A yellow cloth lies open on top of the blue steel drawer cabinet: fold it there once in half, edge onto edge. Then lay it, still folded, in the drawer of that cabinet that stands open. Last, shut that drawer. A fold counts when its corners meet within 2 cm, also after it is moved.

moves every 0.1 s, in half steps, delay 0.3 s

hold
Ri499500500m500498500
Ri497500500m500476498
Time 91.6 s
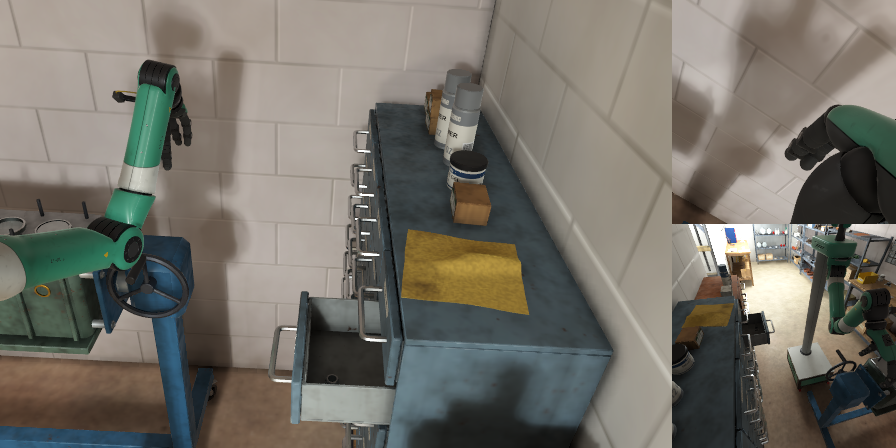C533 R402660572500600500501500600119t521486652i530630654m506630655

Ri494500500m501446482
Ri493500499m502435454
Rm502454449
Rm502481465
hold
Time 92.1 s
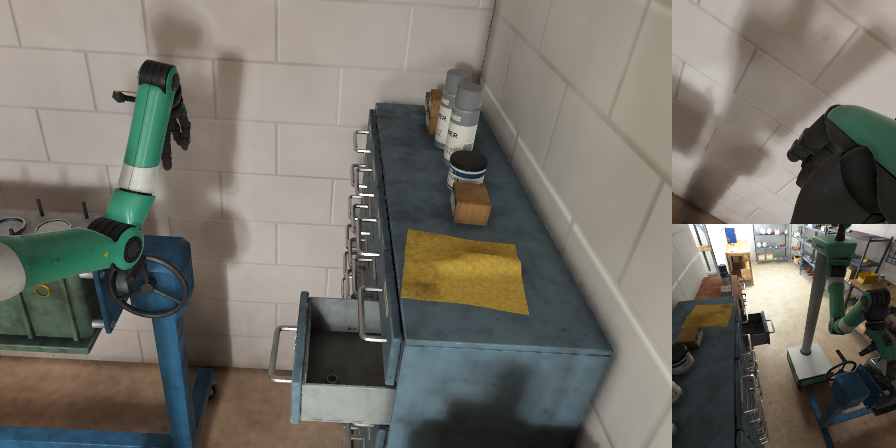C533 R402660572500600500501500600101t521486652i525629653m506586643

Rm500499492
Ri499499500
R513498497503502500500t500506501i500494500
R534494494507506500500t500511501i500489500
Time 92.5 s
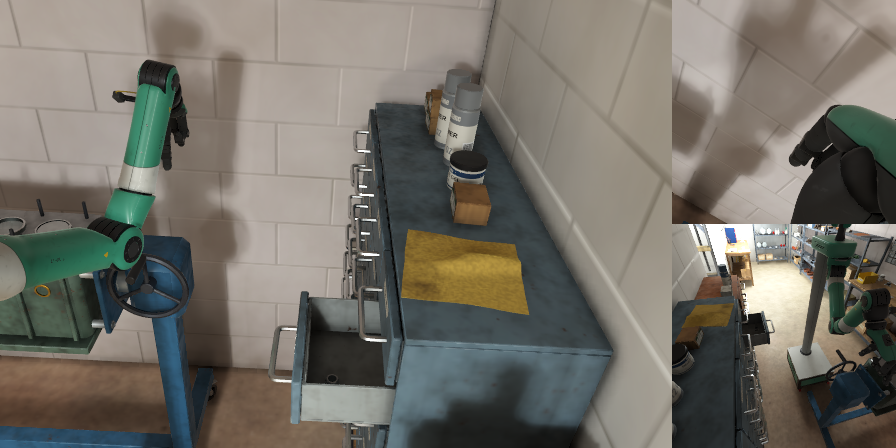C533 R402660572500600500501500600083t521486652i522626654m508554598

R559494485509512498500t500513501i500490500
R584498471510516497500t500513500i500490499
R598500457510518497500t500512500i500489500
R601502448509520498500t500512500i500488500
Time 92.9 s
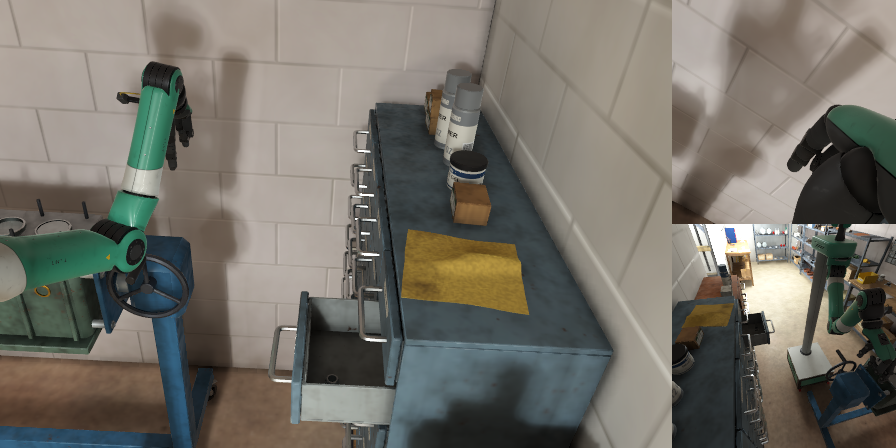C533 R407659571500600504504496600069t522495653i522615655m508554593

R599504442507522500500t500512500i500487500
R597504436506522498500t500511500i500488500
R592506429505520496500t500510500i500495500
R588506424503520498500t500509500i500496500
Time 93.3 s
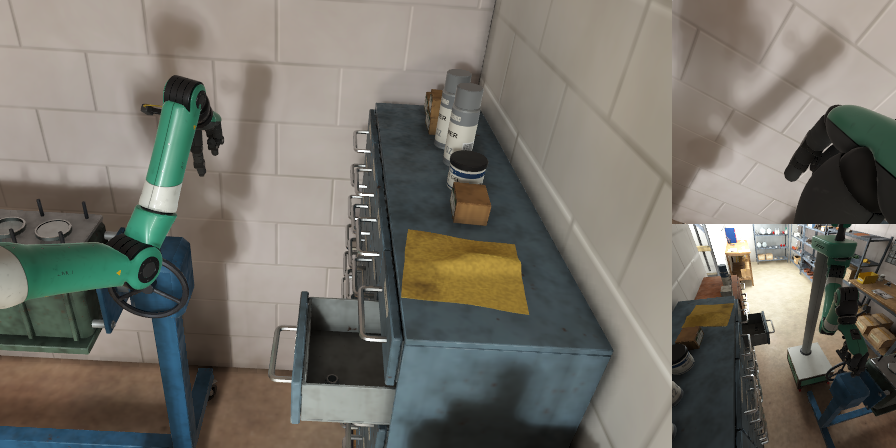C533 R429660562503599511519489598047t522511653i522601655m508554593

R585506420504520499500t500507499i501490499m500500498
R581506418503520498500t500499500i500498500m501500500
R575508414503520498500t500501500i500498500
R573508411502520499500i499503500m500500501
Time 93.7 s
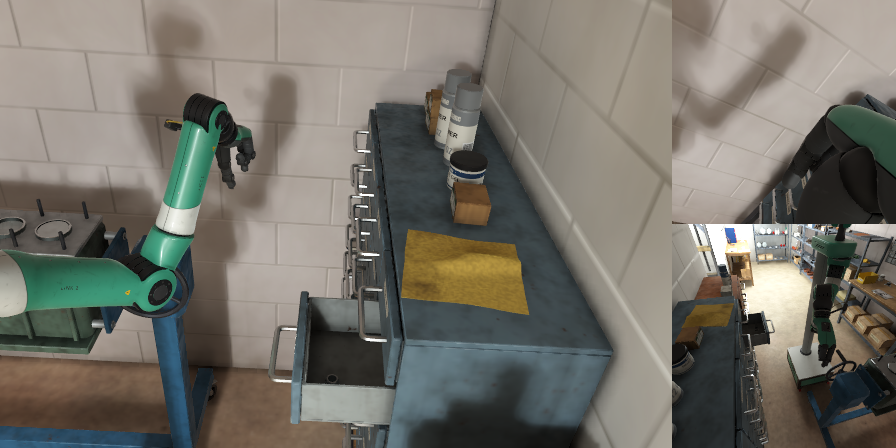C533 R449661546506599514534485593030t522523653i522592655m508554593

R569508406502522499500
R562508404502522499500
R557508400502520499500
R555508397500520497500
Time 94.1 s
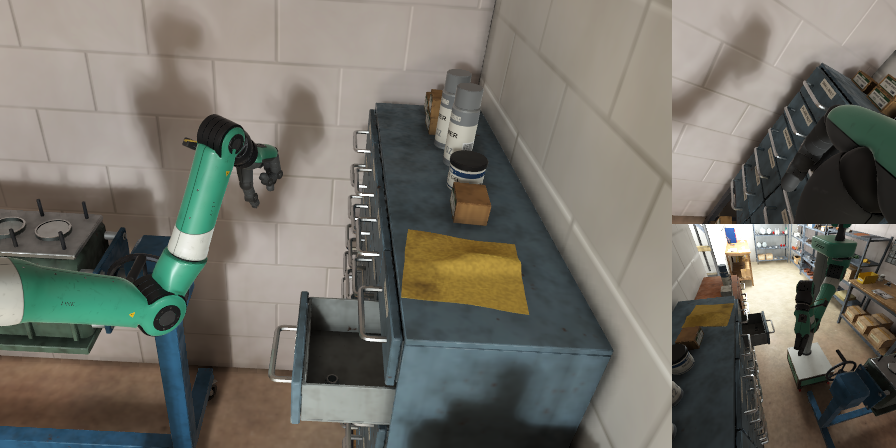C533 R466662526509598516548481586027t522525653i522590654m509554593

R549508397500522497500
R543508396502522499500
R541508393503522498500
R534510390500522497500
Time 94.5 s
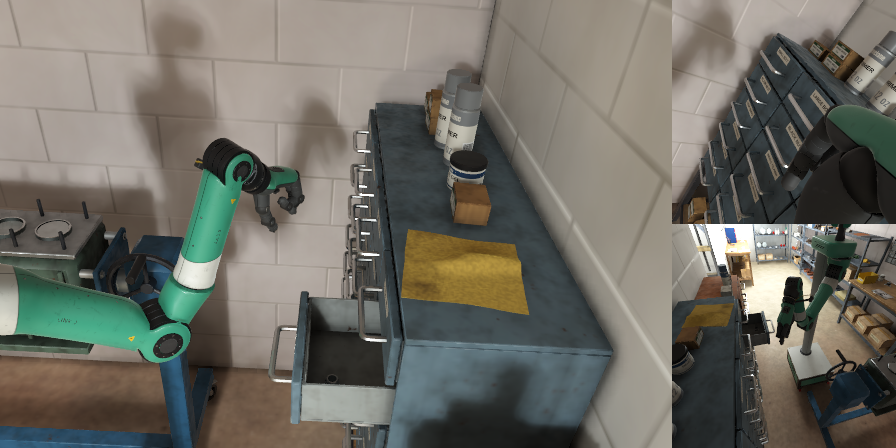C533 R479664504513598516560479577027t522525653i522591654m509554593

R529508390500522497500
R523508389500522497500
R516508387500522497500
R509508384500524497500
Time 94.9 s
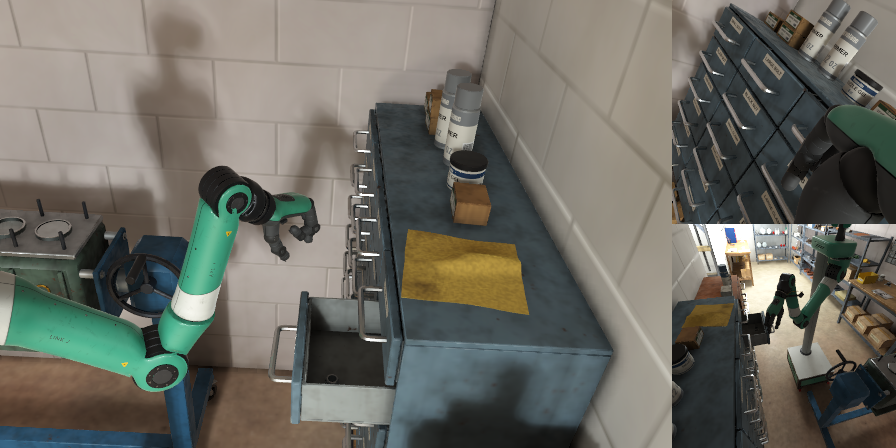C533 R487666480518597516572476565027t522525653i522591654m509554593

R505512392502524499500
R503520402500522500500
R502530428499516498500
R501542456499508498500
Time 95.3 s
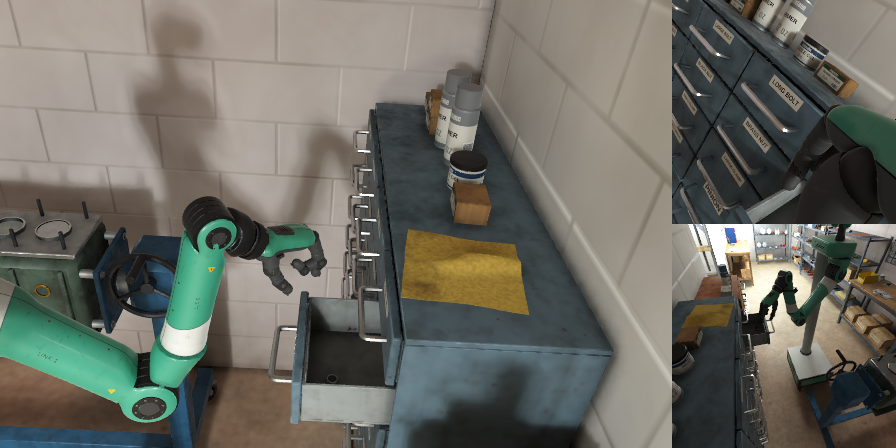C533 R491668454523596515582473551027t522525653i522591654m509554593

R501552482
R501558494
R500554500
R500546500
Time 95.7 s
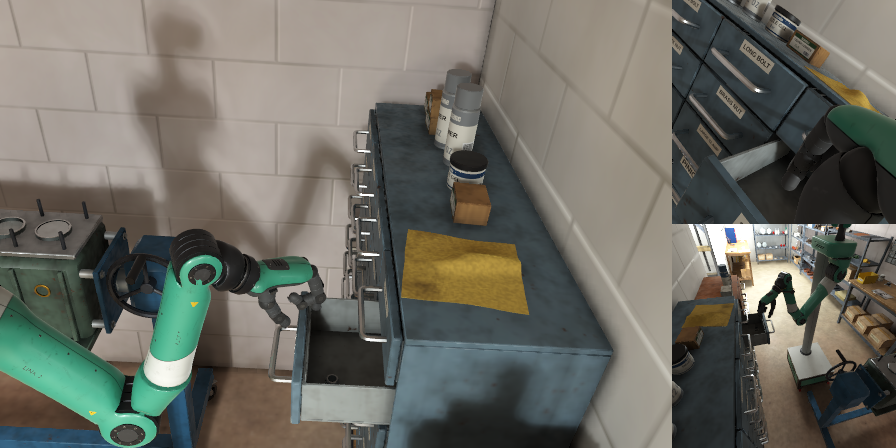C533 R491676440525596513586472543027t522525653i522591654m509554593

R500532500
hold
hold
hold
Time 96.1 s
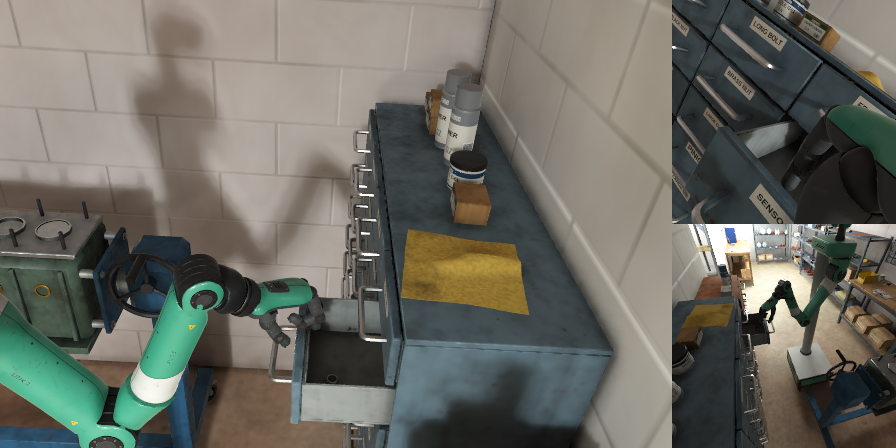C533 R491687440525596512586473543027t522525653i522591654m509554593

R498500501
R496500501
R480500500
R464500500
R456500501
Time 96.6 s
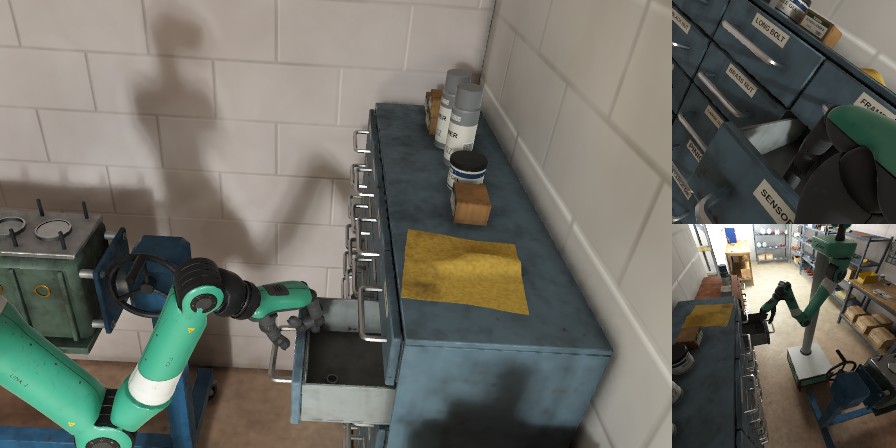C533 R491688440525596512586472543027t522525653i522591654m509554593

R450498503i501494500
R448500502i501493500
R448500502i501492500
R453500501i501492499
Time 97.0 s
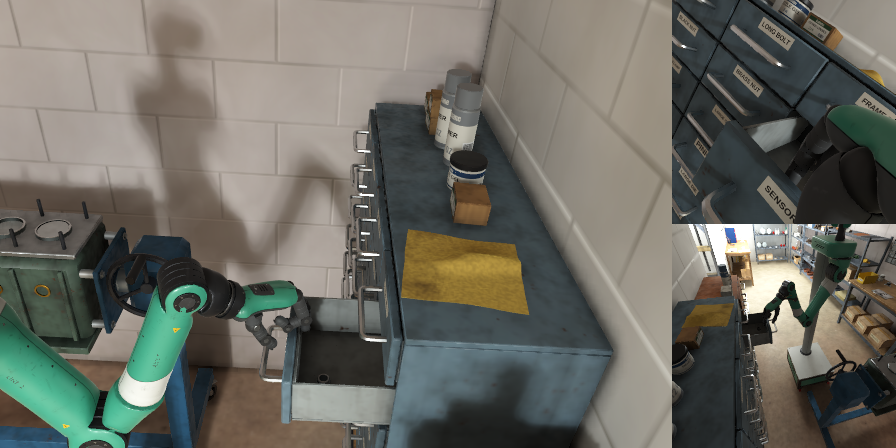C533 R484688440525596512586472542030t522525653i521596655m508554593

R461500502i501492499
R478500501i501492499
R493500500
hold
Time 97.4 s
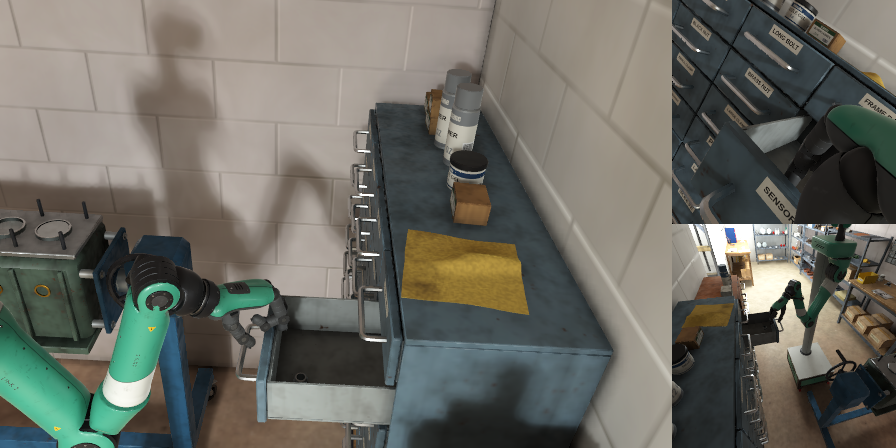C533 R474688440525596512586472542028t522525653i522593655m508554593

hold
R507490500t500496500i501498499
R517478499t500493500i500503499
R520458500502500493500i500506500
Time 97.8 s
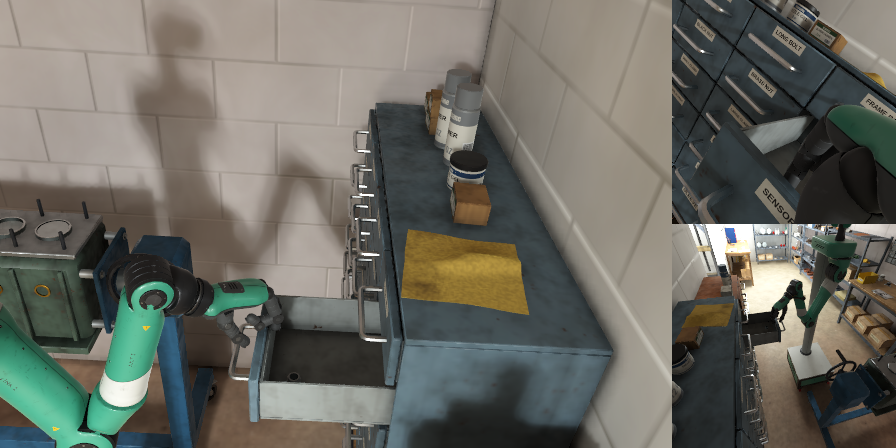C533 R472688440525596512586472543027t522525653i522591655m508554593

R519442498506500488500t500496500i499508501
R526430498506502488500
R540424497504502489500
R558424496504502492500
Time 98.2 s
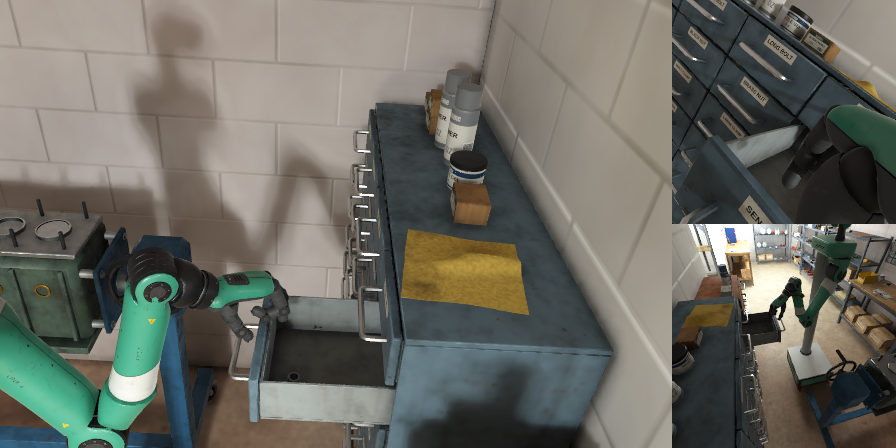C533 R475681440528595514585469542035t522519653i522594654m508554593

R572424492502504496500i500501500
R581426493500506497500
R579426495502506496500
R579426495502506496500
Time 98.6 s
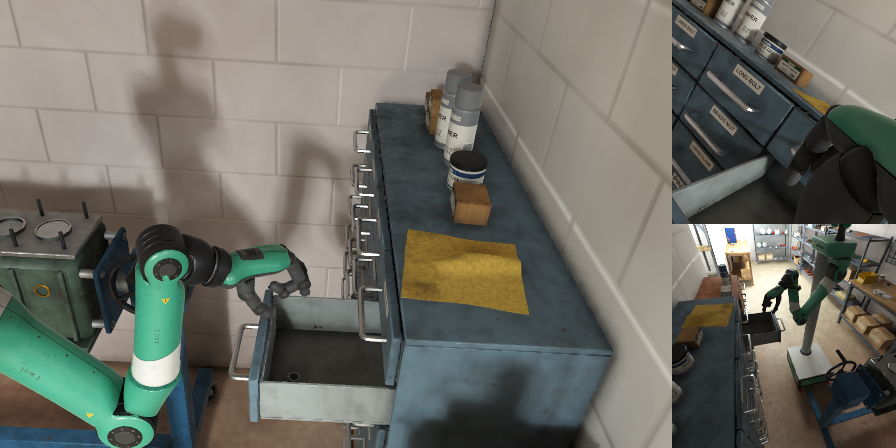C533 R486665439534593516584462540037t521518653i522597655m508554593

R581428493500506497500
R584434491
R584444488500502500500
R576464487495496509500
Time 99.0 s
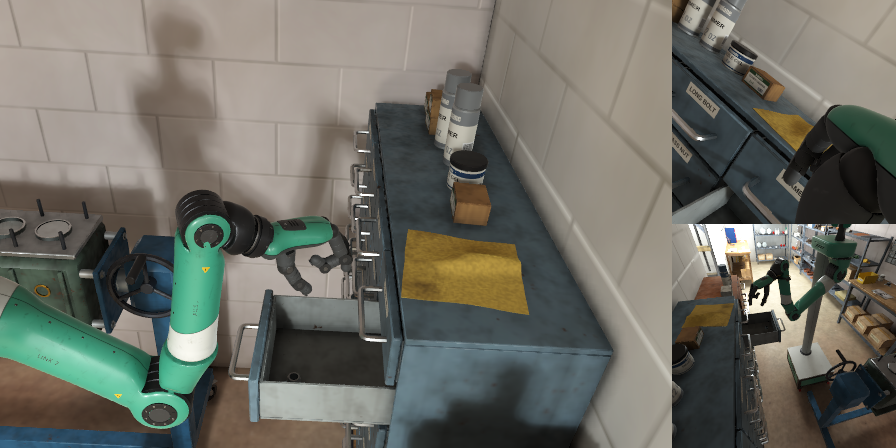C533 R504648438536592515585461536038t522518653i522598655m508554593

R564480488489486519500
R557492486486482524500
R553500484486482524500
R552506485487482523500
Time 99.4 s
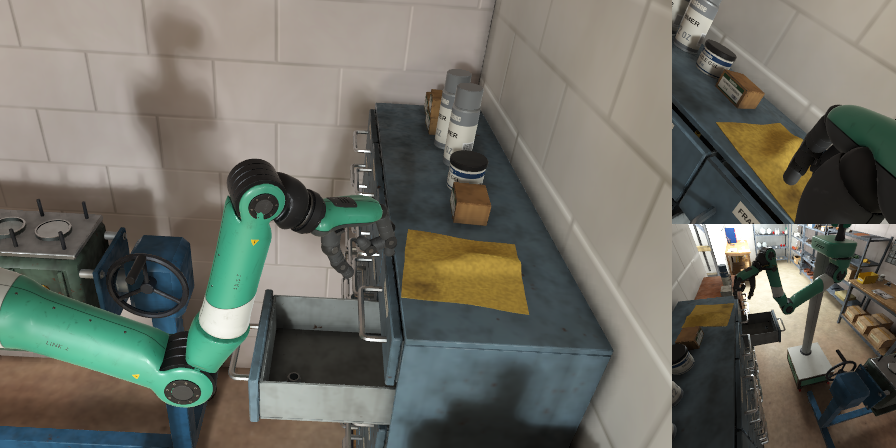C533 R521638435529595513586468539038t522518653i522598655m508554593

R549508485487482523500
R537506489491486517500
R525504493493492510500
R515504496496496505500
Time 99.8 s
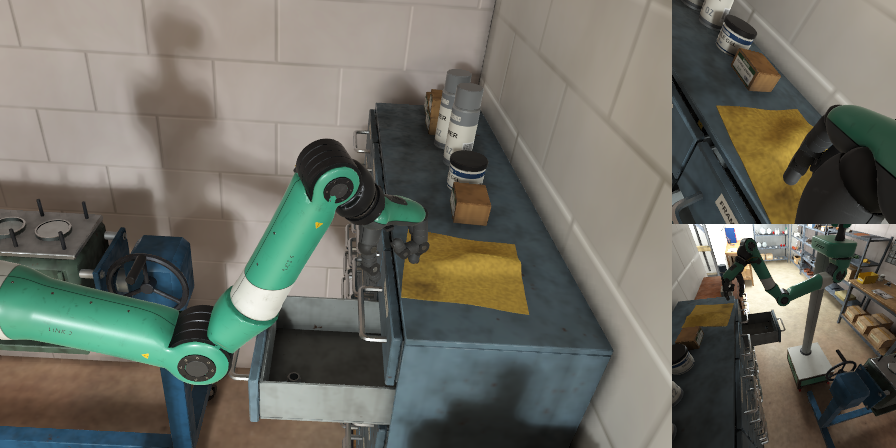C533 R532638432509599505584489553038t522518653i522598655m508554593

hold
hold
hold
R503516498
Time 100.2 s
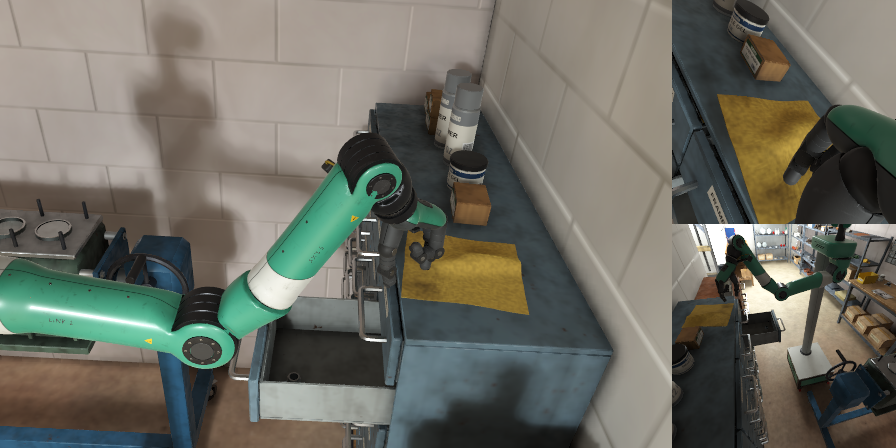C533 R537638430501600501581499559038t522518653i522598655m508554593

R505530496
R505532496
R503528498
R502524499
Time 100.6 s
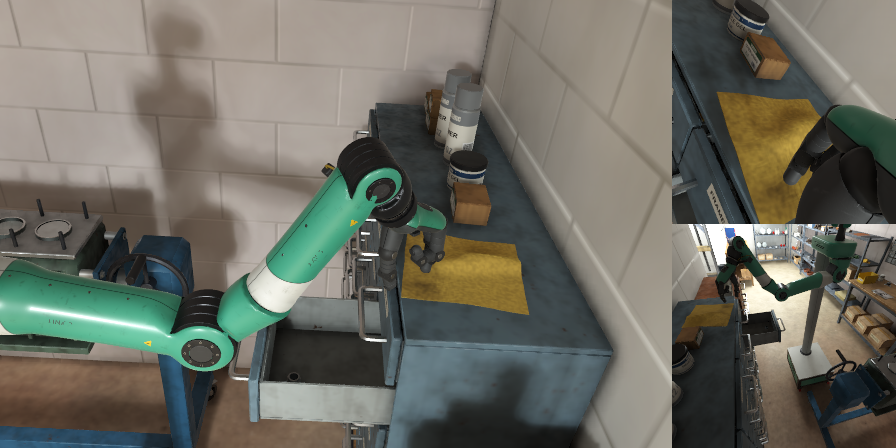C533 R537641430501600501581498559038t522518653i522598655m508554593

R500520500
R500512500
R500506500
hold
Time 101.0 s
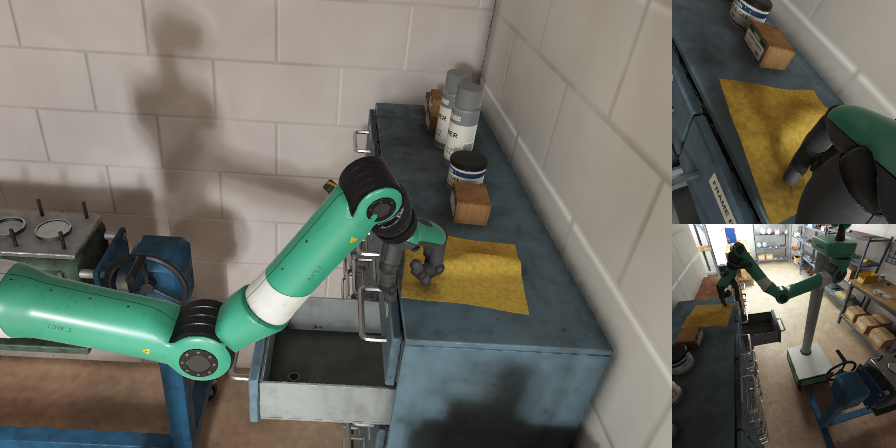C533 R538647429501600501581498559038t522518653i522598655m508554593

hold
R497508500502500496500
R493510500507502490500
R487514500512502483500
R486516501516502478500
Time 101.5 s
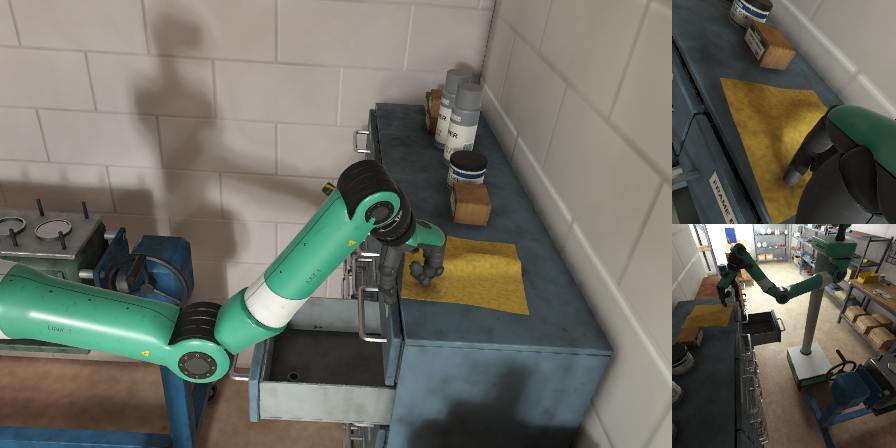C533 R538647429502600502581497559038t522518653i522598655m508554593

R484516499517502477500i500499500
R484514499517502477500
R487512500514502482500
R490508500510502487500
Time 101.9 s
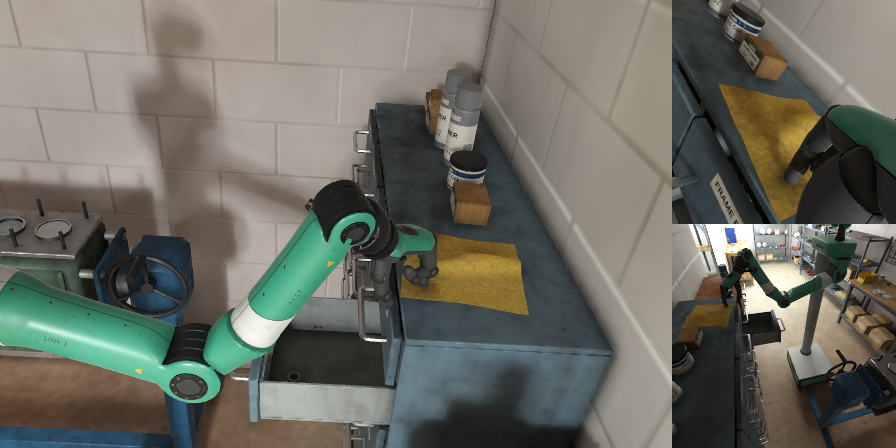C533 R536649430516598510580481556039t522518653i521599655m508554593

R494506499
hold
Ri501498499
hold
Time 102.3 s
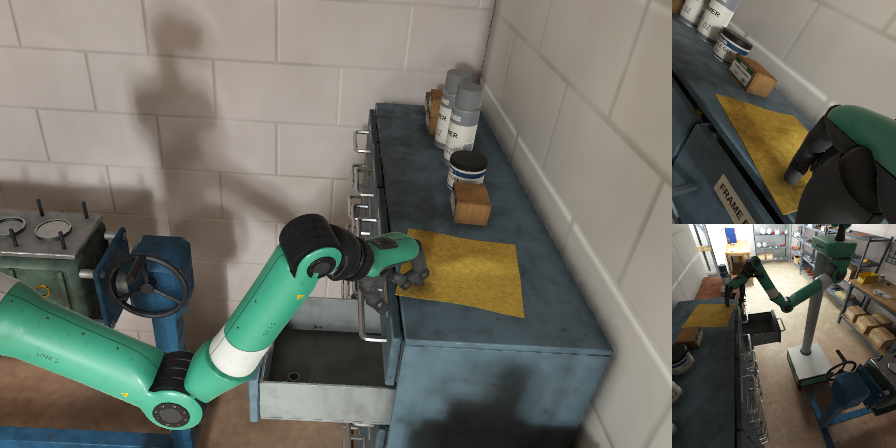C533 R534651430531593520577464552039t522518653i521599655m508554593

R500502500500500500500t500503500i500496500
R497502500503500498500t500508500i500492501
R493502498505500494500t500512500i501488501
R491502495505500491500t500511500i502488500
R492504493505500491500t500501500i501496499
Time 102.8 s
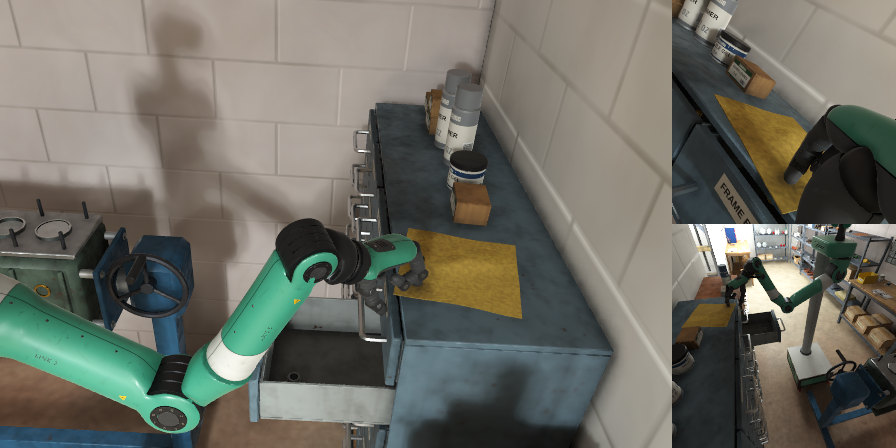C533 R534651430531593520577463552038t522518653i522598654m508554593

R494506495507500492500t500509498i501488498m500500497
R494506495508498491500i501490498m500500496
R492506493507498490500t500506499m500500496
R492506493507500490500t499502500i500496500
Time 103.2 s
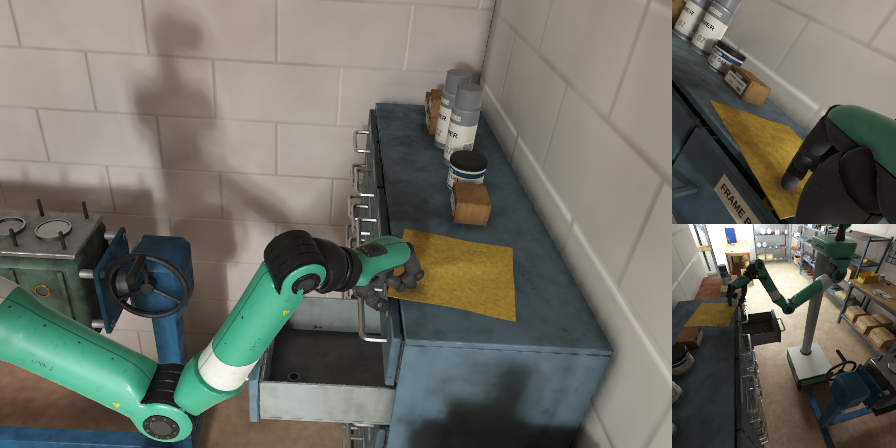C533 R532651429537590524574455550024t522528653i522590655m508554593

R495506496505500491500
R495502496504500495500t499501500i500497500
Rt500503500i501494499
R499500498502500499500t500504500i501493499m500500499
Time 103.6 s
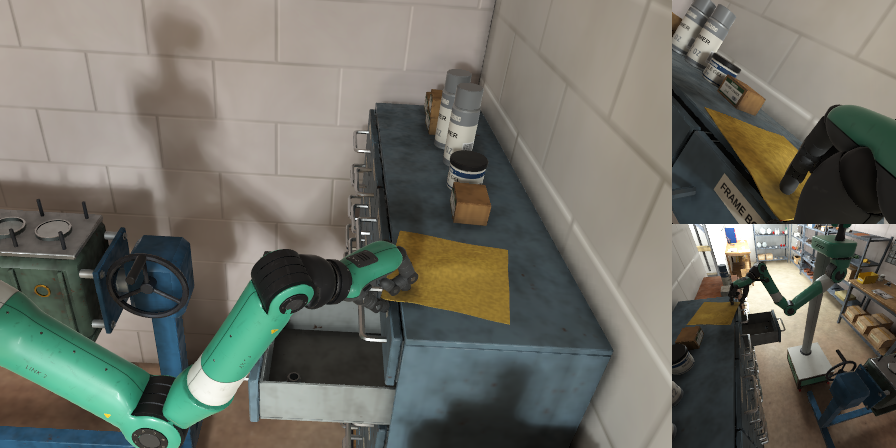C533 R531651428544585530570447547015t523534652i523585654m509554589

R500498500500500500500t500505500i501492499
R501498502497500502500t500503499i501494499
R504498502t500502500
Rt500502500
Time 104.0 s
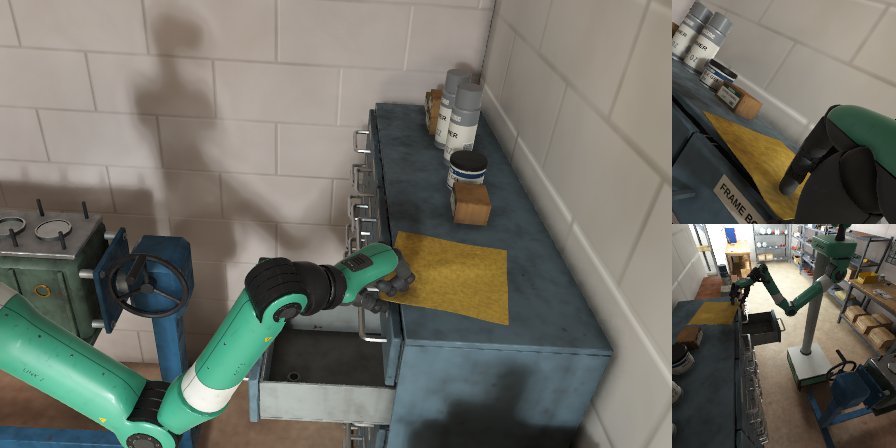C533 R531651428547583532569444546012t522536652i523583654m509554588

Rt499502500
Ri500498500m500500501
hold
Rt499503499i500497500
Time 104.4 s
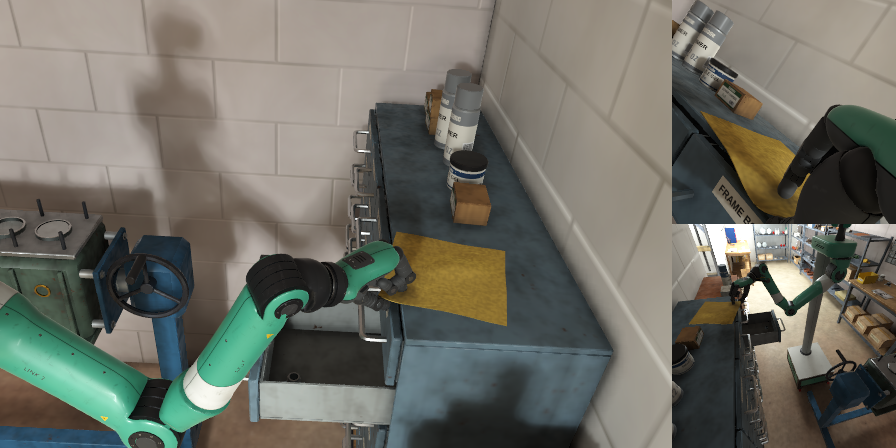C533 R531651428546583531569445547009t523537653i524579653m509554587

hold
R504498502496500508500
R505496504493500513500
R506496505491500515500
R506494505490500513500t499503500i500498500m500501500
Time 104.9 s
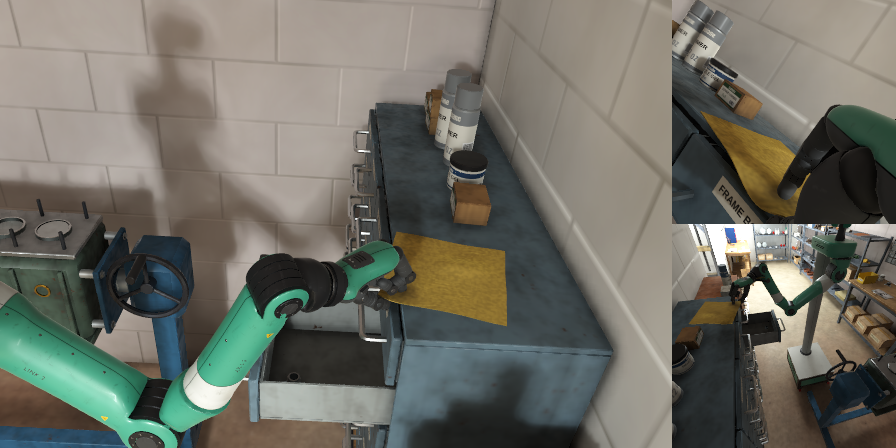C533 R531651428545584530570446547008t523538652i523578654m509554588

R506494505491500512500
R506494505493500508500t499505499i500497499m500500499
R507496502495500504500t500507498i501496499
R507496502498500501500t500509498i501496499m500500498
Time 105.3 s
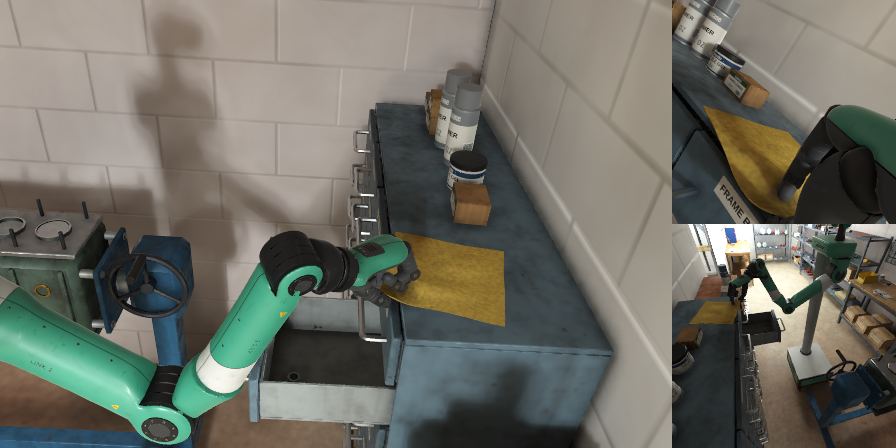C533 R532650429536590524575457550008t522537653i524576654m509554588

R505498504502500496500t500505499
R502498503505500491500t500503500i500498500m500500497
Rt500503499i500497499m500500496
Rt500504499i500496499
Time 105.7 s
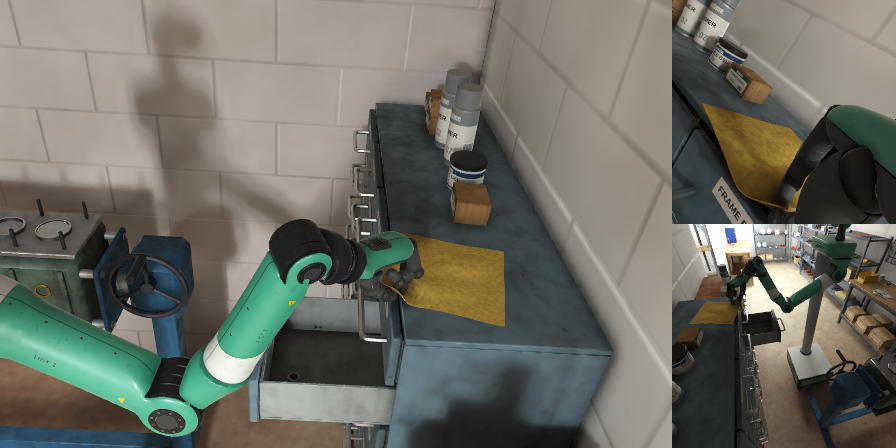C533 R533649429533592522576460551000t522544651i525572653m509554586

Rt499498502i499503502m500500509
R500498500
R502490503496500505500t499499502i499502502
R508478507493500513500t499503501i500498501
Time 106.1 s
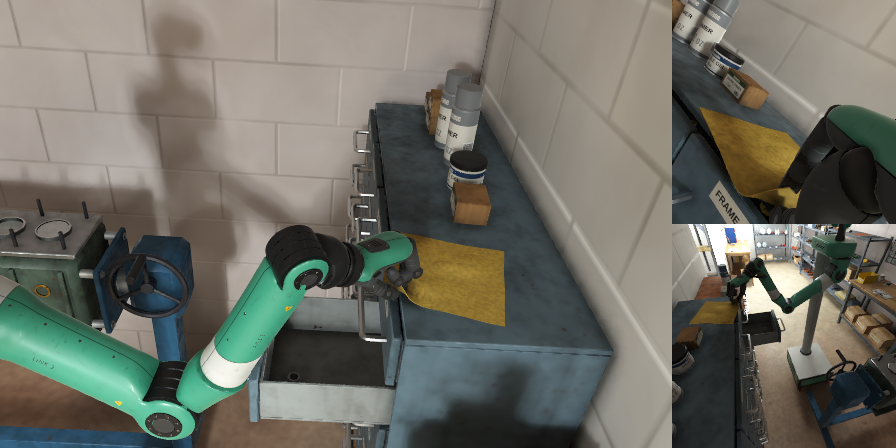C533 R533649430537590524575456550000t522547651i525569652m509554583

R512466509487500520500t500505500i501496500
R508474504490500513500t500506500i501495500
R501488502t500505500i500495500
Rt500505500i500495500
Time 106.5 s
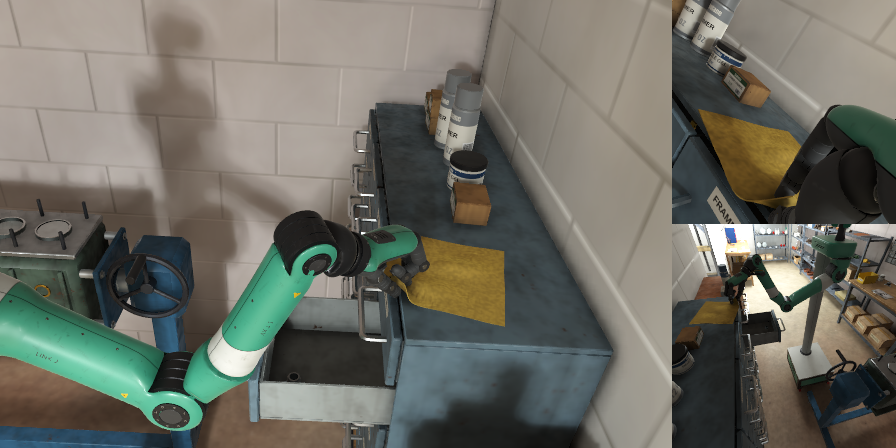C533 R534646430530593521577463552000t521546654i524571655m509554593

R500500500500500500500t500507499i501493499
Ri501492498
Rt501511497i502489497m500500499
Rt502520493i503481493m500499496
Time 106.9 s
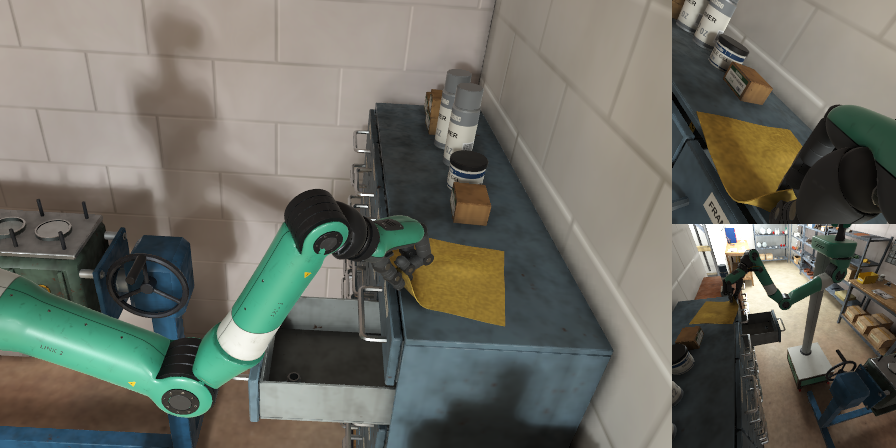C533 R535643431527595518578468553000t521549654i524568656m509554593

Rt503528489i505473489
Rt504538483i507464483m500500496
Rt504539482i507462481m500500496
Rm500500496
Ri507463481m500500496
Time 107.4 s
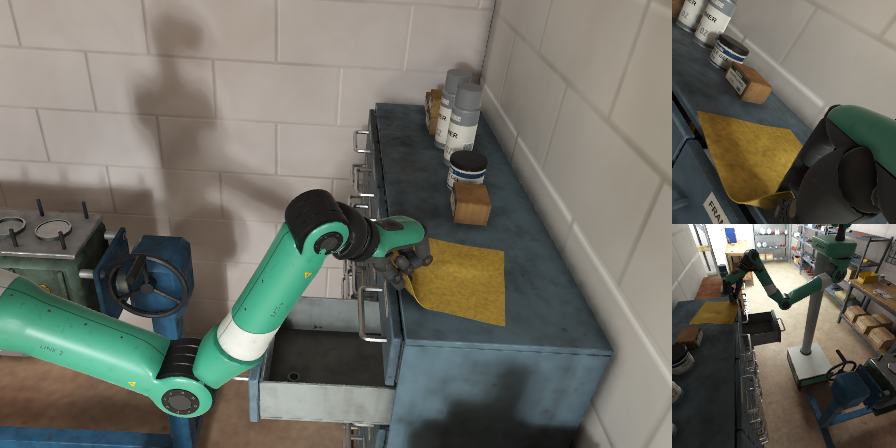C533 R535643430527595518579468553000t522550654i525567656m509554589

Rm500500496
Rm500500496
Rm500500497
R502492503498500504500m500501497
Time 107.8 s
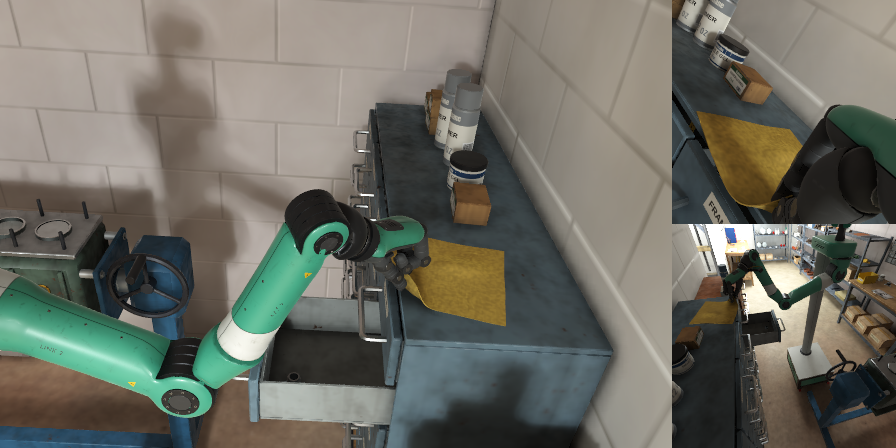C533 R535643430527595518578468553000t519551654i526564655m509554584

R506482505493500510500
R514472512491500515500m500502499
R521466521489500516500
R528466526489498516500
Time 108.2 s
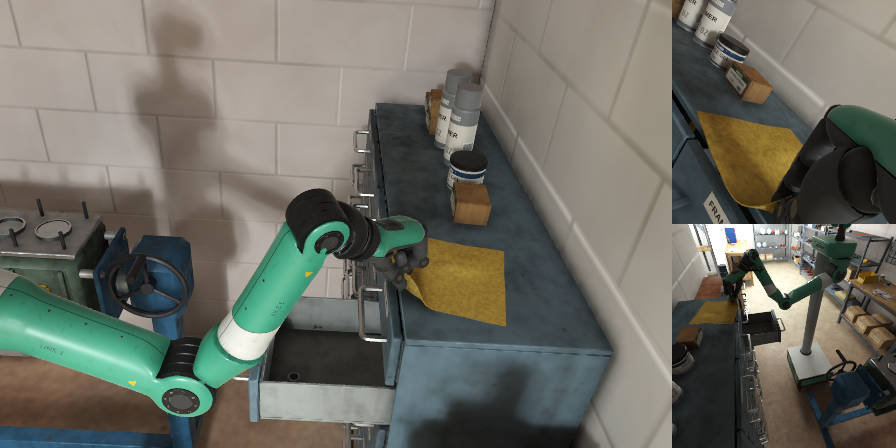C533 R535643431525595517579469553000t518551654i526564655m509554580

R530468530490498513500
R530472532490498510500
R530476532490496510500
R528482534490494507500
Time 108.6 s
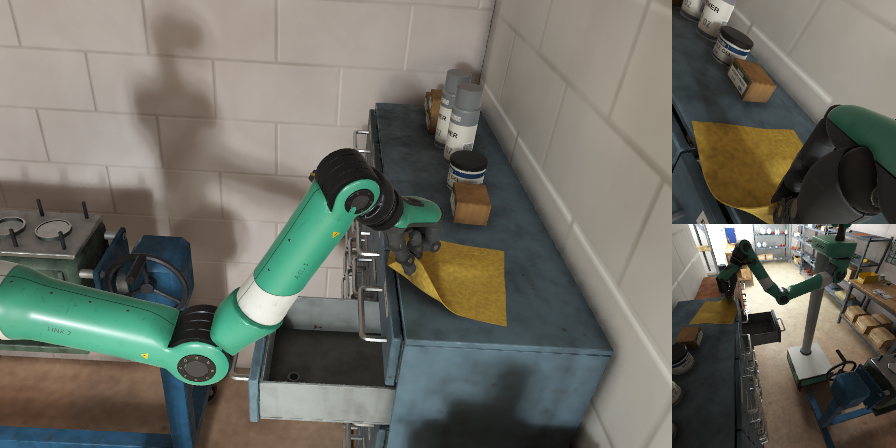C533 R539637434513599510581483556000t518551654i526564655m509556579

R524486534490490503500
R519492538486482498500
R515500539484474492500
R510508543483470488500
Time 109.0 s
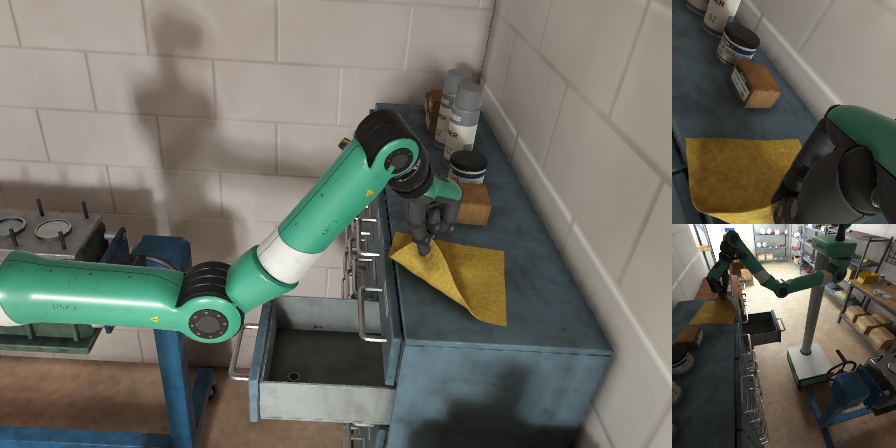C533 R545632441504600503580495559000t518552654i526564655m509556579

R506512544482470486500
R501514540485468487500
R494514535487468487500
R490516533489468486500
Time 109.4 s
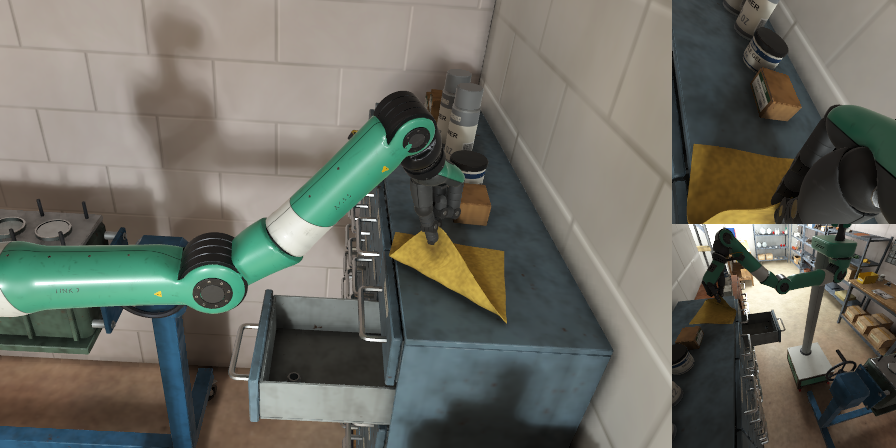C533 R549631449509599492568500573000t517552653i526564655m509556579

R487518535490466487500
R484520532489466489500
R480518530490466487500
R479520531492466486500
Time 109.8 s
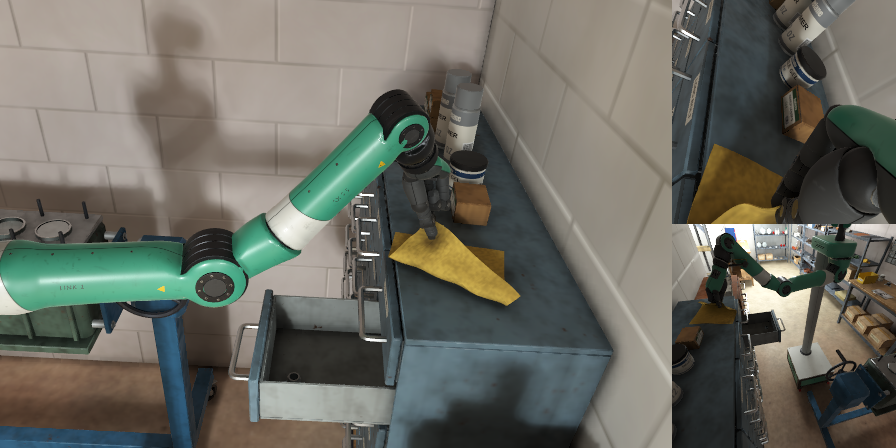C533 R548635457522596485548503587000t516553653i526564655m509556579

R478520527492468486500
R478518527492468486500
R477518525493468488500
R480514520494474489500
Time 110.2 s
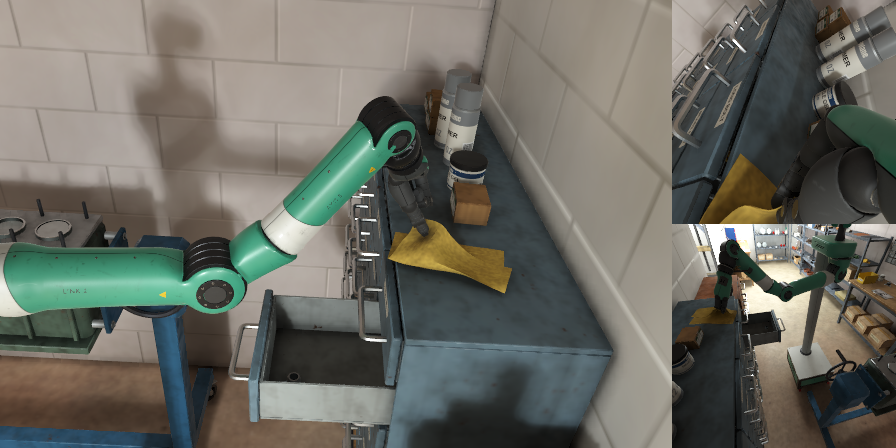C533 R545639464536592486524506597000t515553653i526564655m509556579

R487512515497482492500
R493506508499490496500
hold
hold
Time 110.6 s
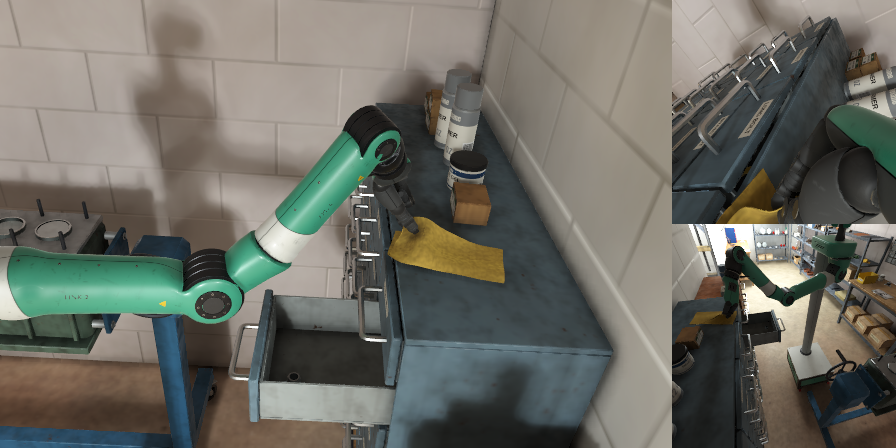C533 R541642470548587490502510599000t514554653i526563655m509556579

R500498500
hold
Rt510527488i505473487m500499501
Rt508503497i500495496m500501504
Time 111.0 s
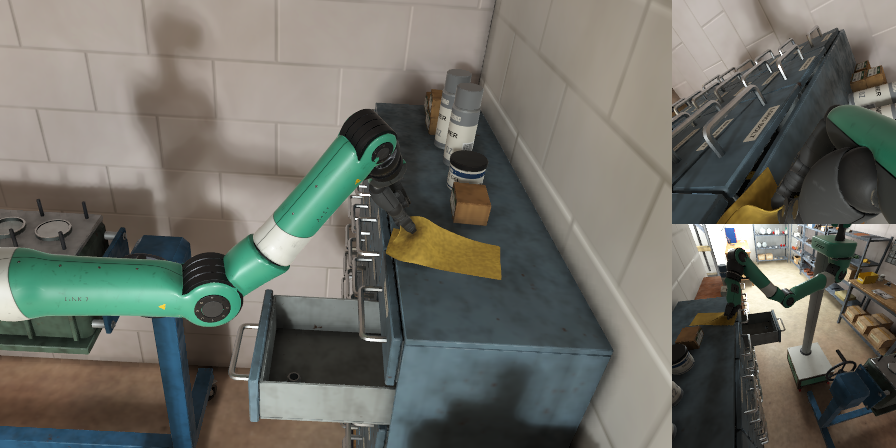C533 R540643471550586492498510599000t514554653i526563655m509556579

Rt508485500i498517500m500499511
Rt508480501i497523501m500497511
Rt508476502i497525501m500499509
Rt502487501i499511500m500500503
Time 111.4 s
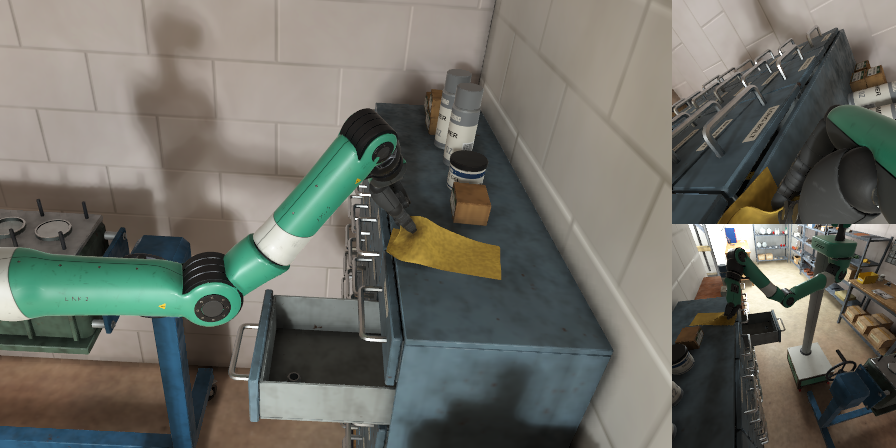C533 R540643471550586492498510599000t514552652i525563654m509556582

Rt500496500i500502500m500501502
Rt499501500i500498500
Ri500498500
hold
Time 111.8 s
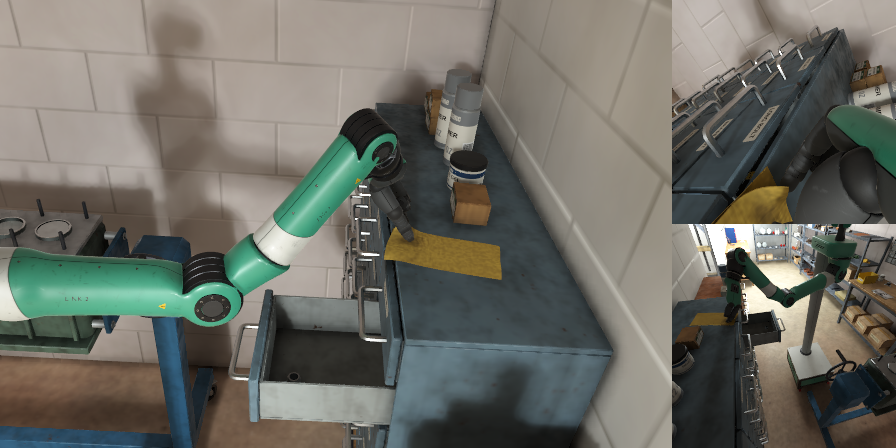C533 R540643471550586492498510599022t522529653i523588655m509554592

hold
R501498512t500496500i499504500
R506496524t500490500i499510500
R505488526t500488500i499511500
R505480519
R499472506503506500500
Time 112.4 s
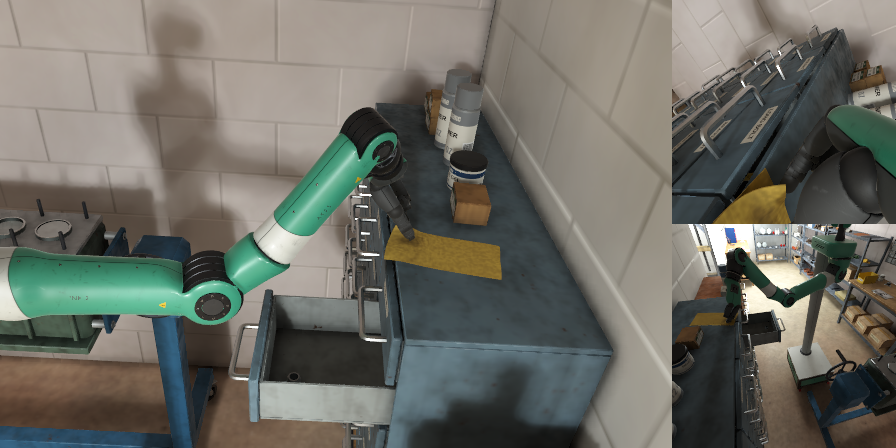C533 R540643473550586492498510599023t522528653i522588655m509555593

R495468494507516500500
R495478491514534499500
R494492492523550500500
R494502492526556500500
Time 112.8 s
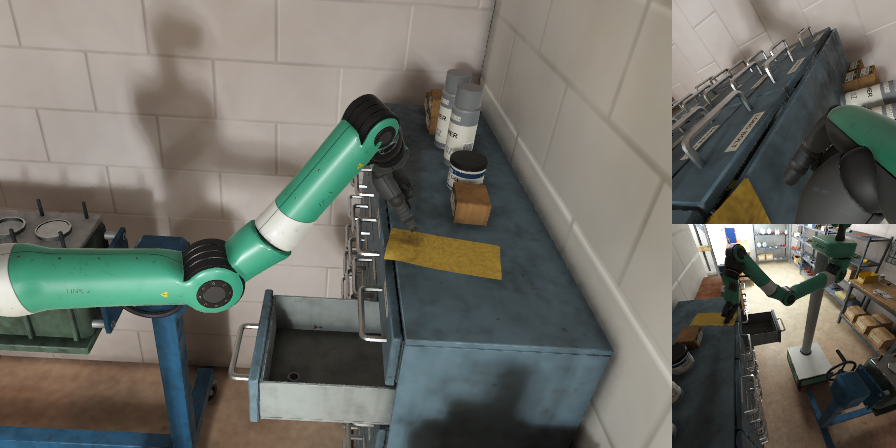C533 R541638476549587492502509600038t521518653i522598655m509555593

R493504490526556500500
R493506490524556499500
R493506490523558500500
R491504489524558502500
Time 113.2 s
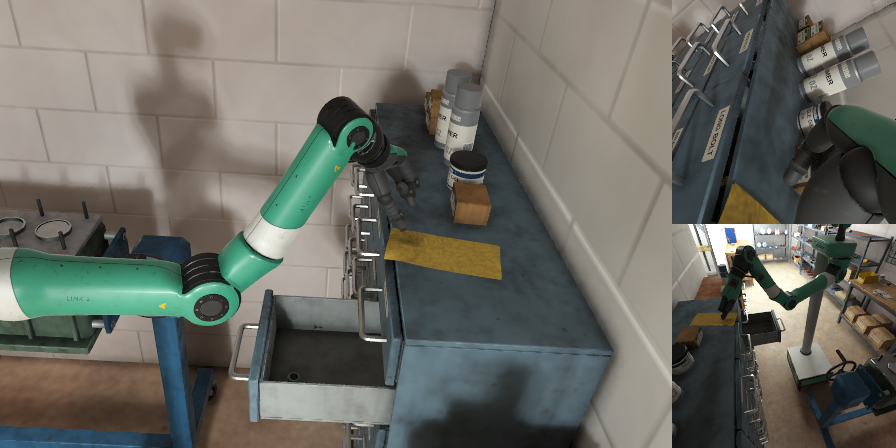C533 R539636473545588489538492592038t521518653i522598655m509555593

R491504489524558499500
R491506489524558499500
R491506489523556500500
R493506488523558500500
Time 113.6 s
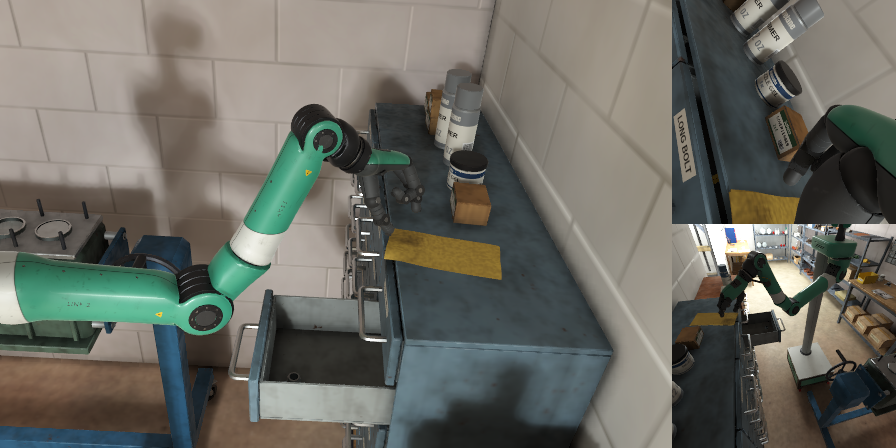C533 R537638471539591487574477564038t521518653i522598655m509555593

R491506489523558500500
R491506489523556500500
R491506489521552501500
R494504492517542502500
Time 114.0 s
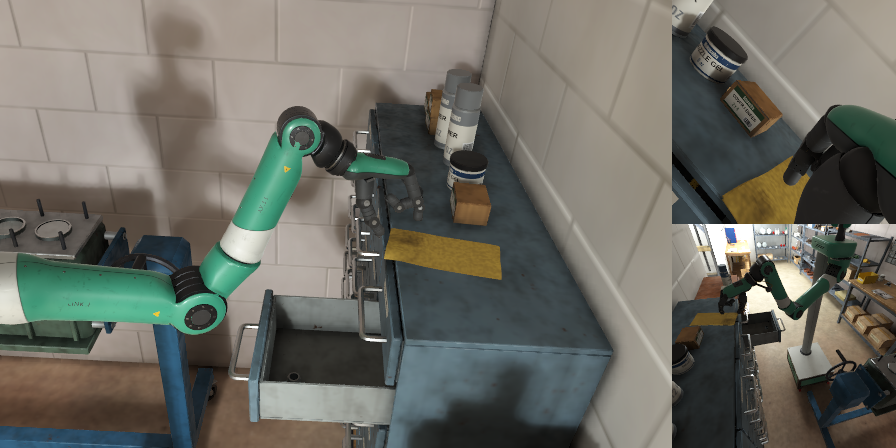C533 R535639468534593489593469521038t521518653i522598655m509555593

R496502495511530501500
R498502497506516501500
R499502498500506500500
R500500500
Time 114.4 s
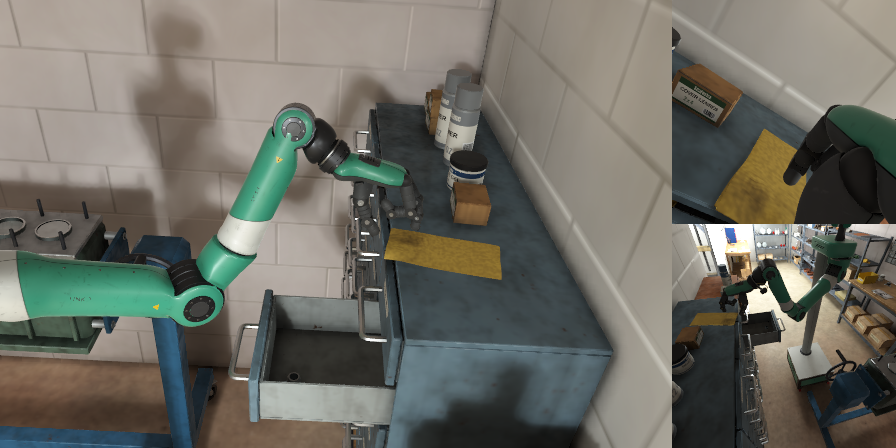C533 R534640466530595493593469482038t521518653i522598655m509555593

hold
hold
hold
R498516504499500496500
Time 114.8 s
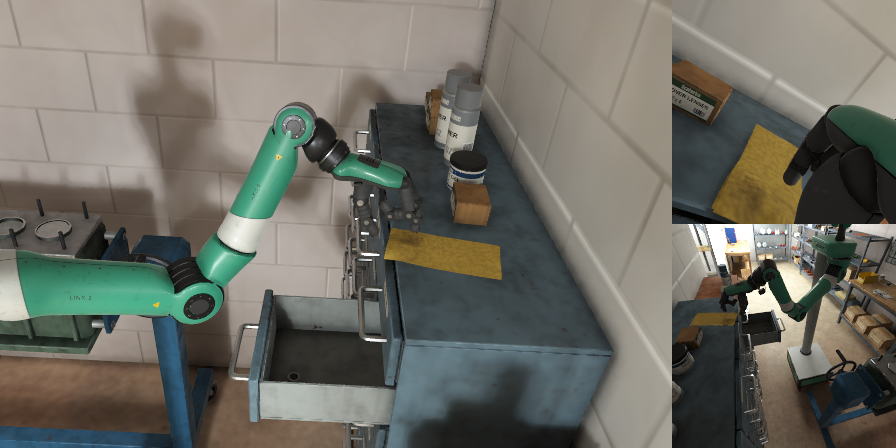C533 R533640466530595492592469477038t521518653i522598655m509555593

R499532508498500491500
R499538508498498491500
R501534504500498493500
R500530503499500496500
R500524503
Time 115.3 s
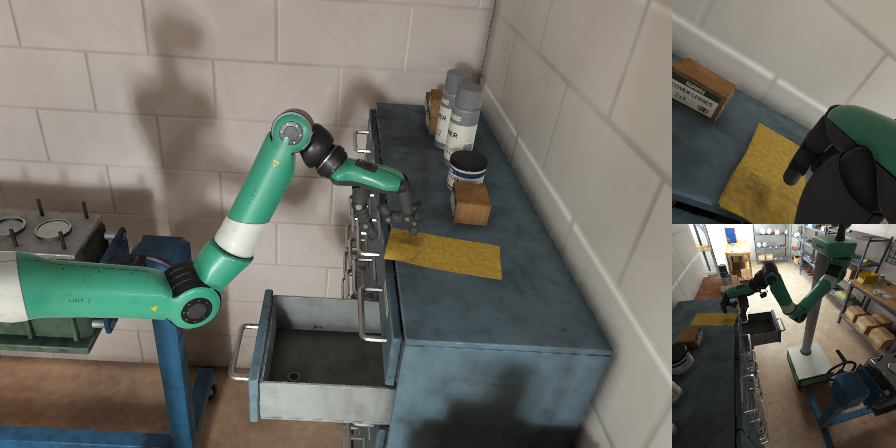C533 R533644467533594492591466478038t521518653i522598655m509555593

R500512500
hold
hold
hold
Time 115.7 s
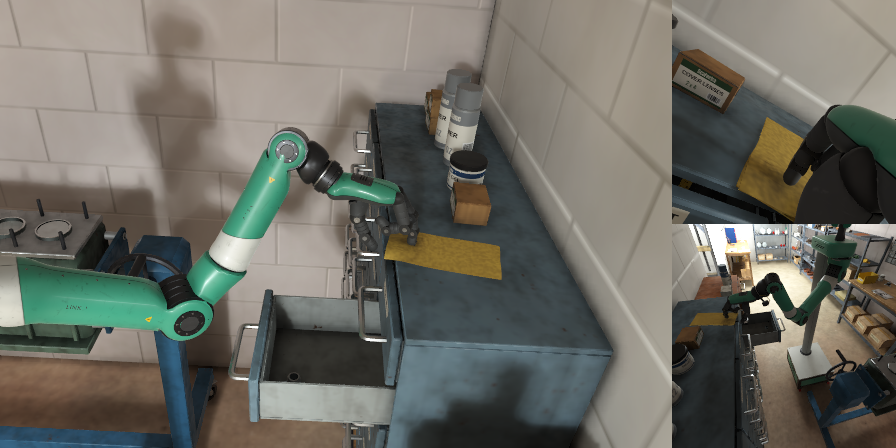C533 R534651468536593491590463478038t521518653i522598655m509555593

R503502500499500496500t500504500i500497500
R504504499498500494500t500510500i500492500
R500506500498500491500t500513500i501488500
R494506502497500490500t500511500i501488500
R490506503496500488500t500499500i500498500
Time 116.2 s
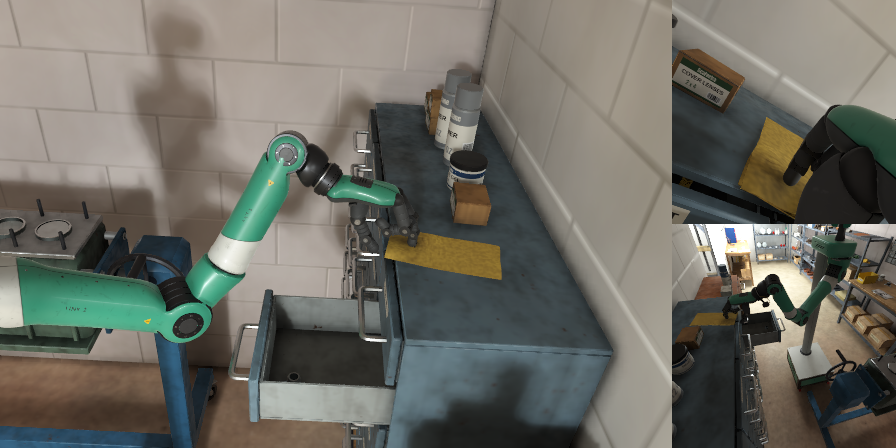C533 R534651468538592491589461479035t521520653i521596655m509555593

R492508503496500488500t500506499i501492499m500500498
R492508503497500487500t500506499i501491499m500500497
R491506502497500487500t500507499i501490499m500500496
R491506502497500490500i501493499
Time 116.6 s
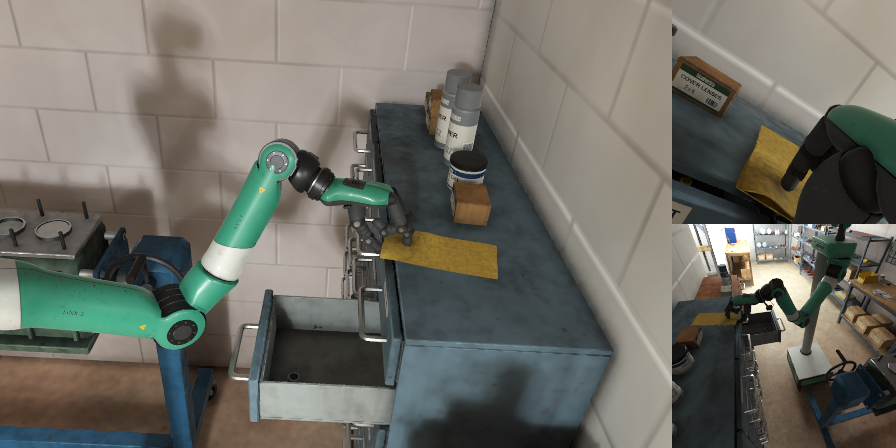C533 R533651468546588489586452480024t521528654i522591655m509555593

R494504502t501504499i501494499
R494502502499500498500i501494499
R494502502t501503500i501494499m500500499
R496500501t500504500i501494499
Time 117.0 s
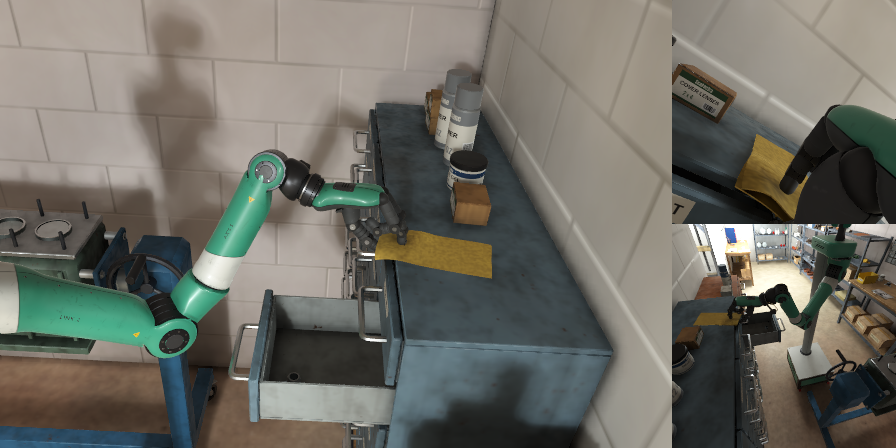C533 R532651468554583487581444481015t521535653i523585655m509555589

R497500500500500503500t500504499i501493498m500500499
Rt500505499i501492499m500500499
Rt500505499i501492499m500500498
R500502500t500505499i501493499
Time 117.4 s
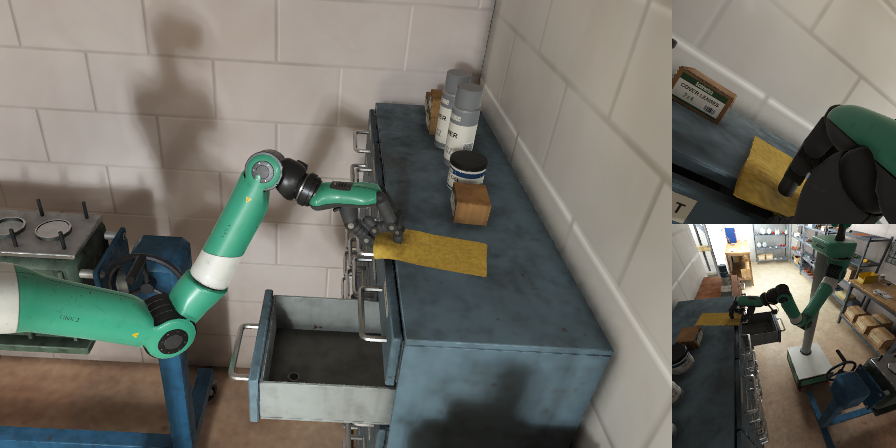C533 R531651468555583487580444481009t522539652i523581654m509555588

Rt500506499i501491498m500500498
Rt500506499i501490498m500500498
Rm500500496
R501504502501500504500t500505499i501490497
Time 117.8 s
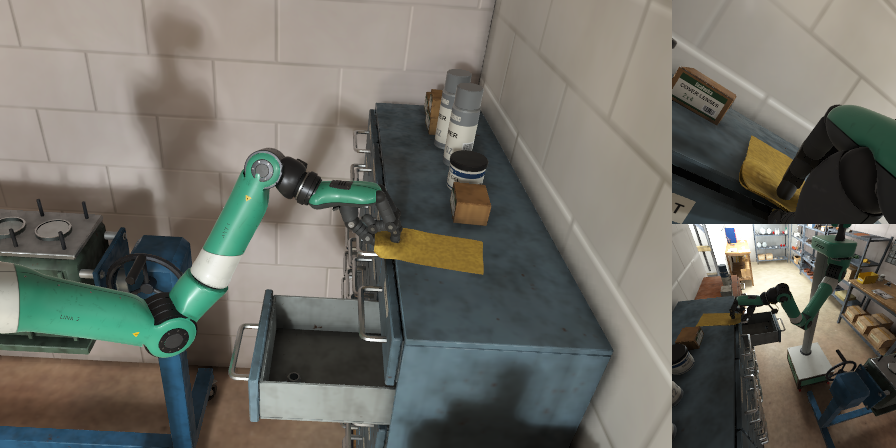C533 R530650468554583487581444481001t522544651i524577654m509555586

R503502500501500512500t501508498i502487496m500501497
R504500499503500518500t501510497i502486496
R506498498505500519500i502485496
R507498500503500518500t501512496i503484495m500500499
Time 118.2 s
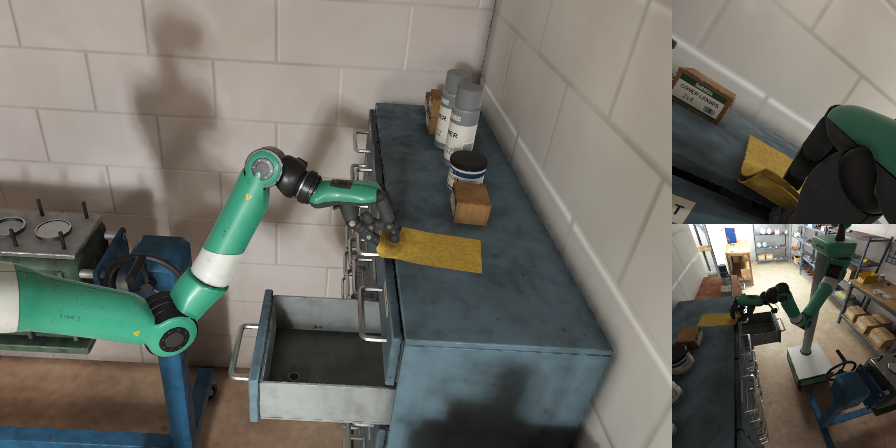C533 R530650469553584487582446481000t522546651i524575654m509555582

R507500500504500515500t502513496i503483494
R507502500503500510500t502514496i503483494m500500499
R506502498500500507500t502515495i503482494m500500499
R507502500m500500499
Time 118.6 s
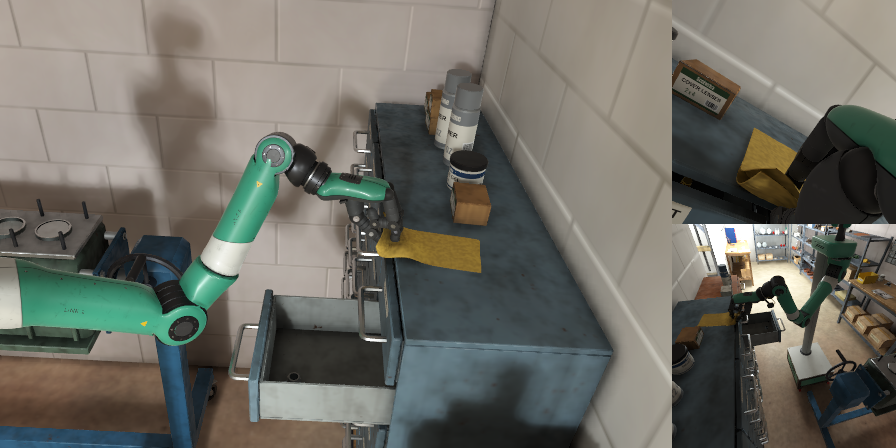C533 R531649468543590490587456479000t522547651i524573654m509556580

R506504501499500498500t503515495
R503506500500500493500i502483494m500500499
Rt503516495
R502506499499500498500
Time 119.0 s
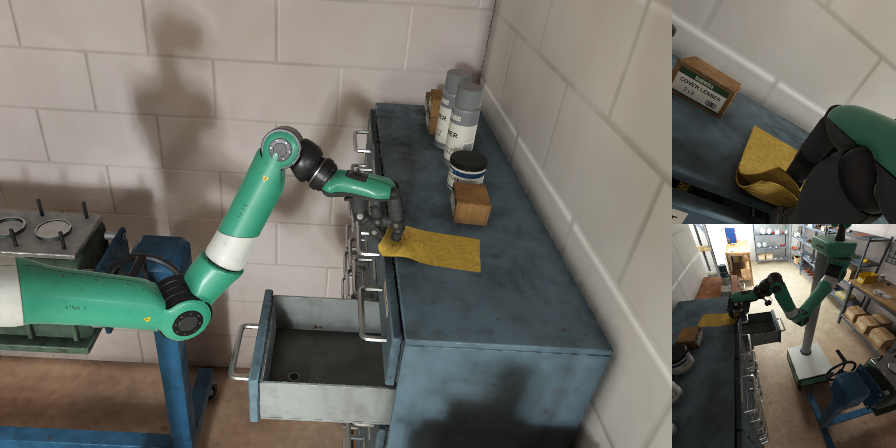C533 R532648468540591490589459478000t520548651i525571654m509556579

Ri503482493
R500502500t504516494
R497488500500500503500
R494470499
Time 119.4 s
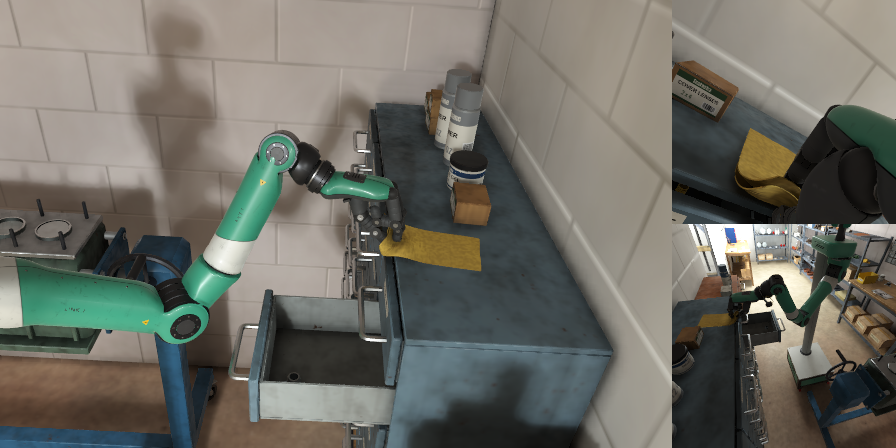C533 R532648468543590490587456479000t519548652i524570654m509556579

R489456499500498503500
R484450499501496502500
R482442499500490500500
R480438497499486496500
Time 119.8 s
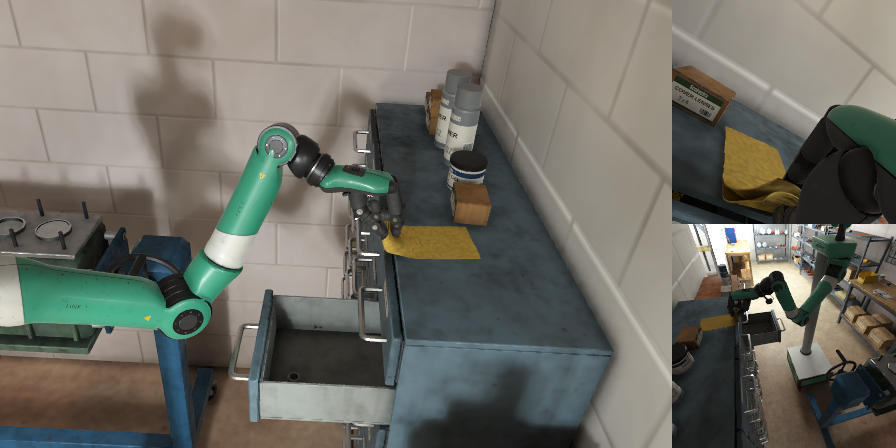C533 R531644468542590490588457479000t520549651i525569654m509556579

R483448498499488496500
R489462499500490497500
R494480499
R497494500500498500500
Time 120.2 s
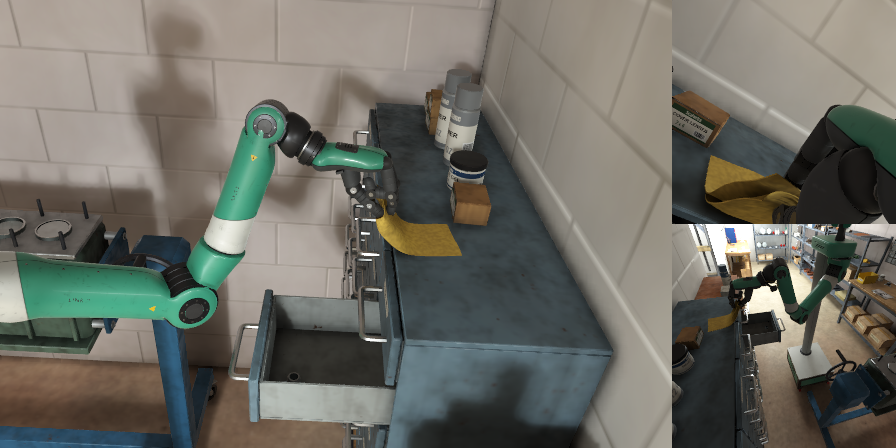C533 R527631468544589493588455486000t520549651i525569654m509556579

hold
hold
hold
hold
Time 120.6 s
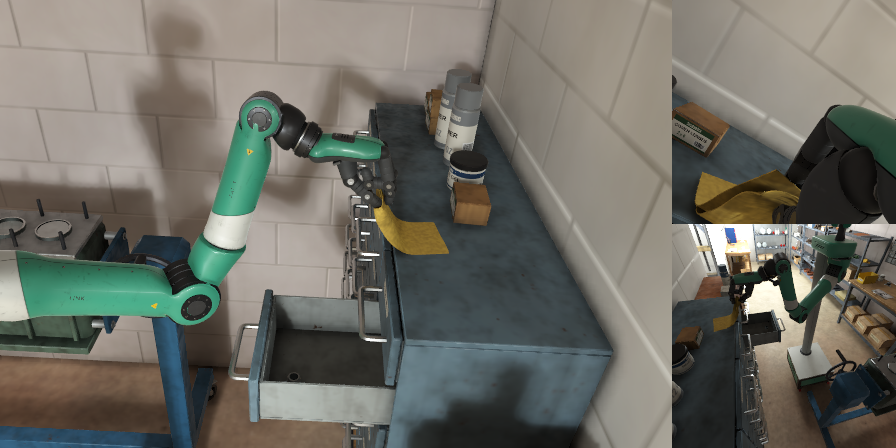C533 R526628468545589494588455489000t520549651i525569654m509556579

hold
R502484499499498498500
R502464496500496497500
R504444492501494494500
R504432489500492493500
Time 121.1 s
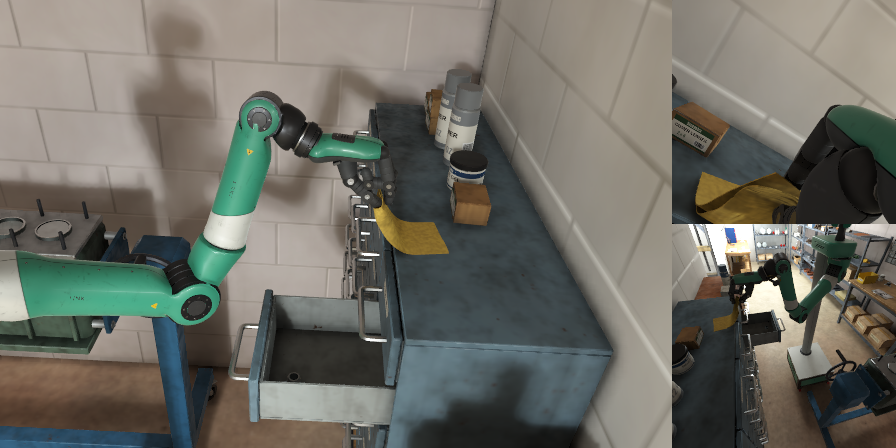C533 R526627468545589494588455489000t520549651i525569654m509556579

R503424488500490493500
R495424486501490492500
R470444478500492490500
R446470469500496490500
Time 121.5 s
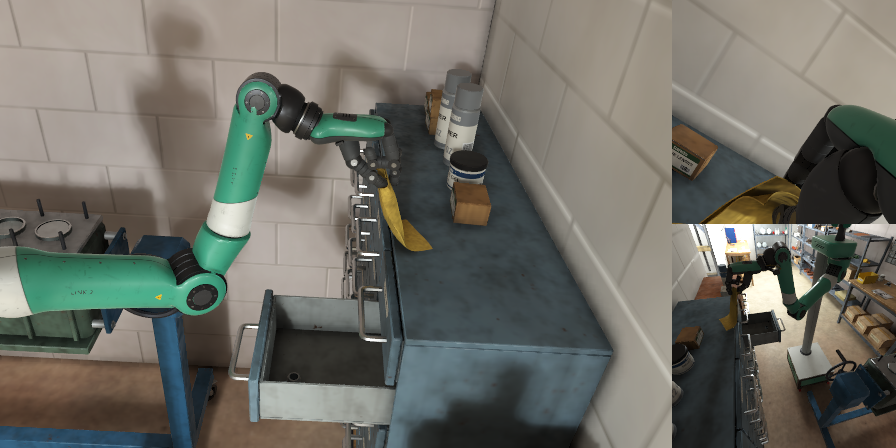C533 R527614466549587496587451494000t520549651i525569654m509556579

R432498467500500493500
R426516469499502496500
R424524470499504496500
R424526470499504496500
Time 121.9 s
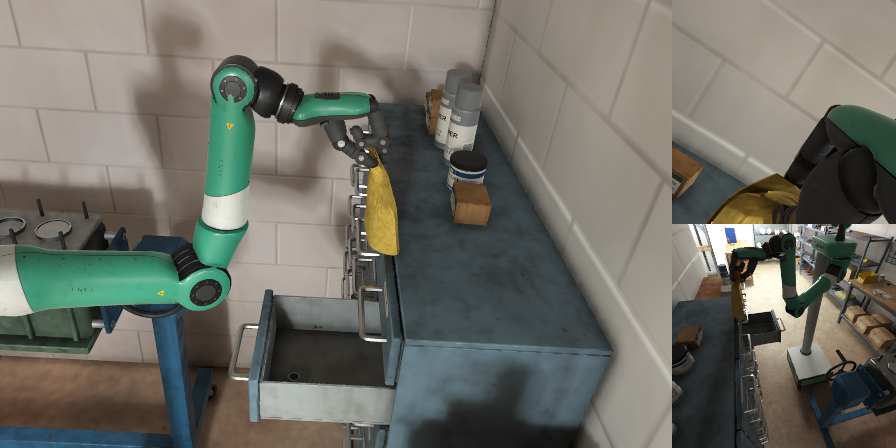C533 R520604460555583499583445498000t520549651i525569654m509556579

R425530472499504496500
R426536473499504496500
R436542479
R447544483
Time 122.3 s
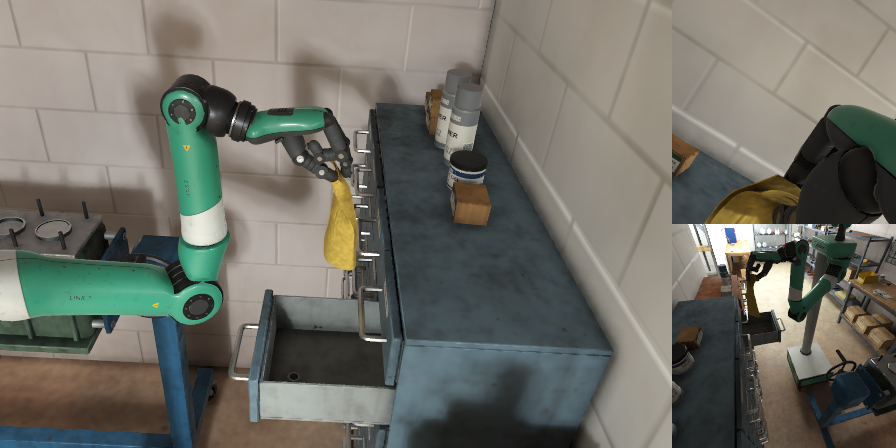C533 R503609454560580498580440497000t520549651i525569654m509556579

R456550489500498503500
R462556494499496506500
R470558498
R474556500500498503500
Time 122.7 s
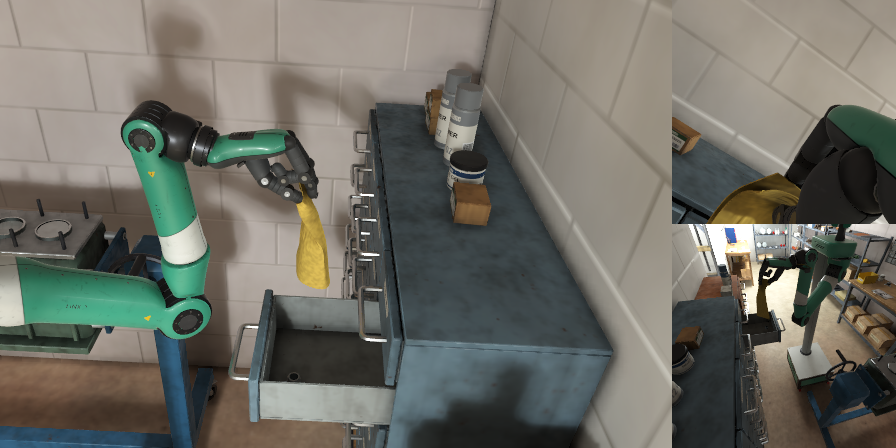C533 R490618449561579497579439496000t520549651i525569654m509556579

R480546500500496503500
R484532499
R492516499
R498504501500500503500
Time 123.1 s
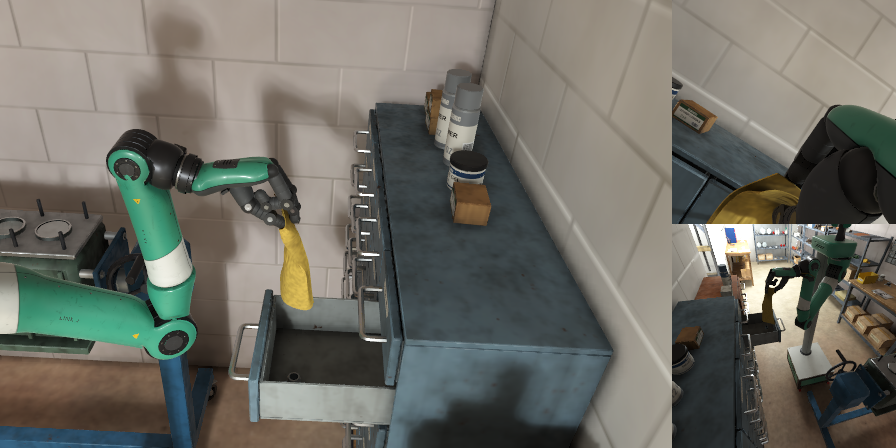C533 R483630449560580499580440498000t520549651i525569654m509556579

R500500500
R500500500
hold
hold
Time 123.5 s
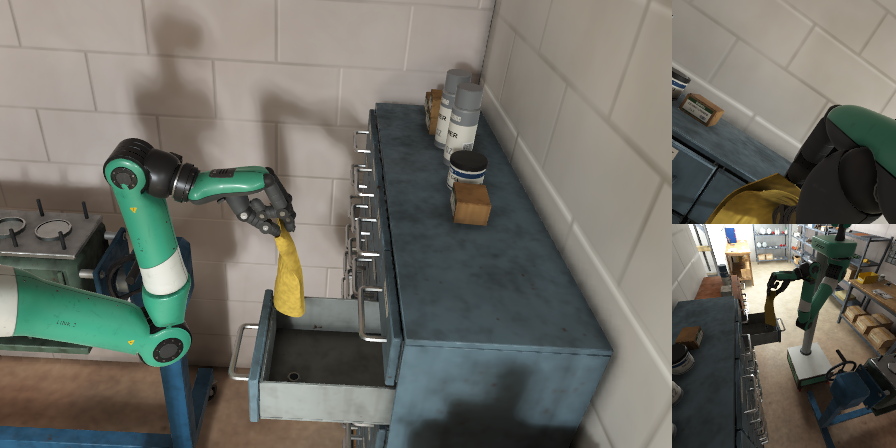C533 R482633449559581499581441499000t520549651i525569654m509556579

hold
hold
hold
hold
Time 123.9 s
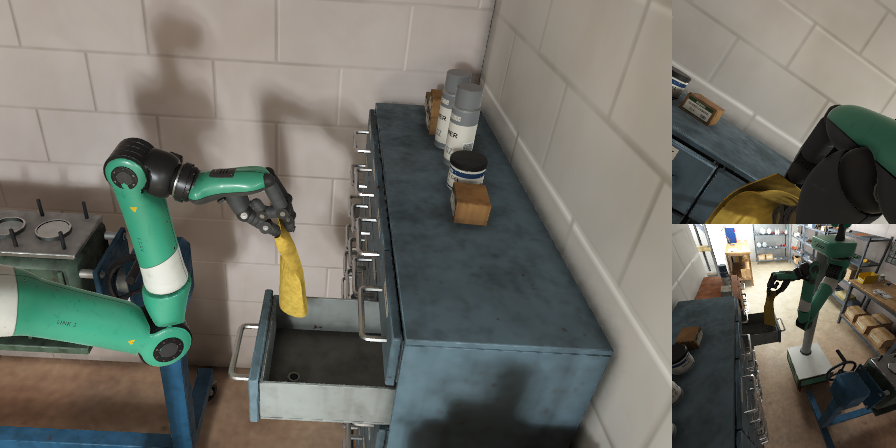C533 R482633449559581499581441499000t520549651i525569654m509556579

hold
hold
hold
hold
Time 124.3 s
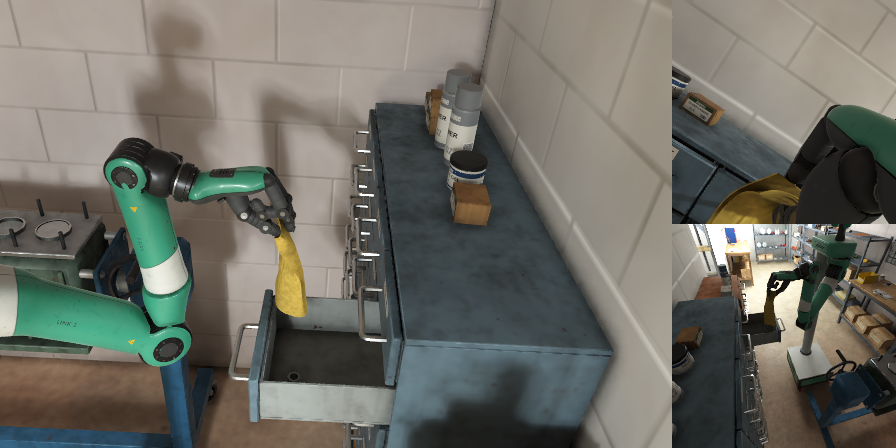C533 R482633449559581499581441499000t520549651i525569654m509556579

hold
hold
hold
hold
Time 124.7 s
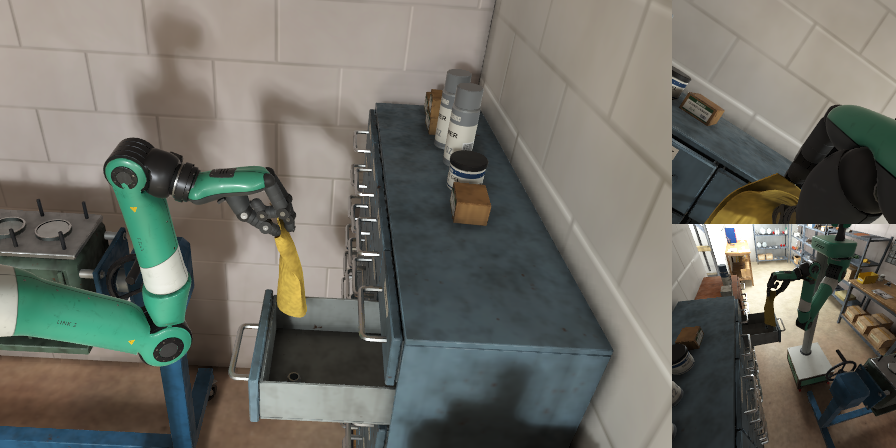C533 R482633449559581499581441499000t520549651i525569654m509556579

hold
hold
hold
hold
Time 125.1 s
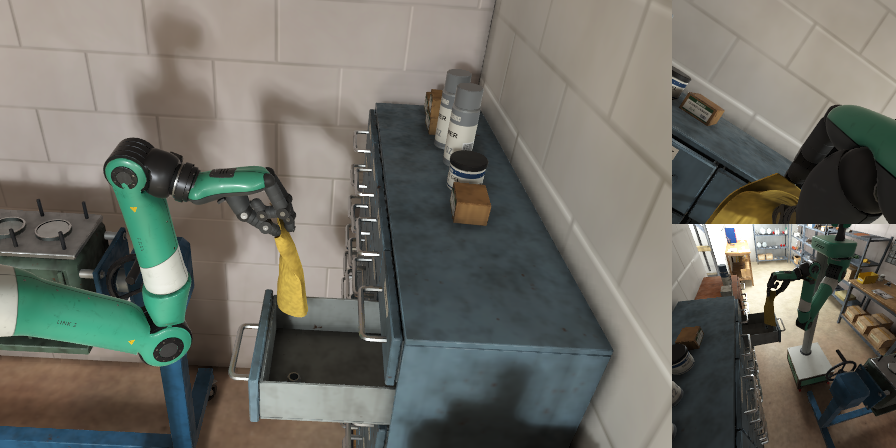C533 R482633449559581499581441499000t520549651i525569654m509556579

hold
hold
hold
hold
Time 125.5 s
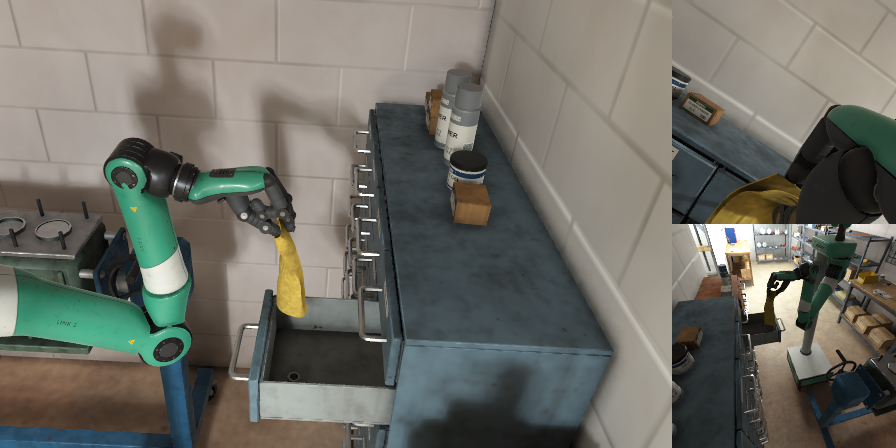C533 R482633449559581499581441499000t520549651i525569654m509556579

R499502498500502500500
R500506497501506502500
R500512497501510504500
R501514494501512504500
R501518494501516504500
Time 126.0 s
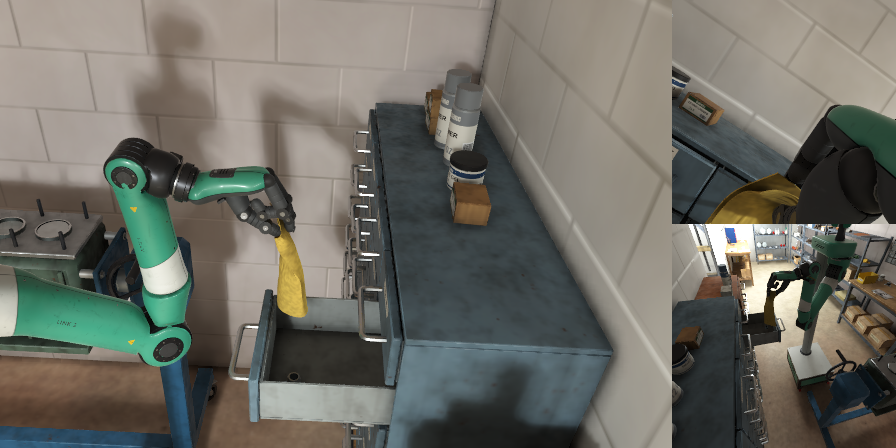C533 R482634449558581499581441499000t520549651i525569654m509556579

R500520493499518506500
R500524493499520506500
R501528492500522507500
R500530493500522507500
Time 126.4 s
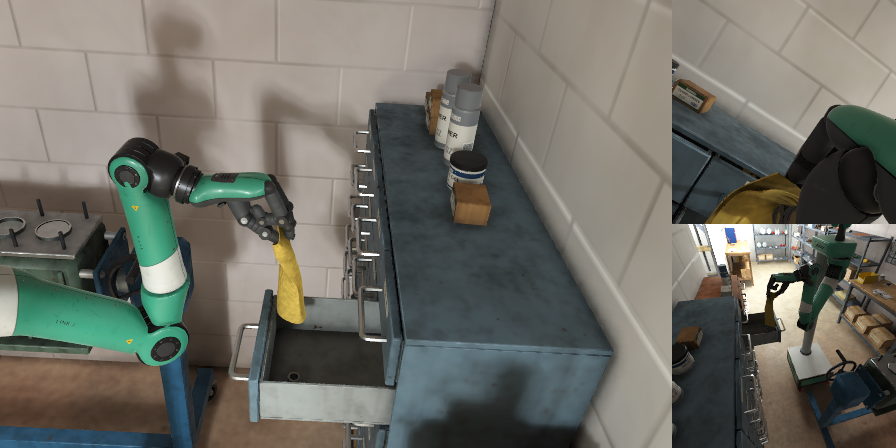C533 R482637447555583494582444490000t520549651i525569654m509556579

R497530492502520506500
R494534492501518504500
R494534495501516504500
R494530495501514504500
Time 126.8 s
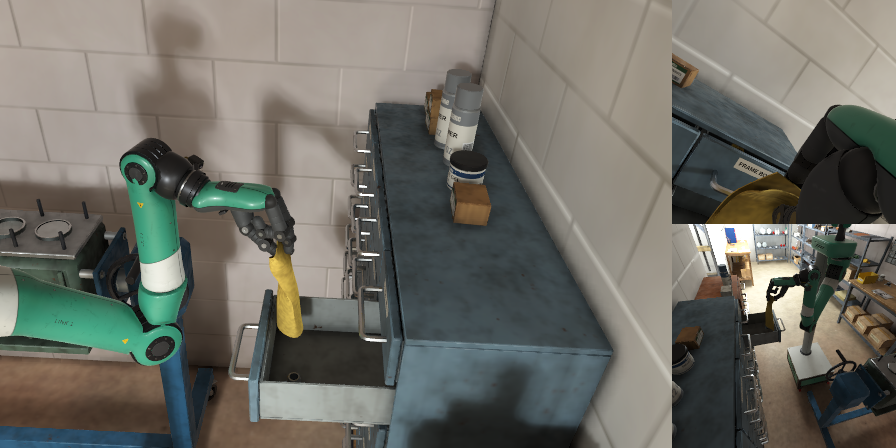C533 R482643445550586486583449477000t520549651i525569654m509556579

R495526496501512504500
R496518498500510503500
R498512497500506503500
R499506498
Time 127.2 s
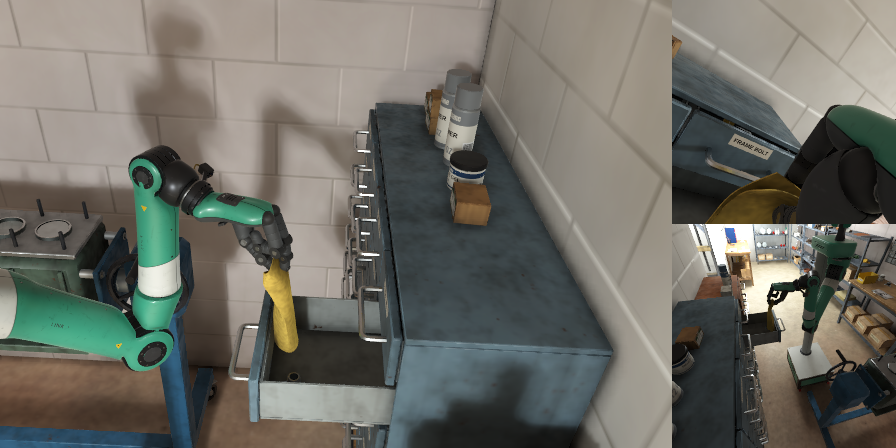C533 R480650444545588482581452466000t520549651i525569654m509556579

R500502500500502500500
hold
hold
hold
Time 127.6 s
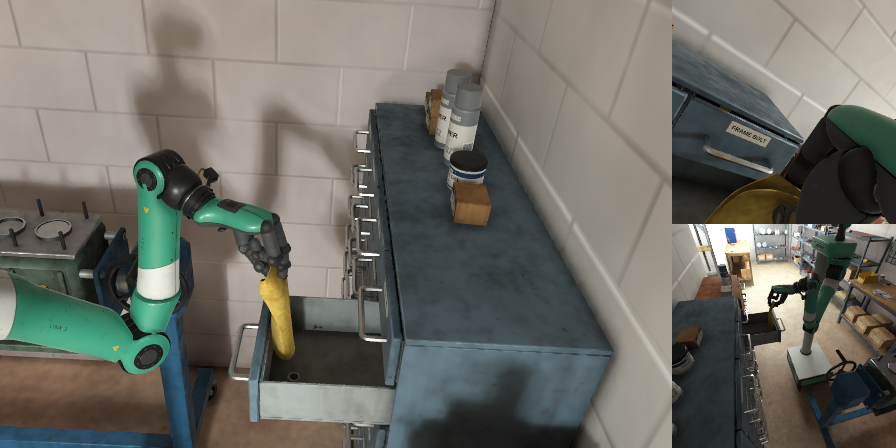C533 R479653443542588480580453462000t520549651i525569654m509556579

hold
hold
hold
hold
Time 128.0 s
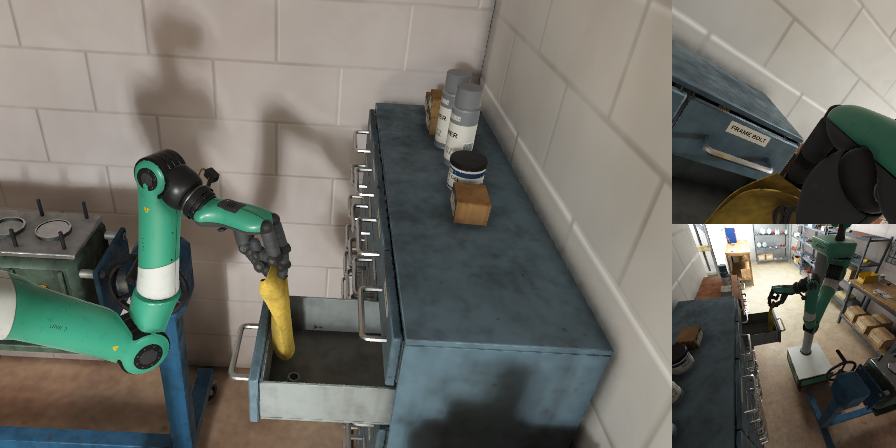C533 R479654443542588479579453462000t520549651i525569654m509556579

hold
R493512500
R487524503
R485528504
R484530502
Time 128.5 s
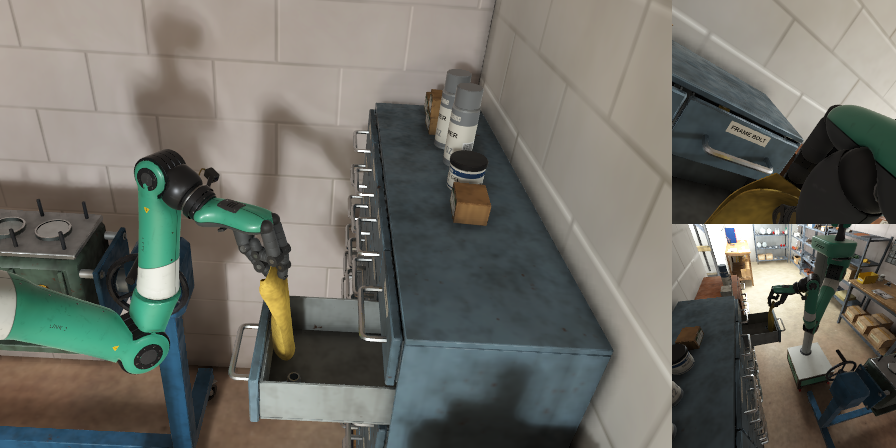C533 R479654443542588479580453462000t520549651i525569654m509556579

R484530502
R488528504
R507526502501496502500
R524522502501492502500
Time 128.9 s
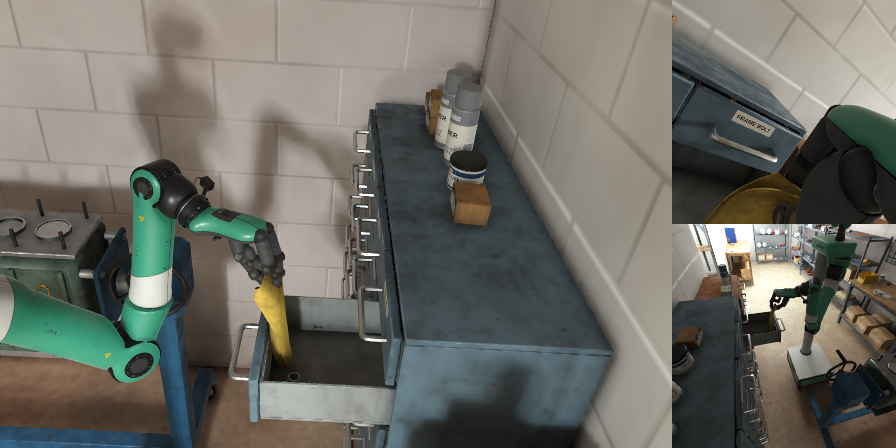C533 R476660443542588479579453462000t520549651i525569654m509556579

R537518502500490500500
R541516504500488500500
R542522503500488500500
R541526501500488500500
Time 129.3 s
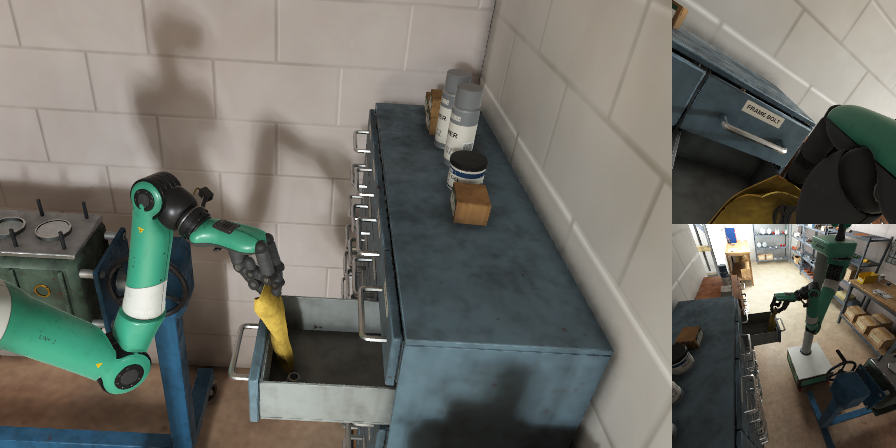C533 R477665444542589481581454464000t520549651i525569654m509556579

R542534503501484502500
R545542503502482503500
R542546503502482503500
R541548504502482503500
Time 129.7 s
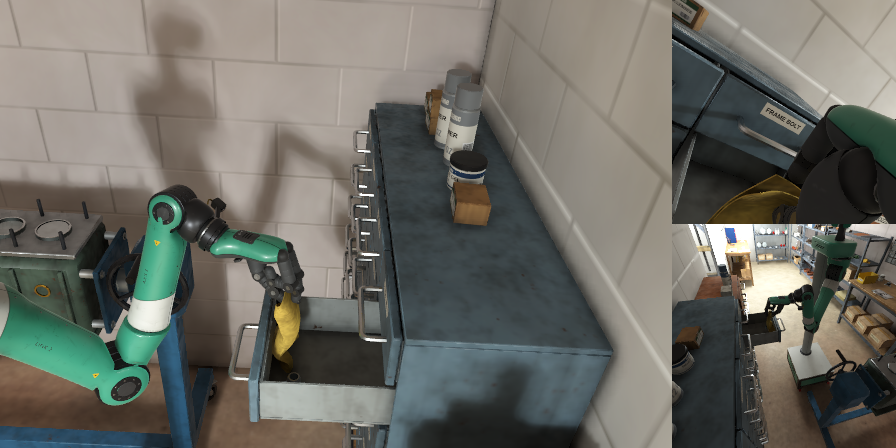C533 R487670445543589484584454471000t520549651i525569654m509556579

R538548504502482503500
R535548503502482503500
R532546503501484504500
R532546503501486504500
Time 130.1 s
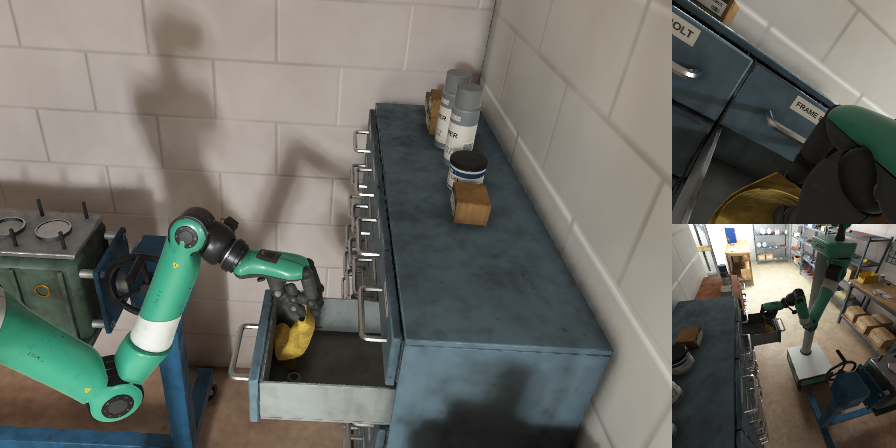C533 R496680446542590491589457482000t520549651i525569654m509556579

R530546502502486503500
R530546502502486503500
R532540503500488503500
R535532503500490503500
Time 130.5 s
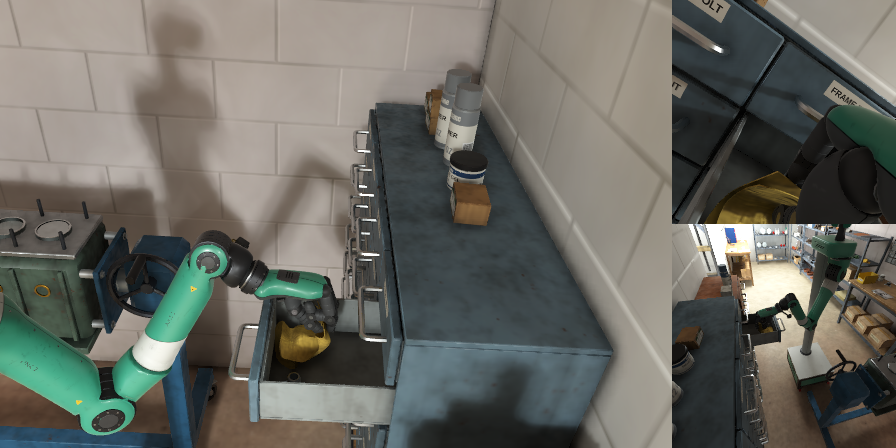C533 R504691447539592496592461493000t520549651i525569654m509556579

R537522502500492500500
R538516501502494499500
R536514500502494499500
R531510501
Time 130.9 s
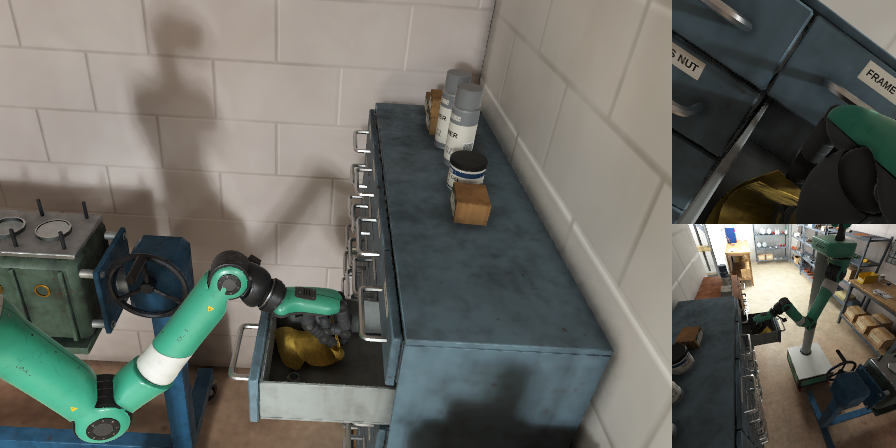C533 R511700448537593500593463501000t520549651i525569654m509556579

R518506501
R506502501500498500500
R500500500
hold
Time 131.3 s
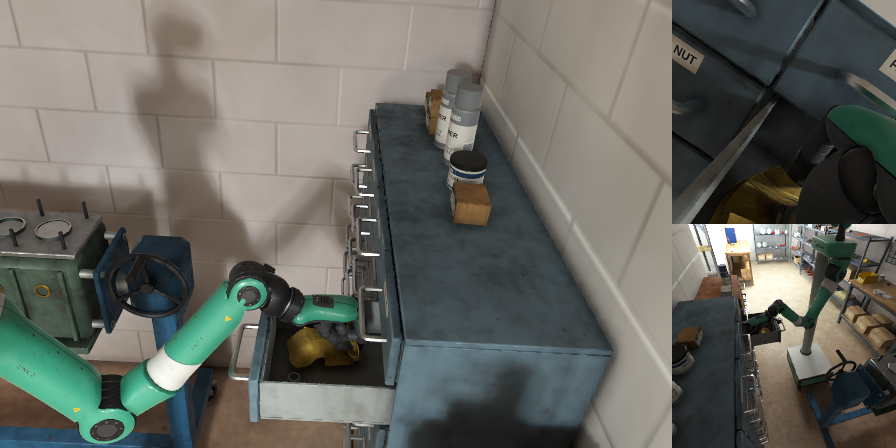C533 R519703448537593502593463505000t520549651i525569654m509556579

R497500500
R486496498499502498500
R472492499500504500500
R459486499500506500500
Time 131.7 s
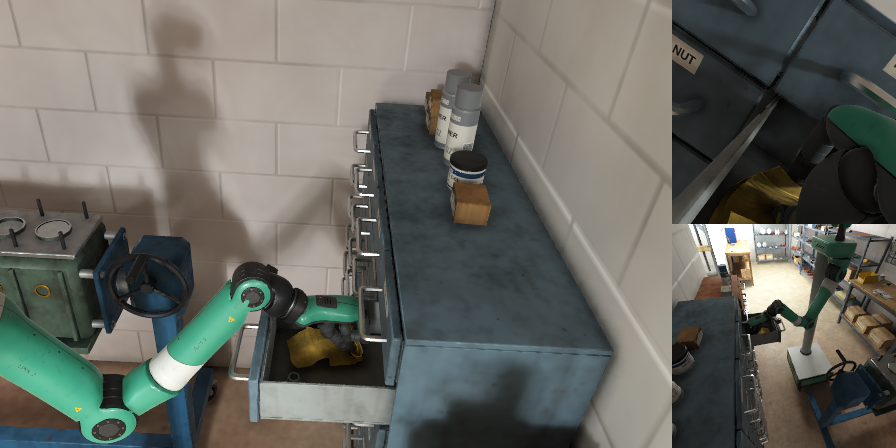C533 R519703448537593502593463506000t520549651i525569654m509556579

R453476498500508500500
R455462497500512497500
R460450498499514496500
R462438499499516496500
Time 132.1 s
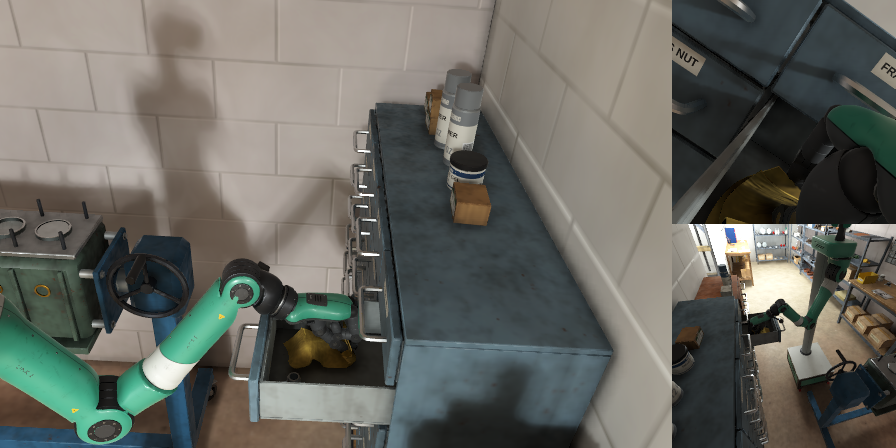C533 R514701448537593501593463503000t520549651i525569654m509556579

R463430498499518496500
R465430497499518496500
R466428498498516497500
R468426497498514497500
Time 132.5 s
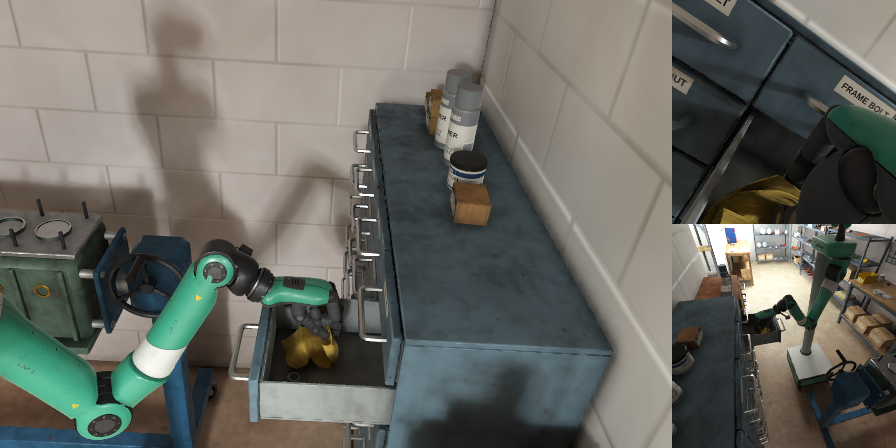C533 R504691447540591497591460494000t520549651i525569654m509556579

R468428497498514497500
R469428499499514498500
R469426499499514498500
R470424498498514497500
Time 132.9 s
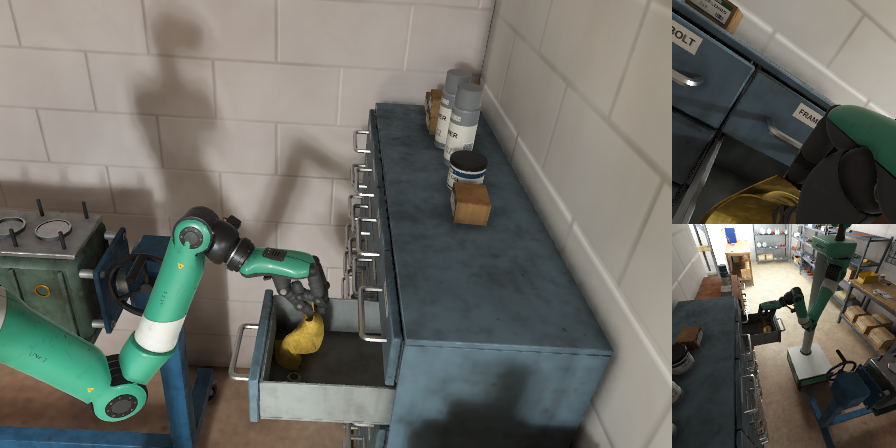C533 R497675446543590492588456483000t520549651i525569654m509556579

R473426498499512496500
R479426499499510496500
R480426497496508495500
R484428499496506495500
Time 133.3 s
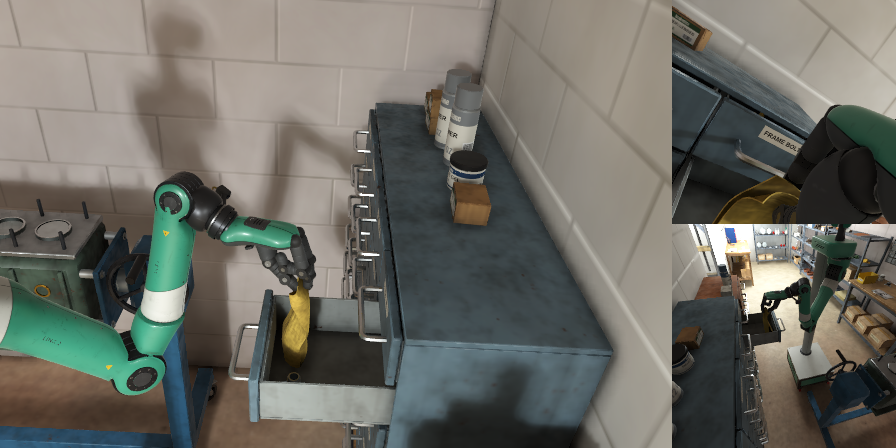C533 R490659445544589487585454475000t520549651i525569654m509556579

R486428498496506495500
R485430497496506495500
R479438499499506496500
R466458498499508496500
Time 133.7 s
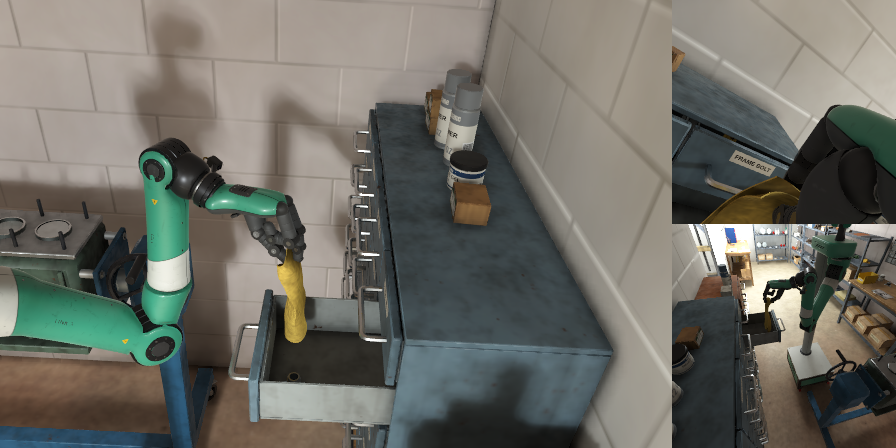C533 R486643445547587483581450470000t520549651i525569654m509556579

R456476499499508498500
R450490501498506501500
R450500501500506500500
R448504502500508500500
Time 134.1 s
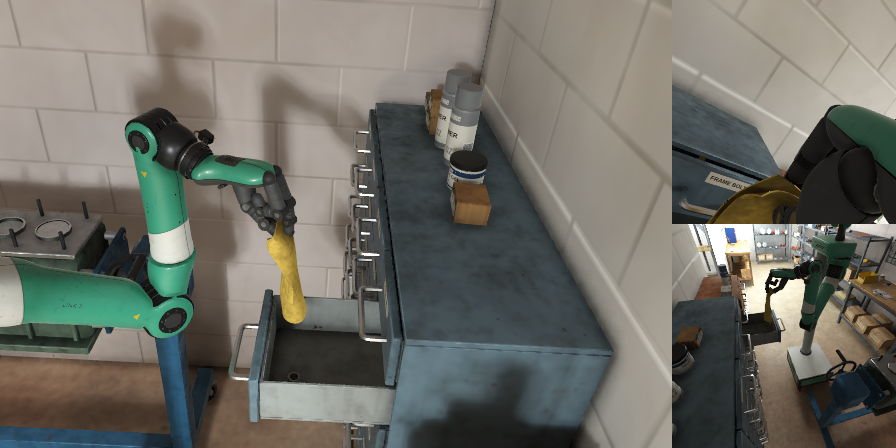C533 R480630444549585480578447467000t519549651i525569654m509556579

R449506499498508501500
R450508501498508501500
R453514501498506501500
R467524500498504501500
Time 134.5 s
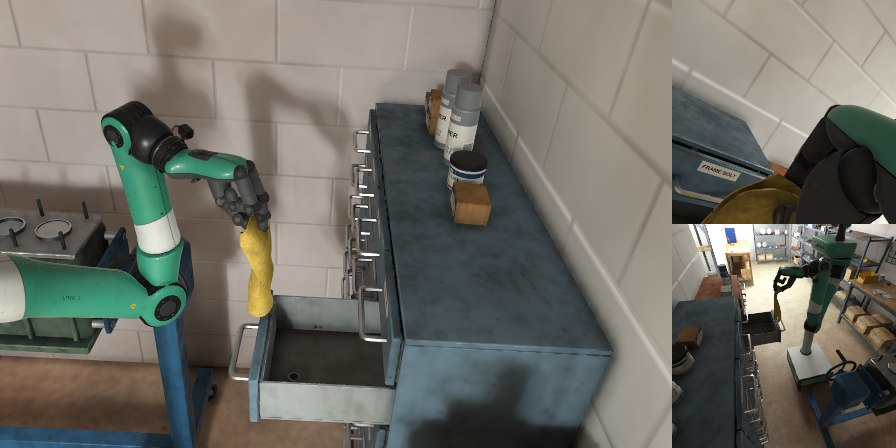C533 R469629444548585477576447463000t519549651i525569654m509556579

R480532500
R490536500501502502500
R497536500
R502534499
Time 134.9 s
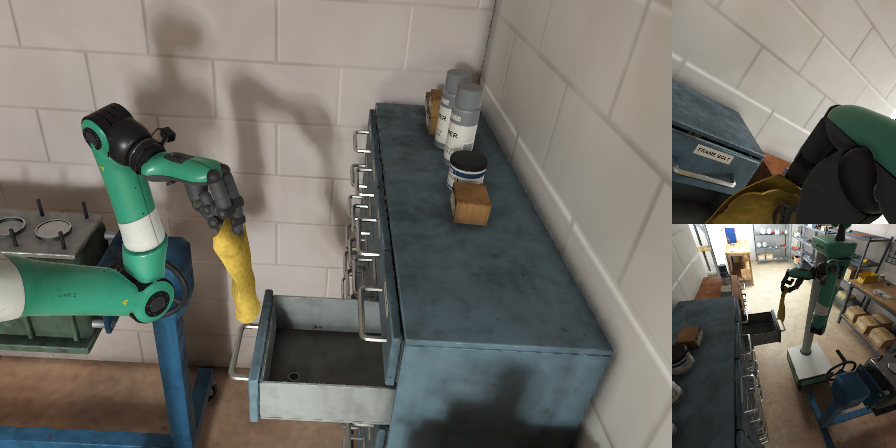C533 R459633444547585475575447460000t519549651i525569654m509556579

R500528500
R498516501
hold
hold
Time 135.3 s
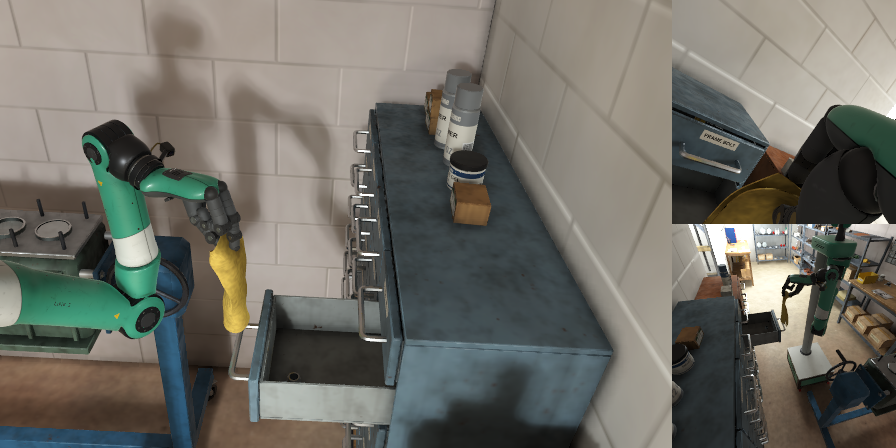C533 R458641444546585475575447459000t519549651i525569654m509556579

hold
hold
hold
hold
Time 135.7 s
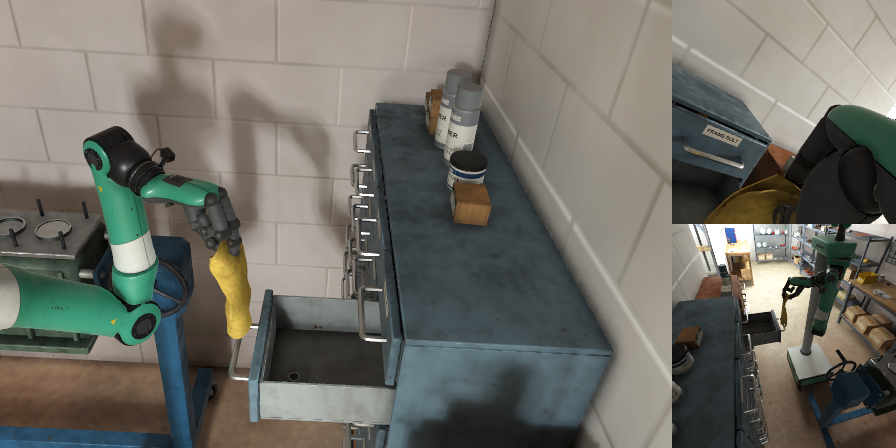C533 R458643444546585475575447459000t519549651i525569654m509556579

hold
hold
hold
hold
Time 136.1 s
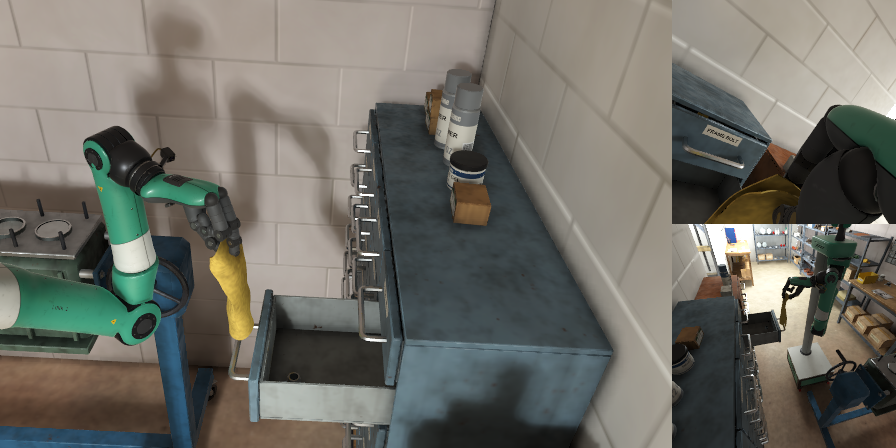C533 R458643444546585475575447459000t519549651i525569654m509556579

hold
hold
hold
R512508496
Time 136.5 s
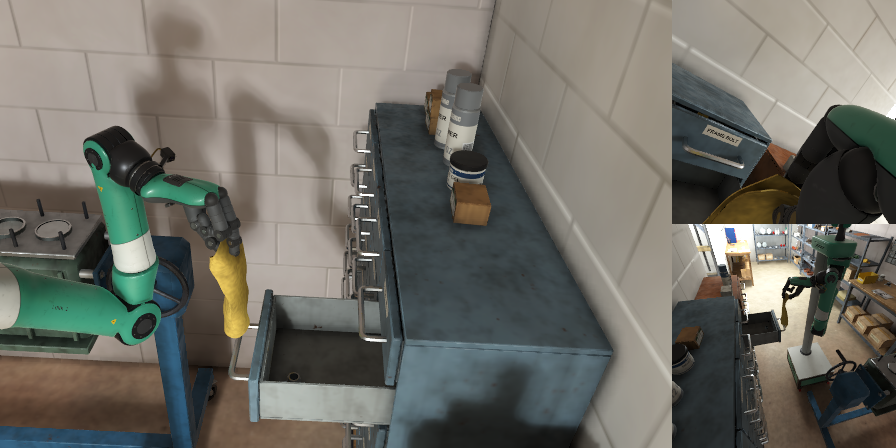C533 R458643444546585475575447459000t519549651i525569654m509556579

R523516490500498500500
R527520489
R530520492500496500500
R536522495500492500500
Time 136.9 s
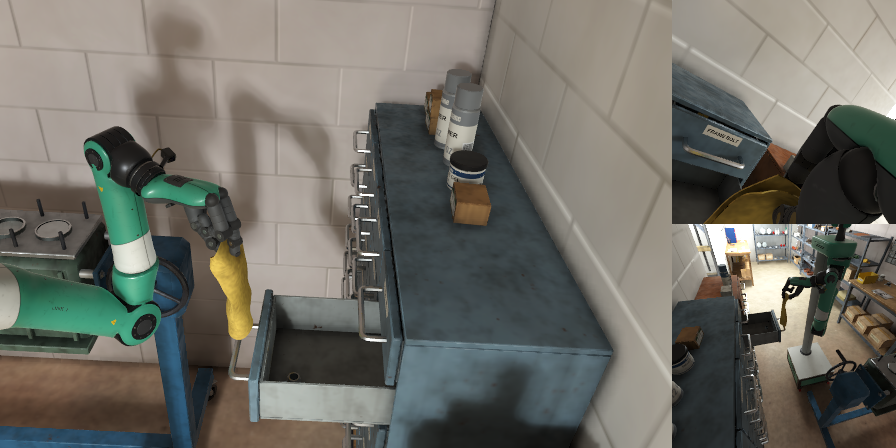C533 R459643444546585475575447459000t519549651i525569654m509556579

R540522497501486502500
R544522501502484503500
R545522503502482503500
R544524504502480503500
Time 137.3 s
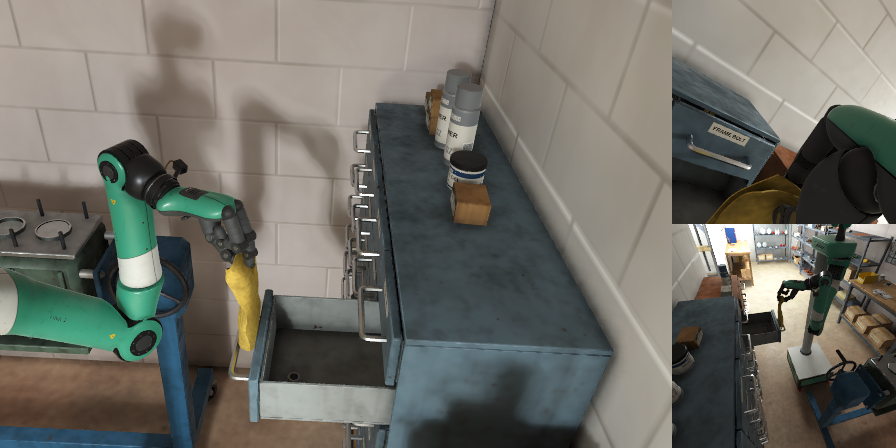C533 R466648442547585476576448462000t519549651i525569654m509556579

R542524505502478503500
R543526507502476503500
R546528507502474503500
R543532507502476503500
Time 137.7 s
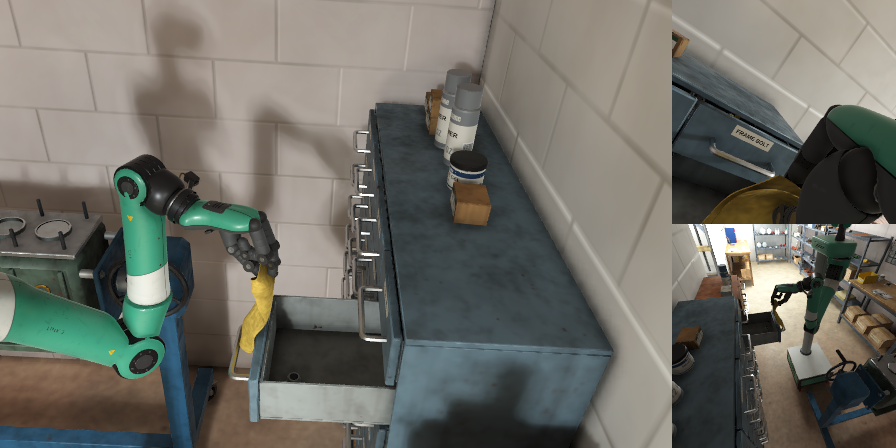C533 R476653443547587483582450472000t520549651i525569654m509556579

R540534507501476502500
R539538508501478502500
R538542506502478503500
R535544506501480504500
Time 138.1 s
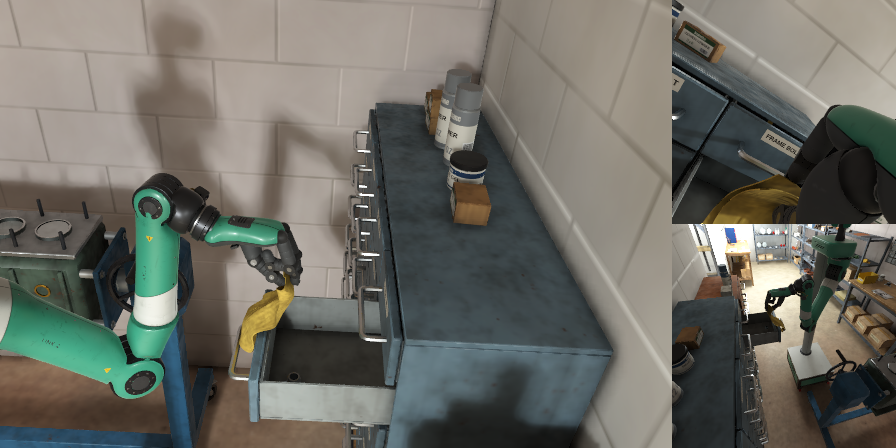C533 R486660445546589492588454487000t520549651i525569654m509556579

R532544506501482504500
R529546505501484502500
R528548504501488502500
R526550505500490503500
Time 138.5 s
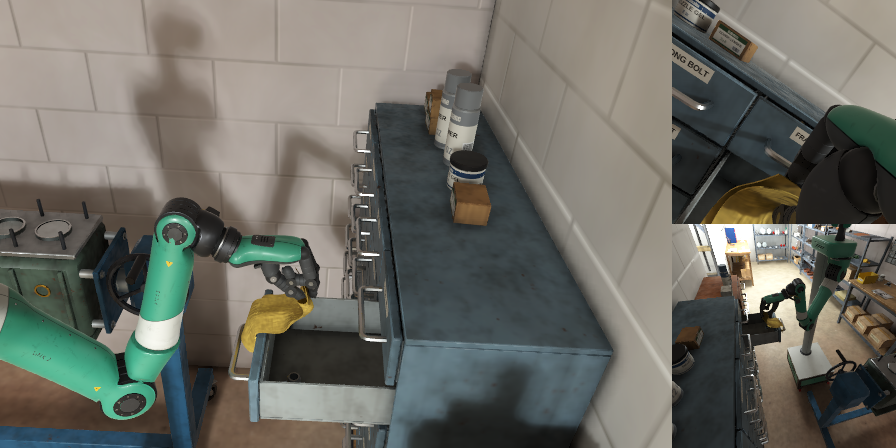C533 R494669447544590500590456501000t520549651i525569654m509556579

R525550503500492503500
R524548502501494502500
R523546500501496502500
R521546501
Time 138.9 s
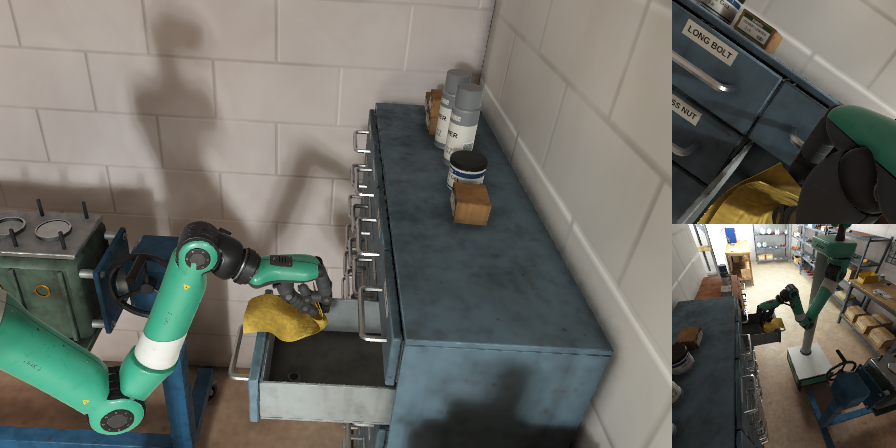C533 R500680448541591504591459510000t520549651i525569654m509556579

R518546501500498500500
R521540501
R524534499500500500500
R527526499
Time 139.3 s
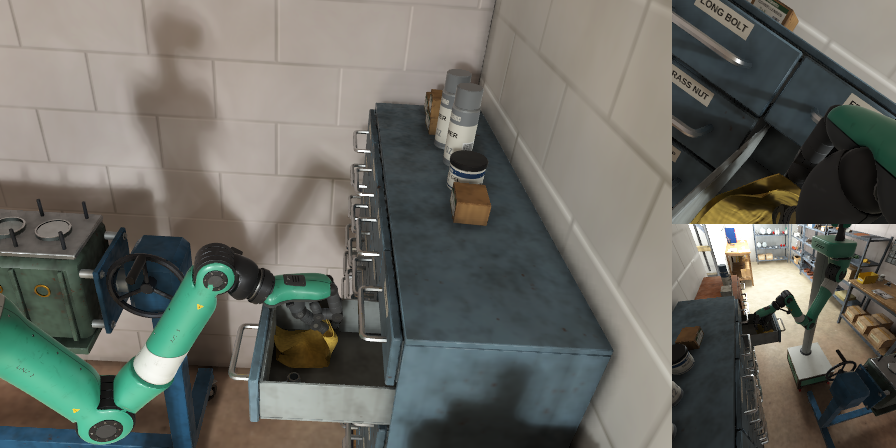C533 R505691448539592505591461513000t520549651i525569654m509556579

R530520500
R530516500500502500500
R528516501
R526514500
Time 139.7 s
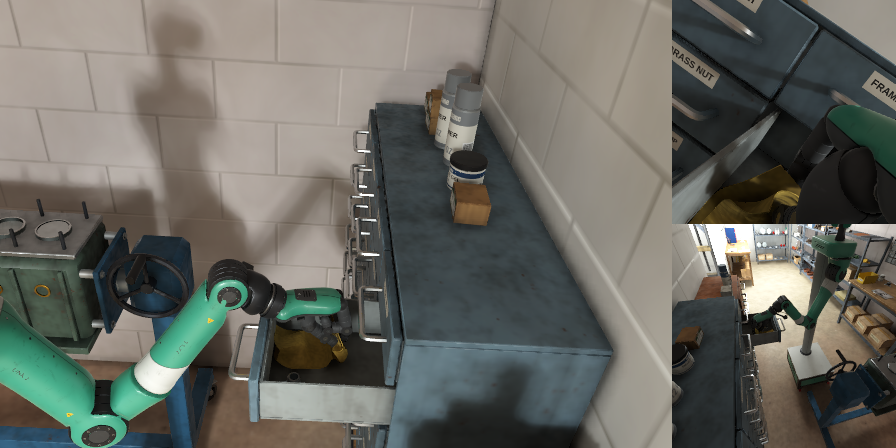C533 R511699448539592505591461513000t520549651i525569654m509556579

R523512500
R513506500
R504502499
hold
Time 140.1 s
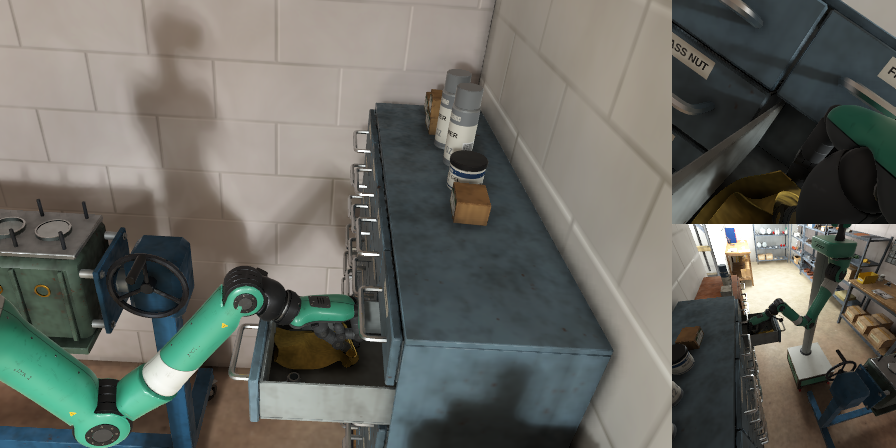C533 R517702448538592505591461512000t520549651i525569654m509556579

hold
Ri502504500
Ri502505501
Ri502508502
Ri503512503
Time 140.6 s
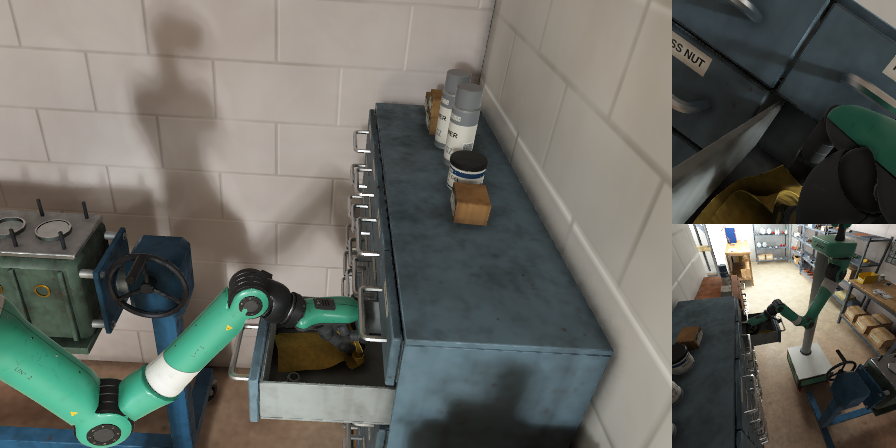C533 R519703448539592505591461512000t520549651i525569654m509556579

Ri503512502
Ri502512501
Ri500512501
Ri500512500
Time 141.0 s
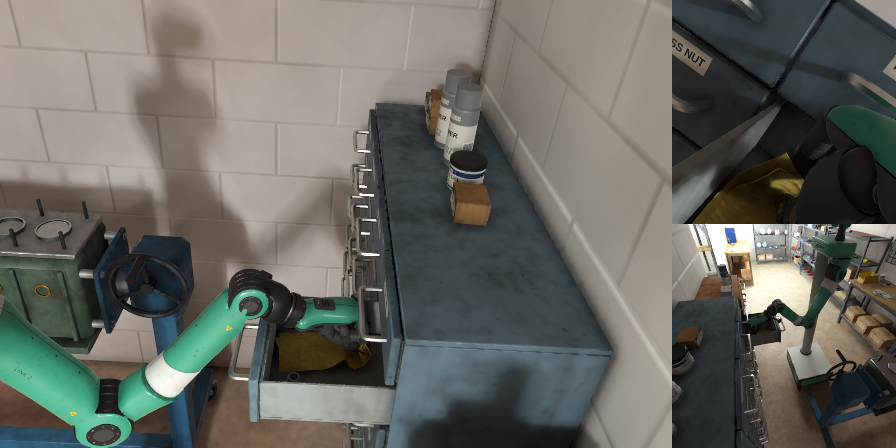C533 R519703448539592505591461512000t522561647i527582657m509556579

Ri500512500
Ri500512499
Ri500512499
Ri500512498
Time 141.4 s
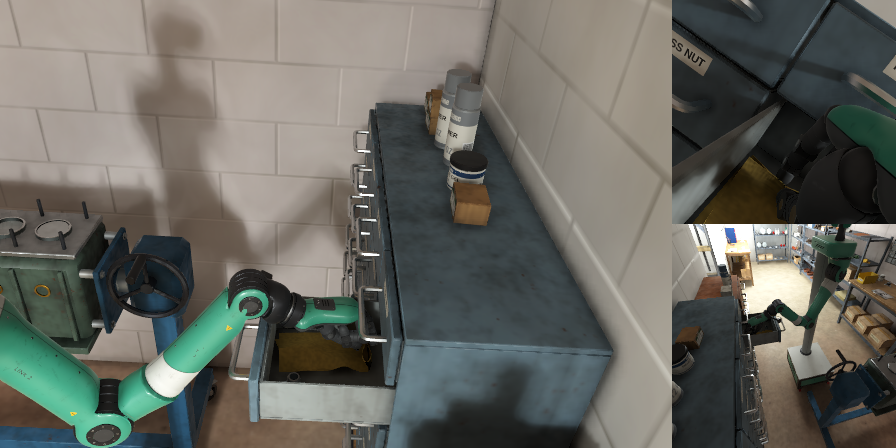C533 R519703448539592505591461512000t523564646i529598658m509556579

Ri501510498
Ri501507499
hold
R496496501t498463508i494479499m499499514
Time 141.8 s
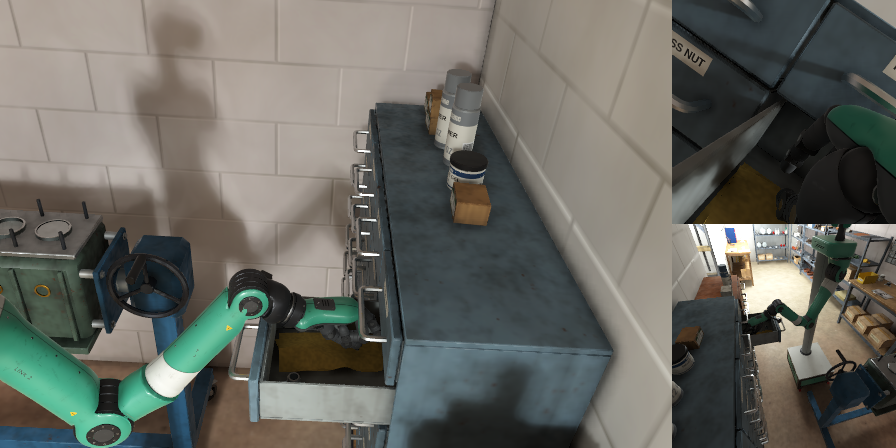C533 R519703448539592505591461512000t523564646i529614657m509556579

R486490498500502503500t498458508i493479500
R479486496499500506500t499462505i495484499
R478486494499500511500i497495499
R477488493497500515500m500500501
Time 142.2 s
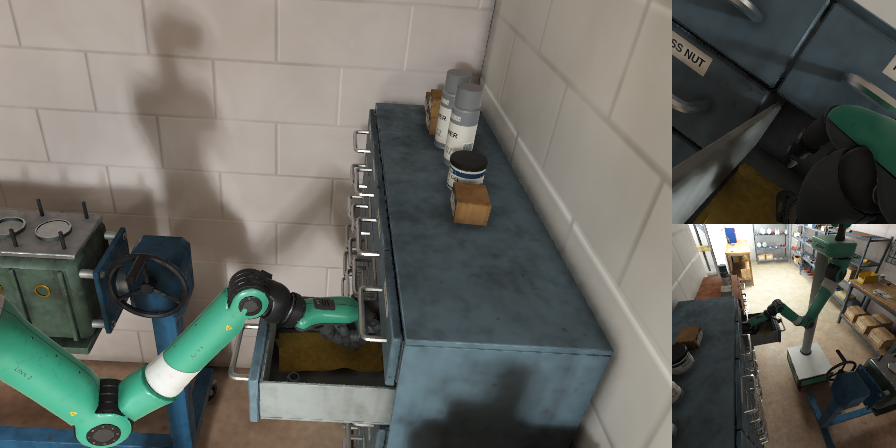C533 R519703448539592505591461512008t523556648i528614656m509555582

R470488488496498521500
R467490483496498528500
R468492482497498532500
R472496484496498534500
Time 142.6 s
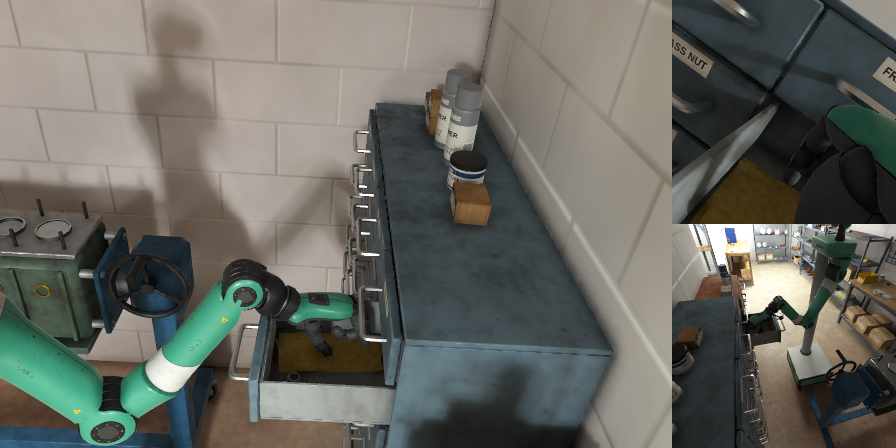C533 R513700447532595504594468512037t522519654i522598655m508554592

R478498484494496532500
R486500485495498526500
R491500489497498520500
R494500495498498514500
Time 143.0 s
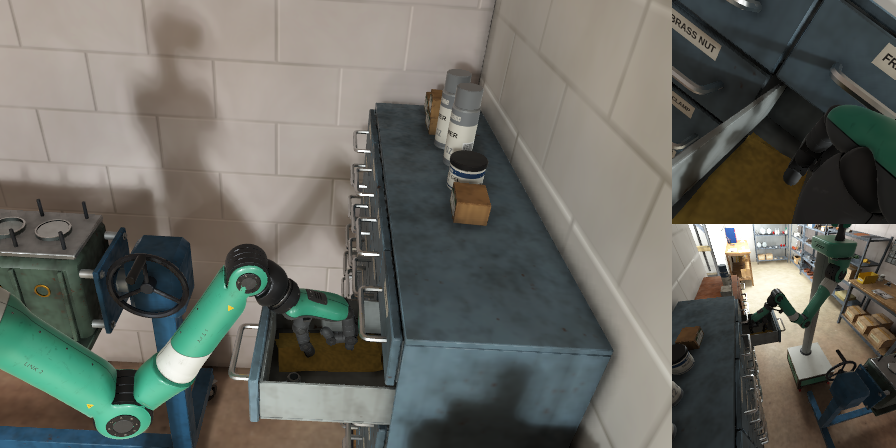C533 R505699443510599502598490515038t522518654i521598655m508554593

hold
hold
R497496500501502494500t500499500i500501500
R494496502500504487500t500493500i500507500
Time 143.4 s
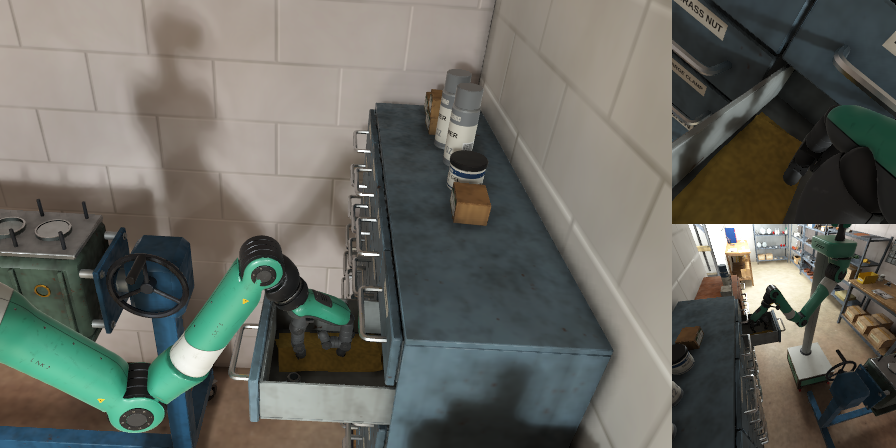C533 R502699441495600499598505516038t522518654i521598655m508554593

R490496503503508480500t500490500i500510500
R488496501503508478500
R490498500503506480500
R492502503502504486500
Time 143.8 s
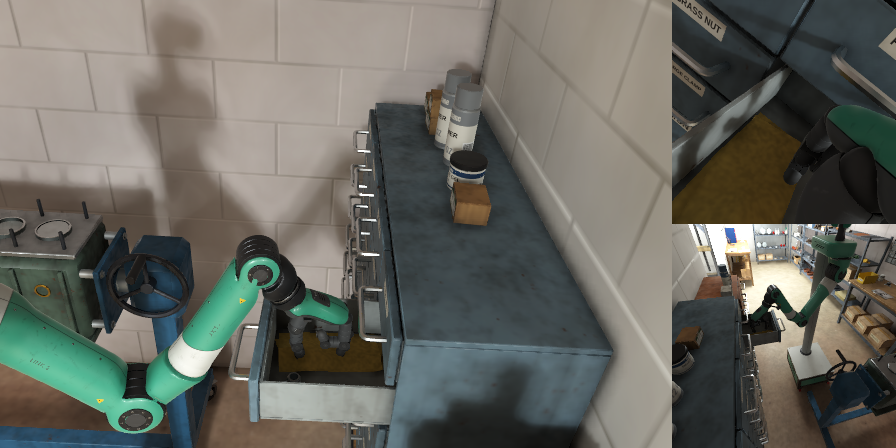C533 R502699441499600499599502515041t522516654i521600655m508554593

R495508506
R497514510500502497500
R500514510
R500512510500500500500
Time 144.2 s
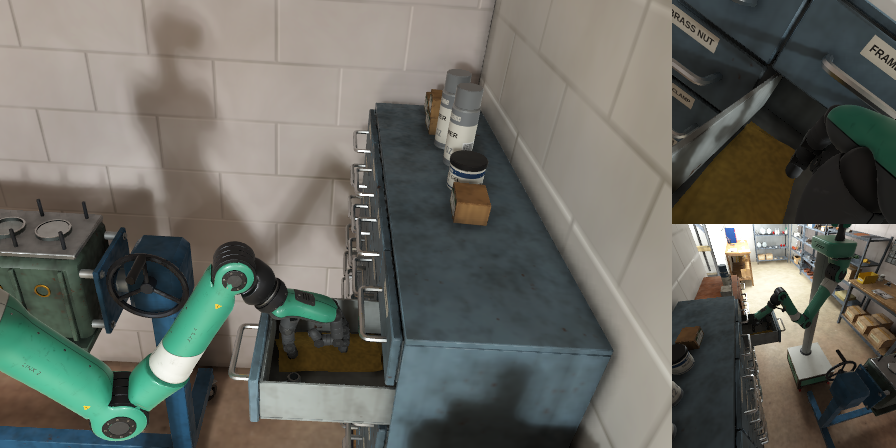C533 R500698441513599501599487510053t522508654i521608655m508554593

R500510513
R499506516
R499504516
R499500516
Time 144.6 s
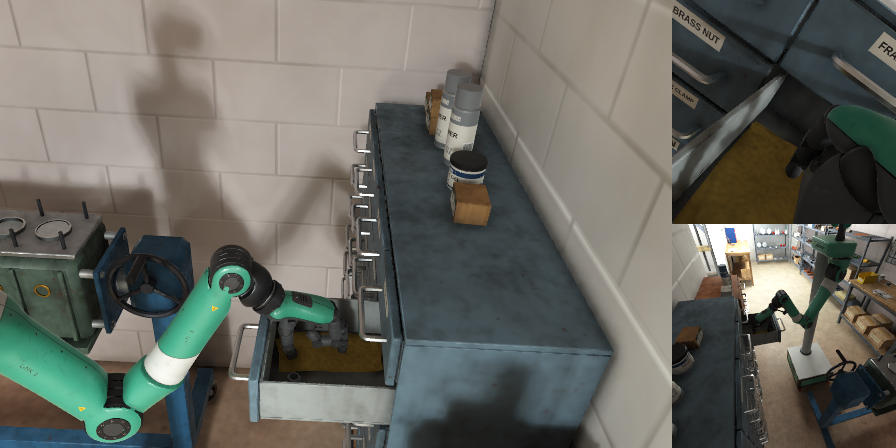C533 R500701443514599501599486509053t522508654i521608655m508554593

R499500516
R501500514
R500500510
hold
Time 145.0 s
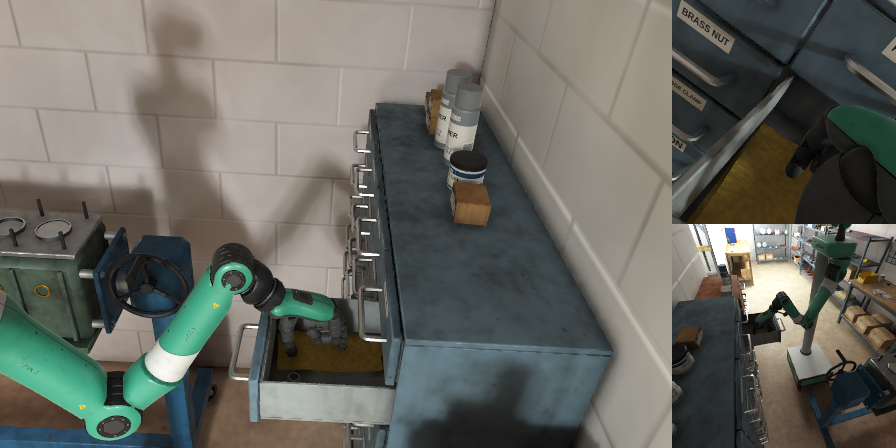C533 R500702447514599501599486509053t522508654i521608655m508554593

hold
hold
R499484498
R498468497
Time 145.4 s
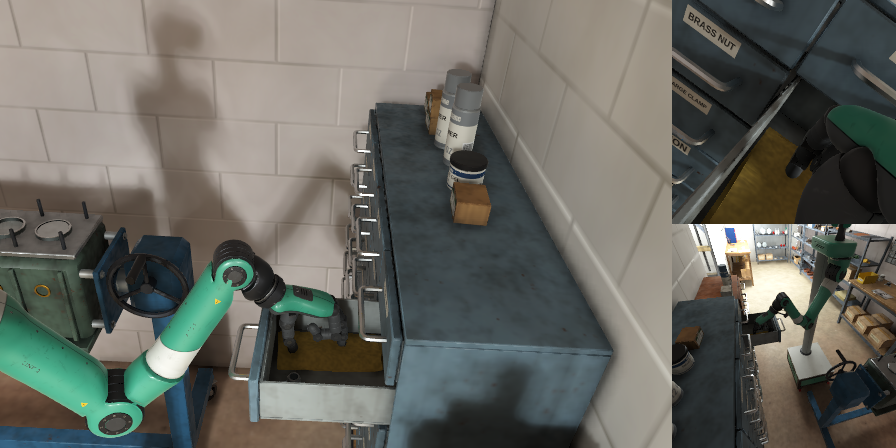C533 R500702449514599501599486509053t522508654i521608655m508554593

R496460495500500503500
R498458494
R499462496
R499468498
R499480498500500503500
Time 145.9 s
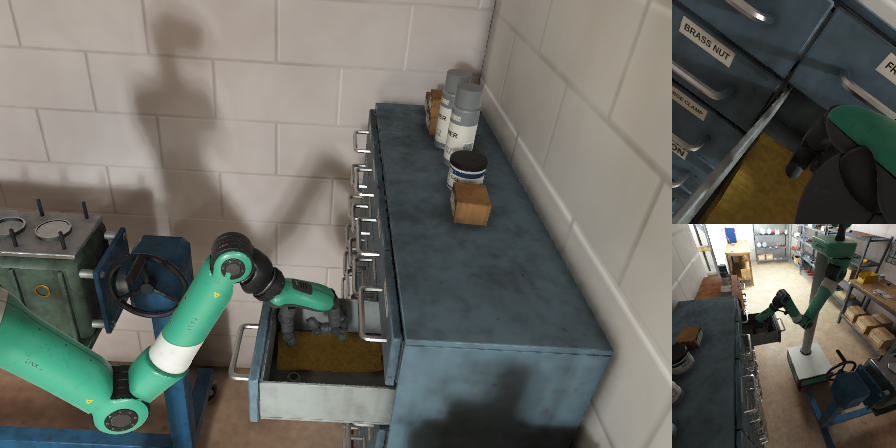C533 R499697448513599501599487509053t522508654i521608655m508554593

hold
R500500500500500500500
hold
R498496501t500502500i500498500
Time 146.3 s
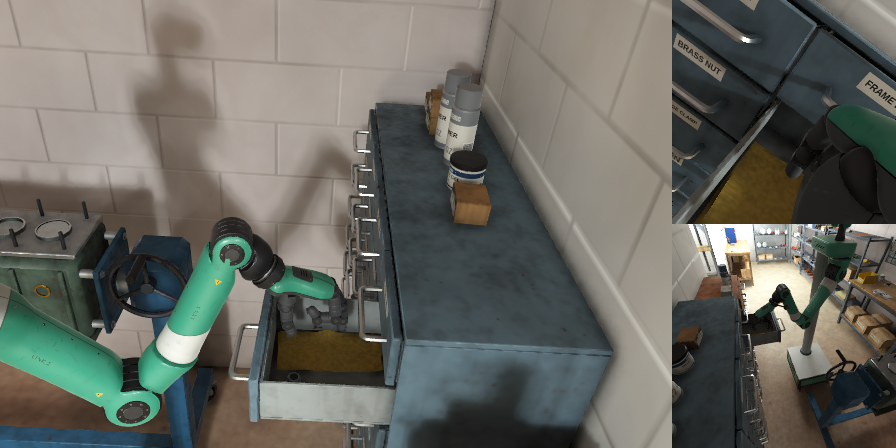C533 R499690448512599501599488509053t522508654i521608655m508554593

R494482499500502493500t500508500i500492500
R490466500501504484500t500512500i500489500
R481448502503506478500t500511500i500489500
R474436500502510473500t500510500i501488500
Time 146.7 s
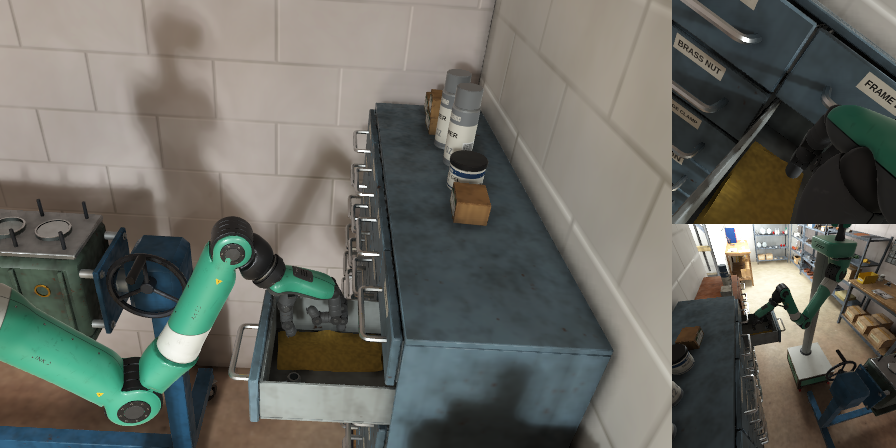C533 R499690448512599501599488509052t522508654i521608655m508554593

R460432501500514470500t500509500i501488500
R444438503498518471500t500509500i501493500
R427450503499522476500t499508500i500494500
R414468503498526481500t500503500i500496500
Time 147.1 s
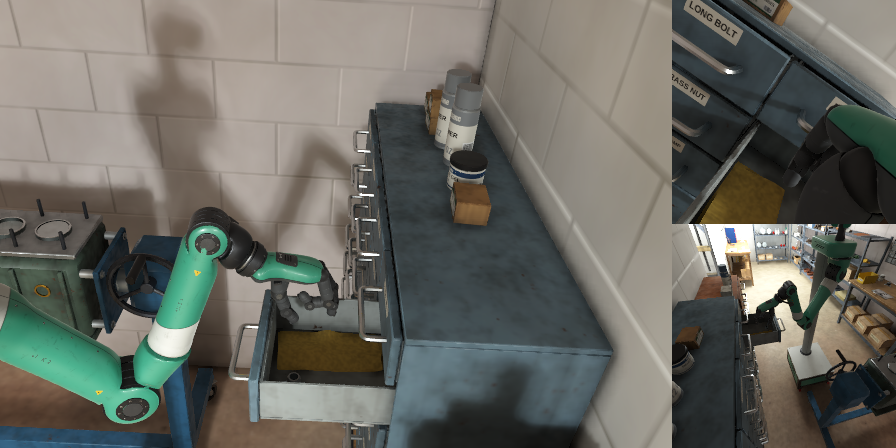C533 R496678448528596501596472504032t522521654i522594655m508554593

R407486504497532487500i500498500
R406502502497536492500t501506499i501493499m500500499
R407518504496536495500t500502500i500499500m500500501
R411532506498534497500m500500501
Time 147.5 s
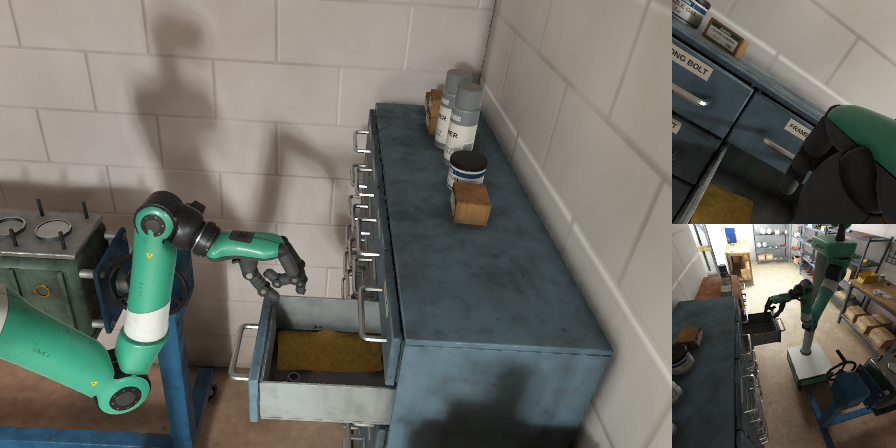C533 R481667448546589495588454489018t521531654i523585655m508554593

R420550504497528500500
R433566501497520502500
R450578501
R466586501
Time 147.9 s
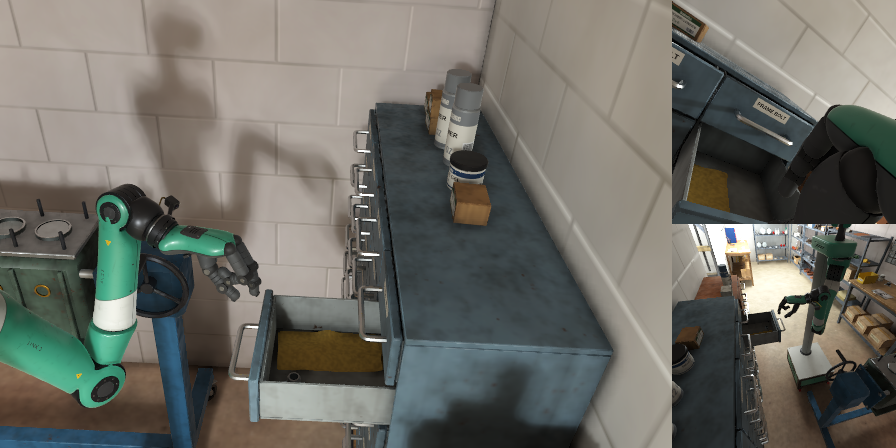C533 R461670448548586482579449468015t522533653i523582655m508554593

R480590500498498501500
R490588500498496501500
R504574499501496502500
R518556501501498502500
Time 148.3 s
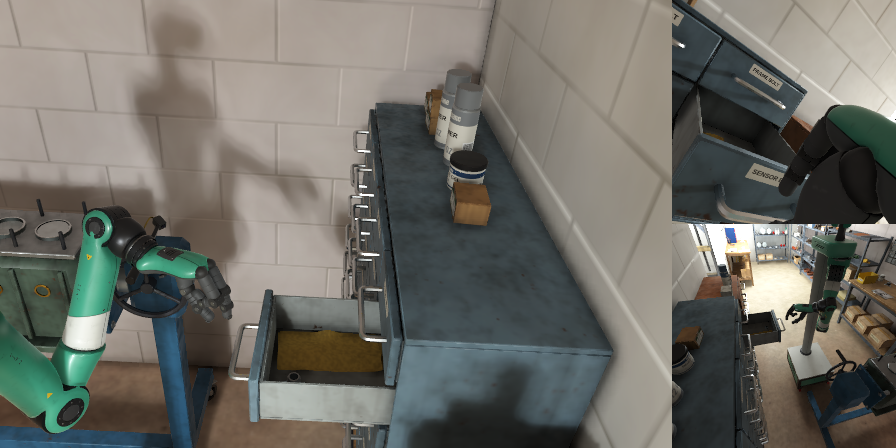C533 R449686448546586477576448462016t522533654i523583655m508554593

R531530501
R543510500500504500500
R550502499
R558502500501504502500i500503500
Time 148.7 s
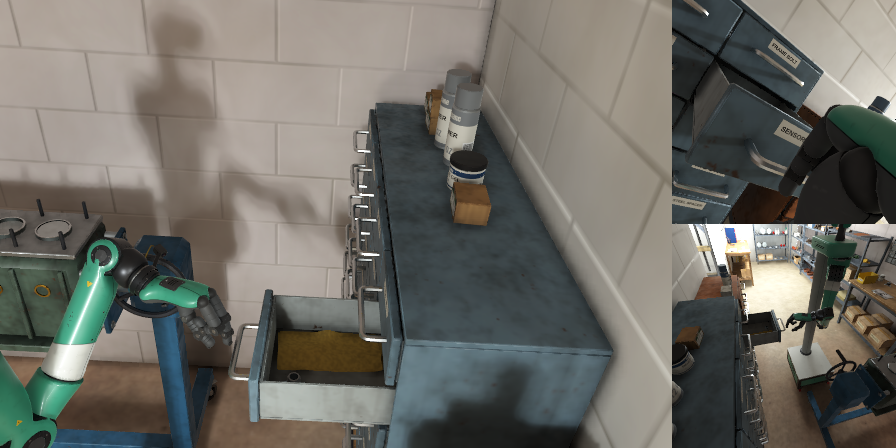C533 R450703448547586478577448463016t522533654i523583655m508554593

R567500499
R576500500500502500500
R577500499500504500500i500505501
R577500499i499505501
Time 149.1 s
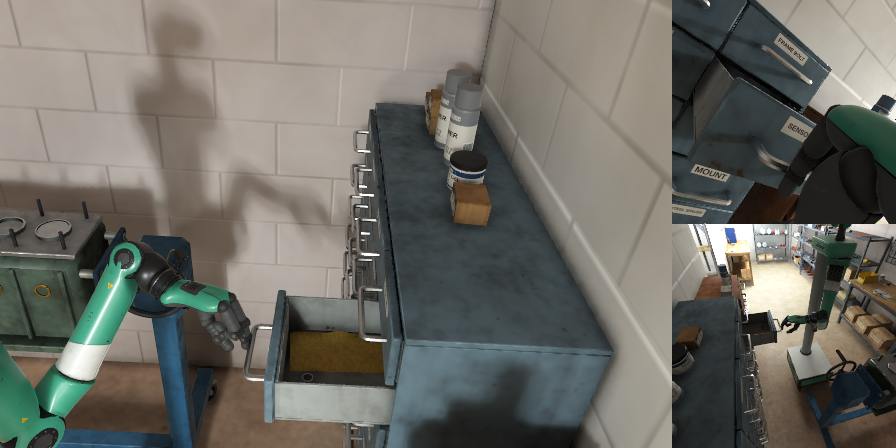C533 R461704448546586477576449461015t522533654i523581654m508554593

R579500497501502502500i499505501
R579500497501502502500i499505501
R577500499500504500500
R576500500i499505501
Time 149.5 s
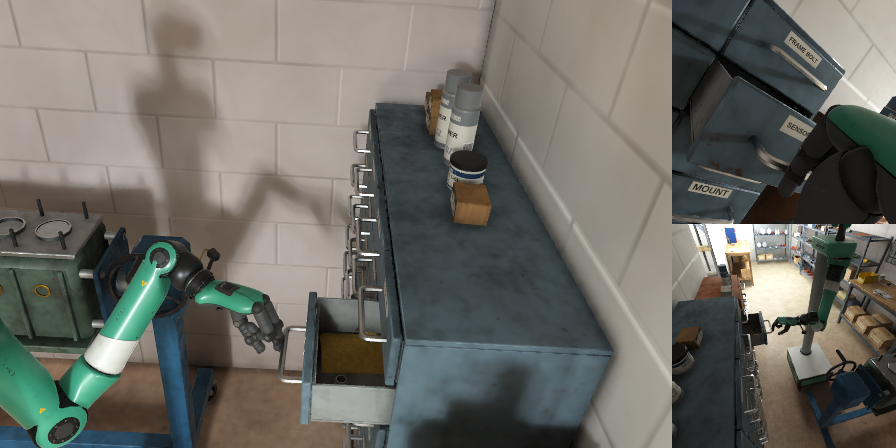C533 R477704448545586476576449459015t522533654i523582654m508554593

R573500499502502499500
R567500499502502499500
R550500499
R534500499
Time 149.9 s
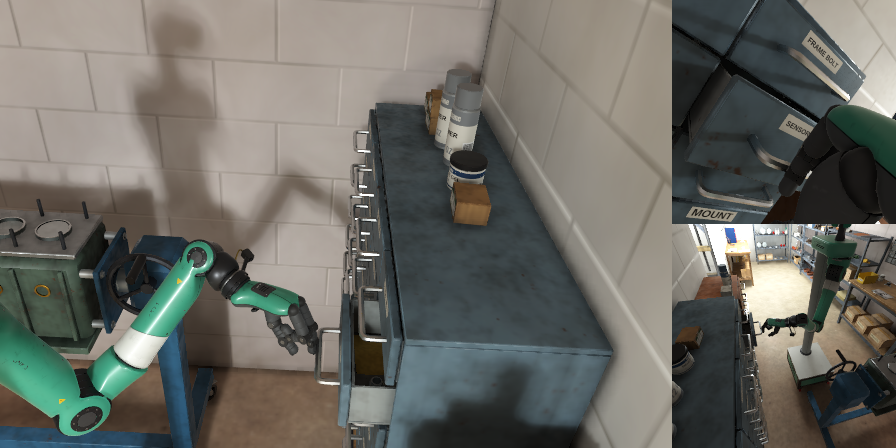C533 R494704447543586474575450457016t522533654i523583655m508554593

R526500500i500503500
R526500500i500503499
R526500500
R522498499i500502500
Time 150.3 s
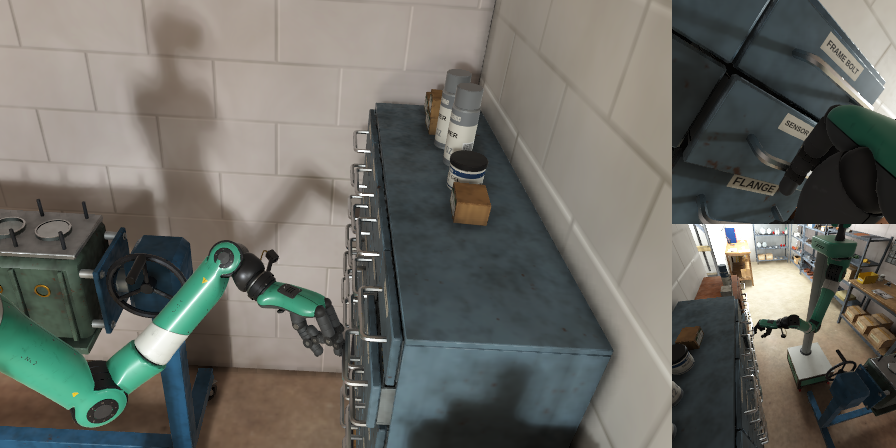C533 R505704447543586474574450456016t522533654i522584655m508554593

R513500500i500499500
hold
hold
hold
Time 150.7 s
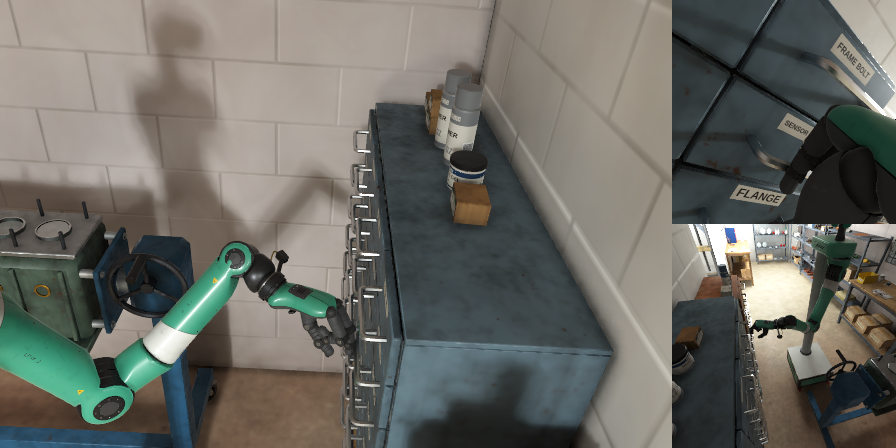C533 R511704447543586474574450456016t522533654i523583654m508554593

R487498503500498503500t500494500i499510501
R467494503t500489500i498518501
R444486503t500486500i498516500
R430482501i499507500
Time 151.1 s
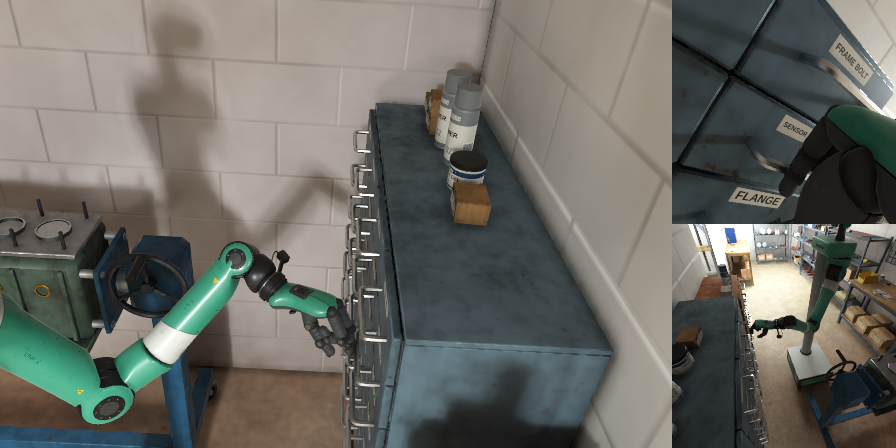C533 R511704447544586474574449455015t522533654i523582654m508554593

R424482500
R427484501
R443486501i500499500
R457490500
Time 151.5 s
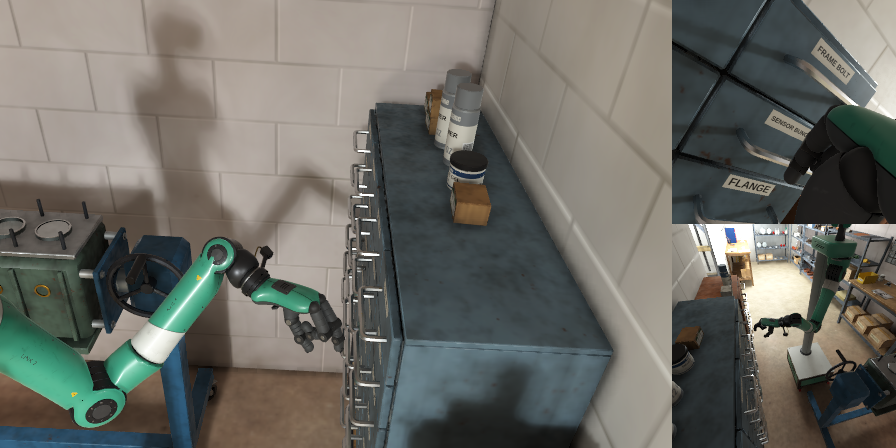C533 R500701447544586475574449456038t521519654i521600655m508554593

R477494500
hold
hold
hold
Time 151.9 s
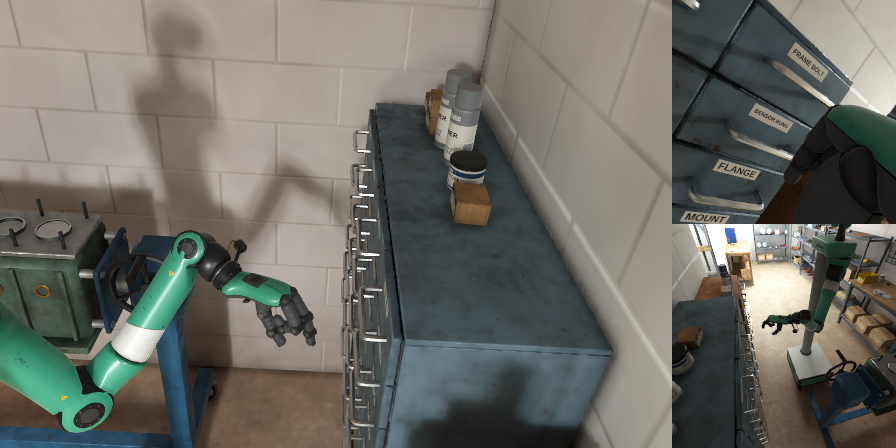C533 R487698447544586475574450456039t522517654i521599655m508554593

hold
hold
hold
hold
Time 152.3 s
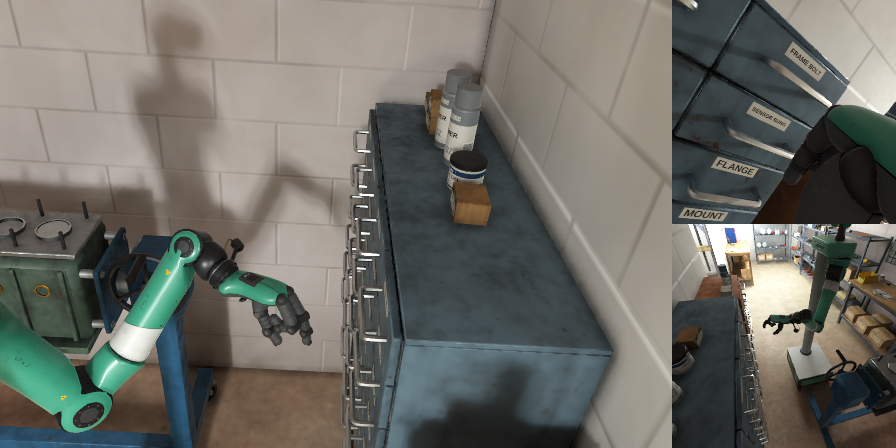C533 R486698447543586474575450456039t522517654i521599655m508554593

hold
hold
hold
hold
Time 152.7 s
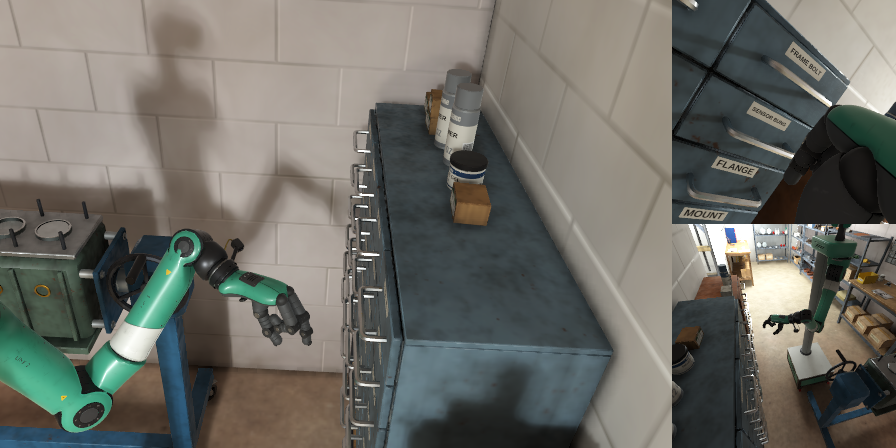C533 R486698447543587474575450456039t522517654i521599655m508554593

hold
hold
hold
hold
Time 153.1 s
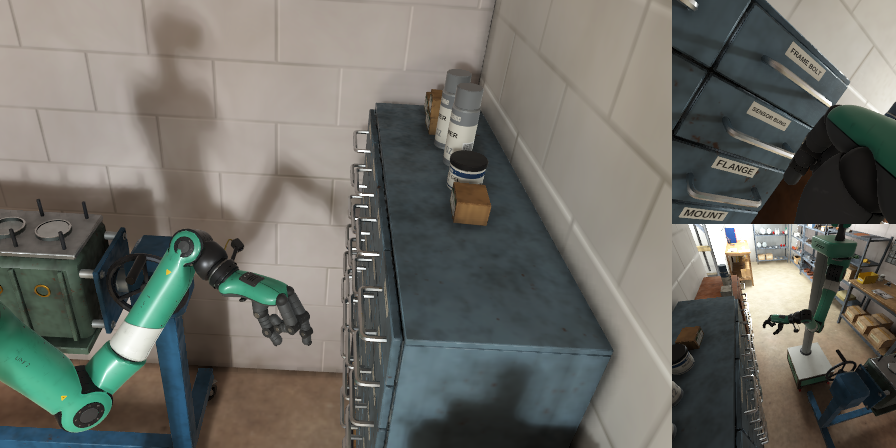C533 R486698447543587474575450456039t522517654i521599655m508554593

done
